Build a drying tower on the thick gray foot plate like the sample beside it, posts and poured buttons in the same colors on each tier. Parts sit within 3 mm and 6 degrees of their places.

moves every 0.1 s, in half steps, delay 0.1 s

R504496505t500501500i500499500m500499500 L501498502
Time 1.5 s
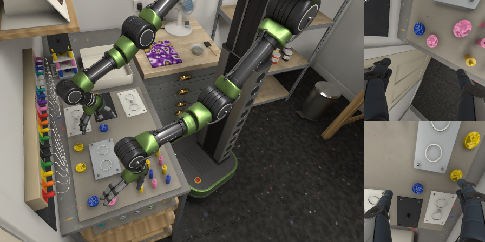C551 R430716418500600500421500438126t500425646i512574647m488574647e473630467 L469714338462588471569548554126t500575645i512426647m488426647e547652399

R501500502496496502500t500509500i500491500m500491500 L501496502497500503500
R494504500490488502500t500512500i500488500m500488500 L500494500493500509500
R486512497483480505500t500511500i500489500m500489500 L499490498487500516500
R479514496475472508500t500510499i500490499m500490499 L499486498483500522500
R475516493473466509500t500511500i500489500m500489500 L500480500480500526500
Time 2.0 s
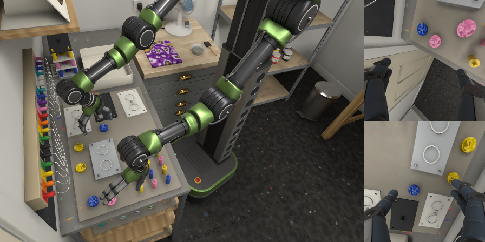C551 R427718417498600492428493431104t500439646i512560647m488560647e474633468 L469713337456583466565556551126t500575645i512426647m488426647e551656402

R474516496472464510500t500511500i500489500m500489500 L502476504477500527500
R474514496474462511500t500512500i500488500m500488500 L505472507477500529500
R477512497477462512500t500511500i500489500m500489500 L508470508476500530500
R478510499479460513500t500511500i500489500m500489500 L513468510476500530500
R479508502479460513500t500502500i500499500m500499500 L516464513476500530500
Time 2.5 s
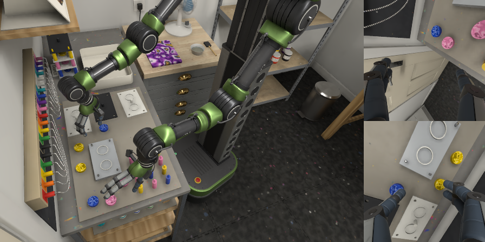C551 R421722415496596473451474417070t500456646i512543647m488543647e476641474 L469707338440565453551576540126t500575645i512426647m488426647e562665410

R481508506481458512500t500508499i500494499m500494499 L520460516477500529500
R482506510484458513500t500504500i500496500m500496500 L523456519477500529500
R485504511486458514500t500505500i500495500m500495500 L526452521477500529500
R486504512486458514500t500506500i500495500m500495500 L530448524476500530500
R487504516489456515500t500515497i500489498m500489498 L533442527476500530500
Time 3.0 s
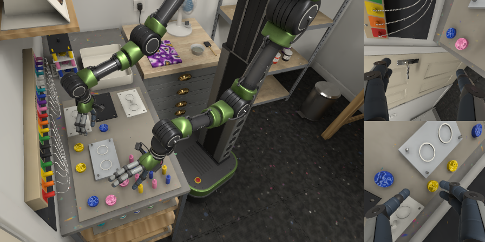C551 R417723416498592460482460410057t500463646i512537647m488537647e479647480 L474697341428542444533591526126t500575645i512426647m488426647e575672421

R486502519492456516500t500504500i500496500m500496500 L536438528476500530500
R490502522494456516500t500496500i500502500m500502500 L539434531477500529500
R489500524496456517500i500505501m500505501 L542432532477500529500
R490500528498456516500 L545428535476500530500
R491500530499456518500 L548426536476500530500
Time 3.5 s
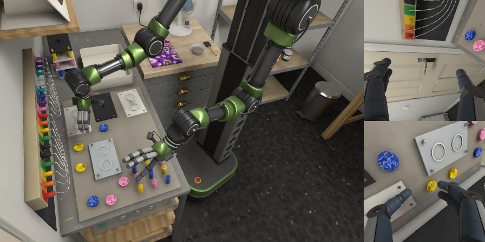C551 R414724420502590456517456412054t500464645i512535646m488535646e482653485 L482683348422516439512599510126t500575645i512426647m488426647e589676432

R492500532501458517500 L549422538476500530500
R493500535503458518500 L551420539477500529500
R492498538505458517500 L552418541477500529500
R491498541508456518500 L553418543479500526500
R490496543510458518500 L553418545479500526500
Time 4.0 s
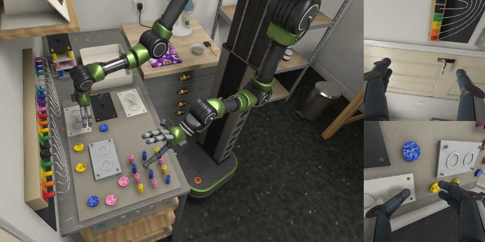C551 R412724428504591459549462422055t500463645i512536647m488536647e486659491 L492665356422489439491599493126t500575645i512426647m488426647e603676443

R491496545510458518500 L553418545480500526500
R491496547512460519500 L555420544480500526500
R490496548514460518500 L555420544480500526500
R490494550517460519500 L555420544480500524500
R489492552517460519500 L555420544481500523500
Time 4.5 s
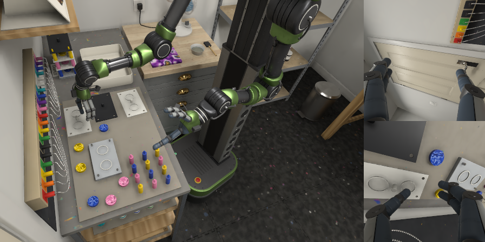C551 R410724438503595469575477438055t500463645i512536647m488536647e491663496 L504647365426466442473594479126t500575645i512426647m488426647e616673453

R488490555519462520500 L555422542481500523500
R488488555521462519500 L555424542483500522500
R489488552520466517500 L549430540484500520500
R490488548520470516500 L546436537485500517500
R493490535515480511500 L533454527488500514500
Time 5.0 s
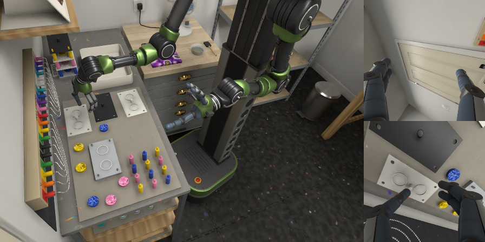C551 R407722449497599484591496459055t500463645i512536647m488536647e496667501 L515631374432449447460586469126t500575645i512426647m488426647e625669460

R496494521509488507500 L520472516
L509490505
hold
hold
hold
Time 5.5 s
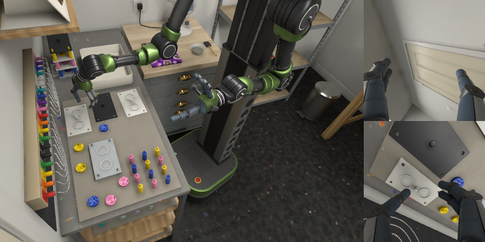C551 R406721452495599488593501464055t500463645i512536647m488536647e497668502 L517628375434445449457584466126t500575645i512426647m488426647e627668462

hold
hold
R504496500 L504498505
hold
L503498503
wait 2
B500500501
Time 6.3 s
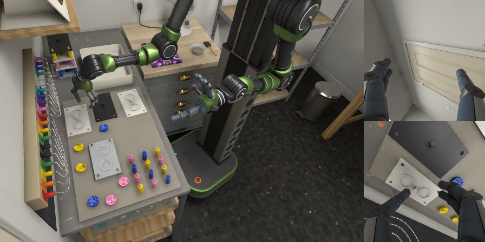C551 R407721452495599487593500464055t500463645i512536647m488536647e497668502 L518627376434445449457584466126t500575645i512426647m488426647e627668462

B502502509
B506506522
R502498499 B509511537
B512514550
B515517561
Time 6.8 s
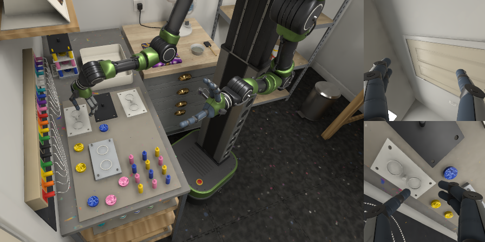C551 R411721431496599487596500473055t500463645i512536647m488536647e496668489 L529627366439445442460584462126t500575645i512426647m488426647e630668462

B517520569
B517521573
B517521574
R504496505 B517520571
B515519566
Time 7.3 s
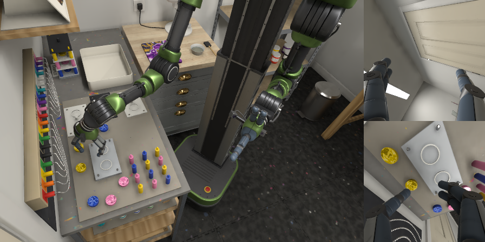C551 R434721374499599487600500500055t500463645i512536647m488536647e501668454 L565627342457445429472584453126t500575645i512426647m488426647e637668462

B513516557
B511512545
B508508531
B504504517
hold
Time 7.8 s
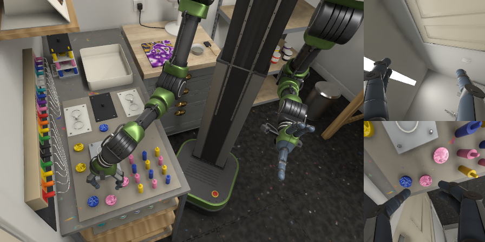C551 R454721346501599487599501514055t500463645i512536647m488536647e508668435 L588628334468445423479584449126t500575645i512426647m488426647e641668464

hold
hold
hold
hold
hold
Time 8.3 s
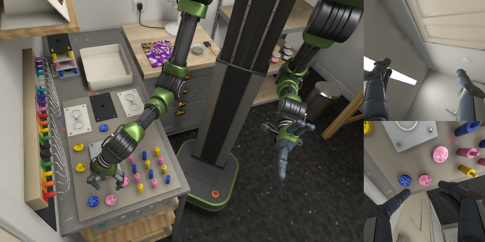C551 R453721347502599486599500514055t500463645i512536647m488536647e507668435 L587627335468445423479584449126t500575645i512426647m488426647e641668463

hold
hold
hold
R496502500500494500500
R488506496503488501500
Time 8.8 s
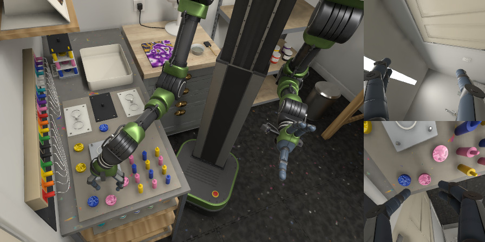C551 R453721347502599486599500515055t500463645i512536647m488536647e507668435 L587627335468445423479584449126t500575645i512426647m488426647e641668463

R480510493504480500500
R475514491507472501500
R469518489507468501500
R467520488508464503500
R467520488506464504500
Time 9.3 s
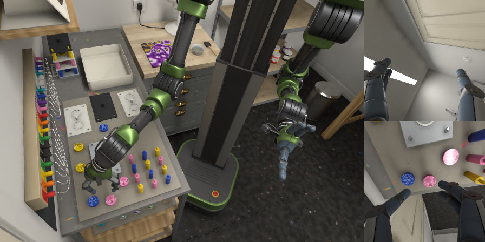C551 R447724345503600492594500534055t500463645i512536647m488536647e503665431 L587627335468445423479584449126t500575645i512426647m488426647e641668463

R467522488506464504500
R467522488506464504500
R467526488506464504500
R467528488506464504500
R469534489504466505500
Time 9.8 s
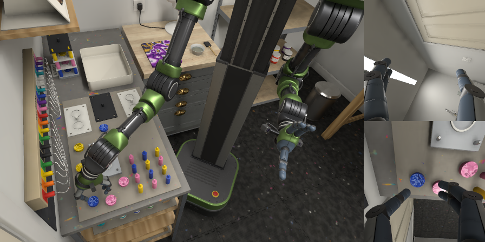C551 R440730342502600498581500559055t500463645i512536647m488536647e498661426 L587627335468445423479584449126t500575645i512426647m488426647e641668463

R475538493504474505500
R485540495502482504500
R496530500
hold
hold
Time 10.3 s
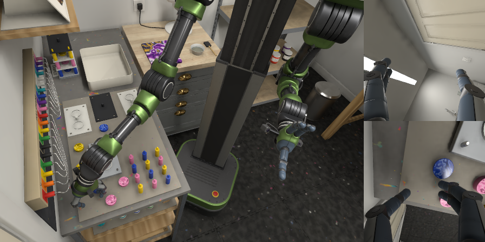C551 R437737341500600500573500569055t500463645i512536647m488536647e494658423 L587627335468445423479584449126t500575645i512426647m488426647e641668463

hold
R501492508500506500500
R501484519500512500500
R501482534500524500500
R503486549500534500500
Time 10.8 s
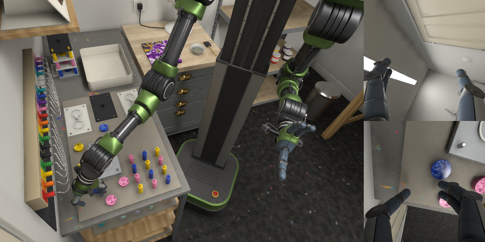C551 R437736343500600500577500564055t500463645i512536647m488536647e496660426 L587627335468445423479584449126t500575645i512426647m488426647e641668463

R503492559500540500500
R503498559500540500500
R503508549500534500500
R503516533500524500500
R501514519
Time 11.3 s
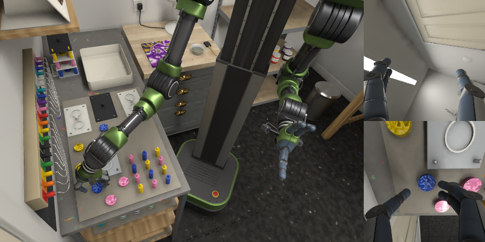C551 R437736354500600499591500542055t500463645i512536647m488536647e500665433 L587627335468445423479584449126t500575645i512426647m488426647e641668463

hold
hold
hold
R503510501t500504500i500496500m500496500
R504520500t500505500i500495500m500495500
R503524501i500495500m500495500
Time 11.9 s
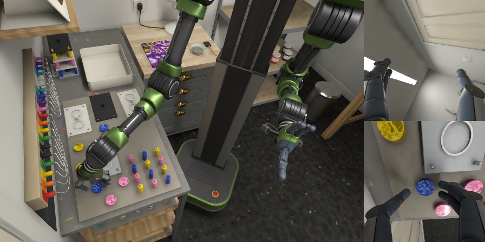C551 R437738355500600500592500540052t500465645i512534647m488534647e500665433 L587627335468445423479584449126t500575645i512426647m488426647e641668463

R502516499t500504500i500495500m500495500
R501508502t500504500i500495500m500495500
Rt500504500i500495500m500495500
Rt500504500i500495500m500495500
Rt500504500i500495500m500495500
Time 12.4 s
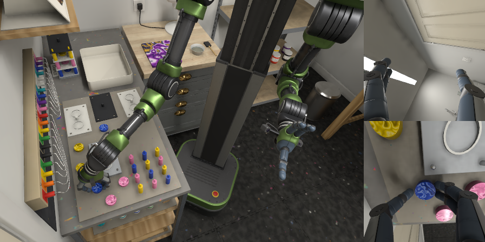C551 R437741355500600500592500540039t500471645i512527647m488527647e499665432 L587627335468445423479584449126t500575645i512426647m488426647e641668463

Rt500504500i500495500m500495500
Rt500501500i500499500m500499500
Rt500504499i500497499m500497499
R500496500t500507498i500495498m500495498
R500484500t500509498i500493498m500493498
R502468504500502500500i500494498
R505450517500508500500i500493499
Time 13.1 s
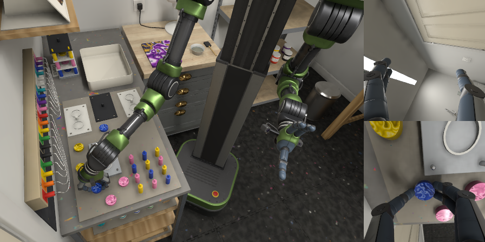C551 R437740354500600500592500540034t500473645i512524646m488524646e500665433 L587627335468445423479584449126t500575645i512426647m488426647e641668463

R507442538500514500500
R512452569500520500500
R516472595500526500500
R520492609502528499500
R519504607502528499500
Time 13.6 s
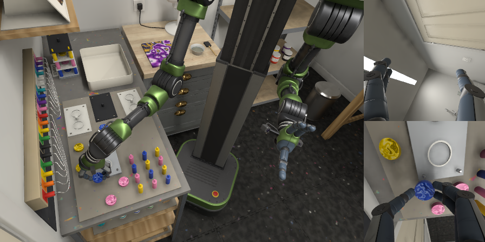C551 R439731366500600499596500528034t500473645i512524647m488524646e506671445 L587627335468445423479584449126t500575645i512426647m488426647e641668463

R513516583502522499500
R509522557500516500500
R505518528
hold
hold
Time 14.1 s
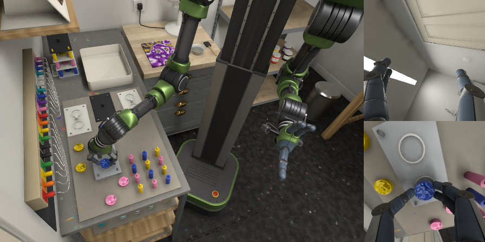C551 R442735380500600499599500515034t500473645i512524647m488524646e511674452 L587627335468445423479584449126t500575645i512426647m488426647e641668463

R501498502503500501500
hold
hold
R503504501
R503510501
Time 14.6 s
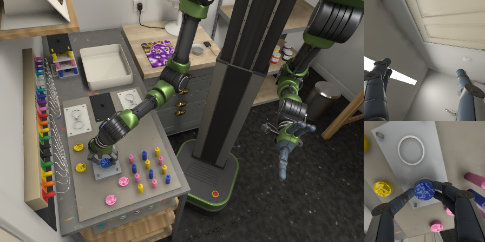C551 R442735381500600501599500515034t500473645i512524647m488524646e511673452 L587627335468445423479584449126t500575645i512426647m488426647e641668463

R503514501
R503512501
hold
hold
hold
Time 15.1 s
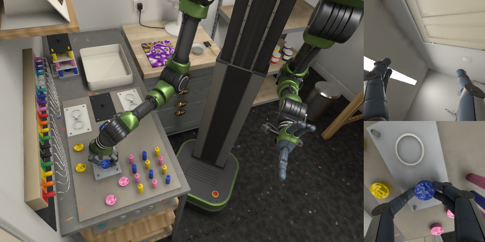C551 R442737381500600501599500515034t500473645i512524647m488524646e511673452 L587627335468445423479584449126t500575645i512426647m488426647e641668463

R501502502
hold
Rt500506499i500495499m500495499
Rt500502500i500498500m500498500
R501500502t500499500i500501500m500501500
Rt500498500i500502500m500503500
R502498504t500497500i500504500m500504500
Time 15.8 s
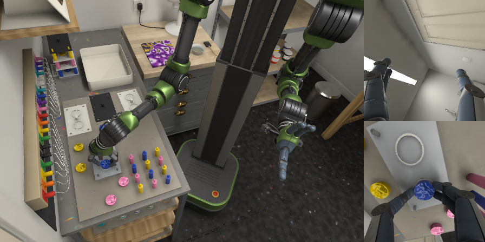C551 R442737380500600501599500515037t500471646i512524647m488525646e511673452 L587627335468445423479584449126t500575645i512426647m488426647e641668463

R502486504t500496500i500505500m500505500
R499474503498504501500t500492500i500513500m500510500
R487464499497512499500t500494500i500510500
R473466498496524500500i500507500
R461474495496534500500i500502500
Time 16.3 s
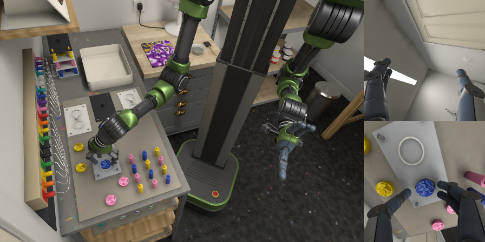C551 R440732380500600499600500508054t500464646i512536647m488535646e510673451 L587627335468445423479584449126t500575645i512426647m488426647e641668463

R455486495496540500500
R450494495496542502500
R450498495496542502500
R451498497496542502500
R452500494494544502500
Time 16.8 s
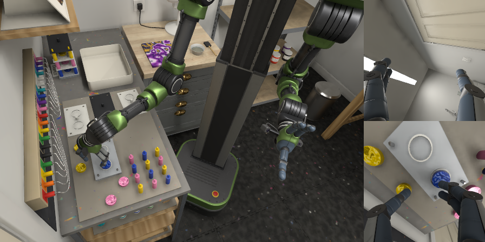C551 R429731379499600496598500478055t500463646i512536647m488536646e502670444 L587627335468445423479584449126t500575645i512426647m488426647e641668463

R451502497494544502500
R450504495496544502500
R452508494496542502500
R455514495496540502500
R466526497497532503500
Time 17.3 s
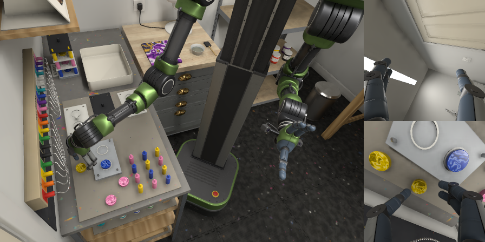C551 R419733378496600493586500448055t500463646i512536647m488536646e493664436 L587627335468445423479584449126t500575645i512426647m488426647e641668463

R478532499499522503500
R491526499
hold
R501504502
hold
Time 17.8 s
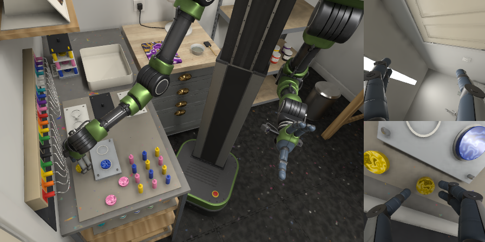C551 R415737377495600493580500440055t500463646i512536647m488536646e489661432 L587627335468445423479584449126t500575645i512426647m488426647e641668463

hold
R503510501t500504500i500496500m500496500
R504520500t500505500i500495500m500495500
R504522498t500505500i500495500
R502516499t500505500i500495500m500495500
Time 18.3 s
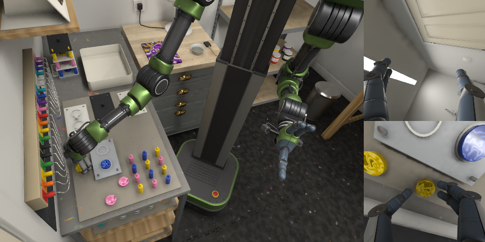C551 R416740377495600494580500440047t500467646i512532647m488532646e489660432 L587627335468445423479584449126t500575645i512426647m488426647e641668463

Rt500505500i500495500m500495500
Rt500505500i500495500m500495500
Rt500505500i500495500m500495500
Rt500505500i500495500m500495500
Rt500501500i500499500m500495500
Rt500503499i500498499m500499500
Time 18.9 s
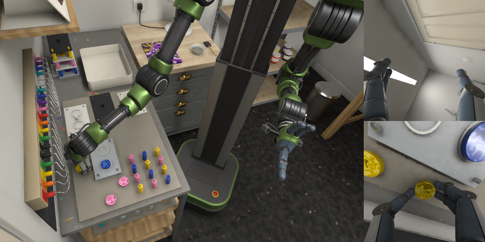C551 R416741377495600493580500440036t500473646i512527647m488526647e488660431 L587627335468445423479584449126t500575645i512426647m488426647e641668463

Rt500506498i500496499m500497499
R503496501t500510497i500493498m500495498
R503482501m500494498
R505464502i500492498m500493498
R521446515
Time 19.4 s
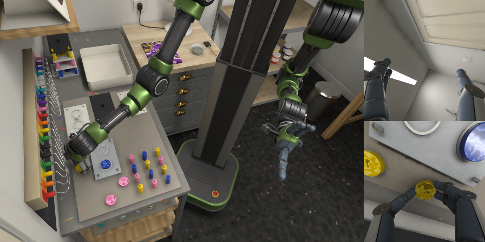C551 R416739377495600493580500440034t500475645i512526647m488526646e489661432 L587627335468445423479584449126t500575645i512426647m488426647e641668463

R543438530
R571454550
R592474564
R604494573
R610500575
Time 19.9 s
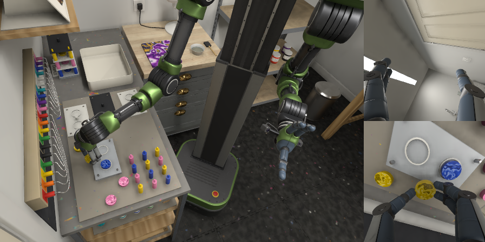C551 R430731387494600493580500440034t500475645i512526646m488526646e503671446 L587627335468445423479584449126t500575645i512426647m488426647e641668463

R609504578
R608504576
R608506576
R607506574
R604512573
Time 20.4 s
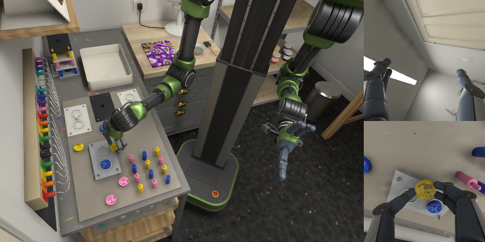C551 R454732402494600493580501440034t500475645i512526646m488526646e521676466 L587627335468445423479584449126t500575645i512426647m488426647e641668463

R598518569
R572530552
R543538530499500498500
R518530512
hold
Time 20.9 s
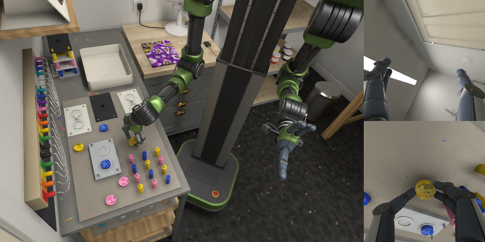C551 R468738412495600493580500440034t500475645i512526646m488526646e529676479 L588627335468445423479584449126t500575645i512426647m488426647e641668463

hold
hold
hold
R501504502
R501510502
R500512500
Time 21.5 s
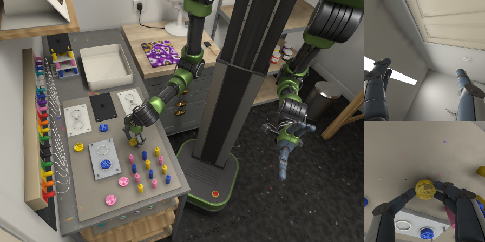C551 R468739412495600493580500440034t500475645i512526646m488526646e529676479 L587627335468445423479584449126t500575645i512426647m488426647e641668463

R500512500
hold
hold
R501500502
hold
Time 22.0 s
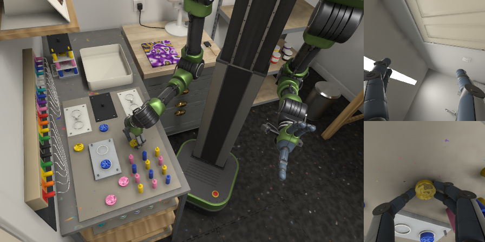C551 R468741412495600493580500440034t500475645i512526646m488526646e529676479 L587627335468445423479584449126t500575645i512426647m488426647e641668463

hold
hold
hold
R500500500
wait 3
Rt500504499i500496499m500496499
R501496502t500501500i500499500m500499500
Rt500498500i500502500m500502500
R501496502t500497500i500503500m500503500
R501490502t500496500i500504500m500504500
R498476501t500492500i500508500m500508500
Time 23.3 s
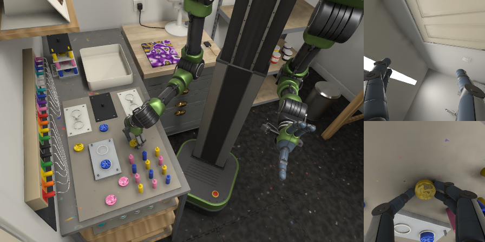C551 R468741412495600493580500440039t500472645i512528647m488528646e529676479 L587627335468445423479584449126t500575645i512426647m488426647e641668463

R493456505t500492500
R482440510
R456446525504500498500m500503500
R427464537
R405488548505500496500t500499500
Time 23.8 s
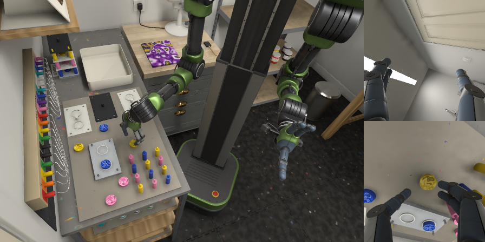C551 R463732414496600494580500440054t500464645i512535647m488535646e529676477 L587627335468445423479584449126t500575645i512426647m488426647e641668463

R397504554505500496500
R393512556507500497500
R393514556506500498500
R397516554506500498500
R404520551506500498500
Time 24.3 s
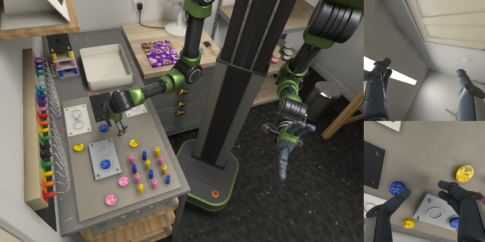C551 R441733426499600497580499440055t500463645i512536647m488536646e523676469 L587627335468445423479584449126t500575645i512426647m488426647e641668463

R426524540
R451526527
R478518514
hold
R499500503
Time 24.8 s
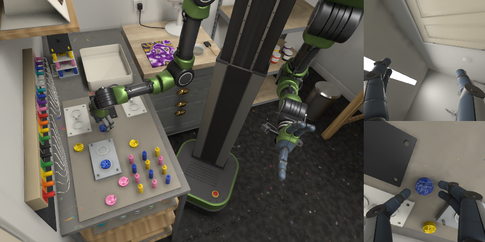C551 R428737433500600499580499440055t500463645i512536647m488536646e517676466 L587627335468445423479584449126t500575645i512426647m488426647e641668463

hold
hold
R503510501t500504500i500496500m500496500
R504522500t500505500i500495500m500495500
R505524502i500495500
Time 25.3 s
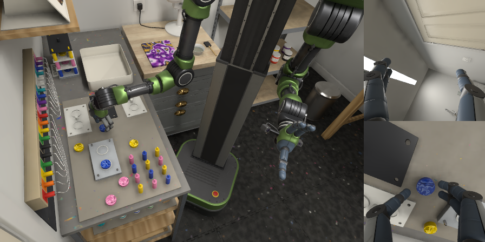C551 R428738433500600500580500440052t500465645i512534647m488534646e517676466 L587627335468445423479584449126t500575645i512426647m488426647e641668463

R503516501t500505500i500495500m500495500
Rt500505500i500495500m500495500
Rt500505500i500495500m500495500
Rt500505500i500495500m500495500
Rt500505500i500495500m500495500
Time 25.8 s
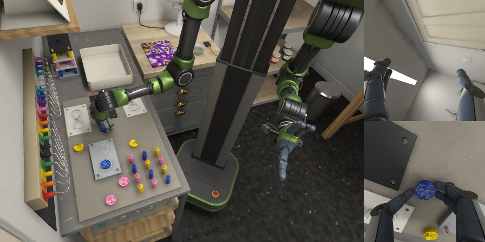C551 R429741433500600500580500440038t500472645i512527647m488527646e517676466 L587627335468445423479584449126t500575645i512426647m488426647e641668463

Rt500499500i500495500m500495500
Rt500503499i500498499m500498499
Rt500506498i500496499m500496499
R503498501t500511497i500495498m500496498
R504484498m500495499
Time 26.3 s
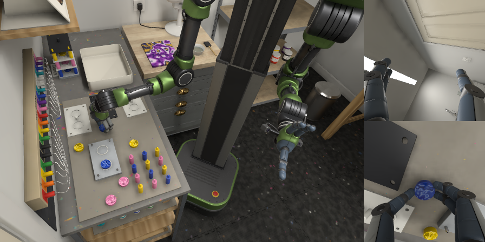C551 R429741433500600500580500440034t500474645i512525647m488525646e517676466 L587627335468445423479584449126t500575645i512426647m488426647e641668463

R504468490500498500500i500493498m500494498
R509458459500490500500t500508498m500493498
R513456427500484500500
R519462396500478500500
R522468382500474500500
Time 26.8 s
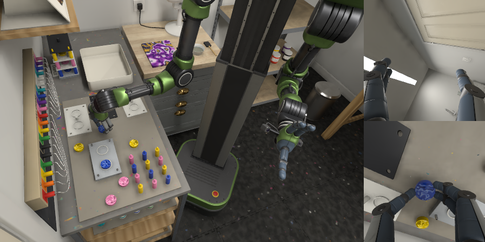C551 R430734422500600500585500447034t500474645i512525647m488525646e515675464 L587627335468445423479584449126t500575645i512426647m488426647e641668463

R524476375500474500500
R524486381500474500500
R517506411500480500500
R512524445499486498500
R506524478
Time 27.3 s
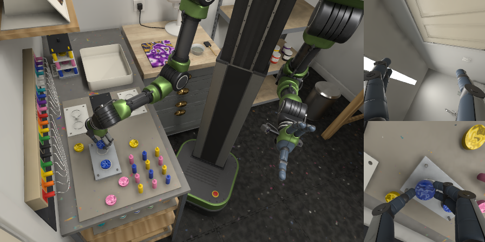C551 R434733400500600501592501462034t500474645i512525647m488525646e510674455 L587628334468445423479584449126t500575645i512426647m488426647e641668463

R504512494497496499500
hold
R502500504
hold
R501500502
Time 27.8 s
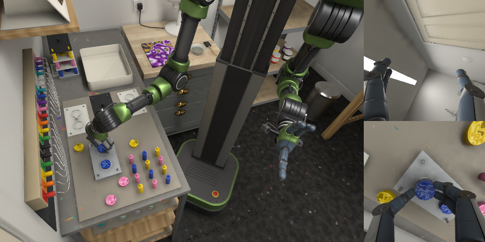C551 R434735399500600500593500463034t500474645i512525647m488525646e510674455 L587627335468445423479584449126t500575645i512426647m488426647e641668463

R501504502
R501508502
R502512504
R503512503
hold
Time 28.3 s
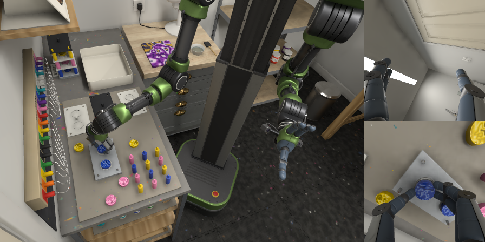C551 R434737399500600500593500463034t500474645i512525646m488525646e510674455 L587627335468445423479584449126t500575645i512426647m488426647e641668463

hold
R501502502
hold
R501502502
Rt500506499i500495499m500495499
Rt500502500i500498500m500498500
R501500502t500499500i500501500m500501500
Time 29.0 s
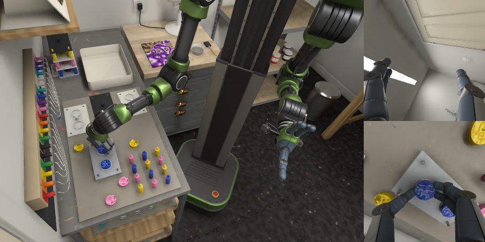C551 R434737399501600500593499463034t500474645i512525646m488525646e510674455 L587627335468445423479584449126t500575645i512426647m488426647e641668463

Rt500498500i500502500m500502500
R501498502t500497499i500504500m500504500
R503486501t500496499i500505500m500505500
R499472503501502502500t500492500i500510500m500509500
R478454505501510502500i500508500
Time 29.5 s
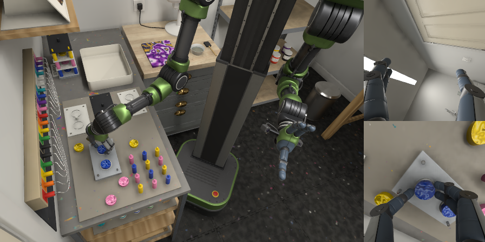C551 R434736399500600500593500463042t500469645i512529646m488529646e510674455 L587627335468445423479584449126t500575645i512426647m488426647e641668463

R451446507500520500500
R415456510500530500500
R390478511500538500500
R381508515500542500500
R387530515500540500500
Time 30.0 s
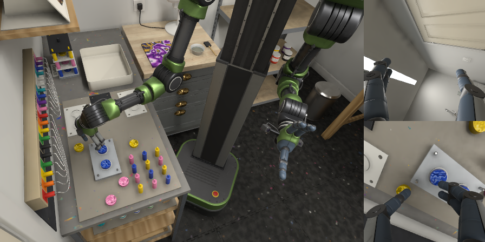C551 R419729401500600500585500447055t500464645i512536646m488535646e497669447 L587627335468445423479584449126t500575645i512426647m488426647e641668463

R423544513500528500500
R460548508501516502500
R491536504
hold
hold
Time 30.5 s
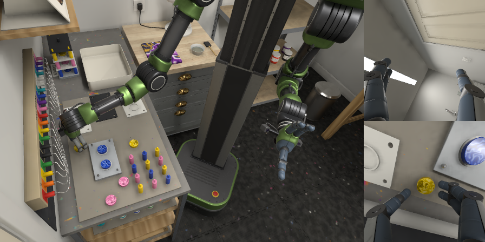C551 R406737403500600500575500433055t500464645i512536646m488535646e487664442 L587627335468445423479584449126t500575645i512426647m488426647e641668463

hold
hold
R503510501t500504500i500496500m500496500
R503520501t500505500
R503522501i500496500m500496500
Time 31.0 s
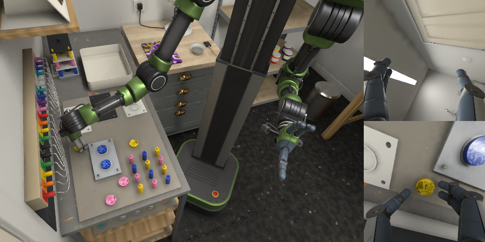C551 R407739403500600500575500433052t500465645i512534646m488534646e487664442 L587627335468445423479584449126t500575645i512426647m488426647e641668463

R502514499t500505500i500496500m500496500
Rt500505500i500496500m500496500
R503502501i500496500m500496500
Rt500504500i500496500m500496500
Rt500504500i500496500m500496500
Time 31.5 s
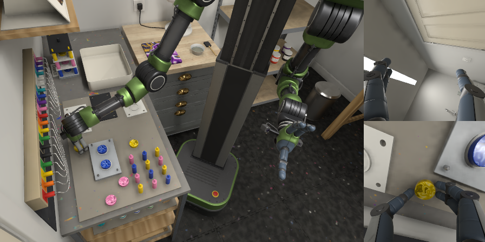C551 R407741402500600500575500434039t500472645i512529646m488529646e486663441 L587627335468445423479584449126t500575645i512426647m488426647e641668463

R501498502t500504500i500496500m500496500
Rt500499500i500501500m500500501
Rt500503499i500498500m500499500
R503496501t500506498i500496499m500496499
R503482501t500509497i500493498m500493498
R503466503t500508498
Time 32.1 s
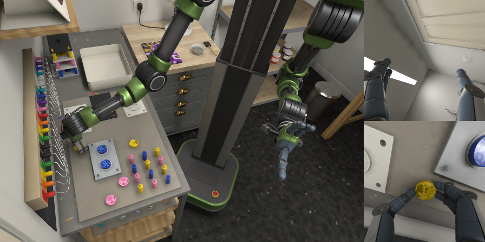C551 R407741402500600500575500433034t500475645i512527646m488527646e487663441 L587627335468445423479584449126t500575645i512426647m488426647e641668463

R511442506i500493499
R526430515
R556442531
R584466545
R604492556
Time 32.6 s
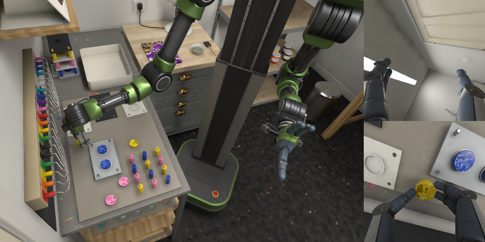C551 R414730407500600500575500434034t500475645i512527647m488526646e496669448 L587627335468445423479584449126t500575645i512426647m488426647e641668463

R611506558
R612514559
R610518560
R608518561
R607518559
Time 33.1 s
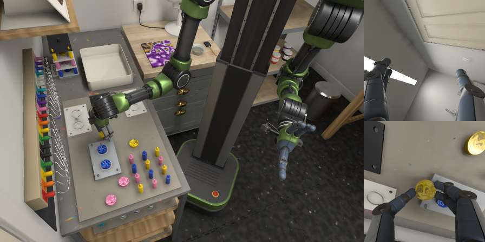C551 R438733419499600500575500434034t500475645i512527647m488526646e516676464 L587627335468445423479584449126t500575645i512426647m488426647e641668463

R606518557
R601520555
R579524543
R552528530
R526520515
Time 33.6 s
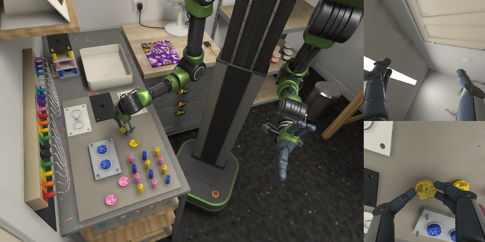C551 R457737429499600500575500434034t500475645i512527647m488526646e531676477 L588627335468445423479584449126t500575645i512426647m488426647e641668463

hold
hold
R500500500
hold
R501500502
R501506502
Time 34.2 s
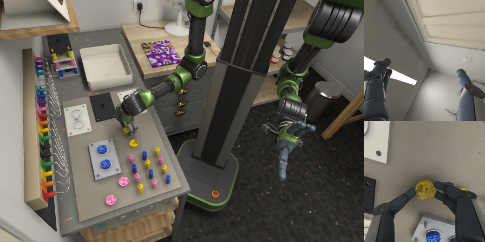C551 R458739429500600500575500434034t500475645i512527647m488526646e532675478 L587627335468445423479584449126t500575645i512426647m488426647e641668463

R501512502
R501514502
R500512500
R500508500
hold
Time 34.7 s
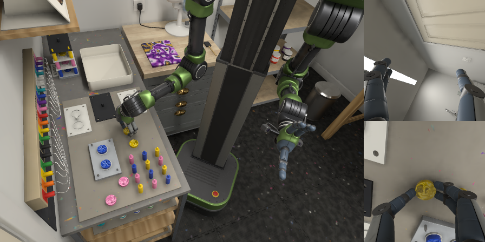C551 R458741430500600500575500434034t500475645i512527647m488526646e532675478 L587627335468445423479584449126t500575645i512426647m488426647e641668463

hold
hold
R501498502t500505499i500495499m500495499
Rt500502500i500498500m500498500
Rt500499500i500501500m500501500
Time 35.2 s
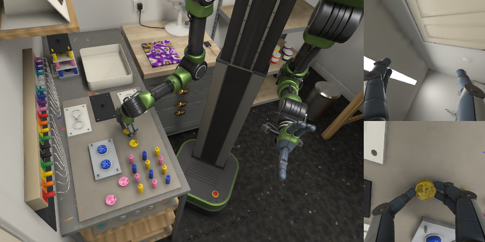C551 R458741430500600500575500434034t500475645i512527647m488526646e532675478 L587627335468445423479584449126t500575645i512426647m488426647e641668463

R501494502t500498500i500502500m500502500
R501480502t500497500i500504500m500504500
R501468502t500497500i500504500m500504500
R501470502t500496500i500503500m500502500
Ri500501500m500501500
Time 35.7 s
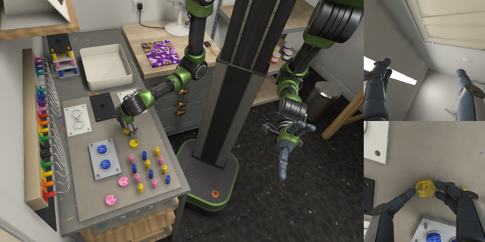C551 R458738430500600500575500434042t500471645i512531647m488530646e532675478 L587627335468445423479584449126t500575645i512426647m488426647e641668463

Rt500497500m500501500
hold
hold
R509488490500496500500t500504500i500496500m500496500
R518476475500492500500i500495500m500495500
R533464454500482500500i500495500
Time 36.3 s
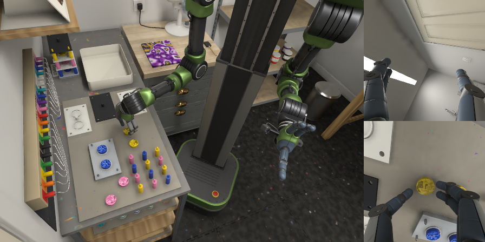C551 R458736429500600500575500434043t500470645i512530647m488530646e532675479 L587627335468445423479584449126t500575645i512426647m488426647e641668463

R546458433500474500500t500501500i500498500m500499500
R557456418500466500500t500505499i500496499m500497499
R564454408499462498500t500501500i500499500m500499500
R566454405499460498500t500503499i500496499m500497499
R566456403499460498500t500500501i500499500m500500501
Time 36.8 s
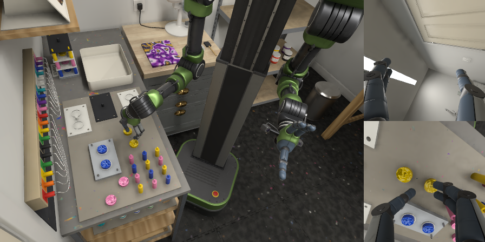C551 R469727413500600501588501452034t500474645i512525646m488526646e528676478 L587627335468445423479584449126t500575645i512426647m488426647e641668463

R565462406497460499500t500503500i500497500m500498500
R562472411497462499500t500500501i500499500m500500501
R546496435499470498500t500499500i500501500
R529516460499480498500
R513522484t500499500
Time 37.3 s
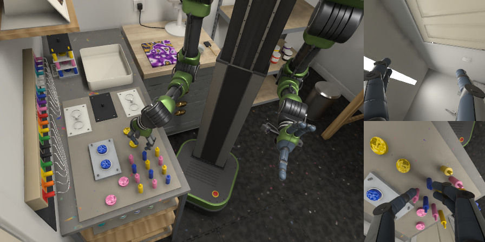C551 R481722394500600500597500477032t500475645i512523646m488525647e525676472 L587627335468445423479584449126t500575645i512426647m488426647e641668463

hold
hold
hold
hold
R499528503t500503501i500497501m500495500
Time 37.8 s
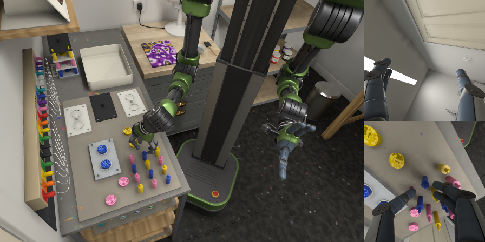C551 R482724393500600500598500480033t500474645i512525646m488525647e525676472 L587627335468445423479584449126t500575645i512426647m488426647e641668463

R499554503t500504501i500496501
R499560503t500505500i500496500m500494500
R501544502t500506500i500494500m500494500
R500522500t500506500i500494500m500494500
Rt500506500i500495500m500494500
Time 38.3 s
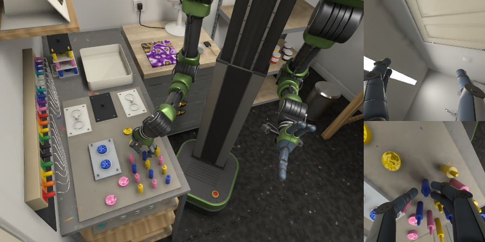C551 R482733393500600500598500480021t500480646i512519647m488518647e525676472 L587627335468445423479584449126t500575645i512426647m488426647e641668463

Rt500506500i500494500m500494500
Rt500506500i500494500m500494500
Rt500501500i500497500m500499500
Rt500504498i500497498m500497498
Rt500507496i500495497m500495497
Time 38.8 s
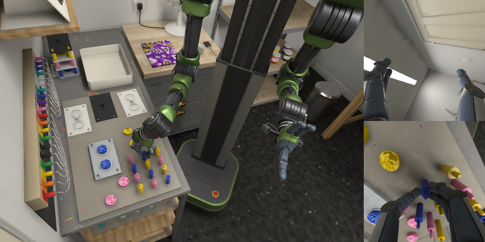C551 R482734393500600500598500480012t500485646i512515647m488513647e525676472 L587627335468445423479584449126t500575645i512426647m488426647e641668463

R501496502t500509496i500494497m500494497
R501478502
R499458503
R489450505m500494498
R473456507
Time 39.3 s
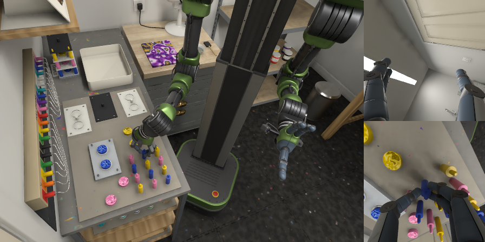C551 R481729393500600500598500480010t500486645i512515647m488513646e525676472 L587627335468445423479584449126t500575645i512426647m488426647e641668463

R442468511
R412480517i500493498
R387488521
R376492524
R372492525t500508497m500493498
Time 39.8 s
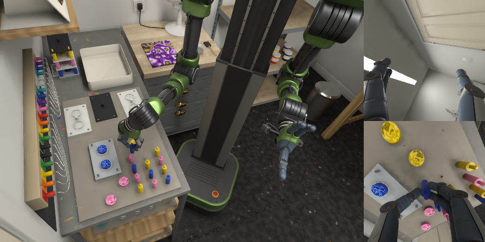C551 R463724396501600500598499480010t500486645i512514647m488513646e523676467 L587627335468445423479584449126t500575645i512426647m488426647e641668463

R372492525
R372492525
R374492525
R374494525
R381498522
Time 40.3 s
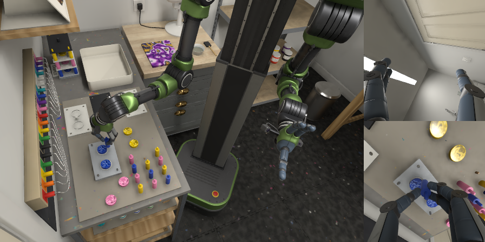C551 R435723402501600500598499480010t500486645i512514647m488513647e513675459 L587627335468445423479584449126t500575645i512426647m488426647e641668463

R406506518
R436514514
R469514509
R489506505
hold
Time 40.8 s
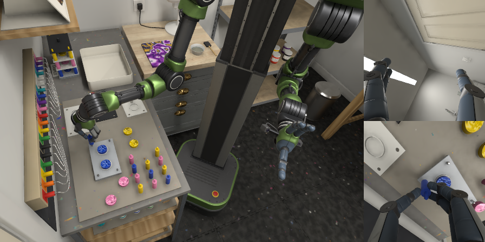C551 R421725404501600500598499480010t500486645i512514647m488513647e505673455 L587627335468445423479584449126t500575645i512426647m488426647e641668463

hold
hold
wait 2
R500500500
R502504499
R502512499
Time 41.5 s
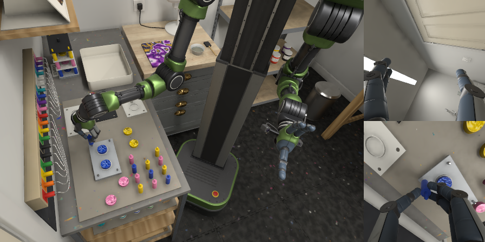C551 R421725404500600500598500480010t500486645i512514647m488513647e505673455 L587627335468445423479584449126t500575645i512426647m488426647e641668463

R502520499
R501524502
R501522502
R501514502
hold
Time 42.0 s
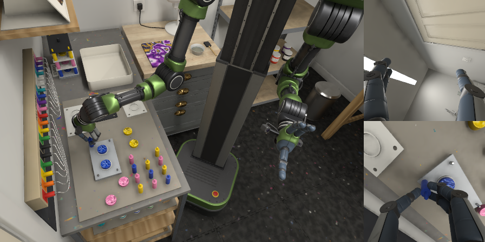C551 R421730404501600500598499480010t500486645i512514647m488512647e505673455 L587627335468445423479584449126t500575645i512426647m488426647e641668463

hold
hold
Rt500504499i500496499m500497499
R503498501t500500501i500499500m500499500
Rt500498500i500502500m500502500
R503496501t500498500i500503500m500503500
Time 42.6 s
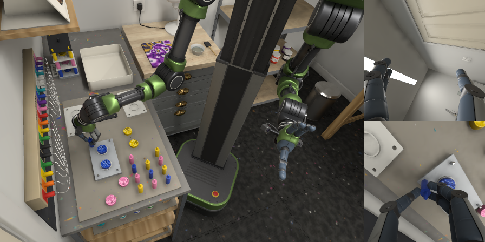C551 R421730404500600500598500480012t500484646i512515647m488513647e505673455 L587627335468445423479584449126t500575645i512426647m488426647e641668463

R501488502t500497499i500504500m500504500
R503472501t500492500i500508500m500510500
R506446500t500491500i500509500m500510500
R516428496i500506500
R543430480
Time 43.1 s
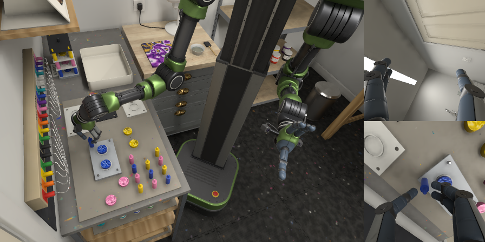C551 R422723404500600500598500480031t500475646i512524647m488523647e506673455 L587627335468445423479584449126t500575645i512426647m488426647e641668463

R575448462
R600474449
R610494443
R615508443500500500500
R614512441
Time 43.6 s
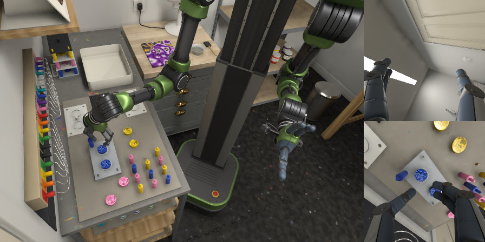C551 R441717393500600500598500480033t500474646i512525647m488525647e512674456 L587627335468445423479584449126t500575645i512426647m488426647e641668463

R614514441
R614514441
R613516444
R606518447
R583522459
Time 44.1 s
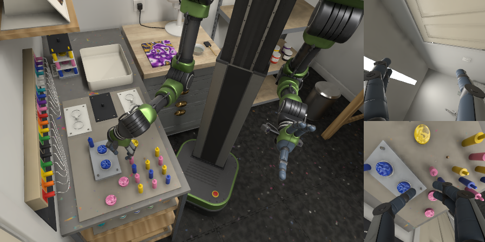C551 R465721380499600500598501480033t500474646i512525647m488525647e517675455 L587627335468445423479584449126t500575645i512426647m488426647e641668463

R557524472
R530520488
hold
R503502501
hold
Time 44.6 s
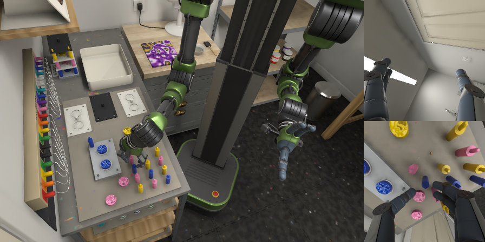C551 R473724376500600500598500480033t500474646i512525647m488525647e518675454 L587627335468445423479584449126t500575645i512426647m488426647e641668463

hold
R501528502t500504500i500495500m500495500
R500554500t500505500i500494500m500494500
R501560502t500505500
R500542500t500505500i500494500m500494500
R501520502t500505500i500494500m500494500
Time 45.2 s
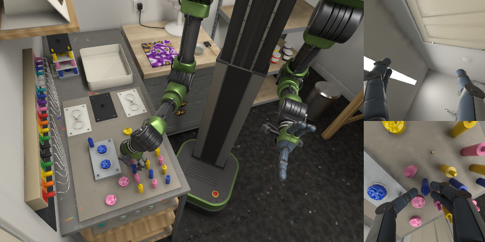C551 R473733376500600500598500480022t500480646i512519647m488519647e518675454 L587627335468445423479584449126t500575645i512426647m488426647e641668463

R501508502t500505500i500494500m500494500
Rt500505500i500494500m500494500
Rt500505500i500494500m500494500
Rt500501499i500498499m500499499
Rt500504498i500496498m500497498
Rt500508497i500494497m500495497
R501496502t500510496i500493497m500493497
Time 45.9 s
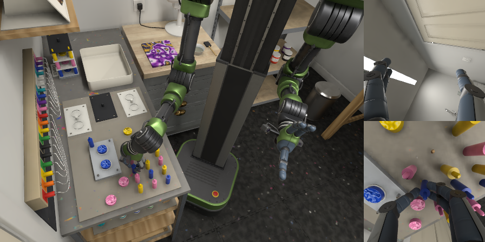C551 R473734376500600500598500480011t500484645i512513647m488513646e518675454 L587628335468445423479584449126t500575645i512426647m488426647e641668463

R501476502
R501456502t500508497i500493497
R501442502
R500438504
R490426513
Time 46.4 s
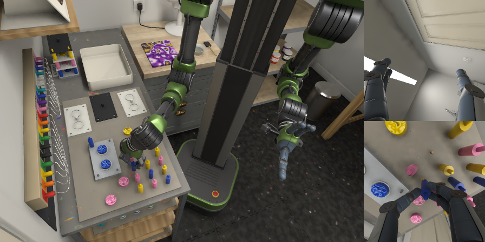C551 R473726376500600500598500480010t500485645i512513647m488513646e518675454 L587627335468445423479584449126t500575645i512426647m488426647e641668463

R478418525
R454436552
R434466575
R419494590
R412508595
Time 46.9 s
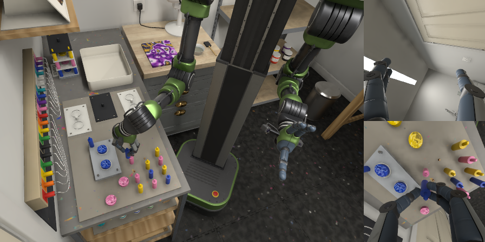C551 R462715387500600500598500480010t500485645i512513647m488513646e518675459 L587627335468445423479584449126t500575645i512426647m488426647e641668463

R412514595
R414518595
R418524593
R423530586
R446538564
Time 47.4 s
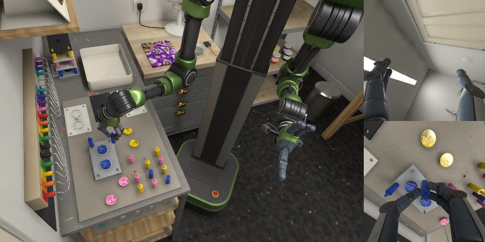C551 R444719407501600500598499480010t500485645i512513647m488513646e520676466 L587627335468445423479584449126t500575645i512426647m488426647e641668463

R468542537
R489532515
hold
R501504502
hold
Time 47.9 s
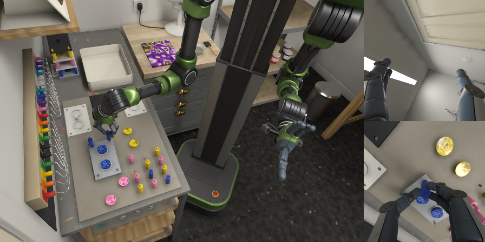C551 R440725412500600500598500480010t500485645i512513647m488513646e520676467 L587627335468445423479584449126t500575645i512426647m488426647e641668463

hold
R501508502
R501518502
R501526502
R501524502
R501518502
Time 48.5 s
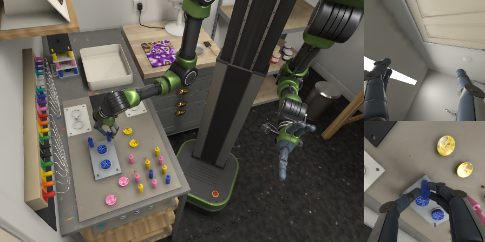C551 R440728412500600500598500480010t500485645i512513647m488513646e520676467 L587627335468445423479584449126t500575645i512426647m488426647e641668463

hold
hold
hold
R503498501t500504499i500496499m500497499
Rt500499500i500499500m500499500
Rt500499500i500502500m500502500
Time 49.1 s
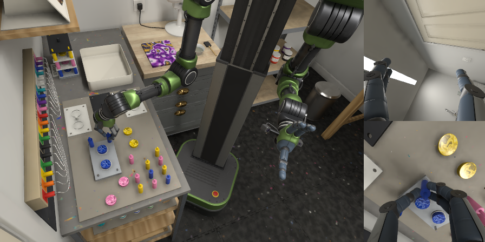C551 R440730412500600500598500480011t500484645i512513647m488513646e521676467 L587627335468445423479584449126t500575645i512426647m488426647e641668463

R501496502t500498500i500503500m500503500
R501484502t500497500i500504500m500504500
R502468499t500492500i500510500m500509500
R508440494t500491500i500510500m500510500
R520420485500498500500t500494500
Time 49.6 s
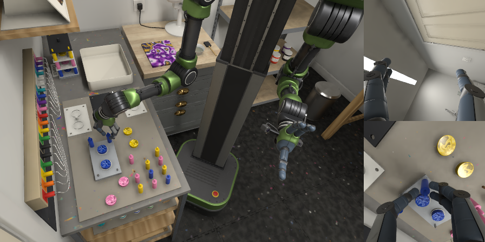C551 R440725412500600500598500480027t500477645i512522647m488521646e520676467 L587627335468445423479584449126t500575645i512426647m488426647e641668463

R550428464500496500500t500497500m500504500
R579454441i500501500
R601484425500496500500
R609502418500496500500
R610510417499494498500
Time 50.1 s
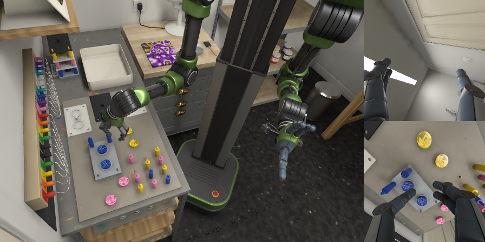C551 R456716399499600500598501482034t500474645i512525647m488525647e521676466 L587627335468445423479584449126t500575645i512426647m488426647e641668463

R610514415499494498500
R610514417499494498500
R610514417
R610514417499496498500
R605516419499496498500
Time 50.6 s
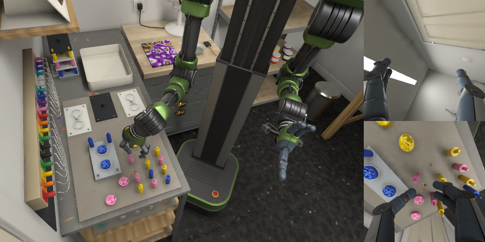C551 R479720380499600500599501486034t500474645i512525647m488525647e521676460 L587627335468445423479584449126t500575645i512426647m488426647e641668463

R584522437499496498500
R557526459499496498500
R530520479
hold
hold
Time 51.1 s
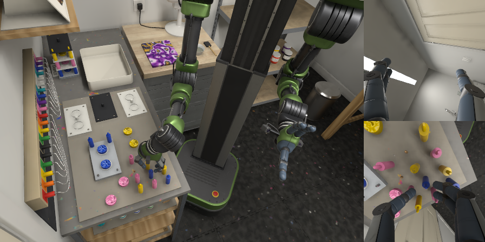C551 R491724371500600500599500488034t500474645i512525647m488525647e522675454 L588627335468445423479584449126t500575645i512426647m488426647e641668463

R499500503500500500500
hold
R501504502t500504500i500495500m500496500
R501528502t500505500i500494500m500495500
R499552503t500505500i500494500
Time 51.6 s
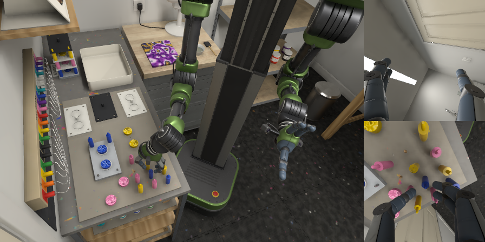C551 R491725371500600500599500488028t500477645i512522647m488522647e522675454 L587628335468445423479584449126t500575645i512426647m488426647e641668463

R499556503t500505500i500494500m500495500
R499542503t500505500i500494500m500495500
R500522500t500505500i500494500m500495500
Rt500505500i500494500m500495500
Rt500505500i500494500m500495500
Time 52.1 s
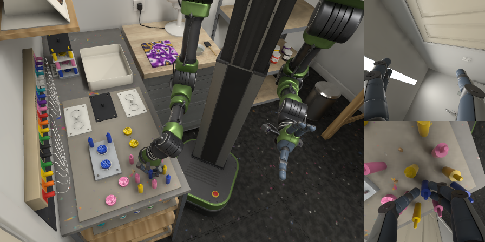C551 R491734371500600500599500488014t500484645i512514647m488516647e522675454 L587627335468445423479584449126t500575645i512426647m488426647e641668463

Rt500501500i500499499m500495500
Rt500502499i500497498m500498499
Rt500506497i500495497m500497498
Rt500509497i500493498m500496498
R501496502t500506498i500495499
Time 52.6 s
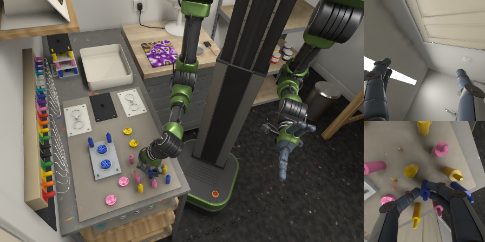C551 R491734371500600500599500488011t500485645i512513646m488514646e522675454 L587628335468445423479584449126t500575645i512426647m488426647e641668463

R502478504
R502456504
R501440502
R496434502
R480424500500498500500
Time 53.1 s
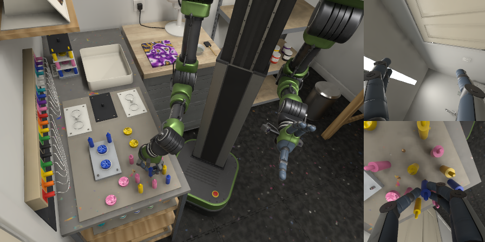C551 R491725371500600500599500488011t500485645i512513647m488515646e522675454 L587627335468445423479584449126t500575645i512426647m488426647e641668463

R458418498
R422440496500496500500
R394474495500496500500
R374504494500494500500
R367516493500494500500
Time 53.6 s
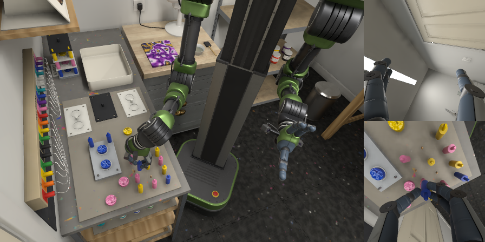C551 R474716369501600500600499491011t500485645i512513647m488515646e517674449 L587628335468445423479584449126t500575645i512426647m488426647e641668463

R365522494501494502500t500506497i500494497m500495498
R367524493499494503500t500507497i500493497
R369524492499494503500t500508497m500494498
R376526493498494501500
R403528495
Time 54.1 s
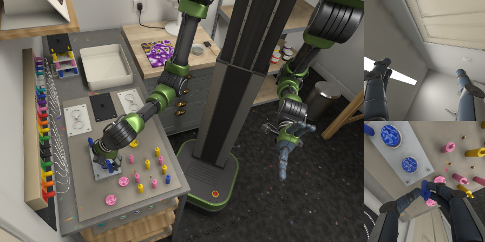C551 R445721368501600500600499496010t500486645i512513647m488514646e507670441 L587627335468445423479584449126t500575645i512426647m488426647e641668463

R434530497
R467522499499498503500
hold
hold
hold
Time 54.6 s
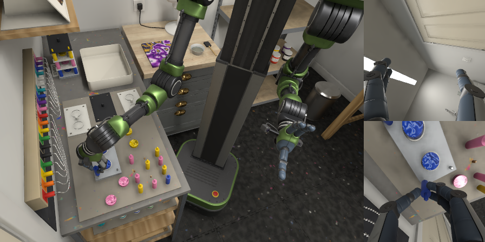C551 R436725367500600500600500497010t500486645i512513647m488514646e503668438 L587627335468445423479584449126t500575645i512426647m488426647e641668463

hold
R501508502
R501514502
R501520502
R501520502
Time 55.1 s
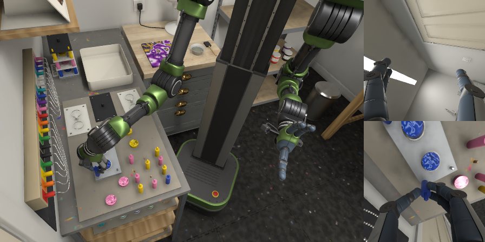C551 R436727367500600500600500497010t500486645i512513647m488514646e503668439 L587627335468445423479584449126t500575645i512426647m488426647e641668463

R501520502
R501516502
hold
hold
hold
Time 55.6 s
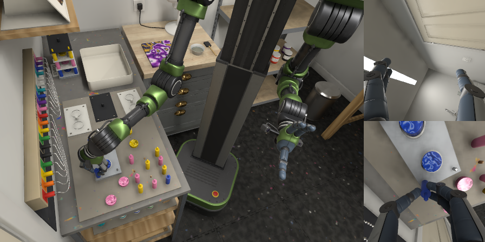C551 R436730367500600500600500497010t500486645i512513646m488514646e503668438 L587627335468445423479584449126t500575645i512426647m488426647e641668463

Rt500504499i500496499m500497499
Rt500501500i500499500m500499500
Rt500499500i500502500m500502500
R503496501t500497500i500503500m500503500
R503486501t500496500i500504500m500504500
R503470501t500492500i500510500m500508500
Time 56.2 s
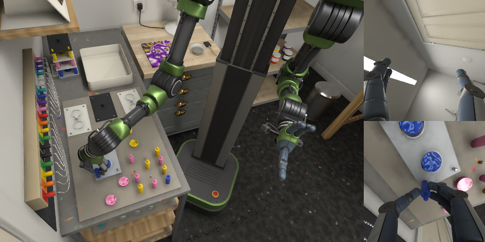C551 R437730367500600500600500497016t500483645i512515647m488517646e503668438 L587627335468445423479584449126t500575645i512426647m488426647e641668463

R503440501t500492500i500510500m500508500
R512418502
R544416501500498500500
R581432501500496500500t500498500
R610466499
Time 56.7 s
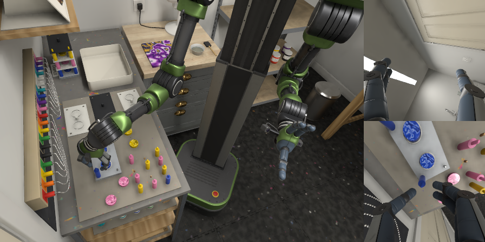C551 R442715367500600499600500498033t500475645i512525647m488525646e506669440 L587627335468445423479584449126t500575645i512426647m488426647e641668463

R626494499502496499500
R634514498502496499500
R634522500501494497500
R634524500
R634524500499496498500
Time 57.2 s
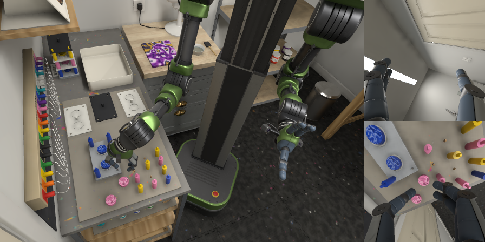C551 R470717366500600500600500501034t500474645i512525647m488525646e516673447 L587627335468445423479584449126t500575645i512426647m488426647e641668463

R634522500500496500500
R634522500500496500500
R633522501500496500500
R627522499499496498500
R607518501499496498500
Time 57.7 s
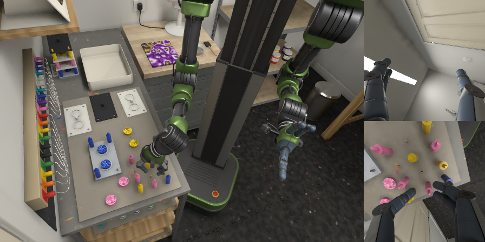C551 R499722365499600500600501504034t500474645i512525647m488525646e523674452 L588627335468445423479584449126t500575645i512426647m488426647e641668463

R579514502
R544508501
R520504502
R505500502
R501498502
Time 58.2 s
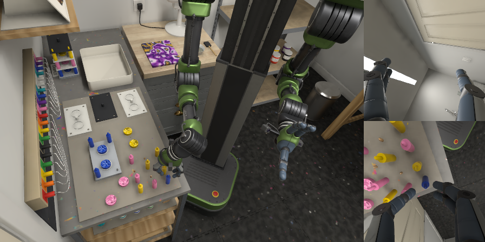C551 R510724365500600500600500505034t500474645i512525647m488525646e525674453 L587628335468445423479584449126t500575645i512426647m488426647e641668463

hold
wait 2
R500528500t500505500i500495500m500495500
R498554501
R499560503i500495500
R499544503t500505500i500495500m500495500
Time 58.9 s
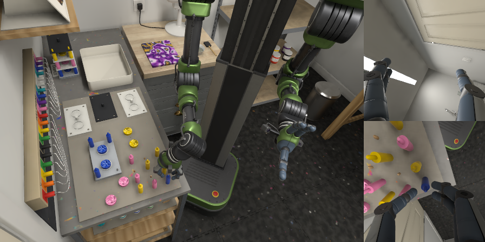C551 R509731365500600500600500505025t500478645i512521647m488521646e525674452 L588628335468445423479584449126t500575645i512426647m488426647e641668463

R501522502t500505500i500495500m500495500
Ri500495500m500495500
Rt500505500i500494500m500495500
Rt500505500i500494500m500495500
Ri500494500m500495500
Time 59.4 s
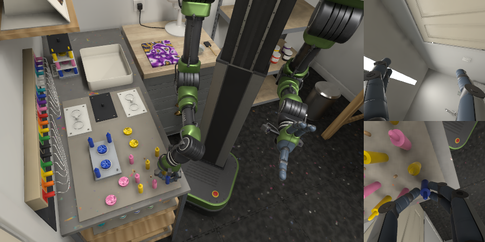C551 R509734365500600500600500505013t500484646i512515647m488514647e525674452 L588627335468445423479584449126t500575645i512426647m488426647e641668463

Rt500499500i500500499m500498500
Rt500504498i500496498m500498499
R499496503t500507497i500494497m500496498
R499478503t500510496i500492497m500494497
R499458503
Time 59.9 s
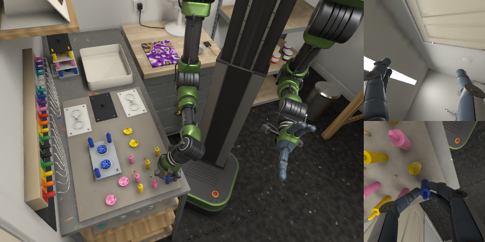C551 R509733365500600500600500505011t500485645i512514647m488513646e525674452 L587628334468445423479584449126t500575645i512426647m488426647e641668463

R494446502
R483444505
R450452510500504500500
R417462515500506500500
R392472521500510500500
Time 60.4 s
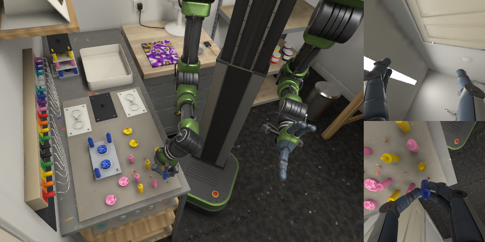C551 R502722366500600500600500504010t500485645i512514647m488513646e523675453 L588627335468445423479584449126t500575645i512426647m488426647e641668463

R377478523500510500500
R374480525500512500500
R371482524501512502500
R373482523501512502500
R374486525501512502500
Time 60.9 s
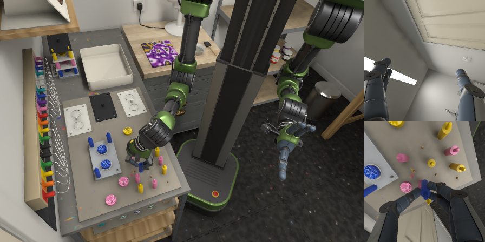C551 R475718371501600500600499495010t500485645i512514647m488513646e518674452 L587627335468445423479584449126t500575645i512426647m488426647e641668463

R379500522501512502500
R392518521501510502500
R426536516501508502500
R463544509498504501500
R489534505
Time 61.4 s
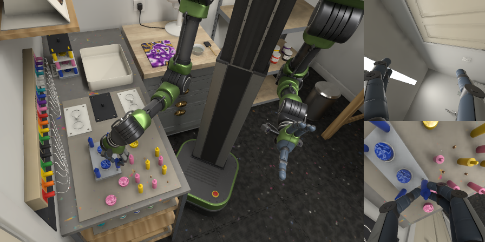C551 R455723375501600500599499488010t500485645i512514647m488513646e513673449 L587627335468445423479584449126t500575645i512426647m488426647e641668463

hold
hold
hold
hold
R500510500
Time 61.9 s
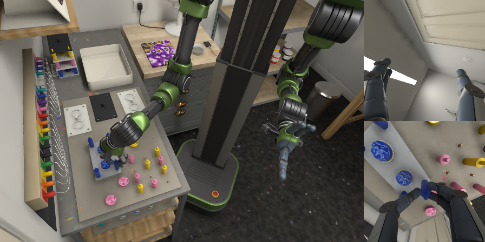C551 R455725375500600500599500488010t500485645i512514647m488513646e513673449 L587627335468445423479584449126t500575645i512426647m488426647e641668463

R500520500
R500528500
R502526499
R503516501
R501508502
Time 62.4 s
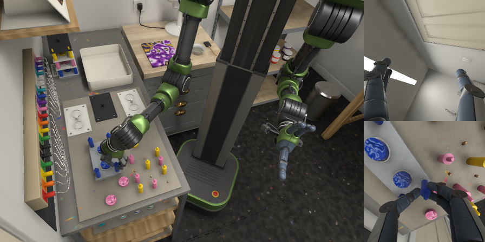C551 R455730375500600500599500488010t500485645i512514647m488513646e513673449 L587627335468445423479584449126t500575645i512426647m488426647e641668463

hold
R501500502
hold
Rt500506498i500494498m500495498
Rt500502499i500498499m500498499
R501498502t500499500i500501500m500501500
Rt500498500i500502500m500502500
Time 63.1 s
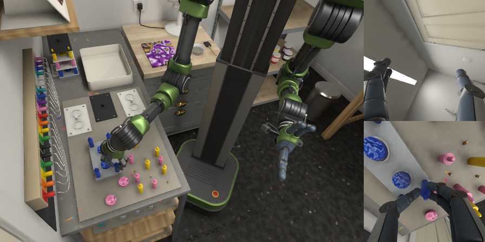C551 R455730375500600500599500488013t500484645i512515647m488514646e513673449 L587627335468445423479584449126t500575645i512426647m488426647e641668463

R501496502t500497500i500503500m500504500
R501486502t500496500i500504500m500505500
R501470502t500494500i500506500m500506500
R499440503t500496500
R493418509
R471416534m500502500
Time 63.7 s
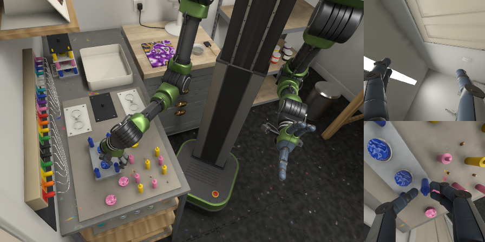C551 R455724375500600500599500488025t500478645i512521647m488520646e513673449 L587627335468445423479584449126t500575645i512426647m488426647e641668463

R448434561
R427468585
R415498596
R411516602
R411524602
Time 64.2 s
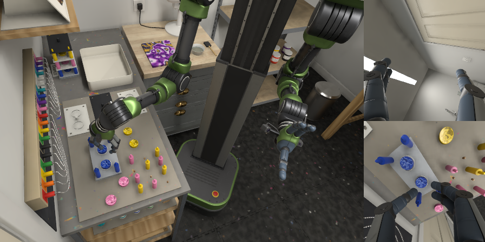C551 R442715389501600499599499488026t500478645i512521647m488521646e511674455 L587627335468445423479584449126t500575645i512426647m488426647e641668463

R411524602501500502500
R410524601
R411524602
R413524602
R413524602
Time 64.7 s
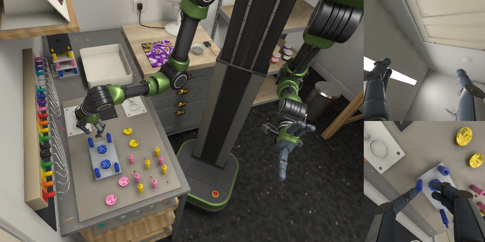C551 R422720411501600500599499488026t500478645i512521647m488521646e508674460 L587627335468445423479584449126t500575645i512426647m488426647e641668463

R411522602
R411522602
R413524602
R414528599
R419534592
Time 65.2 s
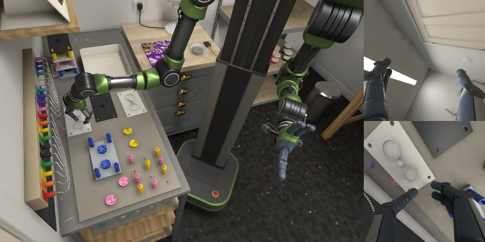C551 R403726433501600500599499489026t500478645i512521647m488521646e500673462 L587627335468445423479584449126t500575645i512426647m488426647e641668463

R442542568
R468544542
R488532518
hold
hold
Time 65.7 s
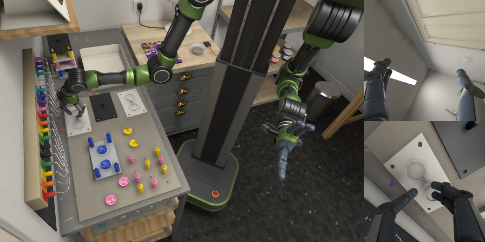C551 R393734444501600500599499489026t500478645i512521647m488521646e494671463 L587627335468445423479584449126t500575645i512426647m488426647e641668463

hold
hold
hold
hold
hold
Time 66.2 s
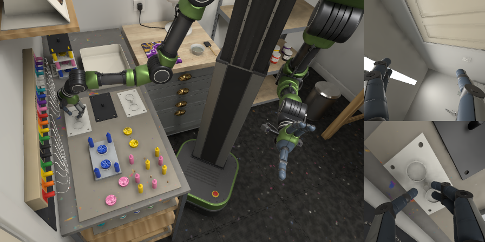C551 R393734444500600500599500488026t500478645i512521647m488522646e494671463 L587627335468445423479584449126t500575645i512426647m488426647e641668463

hold
hold
hold
hold
hold
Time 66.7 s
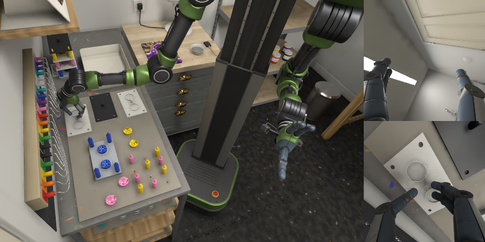C551 R393734444500600500599500488026t500478645i512521647m488521646e494671463 L587627335468445423479584449126t500575645i512426647m488426647e641668463

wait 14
R504514498t500504500i500495500m500496500
R506528498
R506530498i500495500
R504520500t500504501i500495500m500496501
R503510501t500504501i500495500m500496501
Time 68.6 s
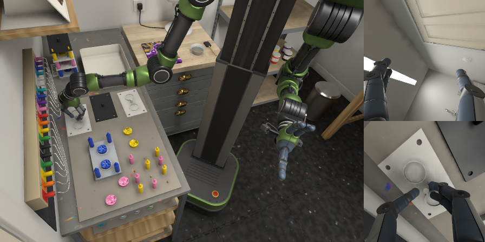C551 R393739444500600500599500488017t500482645i512516647m488518646e494671463 L587627335468445423479584449126t500575645i512426647m488426647e641668463

Rt500504500i500495500m500495500
Rt500506500i500495500m500494500
Rt500506500i500495500m500494500
Rt500505500i500495500m500494500
Rt500500499i500499500m500494500
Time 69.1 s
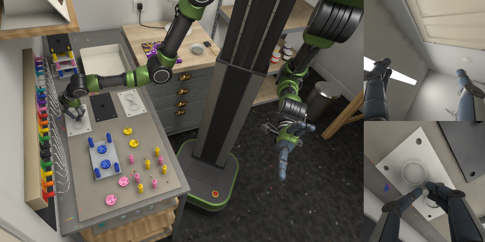C551 R393739444500600500599500488005t500488646i512511647m488510647e494671463 L587627335468445423479584449126t500575645i512426647m488426647e641668463

Rt500503499i500498499m500498499
R503498501t500506497i500495498m500497498
Rt500508497
R503494501t500506498i500496499
R503480501
R503458501i500496498
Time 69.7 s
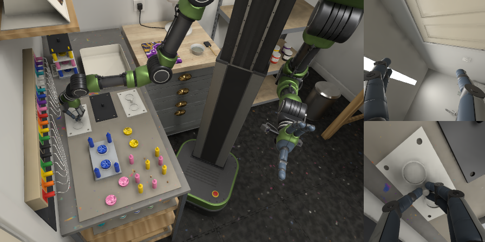C551 R393739444500600500599500488003t500489645i512510647m488510647e494671463 L587627335468445423479584449126t500575645i512426647m488426647e641668463

R504426498i500495498
R510402492
R527396471499500498500m500496499
R549408447t500505498i500494498
R569434421t500506498
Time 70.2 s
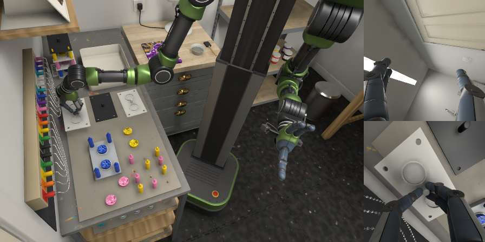C551 R395723441500600500599500488003t500489645i512510647m488510647e497672462 L587627335468445423479584449126t500575645i512426647m488426647e641668463

R582458405501500497500m500496498
R587474398
R589482398498500496500
R589482398
R589484398498502496500
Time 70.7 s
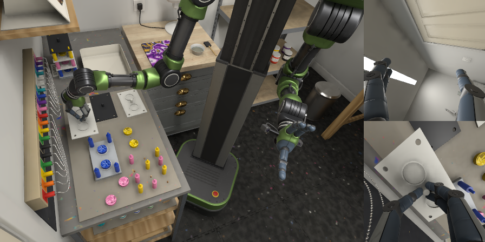C551 R412715420502600500599498488003t500490646i512510647m488509647e505673459 L587627335468445423479584449126t500575645i512426647m488426647e641668463

R589482396
R589484396
R587488398498500496500
R583498404
R563514428
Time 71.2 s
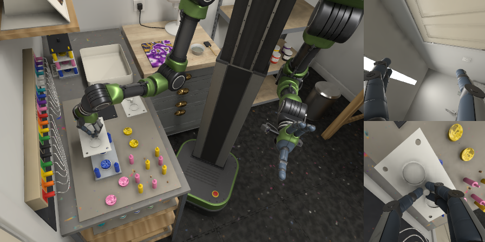C551 R431712397503600500599497488003t500490646i512510647m488509646e508673454 L587627335468445423479584449126t500575645i512426647m488426647e641668463

R539528458
R519526483
R507516497
hold
hold
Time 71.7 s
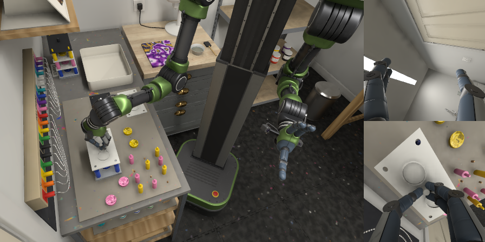C551 R438717390504600499599496487003t500490646i512510647m488509646e509673452 L587627335468445423479584449126t500575645i512426647m488426647e641668463

Ri500493497
hold
R500500500504502498500
R499502498505504496500
R499508498505504496500
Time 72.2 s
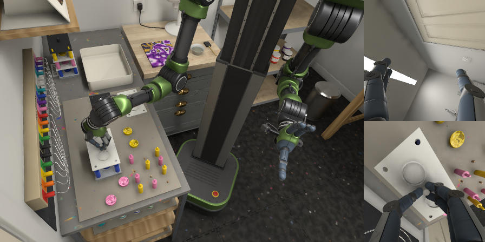C551 R438717390505600500599496487003t500490646i512510647m488509646e508673451 L587627335468445423479584449126t500575645i512426647m488426647e641668463

R500514500
R503520501
R503520501
R503520501
R501518502
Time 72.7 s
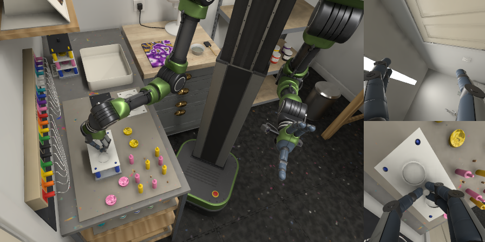C551 R438721389506600502599494485003t500490646i512510647m488509646e508673451 L587627335468445423479584449126t500575645i512426647m488426647e641668463

hold
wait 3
Rt500503499i500497499m500498500
Rt500501500i500499500m500499500
Rt500498500i500502500m500502500
R503494501t500497500i500503500m500503500
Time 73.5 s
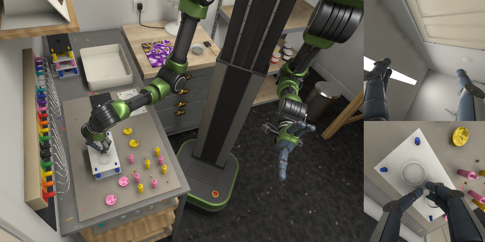C551 R437723389506600502599494485004t500489646i512511648m488510647e508673451 L587627335468445423479584449126t500575645i512426647m488426647e641668463

R503480501t500496500i500504500m500504500
R501466502t500492500i500508500m500508500
R501468502t500492499i500508499m500508499
Rt500494500i500506499m500506500
Rt500497500
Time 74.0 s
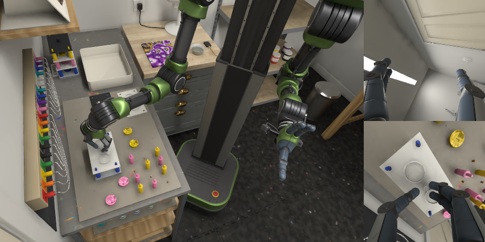C551 R437718389506600502599494486022t500480645i512519647m488518646e507673451 L587627335468445423479584449126t500575645i512426647m488426647e641668463

Ri500501500
hold
R502498499t500496500i500503500m500504500
R507492486501500502500t500488500i500512500m500513500
R513488469t500485500i500515500m500516500
R525490440499498503500
R534498414499498503500
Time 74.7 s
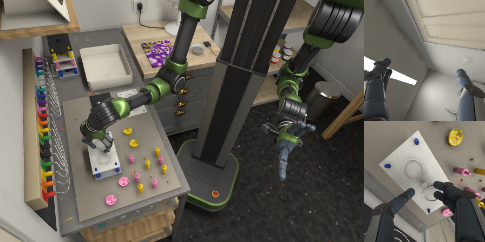C551 R439717386505600502599495485047t500467646i512531647m488531647e507672448 L587627335468445423479584449126t500575645i512426647m488426647e641668463

R540504394497498503500
R545508384498498505500
R546508381
R546510381498498505500
R545518384
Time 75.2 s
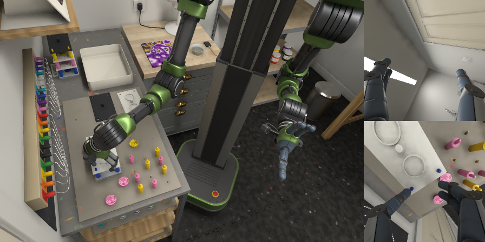C551 R447719362502600501599498487055t500464646i512535647m488536647e504666433 L587627335468445423479584449126t500575645i512426647m488426647e641668463

R541532392497498503500
R534560414
R523582445
R513584473498498501500
R505568491
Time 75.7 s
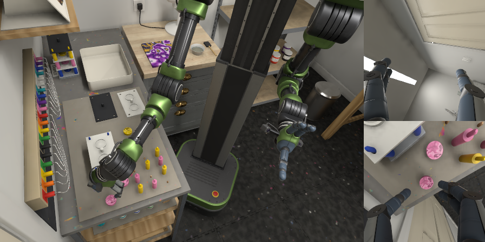C551 R454730343501600501599500488055t500463646i512536647m488536647e503658418 L587628334468445423479584449126t500575645i512426647m488426647e641668463

R503540501
R502518504498500501500
hold
hold
hold
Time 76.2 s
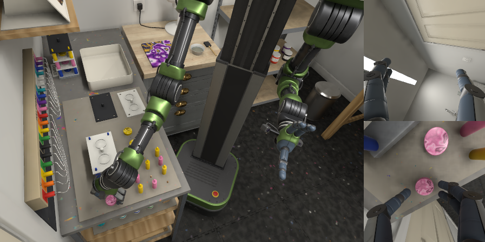C551 R454737342500600500599500489055t500463646i512536647m488536647e503657417 L587627335468445423479584449126t500575645i512426647m488426647e641668463

hold
hold
R499498503
hold
R499498503
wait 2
R499510503t500505500i500495500m500495500
R499520503
R499524503t500505500i500495500m500495500
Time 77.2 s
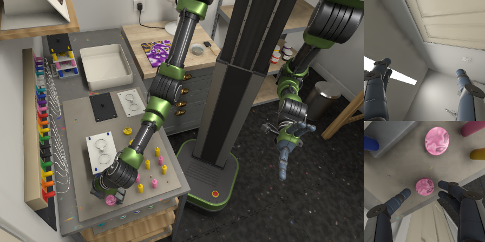C551 R454738342500600500599500489051t500465646i512534647m488534647e502656417 L587627335468445423479584449126t500575645i512426647m488426647e641668463

R501516502t500505500i500495500m500495500
R501508502t500505500i500495500m500494500
Rt500506500i500495500
Rt500506500i500495500m500494500
Rt500506500i500495500m500494500
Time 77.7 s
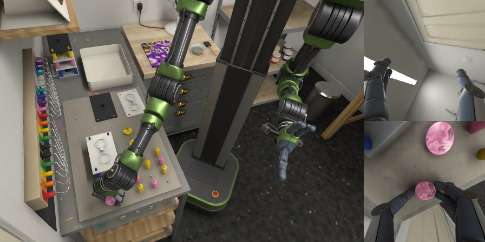C551 R453741342500600500599500489036t500473646i512527647m488526647e502655415 L587627335468445423479584449126t500575645i512426647m488426647e641668463

Rt500502499i500498499m500498499
Rt500505498i500496499m500496499
Rt500508497i500494498m500494498
R501496502t500510497i500493498m500493498
R502484504
R502466504i500493498
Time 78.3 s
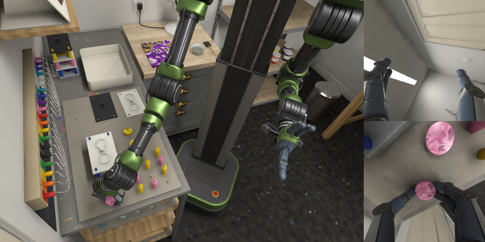C551 R453741342500600500599500489034t500475645i512526647m488526647e502656416 L587627335468445423479584449126t500575645i512426647m488426647e641668463

R500440506500496500500m500493498
R496420512500492500500
R489412535500482500500
R482416562500476500500
R474434589500470500500
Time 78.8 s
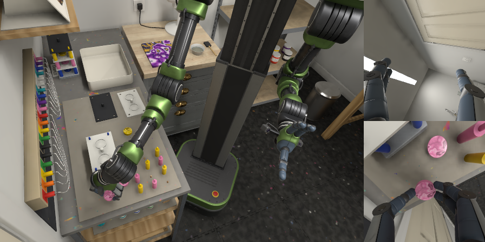C551 R452727345500600500600500495034t500475645i512526646m488525647e504663426 L587627335468445423479584449126t500575645i512426647m488426647e641668463

R468450605500468500500
R465466612500468500500
R464472615500468500500
R465482612500470500500
R468490605501470502500
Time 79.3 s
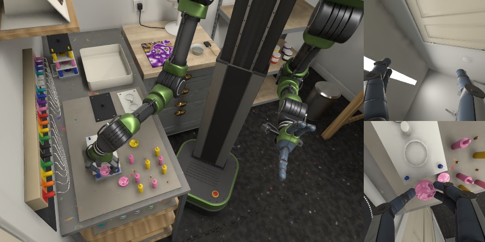C551 R446718368500600499598500518034t500475645i512526646m488525647e509672446 L587627335468445423479584449126t500575645i512426647m488426647e641668463

R478510577501478502500
R489524546503484501500
R495524519
hold
R501504502500500500500
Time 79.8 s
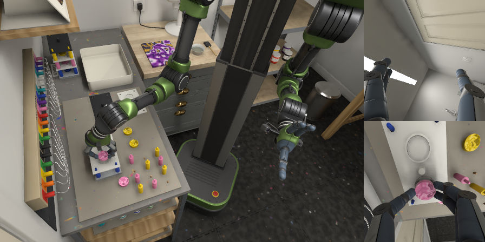C551 R442721380500600500595500531034t500475645i512526646m488525647e511674453 L587627335468445423479584449126t500575645i512426647m488426647e641668463

hold
hold
hold
hold
R501504502
R503508501
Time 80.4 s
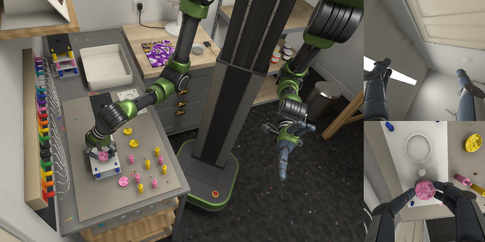C551 R442721380500600500595500531034t500475645i512526646m488525647e511674453 L587627335468445423479584449126t500575645i512426647m488426647e641668463

R503512501
R503512503
hold
hold
R501502502
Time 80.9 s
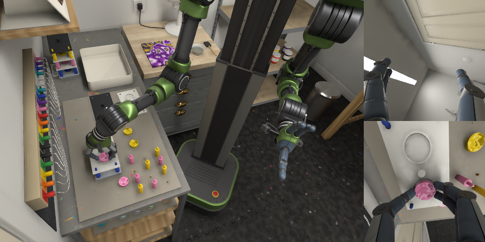C551 R442723380500600500595500531034t500475645i512526646m488525646e511674454 L587627335468445423479584449126t500575645i512426647m488426647e641668463

hold
hold
R501500502t500506499i500495499m500494499
Rt500502500i500498500m500498500
R501498502t500499500i500501500m500501500
Rt500498500i500502500m500502500
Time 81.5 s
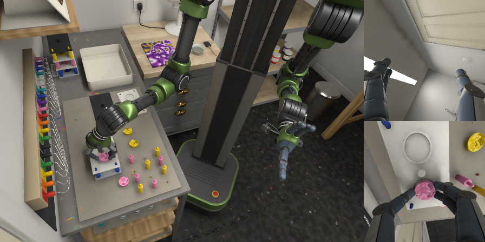C551 R442723380500600500595500531035t500473646i512526647m488526646e511674454 L587628335468445423479584449126t500575645i512426647m488426647e641668463

R501488502t500497500i500504500m500504500
R504478500498498501500t500496500i500505500m500504500
R514470492498490501500t500491500i500508500m500508500
R527472482500482500500m500507500
R541484468500472500500
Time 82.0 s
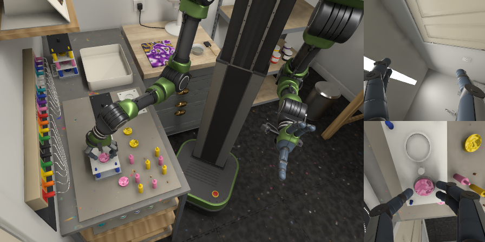C551 R444719379500600500593500536051t500465646i512534646m488533647e512674454 L587627335468445423479584449126t500575645i512426647m488426647e641668463

R552498459500464500500
R557512454500460500500
R561518453500460500500
R561526453500460500500
R559536456499460498500
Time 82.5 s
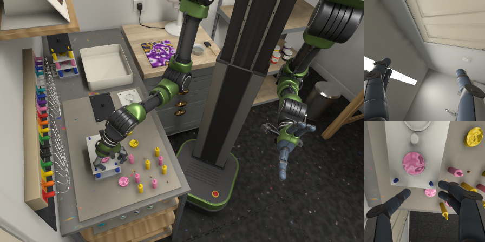C551 R455722369500600501580500560055t500463646i512535646m488535646e514674453 L587627335468445423479584449126t500575645i512426647m488426647e641668463

R551556461497464499500
R541574470497470499500
R525574481
R514560492500492500500
R504534498
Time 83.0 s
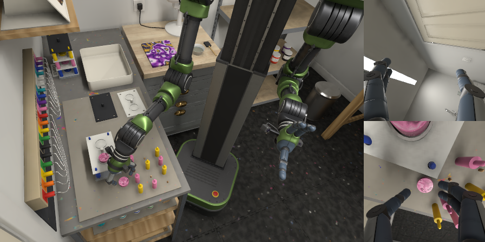C551 R463735363500600500567500574055t500463646i512536646m488535646e515674452 L587627335468445423479584449126t500575645i512426647m488426647e641668463

hold
hold
hold
hold
R503512501t500505500i500495500m500495500
R503522501
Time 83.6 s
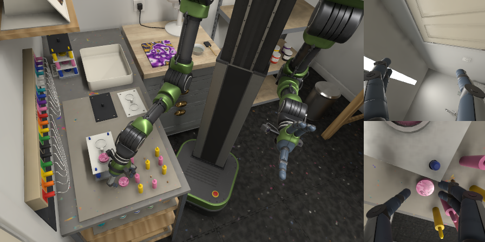C551 R463738363500600500567500574054t500464646i512535646m488535646e515674452 L587627335468445423479584449126t500575645i512426647m488426647e641668463

R503524501t500505500i500495500m500495500
R501518502t500505500i500495500m500495500
Rt500505500i500495500m500495500
Rt500505500i500495500m500495500
Rt500505500i500495500m500495500
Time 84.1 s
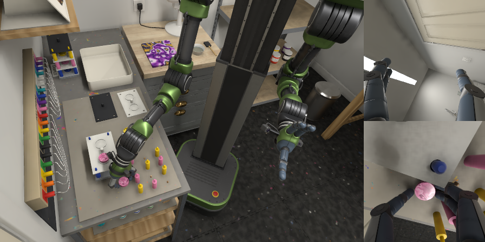C551 R463742363500600500567500574038t500472646i512527646m488527647e514674451 L587627335468445423479584449126t500575645i512426647m488426647e641668463

Rt500505500i500495500m500495500
Rt500500499i500499500m500500499
Rt500504498i500498499m500498499
Rt500507498i500496499m500495499
R503496501t500510498i500494499m500493499
R503480501i500493498
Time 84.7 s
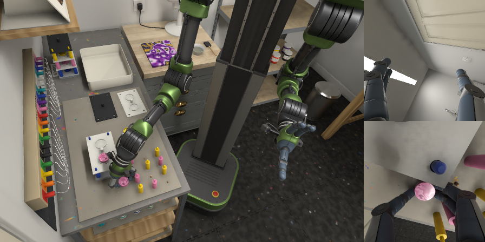C551 R463742363500600500567500574035t500474645i512526647m488526646e514674452 L587627335468445423479584449126t500575645i512426647m488426647e641668463

R501458502m500493498
R501426502500506500500m500492498
R498400505500514500500
R486386519500526500500
R472388538500534500500
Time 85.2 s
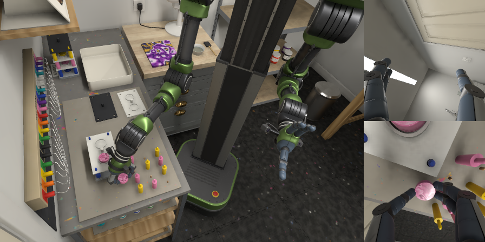C551 R463729363500600500570500571034t500474645i512525646m488526646e515674452 L587627335468445423479584449126t500575645i512426647m488426647e641668463

R452412561500542500500
R436438581500546500500
R426460594500548500500
R422470598502548499500
R421476600502548499500
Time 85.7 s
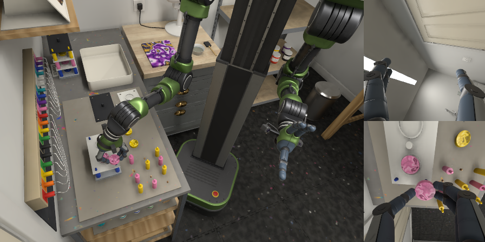C551 R451713378500600499589500546034t500474645i512525646m488526646e514675456 L587627335468445423479584449126t500575645i512426647m488426647e641668463

R420482599503548501500
R428508591501546502500
R437536578501544502500
R461556553500532500500
R481558527500522500500
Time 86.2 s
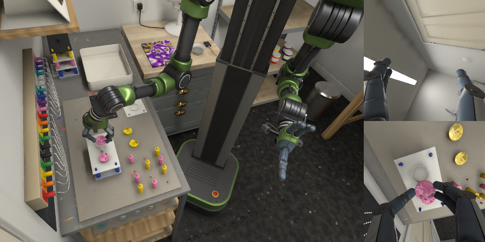C551 R436714397500600500599500513034t500474645i512525646m488526646e513675459 L587627335468445423479584449126t500575645i512426647m488426647e641668463

R496542510
R501520502501504502500
R503504501
hold
hold
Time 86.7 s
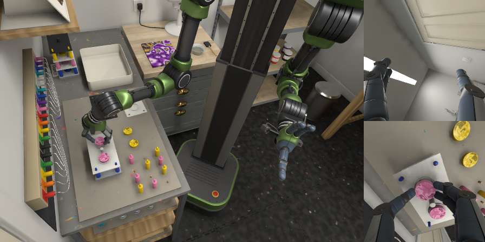C551 R434721399500600500600500506034t500474645i512525646m488526646e513675460 L587627335468445423479584449126t500575645i512426647m488426647e641668463

R503504503
R503510503
R503512503
R501510502
R501506502
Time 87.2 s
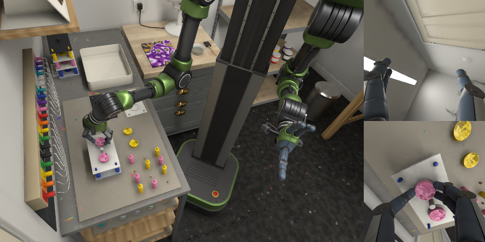C551 R434723399500600500600500506034t500474645i512525646m488526646e514675460 L587627335468445423479584449126t500575645i512426647m488426647e641668463

R501504502
hold
hold
R501500502t500504499i500497499m500496499
R501498502t500501500i500500501m500500501
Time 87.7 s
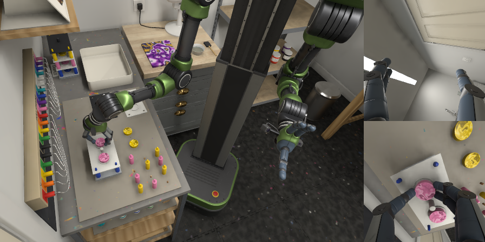C551 R434723399500600500600500506034t500474645i512525646m488526646e514675460 L587627335468445423479584449126t500575645i512426647m488426647e641668463

Rt500498500i500502500m500502500
R501496502t500497500i500503500m500503500
R503480501t500496500i500504500m500504500
R503466501t500496500i500504500m500504500
R503468501
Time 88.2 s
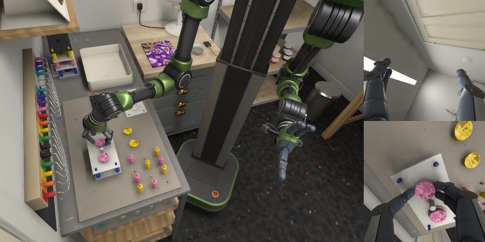C551 R434722399500600500600500506041t500471645i512529646m488529647e514675460 L587627335468445423479584449126t500575645i512426647m488426647e641668463

Rt500498500
hold
Rt500499500
hold
R503496501t500504500i500496500m500495500
R514492498500502500500t500505500i500495500
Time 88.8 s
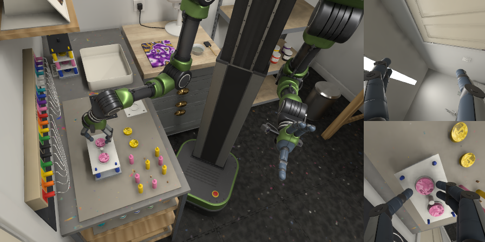C551 R434719399500600500600500506045t500468645i512531646m488531647e513675460 L587627335468445423479584449126t500575645i512426647m488426647e641668463

R534486492500506500500t500505500m500494500
R562488483500510500500t500502500i500499500m500498500
R586492473500512500500t500505499i500497500m500496499
R605498467500516500500t500501500i500499500m500498500
R615504465500516500500t500504499i500496499m500496499
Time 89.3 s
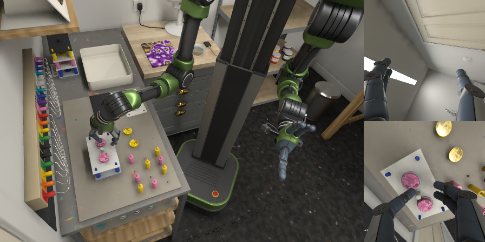C551 R447717394500600500600500499033t500475645i512526646m488525646e517676461 L587627335468445423479584449126t500575645i512426647m488426647e641668463

R615510465500518500500t500499500i500499500m500501500
R608518468499516498500m500501500
R577530476499512498500t500498501i500501501
R544536486
R520530496
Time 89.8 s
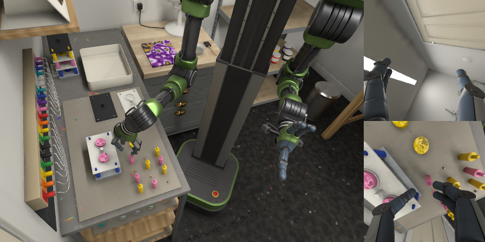C551 R467722388500600500599500489034t500474645i512525647m488525646e521676463 L588627335468445423479584449126t500575645i512426647m488426647e641668463

hold
R503504501
hold
hold
R501528502t500505500i500495500m500496500
R501554502i500494500
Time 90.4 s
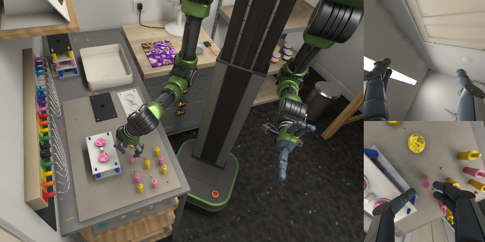C551 R468724387500600500599500489034t500474646i512525647m488525646e521676464 L587627335468445423479584449126t500575645i512426647m488426647e641668463

R501560502t500506500m500495500
R501544502t500506500i500494500m500495500
R501522502t500505500i500494500m500496500
Rt500506500i500494500m500495500
Rt500506500i500494500m500495500
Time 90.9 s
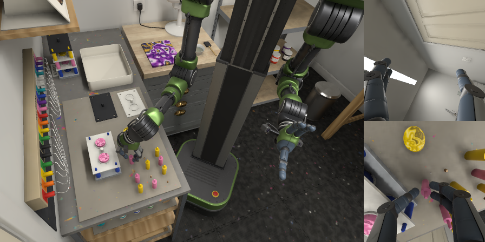C551 R468734387500600500599500489017t500482646i512516647m488518646e521676464 L587627335468445423479584449126t500575645i512426647m488426647e641668463

Rt500506500i500494500
Rt500500499i500499499m500495500
Rt500503498i500497498m500499499
Rt500507497i500494497m500497498
R501496502t500509497
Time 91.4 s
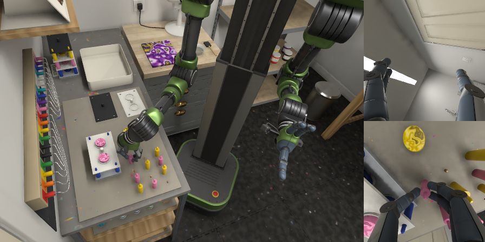C551 R468734387500600500599500489012t500485646i512514647m488514647e521676464 L587627335468445423479584449126t500575645i512426647m488426647e641668463

R501478502m500496499
R501458502t500506498i500494498
R500442500t500506498i500493498
R499436503
R482426508m500495498
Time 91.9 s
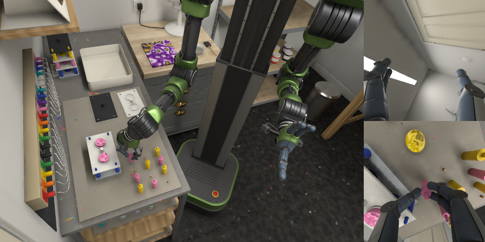C551 R468727387500600500599500489011t500486645i512514647m488515646e521676464 L587627335468445423479584449126t500575645i512426647m488426647e641668463

R461420516500498500500
R431428527500496500500
R406446535500494500500t500507498
R389462540500494500500
R381468543501494502500
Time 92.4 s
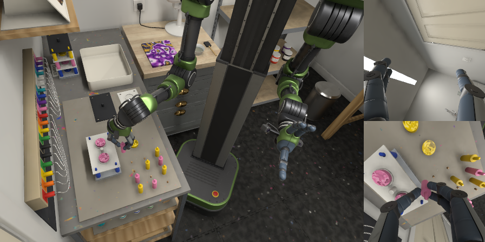C551 R456713392501600500600499491011t500486645i512514647m488514646e518675461 L587627335468445423479584449126t500575645i512426647m488426647e641668463

R380470544501494502500
R382474545501494502500
R384480544501494502500t500508496i500492497m500495498
R391488541
R418508532501496502500m500494498
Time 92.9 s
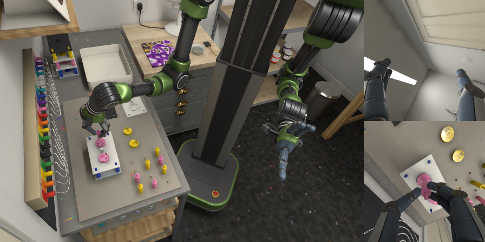C551 R430708401501600500600499496010t500487645i512514647m488514646e508674456 L587627335468445423479584449126t500575645i512426647m488426647e641668463

R452524520t500508497i500491497
R480524510
hold
hold
hold
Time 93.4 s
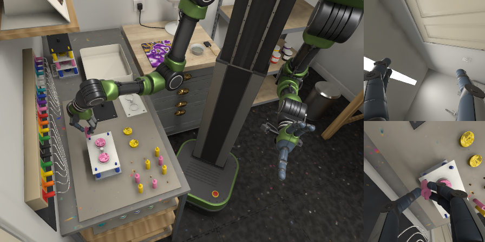C551 R421711404500600500600500497010t500486645i512514647m488514646e505673456 L587627335468445423479584449126t500575645i512426647m488426647e641668463

hold
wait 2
R503498501
R504498500
hold
hold
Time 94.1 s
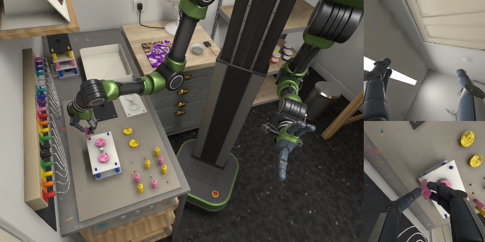C551 R421711404500600500600500497010t500486645i512514647m488514646e506673456 L587627335468445423479584449126t500575645i512426647m488426647e641668463

hold
R503506501
R503514503
R503520503
R501520502
R501518502
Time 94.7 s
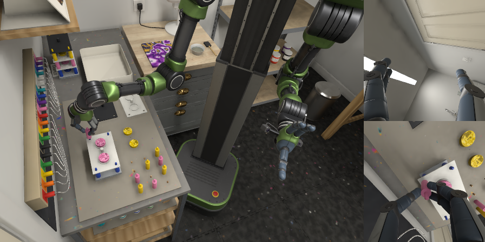C551 R422714404500600500600500497010t500486645i512514647m488514646e506673456 L587627335468445423479584449126t500575645i512426647m488426647e641668463

R501516502
hold
hold
R503500501
hold
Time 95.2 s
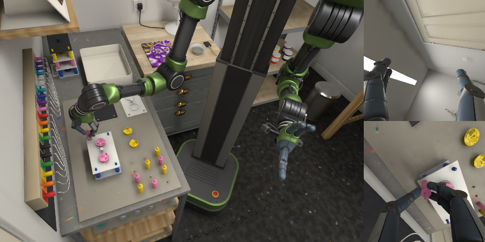C551 R421716404500600500600500497010t500486645i512514647m488514646e506673456 L587627335468445423479584449126t500575645i512426647m488426647e641668463

hold
Rt500504499i500496499m500497499
Rt500501500i500499500m500499500
R501498502t500499500i500502500m500502500
R503496501t500497500i500503500m500503500
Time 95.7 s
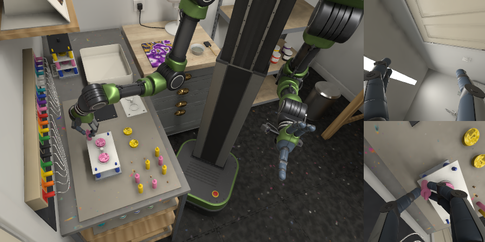C551 R421716404500600500600500497012t500485645i512515647m488515646e506673456 L587627335468445423479584449126t500575645i512426647m488426647e641668463

R503486501t500496500i500504500m500504500
R503470501t500491500i500509500m500509500
R503442501t500491500i500509500
R511420500
R543422493
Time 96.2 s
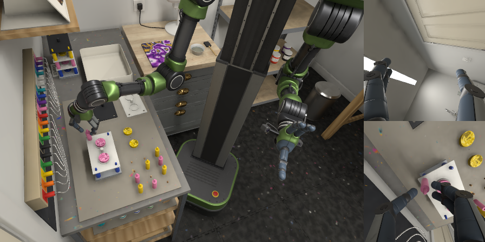C551 R422708404500600500600500497031t500475645i512524647m488524646e506673455 L587627335468445423479584449126t500575645i512426647m488426647e641668463

R579444486
R607482481
R621512478
R627532477
R627540477
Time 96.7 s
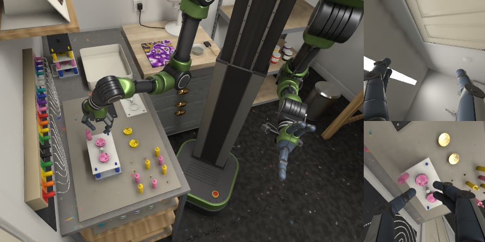C551 R443704400499600500600501497033t500474645i512525647m488525646e515675460 L587627335468445423479584449126t500575645i512426647m488426647e641668463

R625540478
R624542476
R625542478
R625542478
R625542478
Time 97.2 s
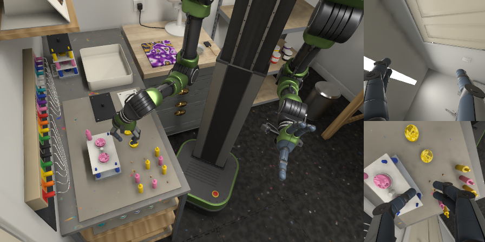C551 R470713394499600500600501497033t500474645i512525647m488525646e524676469 L587627335468445423479584449126t500575645i512426647m488426647e641668463

R624540476
R624540476
R619538478
R599534482
R573524489
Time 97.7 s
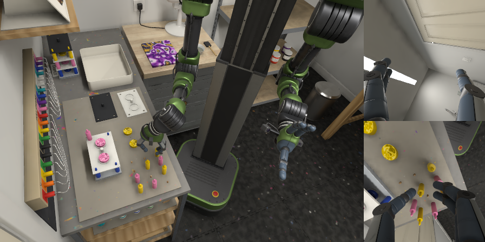C551 R495722389499600500600501497033t500474645i512526647m488525646e524676473 L587627335468445423479584449126t500575645i512426647m488426647e641668463

R543514493
hold
hold
hold
hold
hold
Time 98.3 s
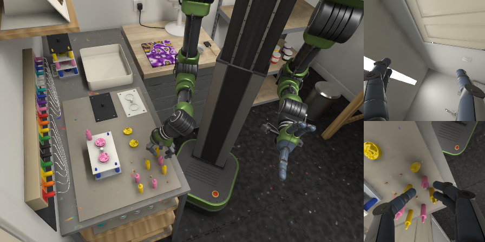C551 R501724388500600500600500497033t500474645i512526647m488525646e524676472 L587627335468445423479584449126t500575645i512426647m488426647e641668463

hold
hold
R498500501
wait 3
R501528502t500504500i500495499m500497500
R501556502t500505500i500494499m500496500
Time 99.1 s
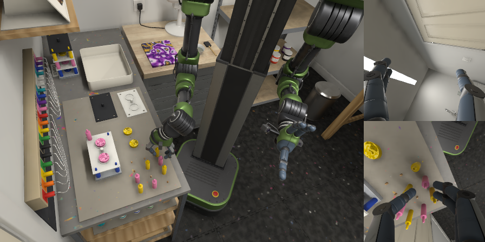C551 R500725387500600500600500497032t500475645i512525647m488524646e524676472 L587627335468445423479584449126t500575645i512426647m488426647e641668463

R502562504t500505500m500496500
R501544502t500505500i500495500m500496500
R501522502t500505500i500496500m500496500
Rt500505500i500496500m500496500
Rt500505500i500495500m500496500
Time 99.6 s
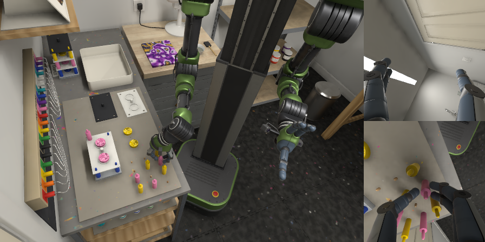C551 R500734387500600500600500497018t500483645i512517646m488518646e524676473 L587627335468445423479584449126t500575645i512426647m488426647e641668463

Rt500505500m500496500
Rt500505500i500495500m500496500
Rt500499500i500501500m500496500
Rt500502499i500498499m500499500
R501496502t500506497i500496498m500498499
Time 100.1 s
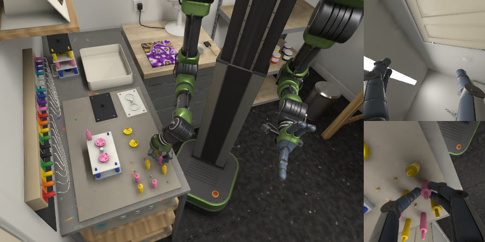C551 R500734387500600500600500497013t500485646i512516647m488515647e524676473 L587627335468445423479584449126t500575645i512426647m488426647e641668463

R501478502t500510496i500493498m500496498
R499458503t500507497i500495498m500496498
R488448507t500505498
R470448512i500494498
R441454525
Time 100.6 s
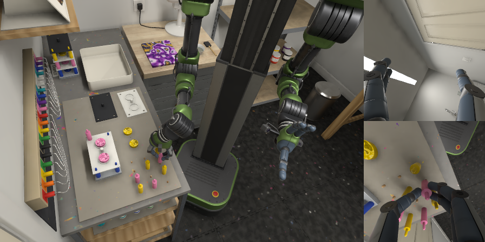C551 R498726388500600500600500497011t500487645i512515646m488515646e524676473 L587627335468445423479584449126t500575645i512426647m488426647e641668463

R411458535
R389462545
R377464549
R375464553t500507498i500494498m500495498
R375464553i500493498m500494498
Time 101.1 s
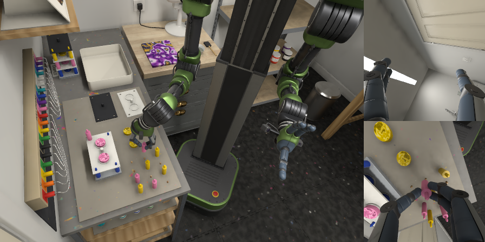C551 R476718397501600500600499497011t500487645i512515646m488515646e526676475 L587627335468445423479584449126t500575645i512426647m488426647e641668463

R374464551t500508497
R374464551
R376466550
R381470548
R403484538
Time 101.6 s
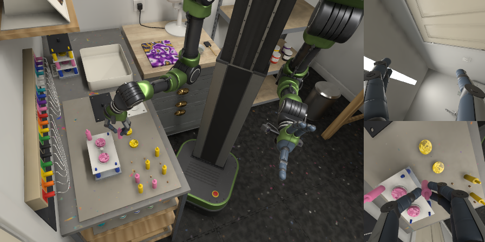C551 R449711408501600500600499497010t500487645i512515647m488515646e523676469 L587627335468445423479584449126t500575645i512426647m488426647e641668463

R430498529
R464506517
R486504508
hold
hold
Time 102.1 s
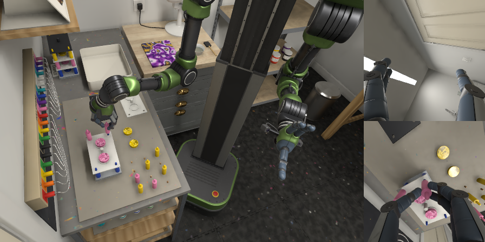C551 R440711412500600500600500497010t500487645i512515647m488515646e520676467 L587627335468445423479584449126t500575645i512426647m488426647e641668463

hold
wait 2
R501506502
R501514502
R501520502
R500520500
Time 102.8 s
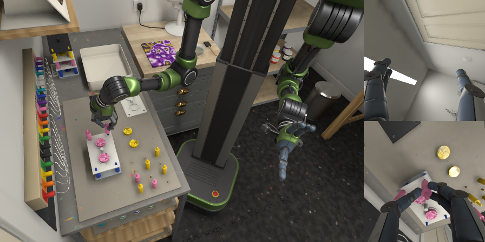C551 R440713412500600500600500497010t500487645i512515647m488515646e521676467 L587627335468445423479584449126t500575645i512426647m488426647e641668463

R500520500
R501518502
hold
hold
hold
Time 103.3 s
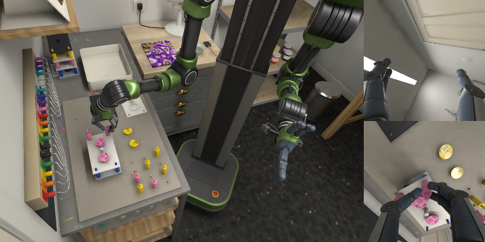C551 R440716412500600500600500497010t500487645i512515647m488515646e521676467 L587627335468445423479584449126t500575645i512426647m488426647e641668463

R503500501t500505498i500494498m500495498
Rt500502499i500498499m500498499
Rt500499500i500501500m500501500
R501496502t500498500i500503500m500503500
R501486502t500497500i500504500m500504500
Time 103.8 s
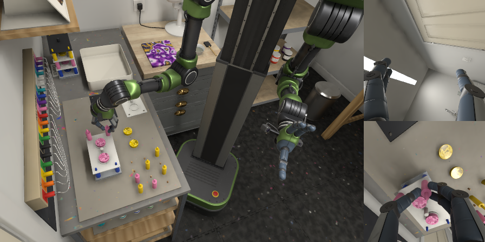C551 R440716412500600500600500497013t500486645i512516647m488516646e521676467 L587627335468445423479584449126t500575645i512426647m488426647e641668463

R503470501t500496500i500505500m500505500
R508442494t500490500i500508500m500509500
R519424483m500506500
R546440459t500493500
R572474435
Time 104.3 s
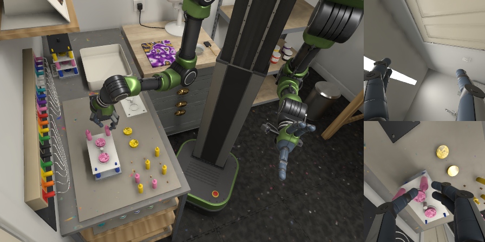C551 R442707410500600500600500497031t500476645i512524647m488524646e519676466 L587627335468445423479584449126t500575645i512426647m488426647e641668463

R594508419
R600528413
R600536413
R597540411
R598540413
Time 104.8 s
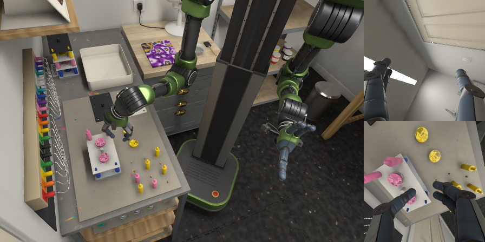C551 R461709392499600501600501497033t500474645i512525647m488524646e520676463 L587627335468445423479584449126t500575645i512426647m488426647e641668463

R597538411
R598538413
R598538413
R598540413
R595536417
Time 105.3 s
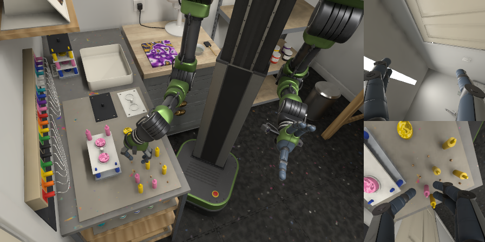C551 R482718372499600501600501497033t500474645i512525647m488524646e520675453 L587627335468445423479584449126t500575645i512426647m488426647e641668463

R579530430
R559522449
R534512473
hold
hold
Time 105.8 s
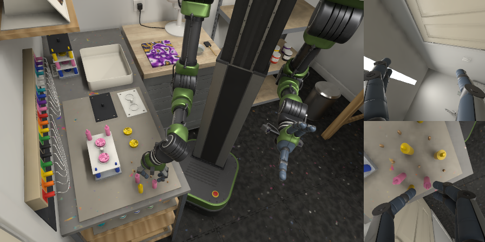C551 R495724360499600501600501497033t500474645i512525647m488524646e522673445 L588628334468445423479584449126t500575645i512426647m488426647e641668463

hold
hold
R500530500t500503500i500496500m500497500
R500556500t500504500i500495500m500496500
R501562502i500495500
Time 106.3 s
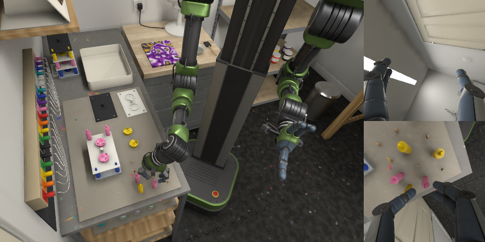C551 R495726360500600500600500497031t500475645i512524647m488523646e522673445 L587627335468445423479584449126t500575645i512426647m488426647e641668463

R501542502t500504500i500495500m500496500
R501522502t500504500i500495500m500496500
Rt500504500i500495500
Rt500504500i500495500m500496500
R499498503t500504501i500495500m500496501
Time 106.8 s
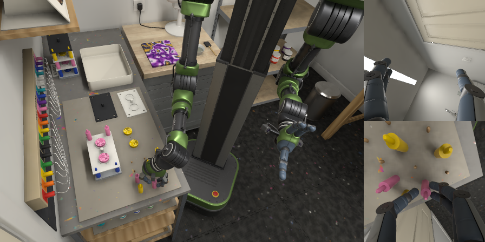C551 R496734359500600500600500497019t500481645i512517647m488518646e522673445 L587627335468445423479584449126t500575645i512426647m488426647e641668463

Rt500504501i500495500
Rt500505500i500498500m500496500
Rt500499500i500500499m500494500
R501496502i500500499
R501478502t500505498i500495498m500498499
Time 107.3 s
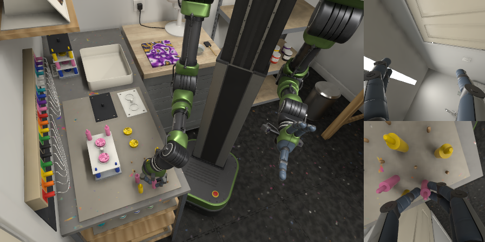C551 R495734360500600500600500497013t500484646i512515647m488513647e522673445 L587627335468445423479584449126t500575645i512426647m488426647e641668463

R501458502t500510496i500493498m500497498
R501444502t500508498i500496500m500500499
R494440502i500495499m500497498
R474436505500502500500t500506498i500493498m500495498
R449434508500504500500t500506498
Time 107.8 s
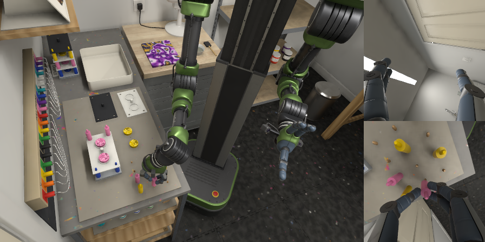C551 R495725360500600500600500497011t500486646i512514647m488514647e521673445 L587627335468445423479584449126t500575645i512426647m488426647e641668463

R418442512500508500500
R398454515500508500500
R383466516500510500500
R380470518500510500500
R379472516500510500500
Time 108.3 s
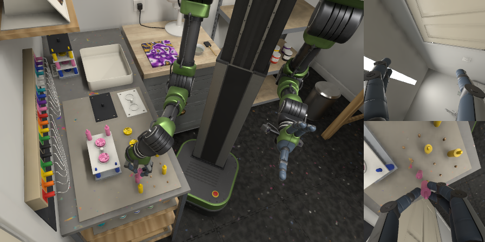C551 R476714362500600500600500491011t500486646i512514647m488514647e516672442 L587627335468445423479584449126t500575645i512426647m488426647e641668463

R381472517500510500500
R381472517501510502500
R381472517499510503500
R383478516499510503500
R391490515500508500500
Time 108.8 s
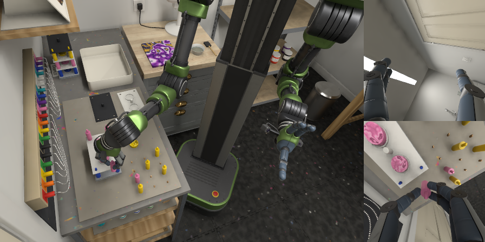C551 R450708366501600500599500484011t500486646i512514647m488514647e506668437 L587627335468445423479584449126t500575645i512426647m488426647e641668463

R420508512500506500500
R451522507501504502500i500492497
R483524505i500491496
hold
Rt500507498i500492497
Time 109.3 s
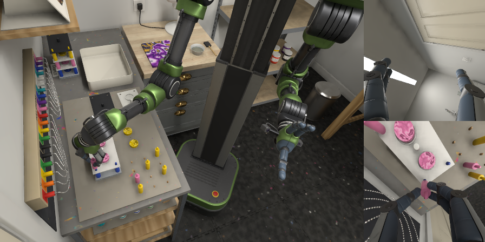C551 R436711367500600500598500480010t500486646i512513647m488514647e501666435 L587627335468445423479584449126t500575645i512426647m488426647e641668463

R503498501
hold
R500500500t500508497i500492497m500495498
R501508502
R501518502
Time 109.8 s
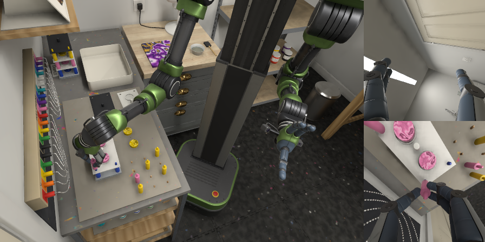C551 R436712367500600500598500480010t500486646i512513647m488513646e501666435 L587627335468445423479584449126t500575645i512426647m488426647e641668463

R501526502i500491497
R501526502t500508497
Rm500494498
R501508502t500509497
hold
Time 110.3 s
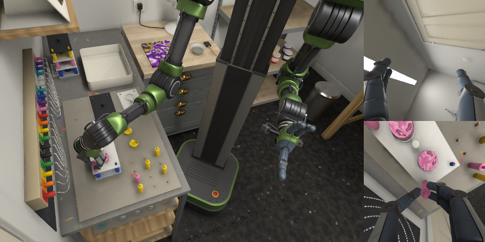C551 R436716367500600500598500480010t500486646i512513647m488513646e501666435 L587627335468445423479584449126t500575645i512426647m488426647e641668463

hold
R503498501t500506498i500493498m500496499
Rt500502499i500497499m500499499
R501498502t500499500i500501500m500501500
R501496502t500498500i500502500m500502500
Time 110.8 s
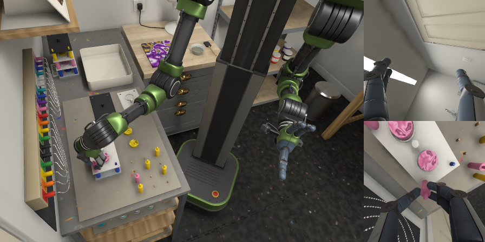C551 R436716367500600500598500480012t500485646i512514647m488514647e501666435 L587627335468445423479584449126t500575645i512426647m488426647e641668463

R501486502t500497500i500503500m500503500
R503470501t500496500i500504500m500504500
R503442503t500490500i500510500m500510500
R512422502
R541430500i500506500
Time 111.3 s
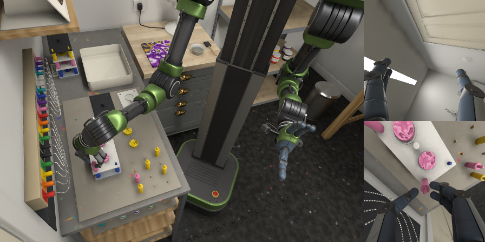C551 R437708367500600500598500480029t500476646i512523647m488522647e501666435 L587627335468445423479584449126t500575645i512426647m488426647e641668463

R577456498
R605498497m500501500
R618530496
R620552497
R618560498
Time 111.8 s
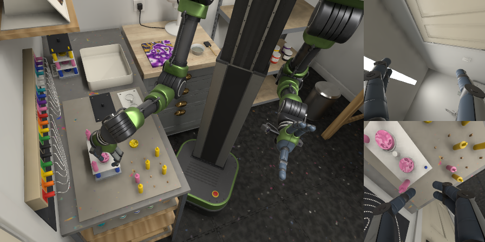C551 R457707366499600500598501480034t500473646i512525647m488525647e510670439 L587627335468445423479584449126t500575645i512426647m488426647e641668463

R614566498
R605568497499500498500
R575566499
R544556501
R518536501
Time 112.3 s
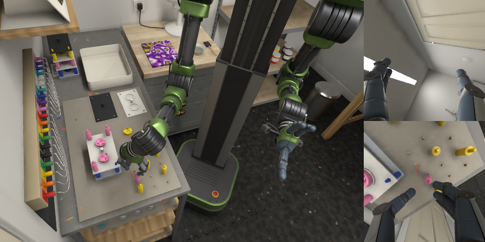C551 R476722365500600500598500480034t500473646i512525647m488525647e517672444 L588627335468445423479584449126t500575645i512426647m488426647e641668463

R505518502
hold
hold
R501498502
R501502502t500505500i500495500m500496500
R501528502t500506500i500494500m500495500
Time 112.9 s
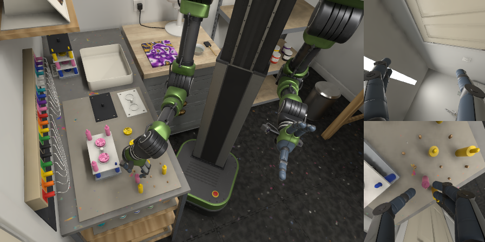C551 R477724365500600500598500480034t500473646i512525647m488525647e517672445 L587627335468445423479584449126t500575645i512426647m488426647e641668463

R501554502t500506500i500494500m500495500
R501558502t500506500i500494500m500495500
R501542502t500506500i500494500m500495500
R501520502t500506500i500494500m500495500
Rt500506500i500494500m500495500
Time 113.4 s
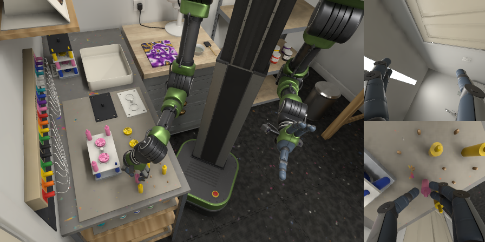C551 R477733365500600500598500480017t500483646i512516647m488518647e517672445 L587627335468445423479584449126t500575645i512426647m488426647e641668463

Rt500506500i500494500m500495500
R501500502t500501499i500499499m500494500
Rt500505498i500496498m500497499
Rt500508496i500494497m500496498
hold
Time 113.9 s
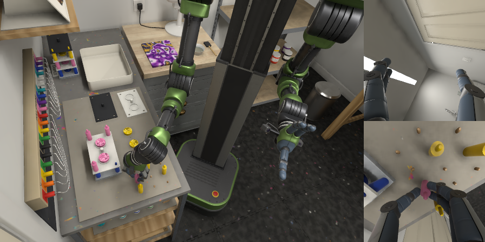C551 R477734365500600500598500480011t500485646i512513647m488514647e517672445 L587627335468445423479584449126t500575645i512426647m488426647e641668463

R501496502m500496498
R501478502
R501458502i500494498m500495498
R495446504
R488446507500502500500
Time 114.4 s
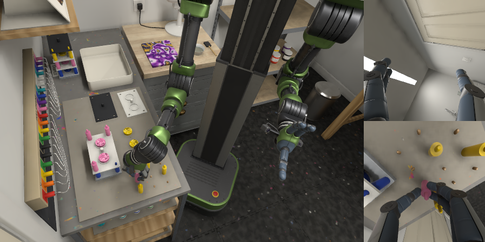C551 R477730365500600500598500480011t500486645i512513647m488515647e517672445 L587627335468445423479584449126t500575645i512426647m488426647e641668463

R469444515500504500500i500493498
R451440523500506500500
R434432530500508500500m500494498
R423430534500508500500
R420434536500508500500t500508497i500493497
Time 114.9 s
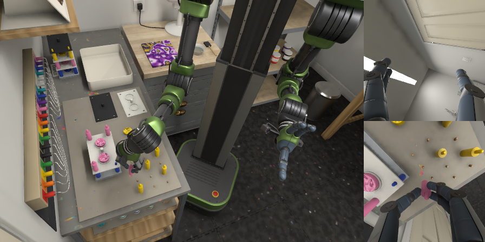C551 R468717369500600500597500477010t500486645i512513647m488515647e514672445 L587627335468445423479584449126t500575645i512426647m488426647e641668463

R421446535500508500500
R442476527501508502500
R466504517
R486514508
R497510503i500492497m500493497
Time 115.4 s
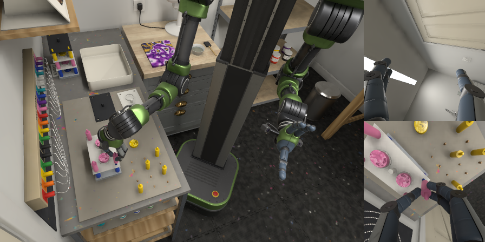C551 R455710375500600500596500472010t500486645i512513647m488515647e511672445 L587627335468445423479584449126t500575645i512426647m488426647e641668463

hold
Rt500509497
hold
R501500502
R502510504
R502520504
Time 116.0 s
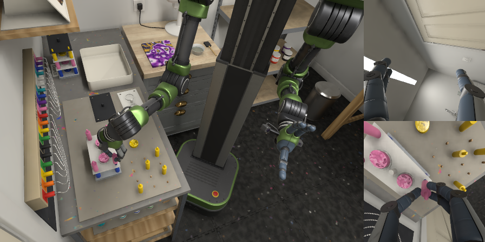C551 R455711375500600500596500471010t500486645i512513647m488514646e511672445 L587627335468445423479584449126t500575645i512426647m488426647e641668463

R502526504
R502524504
R502516504
hold
hold
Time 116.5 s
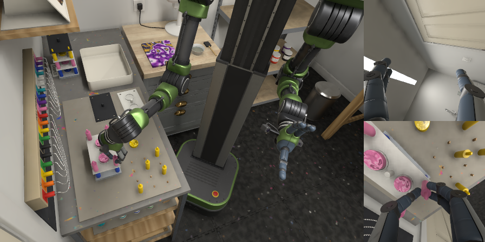C551 R455716375500600500596500471010t500486645i512513647m488514646e512672446 L587627335468445423479584449126t500575645i512426647m488426647e641668463

R501500502
hold
Rt500507498i500494498m500495499
Rt500502499i500498499m500498499
R501498502t500499500i500501500m500501500
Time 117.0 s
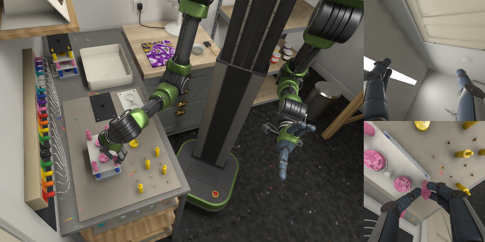C551 R455716375500600500596500471011t500486646i512513647m488515646e512672446 L587627335468445423479584449126t500575645i512426647m488426647e641668463

Rt500498500i500502500m500502500
R501496502t500497500i500503500m500503500
R501486502t500496500i500504500m500504500
R501470502t500493500i500507500m500507500
R501440502m500504500
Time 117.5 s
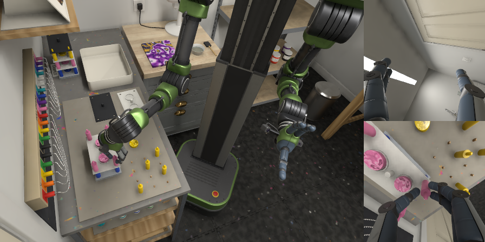C551 R455714375500600500596500471021t500481646i512518647m488519646e511672446 L587627335468445423479584449126t500575645i512426647m488426647e641668463

R499416507i500504500
R490406528500502500500t500499500
R477416555
R465456586
R456496607500502500500
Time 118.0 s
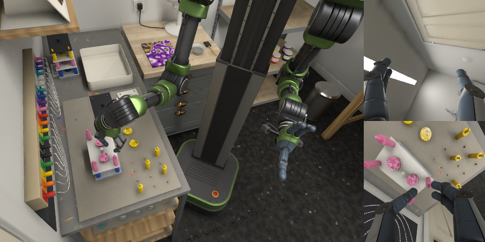C551 R452698383500600500596500471027t500477646i512522647m488522646e510672447 L587628334468445423479584449126t500575645i512426647m488426647e641668463

R454528619500504500500
R456538623500504500500
R463542624
R467544624500504500500
R476544625
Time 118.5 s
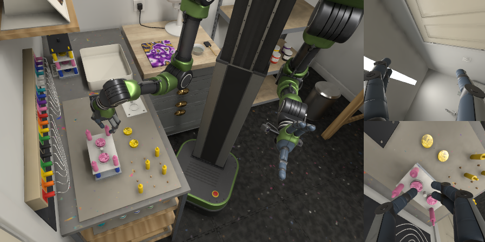C551 R443705409501600499595499468027t500477646i512522647m488522646e516676462 L587627335468445423479584449126t500575645i512426647m488426647e641668463

R482544627
R493544629501502502500
R500544630
R510544628501504502500
R519544629
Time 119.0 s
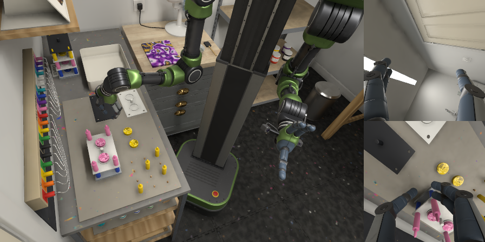C551 R441715436500600499594499467027t500477646i512522647m488522646e530676474 L587627335468445423479584449126t500575645i512426647m488426647e641668463

R527544625
R535544624503502501500
R540544622503504501500
R544542620
R548544619500504500500
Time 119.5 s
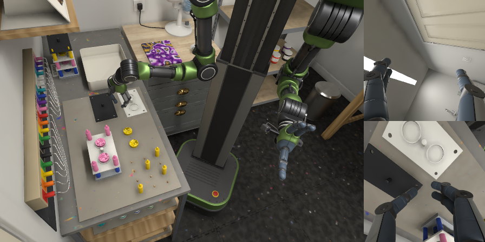C551 R448725463500600500593500464027t500477646i512522647m488522646e548673476 L587627335468445423479584449126t500575645i512426647m488426647e641668463

R546544611
R538544586
R527540558
R515528531
hold
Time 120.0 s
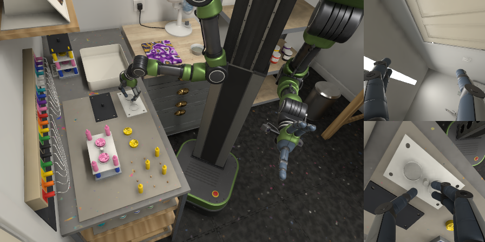C551 R456734480500600499593500463027t500477646i512522647m488522646e558670468 L588627335468445423479584449126t500575645i512426647m488426647e641668463

hold
hold
hold
R500516500t500506500i500494500m500495500
R500530500
R500532500t500506500i500494500
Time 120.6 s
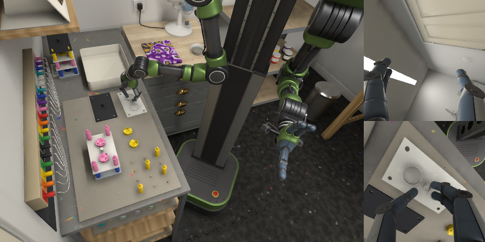C551 R456736480500600500593500463020t500481646i512518647m488519647e557670468 L588627335468445423479584449126t500575645i512426647m488426647e641668463

R500524500t500506500i500494500m500495500
Rt500506500i500494500m500495500
Rt500506500i500494500m500495500
Rt500506500i500494500m500495500
Rt500506500i500494500m500495500
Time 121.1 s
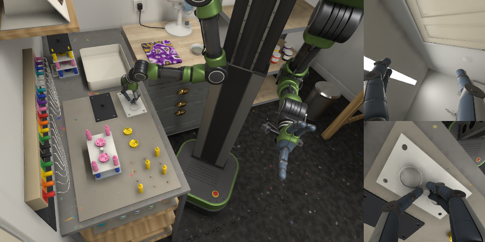C551 R456739480500600500593500463004t500490647i512510648m488512647e557670468 L587627335468445423479584449126t500575645i512426647m488426647e641668463

Rt500502499i500498499m500499500
Rt500505497i500496497m500497498
Rt500506496i500495497m500496498
hold
Rt500506498m500495499
R500496500m500495498
R500482500
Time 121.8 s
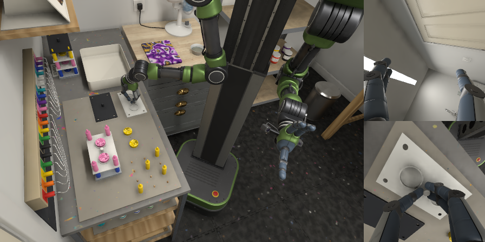C551 R456740480500600500593500463003t500490645i512509647m488512647e557670468 L587627335468445423479584449126t500575645i512426647m488426647e641668463

R500462500
R500430500
R502404499500502500500
R502382499
R500374496
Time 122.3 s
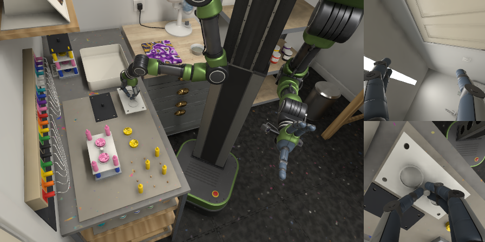C551 R456727480500600500593500463003t500491646i512509647m488512646e558670468 L587627335468445423479584449126t500575645i512426647m488426647e641668463

R495378474
R489394444499502498500
R482428410
R477458388498502496500
R475480374
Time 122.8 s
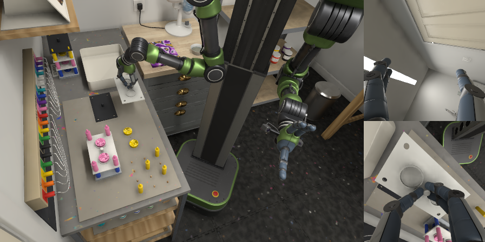C551 R454705469500600500592500462002t500491646i512509646m488512646e551672475 L588627335468445423479584449126t500575645i512426647m488426647e641668463

R476490369
R475492367497502499500
R475492367497502499500
R475490367497504499500
R475492367
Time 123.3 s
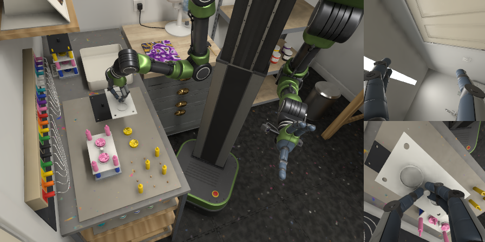C551 R448703441502600499592498461002t500491646i512509646m488512646e532676475 L587627335468445423479584449126t500575645i512426647m488426647e641668463

R476490369497502499500
R476492369498502496500
R476490369
R476490369
R476490371497502499500
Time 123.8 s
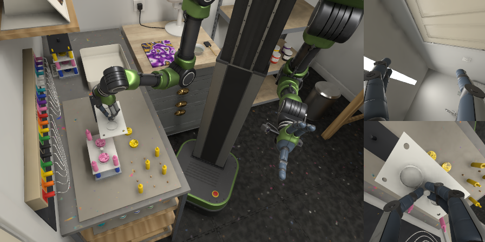C551 R442702413503600499591497459002t500491646i512509646m488512646e513675460 L587627335468445423479584449126t500575645i512426647m488426647e641668463

R479494379
R483504403
R490514435
R495512467
R499506487
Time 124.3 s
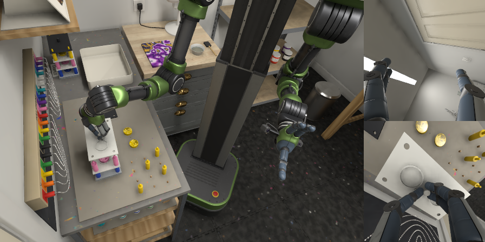C551 R438703391504600499591496458002t500491646i512509646m488512646e505671447 L587628334468445423479584449126t500575645i512426647m488426647e641668463

hold
hold
hold
R502500504500496500500
R502502504501494502500
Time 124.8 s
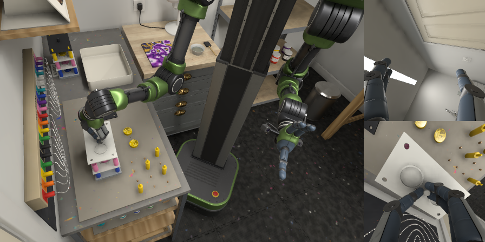C551 R437703390504600498591496459002t500491646i512509646m488512646e505671447 L587627335468445423479584449126t500575645i512426647m488426647e641668463

R502508504501494502500
R502516504
R502520504
R501522502
R503520501
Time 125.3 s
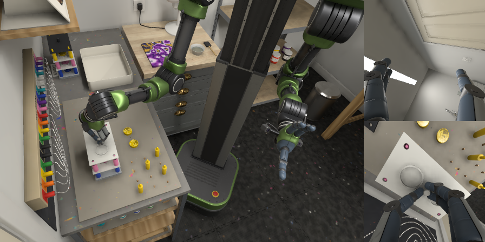C551 R437707390503600499592497461002t500491646i512509646m488512646e506672448 L587627335468445423479584449126t500575645i512426647m488426647e641668463

R503516501
R503510501
hold
hold
hold
Rm500494498
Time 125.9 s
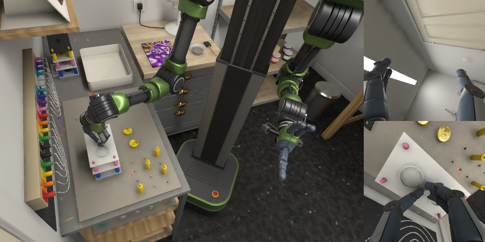C551 R437709390503600499592497461005t500489646i512510647m488513647e506672449 L587627335468445423479584449126t500575645i512426647m488426647e641668463

Rt500504498i500497499m500495498
R501498502t500501500i500499500m500498500
Rt500499500i500501500m500501500
R501496502t500498500i500502500m500502500
R501494502t500497500i500504500m500504500
R501480502t500496500i500505500m500505500
R501466502t500490500i500510500m500510500
R501468502i500508500m500507500
Ri500505500m500502500
hold
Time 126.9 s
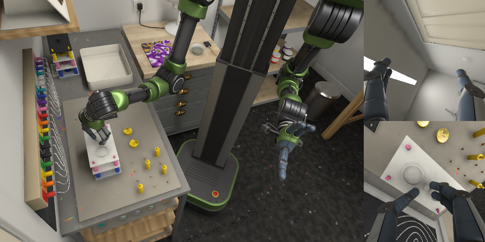C551 R437705390503600498592497461024t500479646i512520647m488522647e505672448 L587627335468445423479584449126t500575645i512426647m488426647e641668463

hold
hold
R510500518t500492500i500508500m500508500
R520500537t500484500i500516500m500516500
R534500566501498502500
R544498585
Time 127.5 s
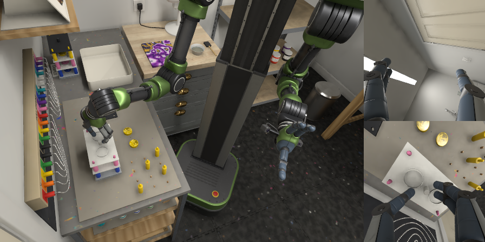C551 R440705395503600499592497461048t500466646i512532647m488532647e509673452 L587627335468445423479584449126t500575645i512426647m488426647e641668463

R553498601501498502500
R556500609501498502500
R558502612
R557506610503498503500
R553528601
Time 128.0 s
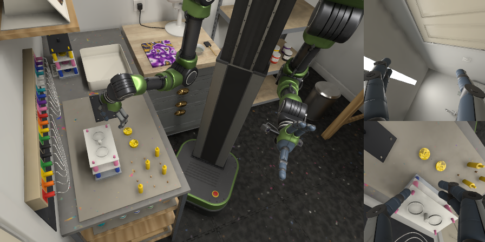C551 R452705418501600499593499463056t500463646i512536647m488536647e524676470 L587627335468445423479584449126t500575645i512426647m488426647e641668463

R545554587
R531586559
R516608532
R505618511
R501616502
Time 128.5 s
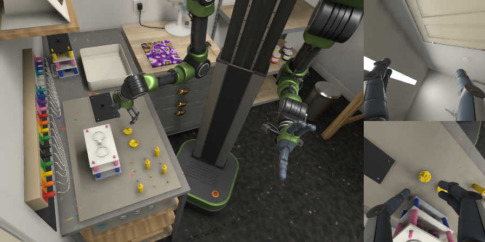C551 R458723430501600500593500463056t500463646i512536647m488536647e536675482 L588627335468445423479584449126t500575645i512426647m488426647e641668463

R500596500
R503570501
R503540501
hold
R501504502
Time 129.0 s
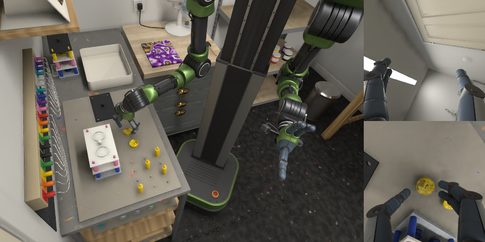C551 R458737429501600500593500463056t500463646i512536647m488536647e536675482 L587627335468445423479584449126t500575645i512426647m488426647e641668463

hold
hold
R500510500t500505500i500495500m500495500
R502522499
R502524499t500505500i500495500m500495500
R501518502t500505500i500495500m500495500
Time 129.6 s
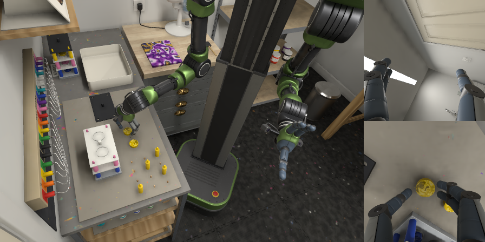C551 R458740429500600500593500463047t500467646i512532647m488532647e536675482 L587627335468445423479584449126t500575645i512426647m488426647e641668463

Rt500505500i500494500m500495500
Rt500506500i500494500m500495500
Rt500506500i500494500m500494500
Rt500506500i500494500m500494500
Rt500502499i500498499m500499499
Rt500505499i500496499m500497499
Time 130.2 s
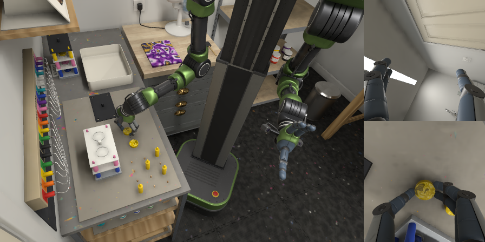C551 R458741430500600500593500463035t500473646i512526647m488526647e536675482 L587627335468445423479584449126t500575645i512426647m488426647e641668463

Rt500508497i500494498m500495498
R500496500t500510497i500492498m500493498
R502484499
R502464499
R501436502500498500500i500491498m500492499
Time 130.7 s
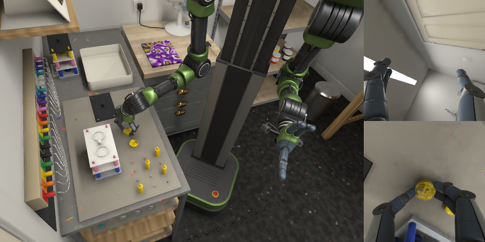C551 R458740429500600500593500463034t500475645i512526647m488526647e536675482 L587627335468445423479584449126t500575645i512426647m488426647e641668463

R501410502500496500500
R501390502500494500500
R499380498500492500500
R489380485500490500500
R475388467500486500500
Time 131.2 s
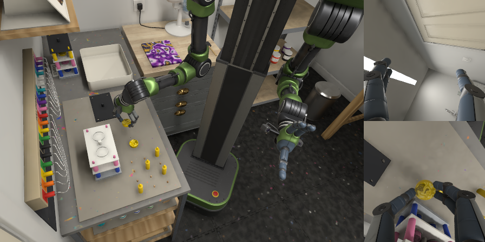C551 R458719429500600500594500467033t500475645i512525647m488525647e536675481 L587627335468445423479584449126t500575645i512426647m488426647e641668463

R456414441500484500500
R438440420500482500500
R428464406500482500500
R424476402500482500500
R424486402500484500500
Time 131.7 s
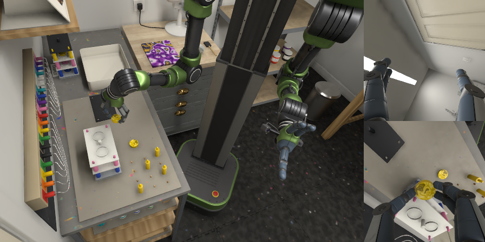C551 R446704415500600500598500478033t500475645i512525647m488525647e520676466 L587627335468445423479584449126t500575645i512426647m488426647e641668463

R431494408498484501500
R450512432498488501500
R471526462498490501500
R489526485
hold
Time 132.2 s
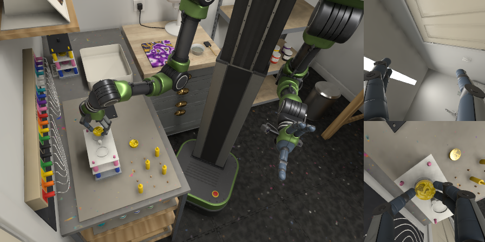C551 R434706399501600500599500488033t500475645i512525647m488525647e510674456 L587627334468445423479584449126t500575645i512426647m488426647e641668463

hold
hold
hold
R503504501
R503508503
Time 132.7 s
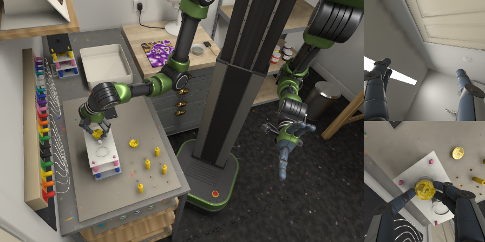C551 R434707399500600500599500489033t500475645i512525647m488525647e510674456 L587627335468445423479584449126t500575645i512426647m488426647e641668463

R503512503
R503512503
hold
hold
hold
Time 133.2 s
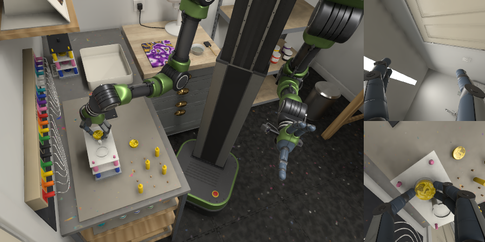C551 R434709399500600500599500489033t500474645i512525647m488525647e511674457 L587627335468445423479584449126t500575645i512426647m488426647e641668463

hold
Rt500507498i500494498m500495498
R501500502t500502500i500498500m500498500
Rt500499500i500501500m500501500
R501498502t500498500i500502500m500502500
R503490501t500497500i500504500m500504500
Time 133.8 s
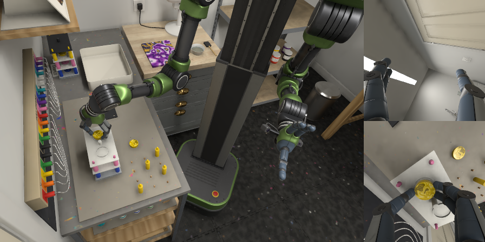C551 R434709399500600500599500489036t500473646i512526647m488526647e511674456 L587627335468445423479584449126t500575645i512426647m488426647e641668463

R503476503t500496500i500505500m500505500
R513452505t500491500i500509500m500510500
R527440513m500508500
R558460524
R586492535t500498500m500502500
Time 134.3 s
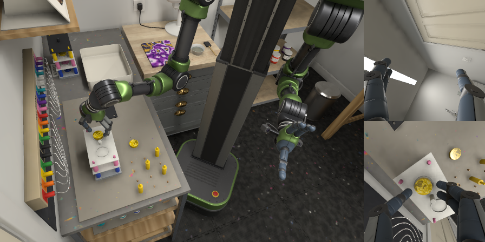C551 R437702400500600500599500489053t500464646i512535647m488535647e512675457 L587627335468445423479584449126t500575645i512426647m488426647e641668463

R605522545
R611538547
R606550547
R598564541
R577584533
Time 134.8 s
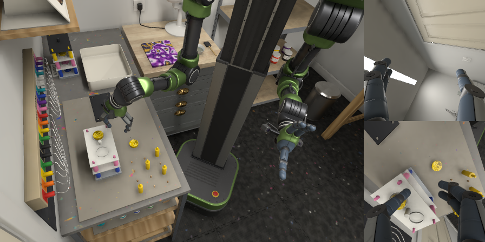C551 R459708408500600500599500489055t500463646i512536647m488536647e527676475 L588627335468445423479584449126t500575645i512426647m488426647e641668463

R552602521
R527614513
R511614506
R503596503
R503572501
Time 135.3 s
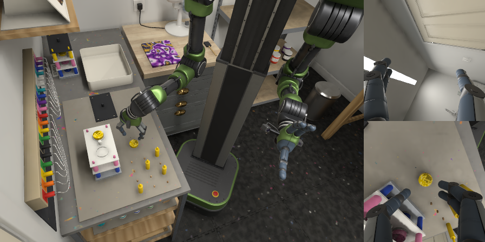C551 R467730412500600500599500489055t500463646i512536647m488536647e532675482 L587627335468445423479584449126t500575645i512426647m488426647e641668463

R501542502
R501518502
hold
hold
R503510501t500504500i500496500m500496500
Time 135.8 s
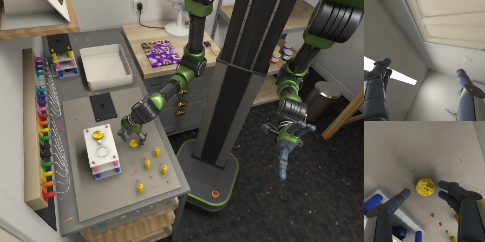C551 R468738412500600500599500489055t500463646i512536647m488536647e532675482 L587627335468445423479584449126t500575645i512426647m488426647e641668463

R503520501t500505500i500495500m500495500
R502524499t500505500i500495500m500495500
R500516500t500505500i500495500m500495500
R500508500t500505500i500495500m500495500
Rt500505500i500494500m500495500
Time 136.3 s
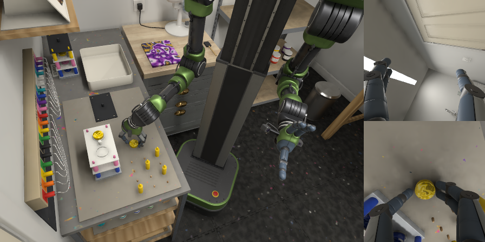C551 R468741412500600500599500489042t500470646i512529647m488529647e532675482 L587627335468445423479584449126t500575645i512426647m488426647e641668463

Rt500505500i500494500m500494500
Rt500505500i500494500m500494500
Rt500501500i500499500m500494500
Rt500504499i500497499m500498499
Rt500507498i500495498m500496498
R501496502
R501482502
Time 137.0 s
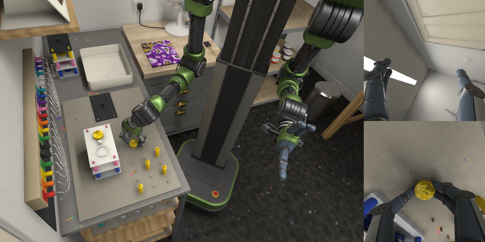C551 R468741412500600500599500489034t500473646i512525647m488525647e532675482 L587627335468445423479584449126t500575645i512426647m488426647e641668463

R501464502m500495499
R501434502500498500500i500495499
R500408500500496500500
R498386496500494500500t500507498
R492378490500492500500t500508498i500494499
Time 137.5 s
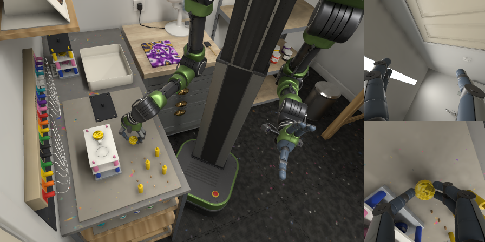C551 R468729412500600500600500490034t500474646i512525647m488525647e532675482 L587627335468445423479584449126t500575645i512426647m488426647e641668463

R474386470500488500500m500494499
R457402449502486499500t500509497i500493498m500493498
R440422425502484499500t500508498
R431440412500482500500
R424452406500482500500
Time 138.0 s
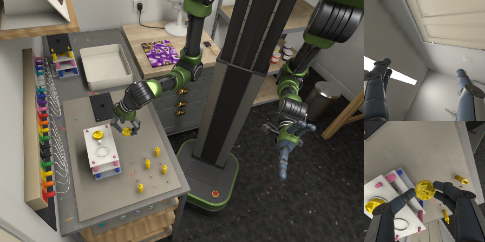C551 R460708402500600500600500499034t500474645i512525647m488525647e523676468 L588627335468445423479584449126t500575645i512426647m488426647e641668463

R424458406500482500500
R425474408500484500500
R432494416498484501500
R452520442498488501500
R475534471
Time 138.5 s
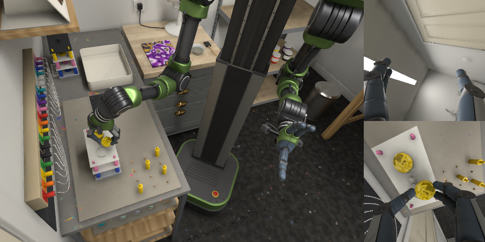C551 R444702382501600500599499512034t500474645i512525646m488525646e509673450 L587627335468445423479584449126t500575645i512426647m488426647e641668463

R493530494
R501516502
R503504503
R503500501
hold
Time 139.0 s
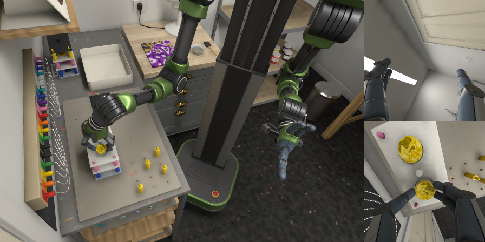C551 R442707380500600500599500514034t500474645i512525646m488525646e509673450 L587627335468445423479584449126t500575645i512426647m488426647e641668463

hold
hold
R503504501
R503508503
R503512503
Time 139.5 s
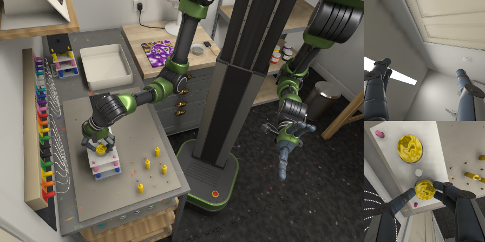C551 R442708380500600500599500514034t500474645i512525646m488525646e509673450 L587627335468445423479584449126t500575645i512426647m488426647e641668463

R503512501
hold
hold
hold
Rt500504499i500497499m500497499
R501500502t500501500i500500501m500500501
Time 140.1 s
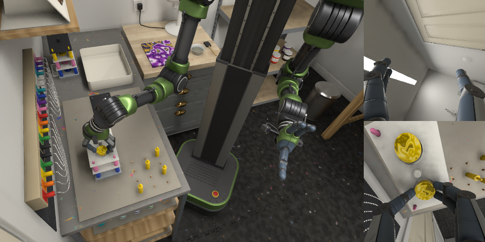C551 R442710380500600500599500514034t500474645i512525646m488525646e509673450 L587627335468445423479584449126t500575645i512426647m488426647e641668463

Rt500499500i500502500m500502500
R501496502t500497500i500503500m500503500
R501482502t500496500i500504500m500504500
R501468502t500495500i500505500m500505500
R501468502t500497500
Rt500498500
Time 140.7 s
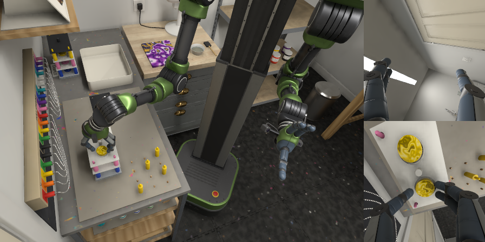C551 R442706380500600500599500514045t500468645i512530646m488530647e509673450 L587627335468445423479584449126t500575645i512426647m488426647e641668463

hold
hold
hold
R516488502t500505500i500495500m500495500
R534480503
R569486504t500505500m500495500
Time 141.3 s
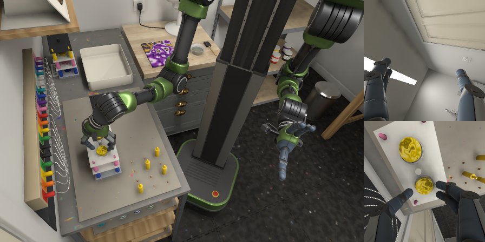C551 R444704380500600500599500514040t500471645i512528646m488528646e510673450 L587627335468445423479584449126t500575645i512426647m488426647e641668463

R598502507t500502500i500499500m500499500
R622518507t500505499i500496500m500496500
R634526509t500502500i500499500m500499500
R636530508500498500500t500505499i500496499m500496499
R631536508t500499500i500500501m500500501
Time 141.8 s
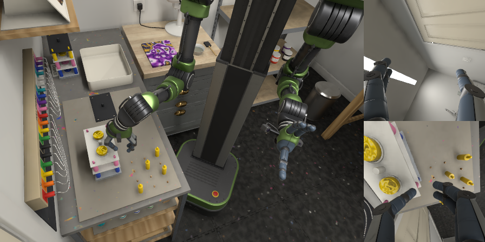C551 R468707381500600500599501514032t500476645i512525646m488525646e519675459 L588627335468445423479584449126t500575645i512426647m488426647e641668463

R613556507i500500501m500500501
R592576507
R557582506
R529570503i500500499m500500499
R510544502
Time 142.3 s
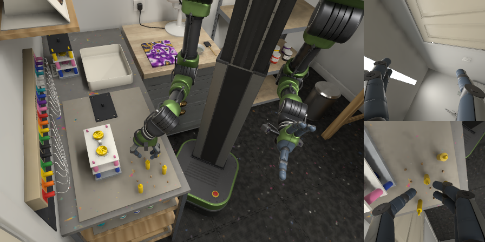C551 R486721382499600500599500515033t500474645i512525647m488525647e524676468 L587627335468445423479584449126t500575645i512426647m488426647e641668463

hold
hold
hold
hold
R500528500t500504500i500496500m500496500
R500556500
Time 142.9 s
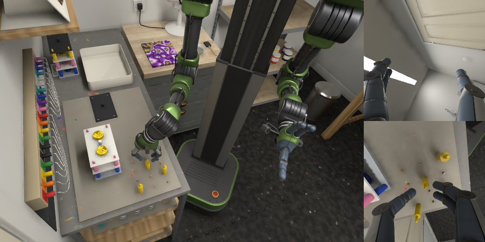C551 R486725382500600500599500515032t500475645i512524646m488524646e524676468 L587627335468445423479584449126t500575645i512426647m488426647e641668463

R498562501i500496500m500496500
R499544503t500504500i500496500m500496500
R501522502i500496500m500496500
Rt500504500i500496500m500496500
Rt500504500i500496500m500496500
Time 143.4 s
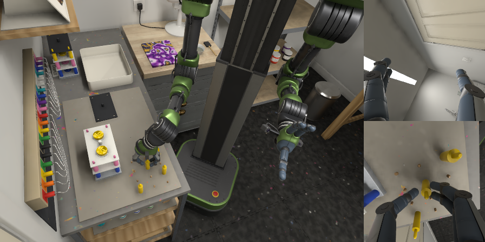C551 R486734382500600500599500515020t500481645i512518646m488518646e524676468 L587627335468445423479584449126t500575645i512426647m488426647e641668463

R501498502i500496500m500496500
Rt500504500i500496500m500496500
Rt500504500i500496500m500496500
Rt500499500i500496500m500496500
R501496502t500501500i500499500m500499500
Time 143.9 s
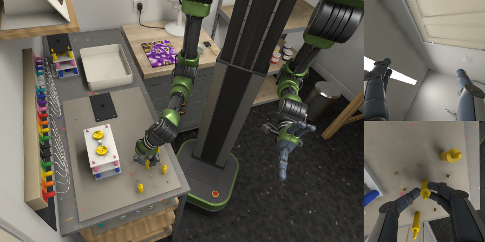C551 R486734382500600500599500515013t500484645i512515647m488514647e524676468 L587627335468445423479584449126t500575645i512426647m488426647e641668463

R501478502t500504499i500497499m500498499
R501458502t500509497i500496498m500496498
R501442502i500494498m500495498
R501432502t500509497i500493498m500494498
R496412502t500508497i500493497
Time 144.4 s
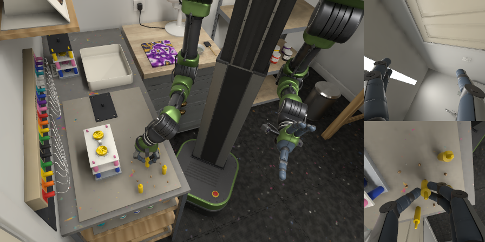C551 R486725382500600500599500515011t500486645i512514647m488513646e524676468 L587627335468445423479584449126t500575645i512426647m488426647e641668463

R491394504
R466388512m500493498
R438400524
R408424534
R387448541
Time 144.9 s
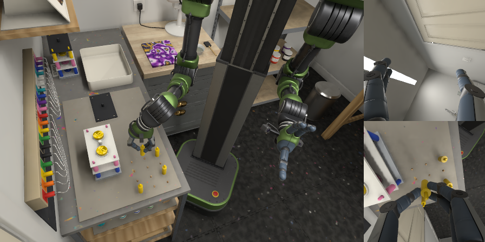C551 R477704385500600500599500515010t500486645i512514646m488513647e522676465 L588627335468445423479584449126t500575645i512426647m488426647e641668463

R375464544
R371472545
R371472545
R372472547
R374470546
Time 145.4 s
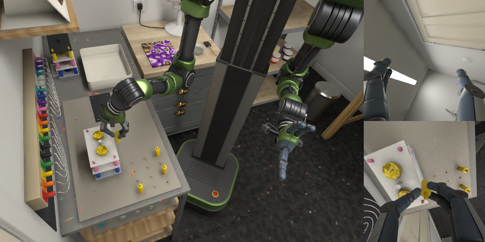C551 R450698394501600500599499515010t500486645i512514646m488513647e516675460 L587627335468445423479584449126t500575645i512426647m488426647e641668463

R374472546
R374476546
R381484543
R410506533
R446524521
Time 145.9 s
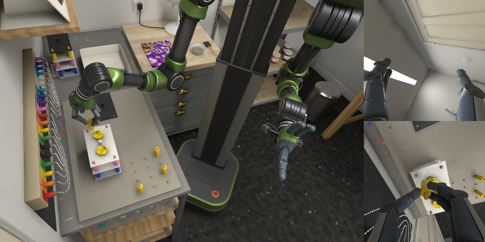C551 R424694403501600500599499515010t500486645i512514646m488513647e504673454 L587627335468445423479584449126t500575645i512426647m488426647e641668463

R476524510
hold
hold
hold
R503500501
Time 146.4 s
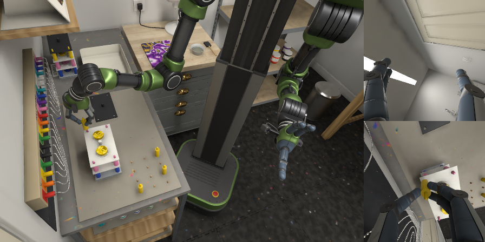C551 R421697404500600500599500515010t500486645i512514646m488513647e503673455 L587627335468445423479584449126t500575645i512426647m488426647e641668463

R503500501
R504502500
R506504498
R506510498
R504518500
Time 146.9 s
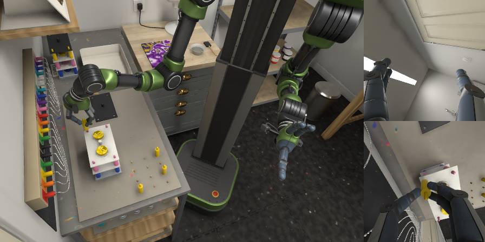C551 R421698404500600500599500515010t500486645i512514646m488513647e504673455 L587627335468445423479584449126t500575645i512426647m488426647e641668463

R503524501
R503524501
hold
hold
hold
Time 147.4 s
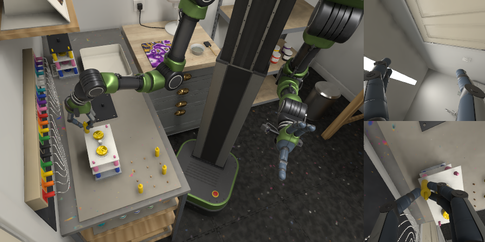C551 R421702404500600500599500515010t500486645i512514646m488513646e505673456 L587627335468445423479584449126t500575645i512426647m488426647e641668463

Rt500505498i500495498m500495498
Rt500502499i500498499m500498499
Rt500499500i500501500m500501500
R501496502t500498500i500502500m500503500
R502486504t500497500i500504500m500504500
R503470503t500496500i500505500m500505500
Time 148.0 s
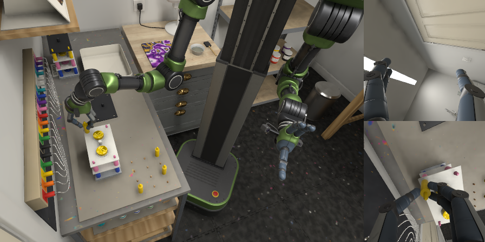C551 R421702404500600500599500515014t500484645i512516646m488515646e505673456 L587627335468445423479584449126t500575645i512426647m488426647e641668463

R505440502t500491500i500510500m500510500
R513420501i500507500
R544426497m500506500
R580454495
R609496496
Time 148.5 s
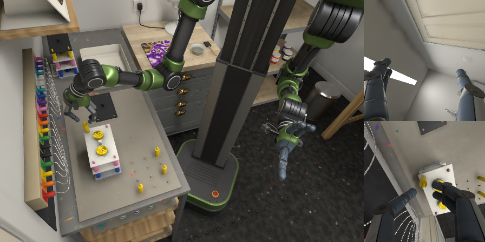C551 R425690403500600500599500515032t500475645i512524646m488525646e505673455 L587627335468445423479584449126t500575645i512426647m488426647e641668463

R620528495
R624548496
R624556496
R623556494
R623556494
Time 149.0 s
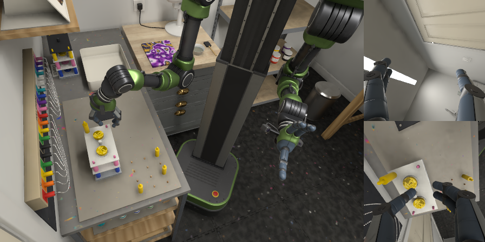C551 R451697402499600500599501515033t500474645i512524646m488525647e521676466 L587627335468445423479584449126t500575645i512426647m488426647e641668463

R623556494
R623556494
R621556495
R621558495
R618562496
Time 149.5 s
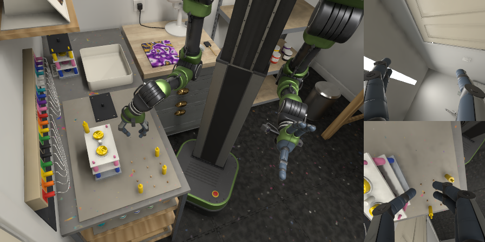C551 R477709400499600500599501515033t500474645i512524646m488525647e528676480 L587627335468445423479584449126t500575645i512426647m488426647e641668463

R609566496
R577564498
R545556499
R520538500
hold
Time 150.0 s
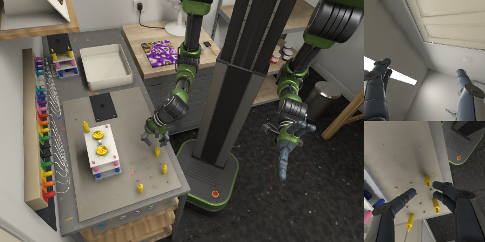C551 R495723399499600500599501515033t500474645i512524646m488525647e527675486 L588627335468445423479584449126t500575645i512426647m488426647e641668463

hold
hold
hold
R500528500t500504500i500496500m500495500
R500556500
R500560500i500496500m500495500
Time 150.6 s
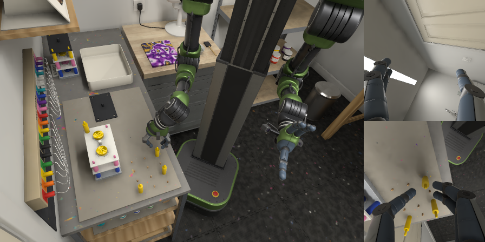C551 R496726399500600500599500515030t500476645i512523646m488523647e527675486 L587627335468445423479584449126t500575645i512426647m488426647e641668463

R500544500t500504500i500496500m500495500
R500522500t500504500i500496500m500495500
Ri500496500m500495500
Rt500504500i500496500m500495500
Rt500504500i500496500m500495500
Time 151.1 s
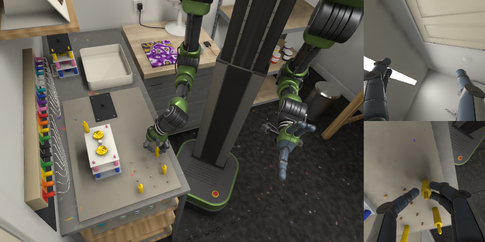C551 R496734398500600500599500515018t500482645i512517646m488516647e527675486 L587627335468445423479584449126t500575645i512426647m488426647e641668463

Rt500504500i500496500m500495500
Rt500504500i500496500m500495500
Rt500501499i500499499m500498499
R501496502t500504498i500497499m500497498
R501478502t500507497i500495498m500494497
R501458502t500508497
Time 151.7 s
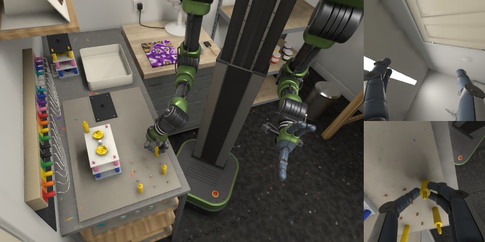C551 R496734398500600500599500515012t500484645i512515646m488512646e527675486 L587627335468445423479584449126t500575645i512426647m488426647e641668463

R494448502i500494498
R483448505m500494498
R457446511
R433442515
R413440521
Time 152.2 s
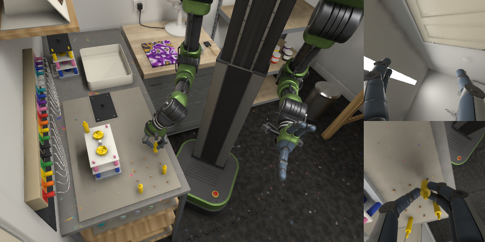C551 R491723399500600500599500515010t500485644i512514646m488512646e528675486 L588627335468445423479584449126t500575645i512426647m488426647e641668463

R402438524
R397438524
R395436524
R398438525
R396436526
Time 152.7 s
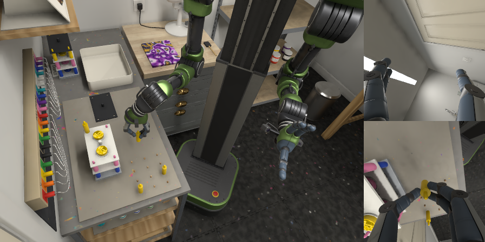C551 R470710404501600500599500515010t500485644i512514646m488512646e529676478 L587627335468445423479584449126t500575645i512426647m488426647e641668463

R396438526
R395438524
R398442525
R403454523
R428482519
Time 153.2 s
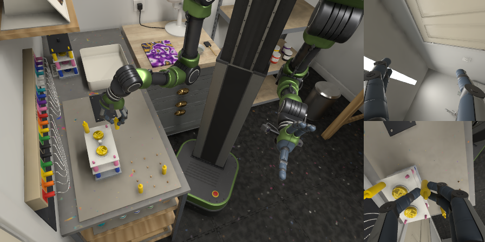C551 R448697410500600500599500515010t500485644i512514646m488512646e520676466 L587627335468445423479584449126t500575645i512426647m488426647e641668463

R455508512
R482518508
hold
hold
hold
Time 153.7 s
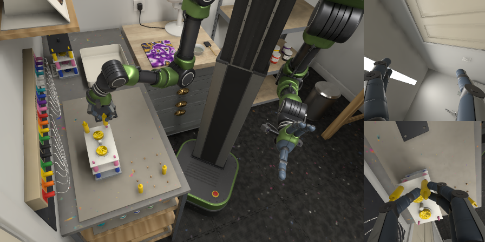C551 R440698412500600500599500515010t500485644i512514646m488512646e518676465 L587627335468445423479584449126t500575645i512426647m488426647e641668463

hold
R502510499
R504520498
R504526500
R503526501
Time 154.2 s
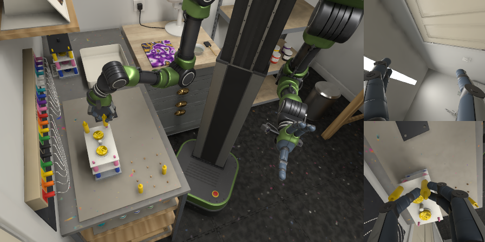C551 R440700411500600500599500515010t500485644i512514646m488512646e519676466 L587627335468445423479584449126t500575645i512426647m488426647e641668463

R503518501
hold
hold
hold
hold
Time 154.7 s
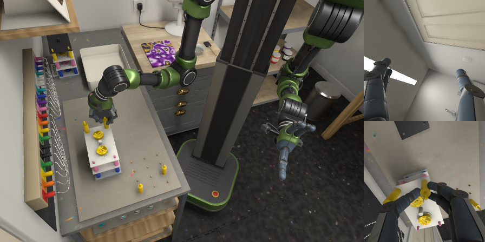C551 R440703411500600500599500515010t500485644i512514646m488512646e520676466 L587627335468445423479584449126t500575645i512426647m488426647e641668463

R501498502t500505498i500495498m500496498
Rt500502500i500498500m500499500
Rt500499500i500501500m500501500
R501496502t500498500i500502500m500502500
R501486502t500497500i500504500m500503500
R503472501t500496500i500505500m500504500
R506446500t500491500i500509500m500511500
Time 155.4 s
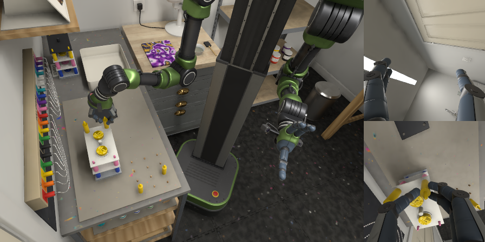C551 R440701411500600500599500515016t500483645i512517646m488515647e519676466 L587627335468445423479584449126t500575645i512426647m488426647e641668463

R517430495500502500500i500507500
R545444479
R577476461500504500500
R600512449500504500500t500499501
R608532446500506500500
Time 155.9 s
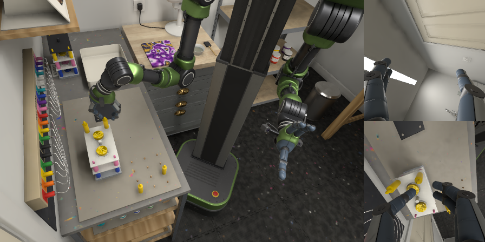C551 R448692407500600500599500513033t500474645i512525647m488525647e520676465 L587627335468445423479584449126t500575645i512426647m488426647e641668463

R608544446
R608550446499504498500
R606550447499504498500
R606550447
R605550445499504498500
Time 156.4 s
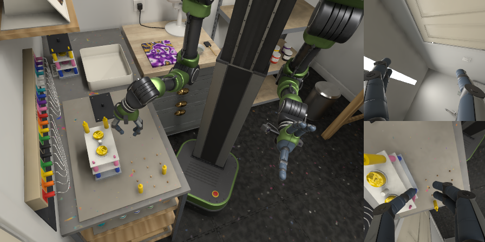C551 R471702394499600500600501510034t500474646i512525647m488525647e524676469 L587627335468445423479584449126t500575645i512426647m488426647e641668463

R608550446
R607550444499504498500
R606550447
R600554449499504498500
R592558455
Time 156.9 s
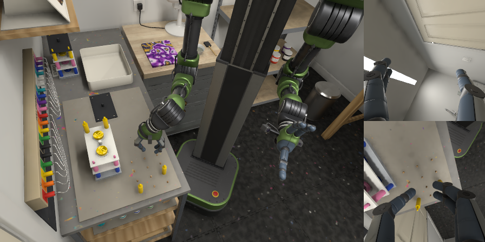C551 R494713382500600500600500507034t500474646i512525647m488525647e524676466 L587627335468445423479584449126t500575645i512426647m488426647e641668463

R567558468
R538552482
R515536494
hold
hold
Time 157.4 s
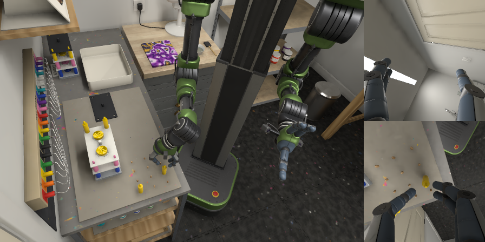C551 R505724376500600500600500506034t500474646i512525647m488525647e524676463 L588628335468445423479584449126t500575645i512426647m488426647e641668463

hold
hold
R501528502t500506500i500495500m500495500
R501554502
R502560504t500506500i500495500m500495500
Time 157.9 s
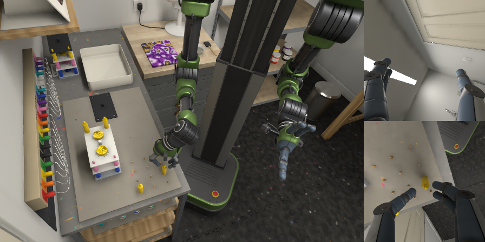C551 R505728376500600500600500506027t500478646i512522647m488522647e524676463 L588627335468445423479584449126t500575645i512426647m488426647e641668463

R501542502t500506500i500495500m500495500
R501520502t500506500i500495500m500495500
R501508502t500506500i500495500m500495500
Rt500506500i500495500m500495500
Rt500503500i500495500m500495500
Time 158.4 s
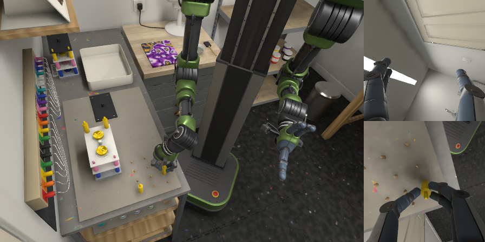C551 R505734376500600500600500506013t500485646i512516647m488515647e524676464 L587627335468445423479584449126t500575645i512426647m488426647e641668463

Rt500500499i500500499m500495500
Rt500505498i500497499m500498499
R499500503t500509497i500495498m500497498
Rt500509497
Rm500496498
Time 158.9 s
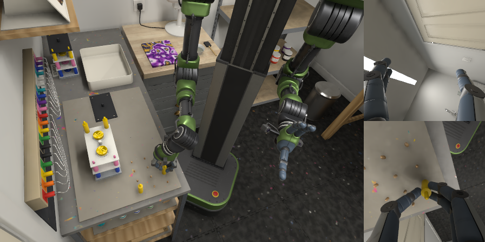C551 R505734376500600500600500506011t500487646i512516647m488515647e524676464 L587627335468445423479584449126t500575645i512426647m488426647e641668463

R501488502t500506498i500494498
R501466502
R501448502
R501440502
R494430500500502500500
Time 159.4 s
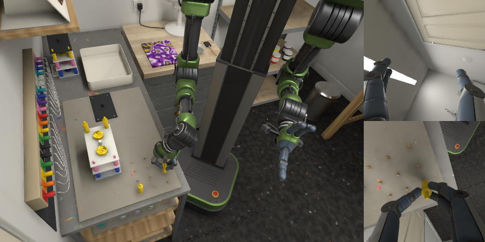C551 R505727376500600500600500506011t500487646i512516647m488515646e524676464 L587627335468445423479584449126t500575645i512426647m488426647e641668463

R482412499
R457406496
R427416492501504502500
R400434488
R384448486501504502500
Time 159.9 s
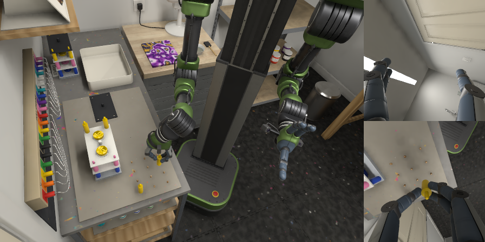C551 R494710375500600500600500504011t500487646i512516647m488515646e523675458 L588627335468445423479584449126t500575645i512426647m488426647e641668463

R378456484500504500500
R376460483500504500500
R375462485500506500500t500507497i500493498m500494498
R376460485t500506498i500494498m500495499
R376460485499504503500t500507497m500495498
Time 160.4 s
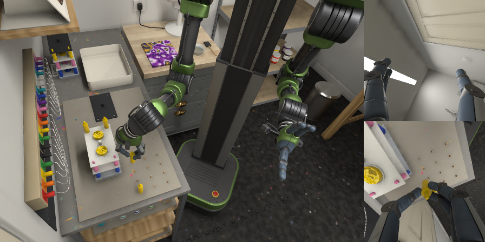C551 R467701371501600500600499501011t500487645i512516647m488515646e515673447 L587627335468445423479584449126t500575645i512426647m488426647e641668463

R376460485499504503500t500506498
R376464485499504503500
R377470486501504502500
R397486487501504502500m500496499
R430510493i500493498m500495499
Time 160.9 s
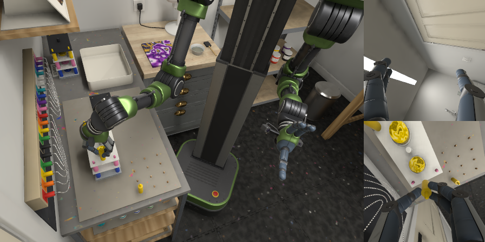C551 R441694368501600501600499498011t500487646i512516647m488514646e502667436 L587627335468445423479584449126t500575645i512426647m488426647e641668463

R464522498498502501500t500508497m500494498
R487518501t500507497m500495498
Rt500506498i500494498
hold
hold
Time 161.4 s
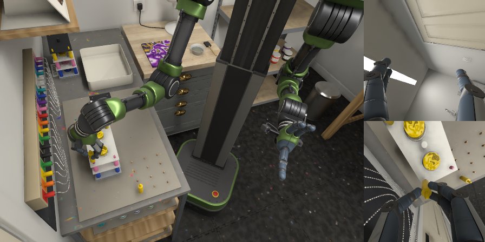C551 R436698367500600500600500497011t500487646i512516647m488514646e500666435 L587627335468445423479584449126t500575645i512426647m488426647e641668463

Rm500496499
R503504501
R503514501
R503522501
R501524502
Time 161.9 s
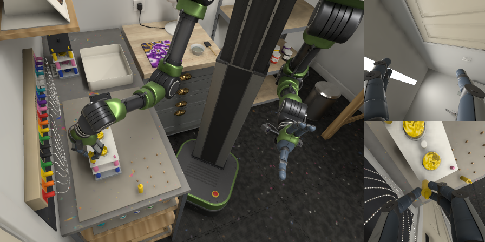C551 R436700367500600500600500497011t500487646i512516647m488515647e501666436 L587627335468445423479584449126t500575645i512426647m488426647e641668463

R501520502
R501512502
hold
hold
Rt500504499i500496499m500497499
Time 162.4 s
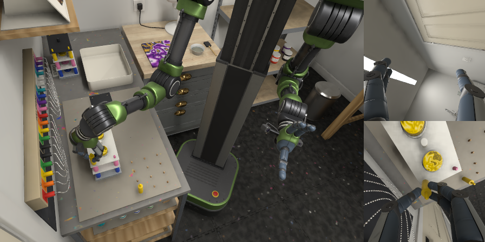C551 R436702367500600500600500497011t500487646i512515647m488515647e501667436 L587627335468445423479584449126t500575645i512426647m488426647e641668463

R501498502t500501500i500498500m500499500
Rt500499500i500501500m500501500
R501496502t500498500i500502500m500502500
R501486502t500497500i500504500m500504500
R503470501t500496500i500505500m500505500
R504440500t500489500i500510500m500510500
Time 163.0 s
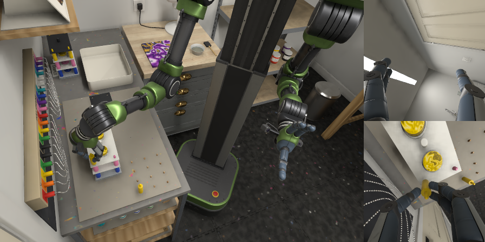C551 R436701367500600500600500497017t500484646i512518647m488517647e501667436 L587627335468445423479584449126t500575645i512426647m488426647e641668463

R513422499500502500500i500506500m500507500
R542438491500504500500
R575474482500506500500
R598520474500506500500
R606552473500506500500
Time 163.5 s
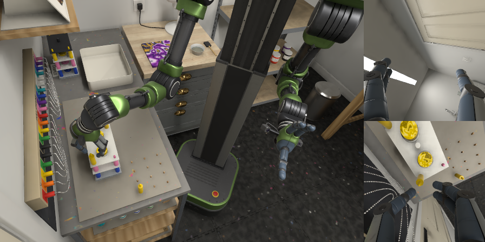C551 R444691365500600500600500495034t500474646i512525647m488525647e504666434 L587627335468445423479584449126t500575645i512426647m488426647e641668463

R606572473
R606580473500504500500
R603578472500506500500
R604580474
R599582473500506500500
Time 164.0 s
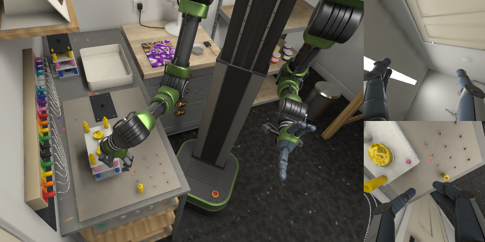C551 R466706358500600500600500491034t500473646i512525647m488525647e513669436 L587627335468445423479584449126t500575645i512426647m488426647e641668463

R590584477
R566576486
R538562493499502498500
R514540498
R504518500
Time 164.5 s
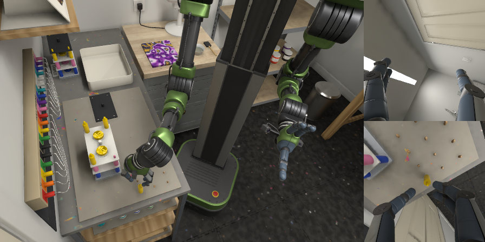C551 R481723354500600500599500488034t500473646i512525647m488525647e517670436 L588627335468445423479584449126t500575645i512426647m488426647e641668463

R501504502
hold
hold
R501528502t500507500i500494500m500495500
R501554502
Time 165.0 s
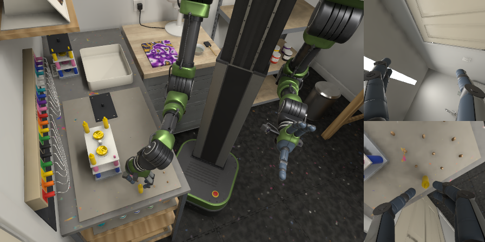C551 R482725354500600500599500488032t500475646i512524647m488524647e517670436 L587627335468445423479584449126t500575645i512426647m488426647e641668463

R501558502t500507500i500494500m500495500
R501542502t500507500i500494500m500495500
R501520502t500507500i500494500m500495500
Rt500507500i500494500m500495500
Rt500507499i500494499m500495499
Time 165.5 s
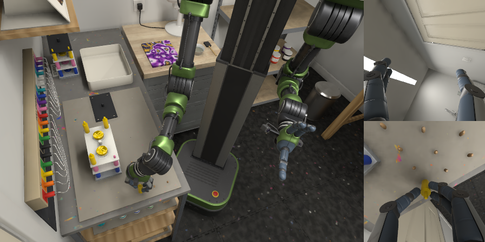C551 R482734354500600500599500488013t500485646i512516647m488517647e517669436 L587627335468445423479584449126t500575645i512426647m488426647e641668463

Rt500501499i500499499m500495500
Rt500503499i500497499m500499500
R501500502t500507497i500494498m500497499
Rt500510496i500492497m500496498
R501496502t500509497i500493498
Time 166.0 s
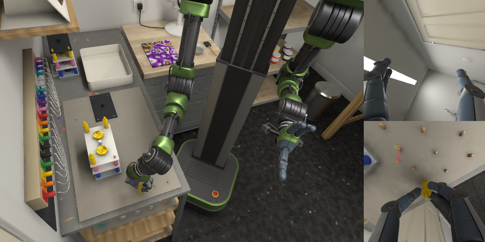C551 R482734354500600500599500488011t500487646i512515647m488515647e517669436 L587627335468445423479584449126t500575645i512426647m488426647e641668463

R501478502t500508497
R499458503
R496444506i500492497m500495498
R488442512
R471434525
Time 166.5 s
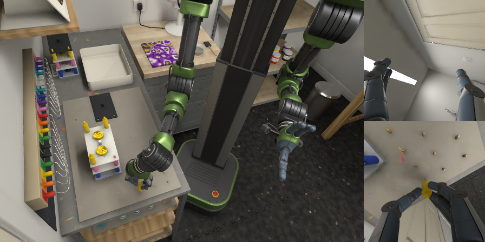C551 R481726355500600500599500488010t500487646i512515647m488515646e517670437 L587627335468445423479584449126t500575645i512426647m488426647e641668463

R453426537
R438416548
R432412555
R428410556i500492497
R428410556t500509497i500491497m500494498
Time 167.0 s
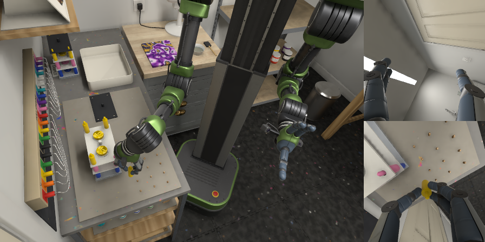C551 R469708364500600499599500488010t500487646i512515647m488515646e514671442 L587627335468445423479584449126t500575645i512426647m488426647e641668463

R429414558i500490497m500493498
R432424555
R447460544
R465494530t500510496
R483512516
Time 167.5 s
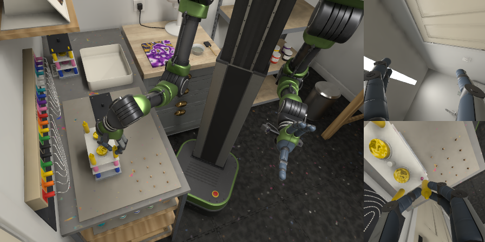C551 R456696374501600500599499488010t500487646i512515647m488514647e510671444 L587627335468445423479584449126t500575645i512426647m488426647e641668463

hold
hold
hold
hold
hold
R503508501
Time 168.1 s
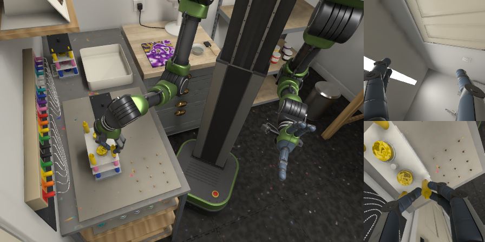C551 R455698375500600500599500488010t500488646i512515647m488514647e510671444 L587627335468445423479584449126t500575645i512426647m488426647e641668463

R503518501
R503526501
R501526502
hold
hold
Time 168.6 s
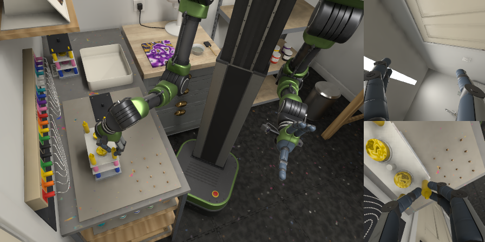C551 R455702375500600500599500488010t500488646i512515647m488514647e511672445 L587627335468445423479584449126t500575645i512426647m488426647e641668463

R501500502
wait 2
Rt500505498i500495498m500497498
R501498502t500499500i500499500m500499500
Rt500498500i500502500m500502500
R501496502t500498500i500503500m500503500
R501486502t500497500i500504500m500504500
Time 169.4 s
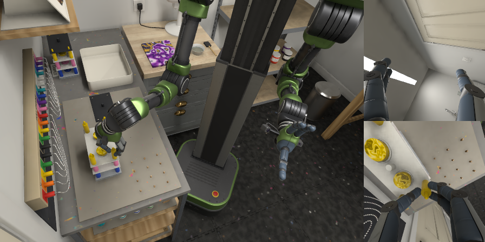C551 R455702375500600500599500488013t500485646i512516647m488516647e511672445 L587627335468445423479584449126t500575645i512426647m488426647e641668463

R501470502t500491500i500508500m500508500
R501442502t500492499i500505499m500506500
R500416506t500495499i500502499m500503500
R492404527500502500500
R481412553500504500500m500499500
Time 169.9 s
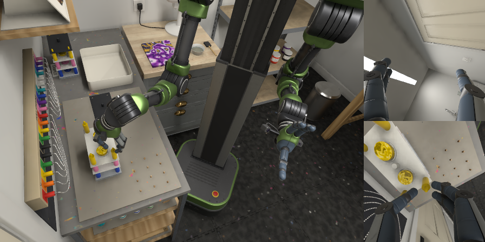C551 R455692375500600500599500488028t500477645i512522647m488522647e509671443 L587627335468445423479584449126t500575645i512426647m488426647e641668463

R468448585500506500500
R461490608500506500500
R457520620502506499500
R454532623502506499500
R454534623500506500500
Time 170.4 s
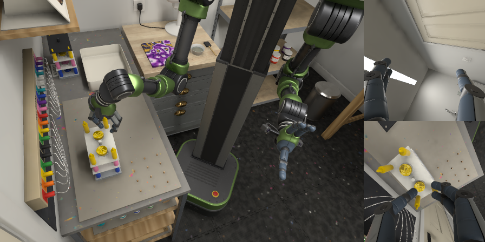C551 R447686395500600500599499484027t500477645i512522647m488522647e510674453 L587627335468445423479584449126t500575645i512426647m488426647e641668463

R454536623501508502500
R456536623501508502500
R455536621501506502500
R456536623501506502500
R456536623501506502500
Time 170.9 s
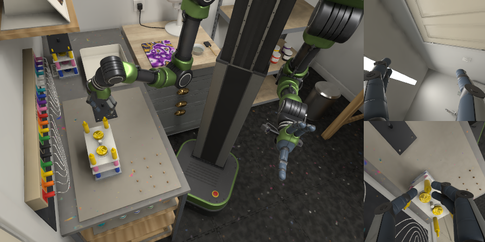C551 R437694421500600500598500479027t500477645i512522647m488522647e517676465 L587627335468445423479584449126t500575645i512426647m488426647e641668463

R456534623501506502500
R456534623500506500500
R456534623500506500500
R455536621501506502500
R457540620503506501500
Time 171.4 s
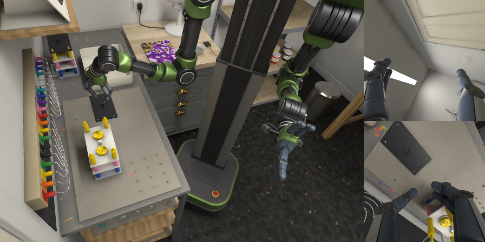C551 R428701447501600499597499475027t500477645i512522647m488522647e521676469 L587627335468445423479584449126t500575645i512426647m488426647e641668463

R459548615503506501500
R466570595
R474594572501504502500
R487614540
R495620519
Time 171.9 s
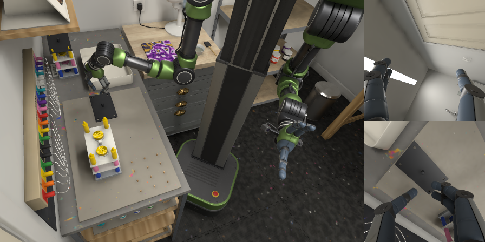C551 R420716468501600500596499472027t500477645i512522647m488522647e521676470 L587627335468445423479584449126t500575645i512426647m488426647e641668463

R502604504
R502578499
R502544499
hold
hold
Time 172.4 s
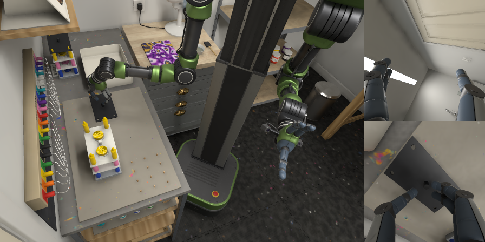C551 R419734469500600500596500471027t500477645i512522647m488522647e522676470 L587627335468445423479584449126t500575645i512426647m488426647e641668463

hold
hold
hold
R502516499t500503500i500496500m500496500
R504530498t500504500i500495500m500495500
R504534498t500504500i500495500m500495500
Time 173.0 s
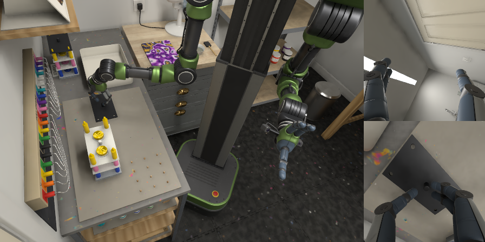C551 R419737469500600500596500471022t500479645i512519647m488519647e522676470 L587627335468445423479584449126t500575645i512426647m488426647e641668463

R504524498t500504500i500495500m500495500
Rt500504500i500495500m500495500
Rt500504500i500495500m500495500
Rt500504500i500495500m500495500
Rt500504500i500495500m500495500
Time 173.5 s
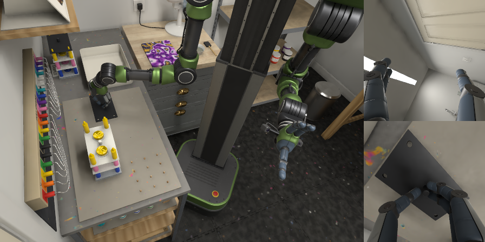C551 R420740469500600500596500471010t500485645i512512647m488512647e522676470 L587627335468445423479584449126t500575645i512426647m488426647e641668463

Rt500504500i500495500m500495500
Rt500504500i500495500m500495500
Rt500501500i500499500m500499500
Rt500503498i500497498m500497498
Rt500505497i500496497m500496497
Rm500496498
Rt500506499i500495499m500496499
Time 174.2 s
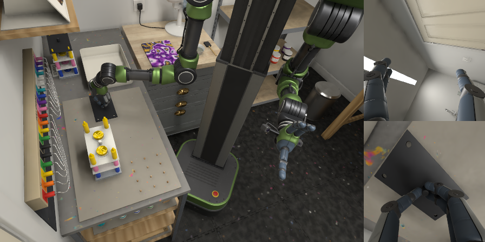C551 R420740469500600500596500471004t500488645i512509646m488508646e522676470 L587627335468445423479584449126t500575645i512426647m488426647e641668463

Rt500505499
Ri500495499
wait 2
R500482500
R500460500
R500424500
R503396501
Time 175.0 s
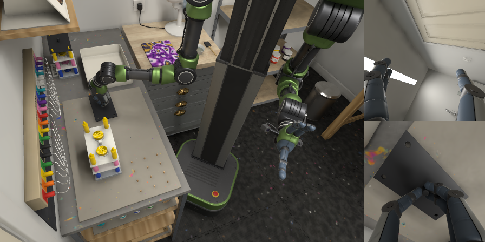C551 R419736469500600500596500471003t500488645i512509647m488508647e523676470 L587627335468445423479584449126t500575645i512426647m488426647e641668463

R503374501
R503364501499500498500
R502360499
R504362494
R513374473
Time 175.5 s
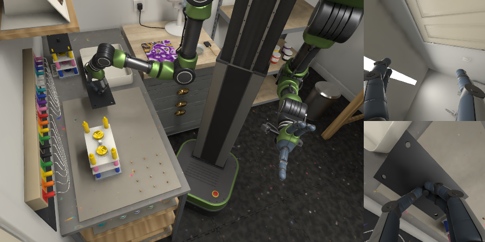C551 R420709469500600500596500471003t500488645i512509647m488508647e519676470 L587627335468445423479584449126t500575645i512426647m488426647e641668463

R522390443
R534422410499502498500
R540452388
R545474375498502496500
R543482369
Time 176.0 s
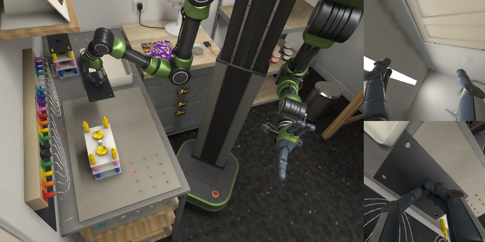C551 R425691453500600500596500470003t500488645i512509647m488508647e515676467 L587627335468445423479584449126t500575645i512426647m488426647e641668463

R540482368
R536484368499500498500
R533484367
R530484366498500496500
R528482365
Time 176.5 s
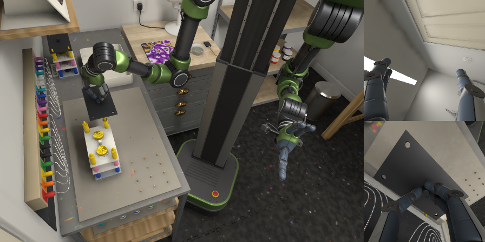C551 R432687424502600500595498470003t500488645i512509647m488508647e509674459 L587627335468445423479584449126t500575645i512426647m488426647e641668463

R523484364
R522488365497502499500
R518496373
R514514405
R511528443499500498500
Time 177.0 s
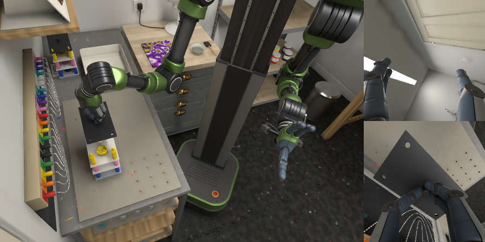C551 R437686395503600499595497469003t500488645i512509647m488508647e502670445 L587627335468445423479584449126t500575645i512426647m488426647e641668463

R505526476
hold
R500502500
hold
hold
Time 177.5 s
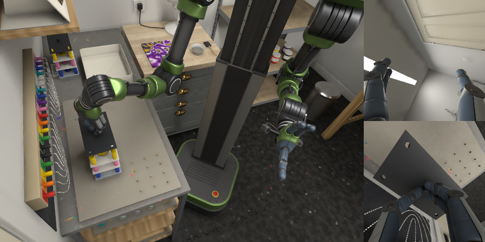C551 R437690390504600499595496469003t500488645i512509647m488508647e502670444 L587627335468445423479584449126t500575645i512426647m488426647e641668463

R504500500499504503500
R506502500499506503500
R507508501
R505514502
R503520503500502500500
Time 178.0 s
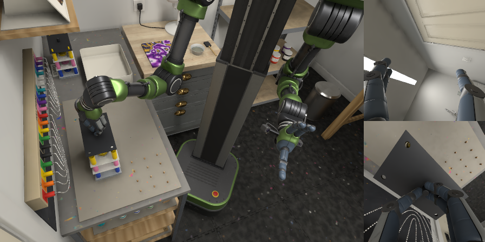C551 R438691389503600498594497467003t500488645i512509647m488508647e503670445 L587627335468445423479584449126t500575645i512426647m488426647e641668463

R503522501
R503520501
R501518502
R501510502
hold
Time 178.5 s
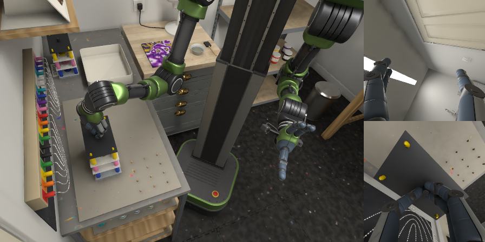C551 R438696389503600499594497466003t500488645i512509647m488508647e504671446 L587627335468445423479584449126t500575645i512426647m488426647e641668463

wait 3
Rt500503499i500498499m500498499
Rt500499500i500499500m500499500
R503496501t500498500i500502500m500502500
R503494501t500497500i500503500m500503500
R503486501t500496500i500504500m500504500
R504472505t500493500i500509500m500510500
R519456520t500485500i500516500m500517500
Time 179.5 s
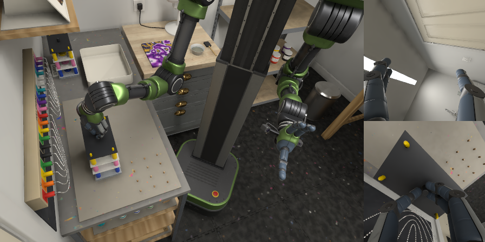C551 R438694389503600499594497466011t500484646i512512647m488512647e504671446 L587627335468445423479584449126t500575645i512426647m488426647e641668463

R538444538499498503500t500488500
R562440559498496505500
R577440574497496508500
R586444581497496508500
R584448582499496507500
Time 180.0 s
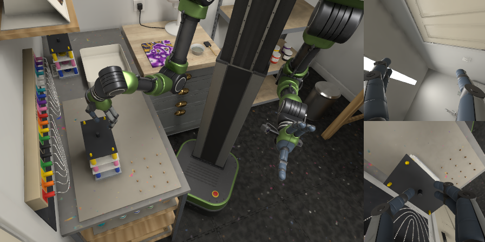C551 R448683399499600497595500468039t500471646i512527647m488528647e512674454 L587627335468445423479584449126t500575645i512426647m488426647e641668463

R570458568498496505500
R552468552499496503500
R530482531
hold
hold
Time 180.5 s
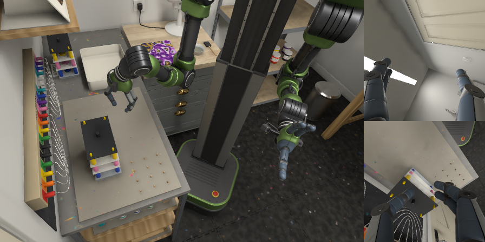C551 R461675411496600495596503470039t500471646i512528647m488528647e518676462 L587627335468445423479584449126t500575645i512426647m488426647e641668463

hold
hold
hold
hold
hold
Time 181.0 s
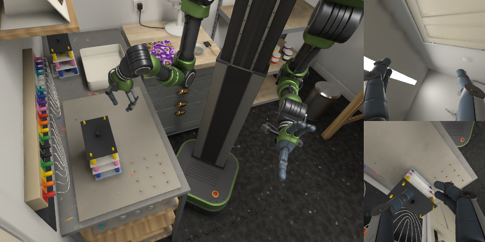C551 R461675411496600496596502470039t500471646i512528647m488528647e518676462 L587627335468445423479584449126t500575645i512426647m488426647e641668463

hold
hold
hold
hold
hold
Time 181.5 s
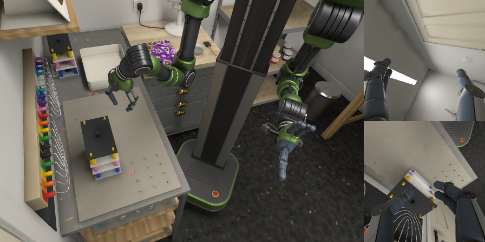C551 R461676411496600496596502470039t500471646i512528647m488528647e518676462 L587627335468445423479584449126t500575645i512426647m488426647e641668463

done
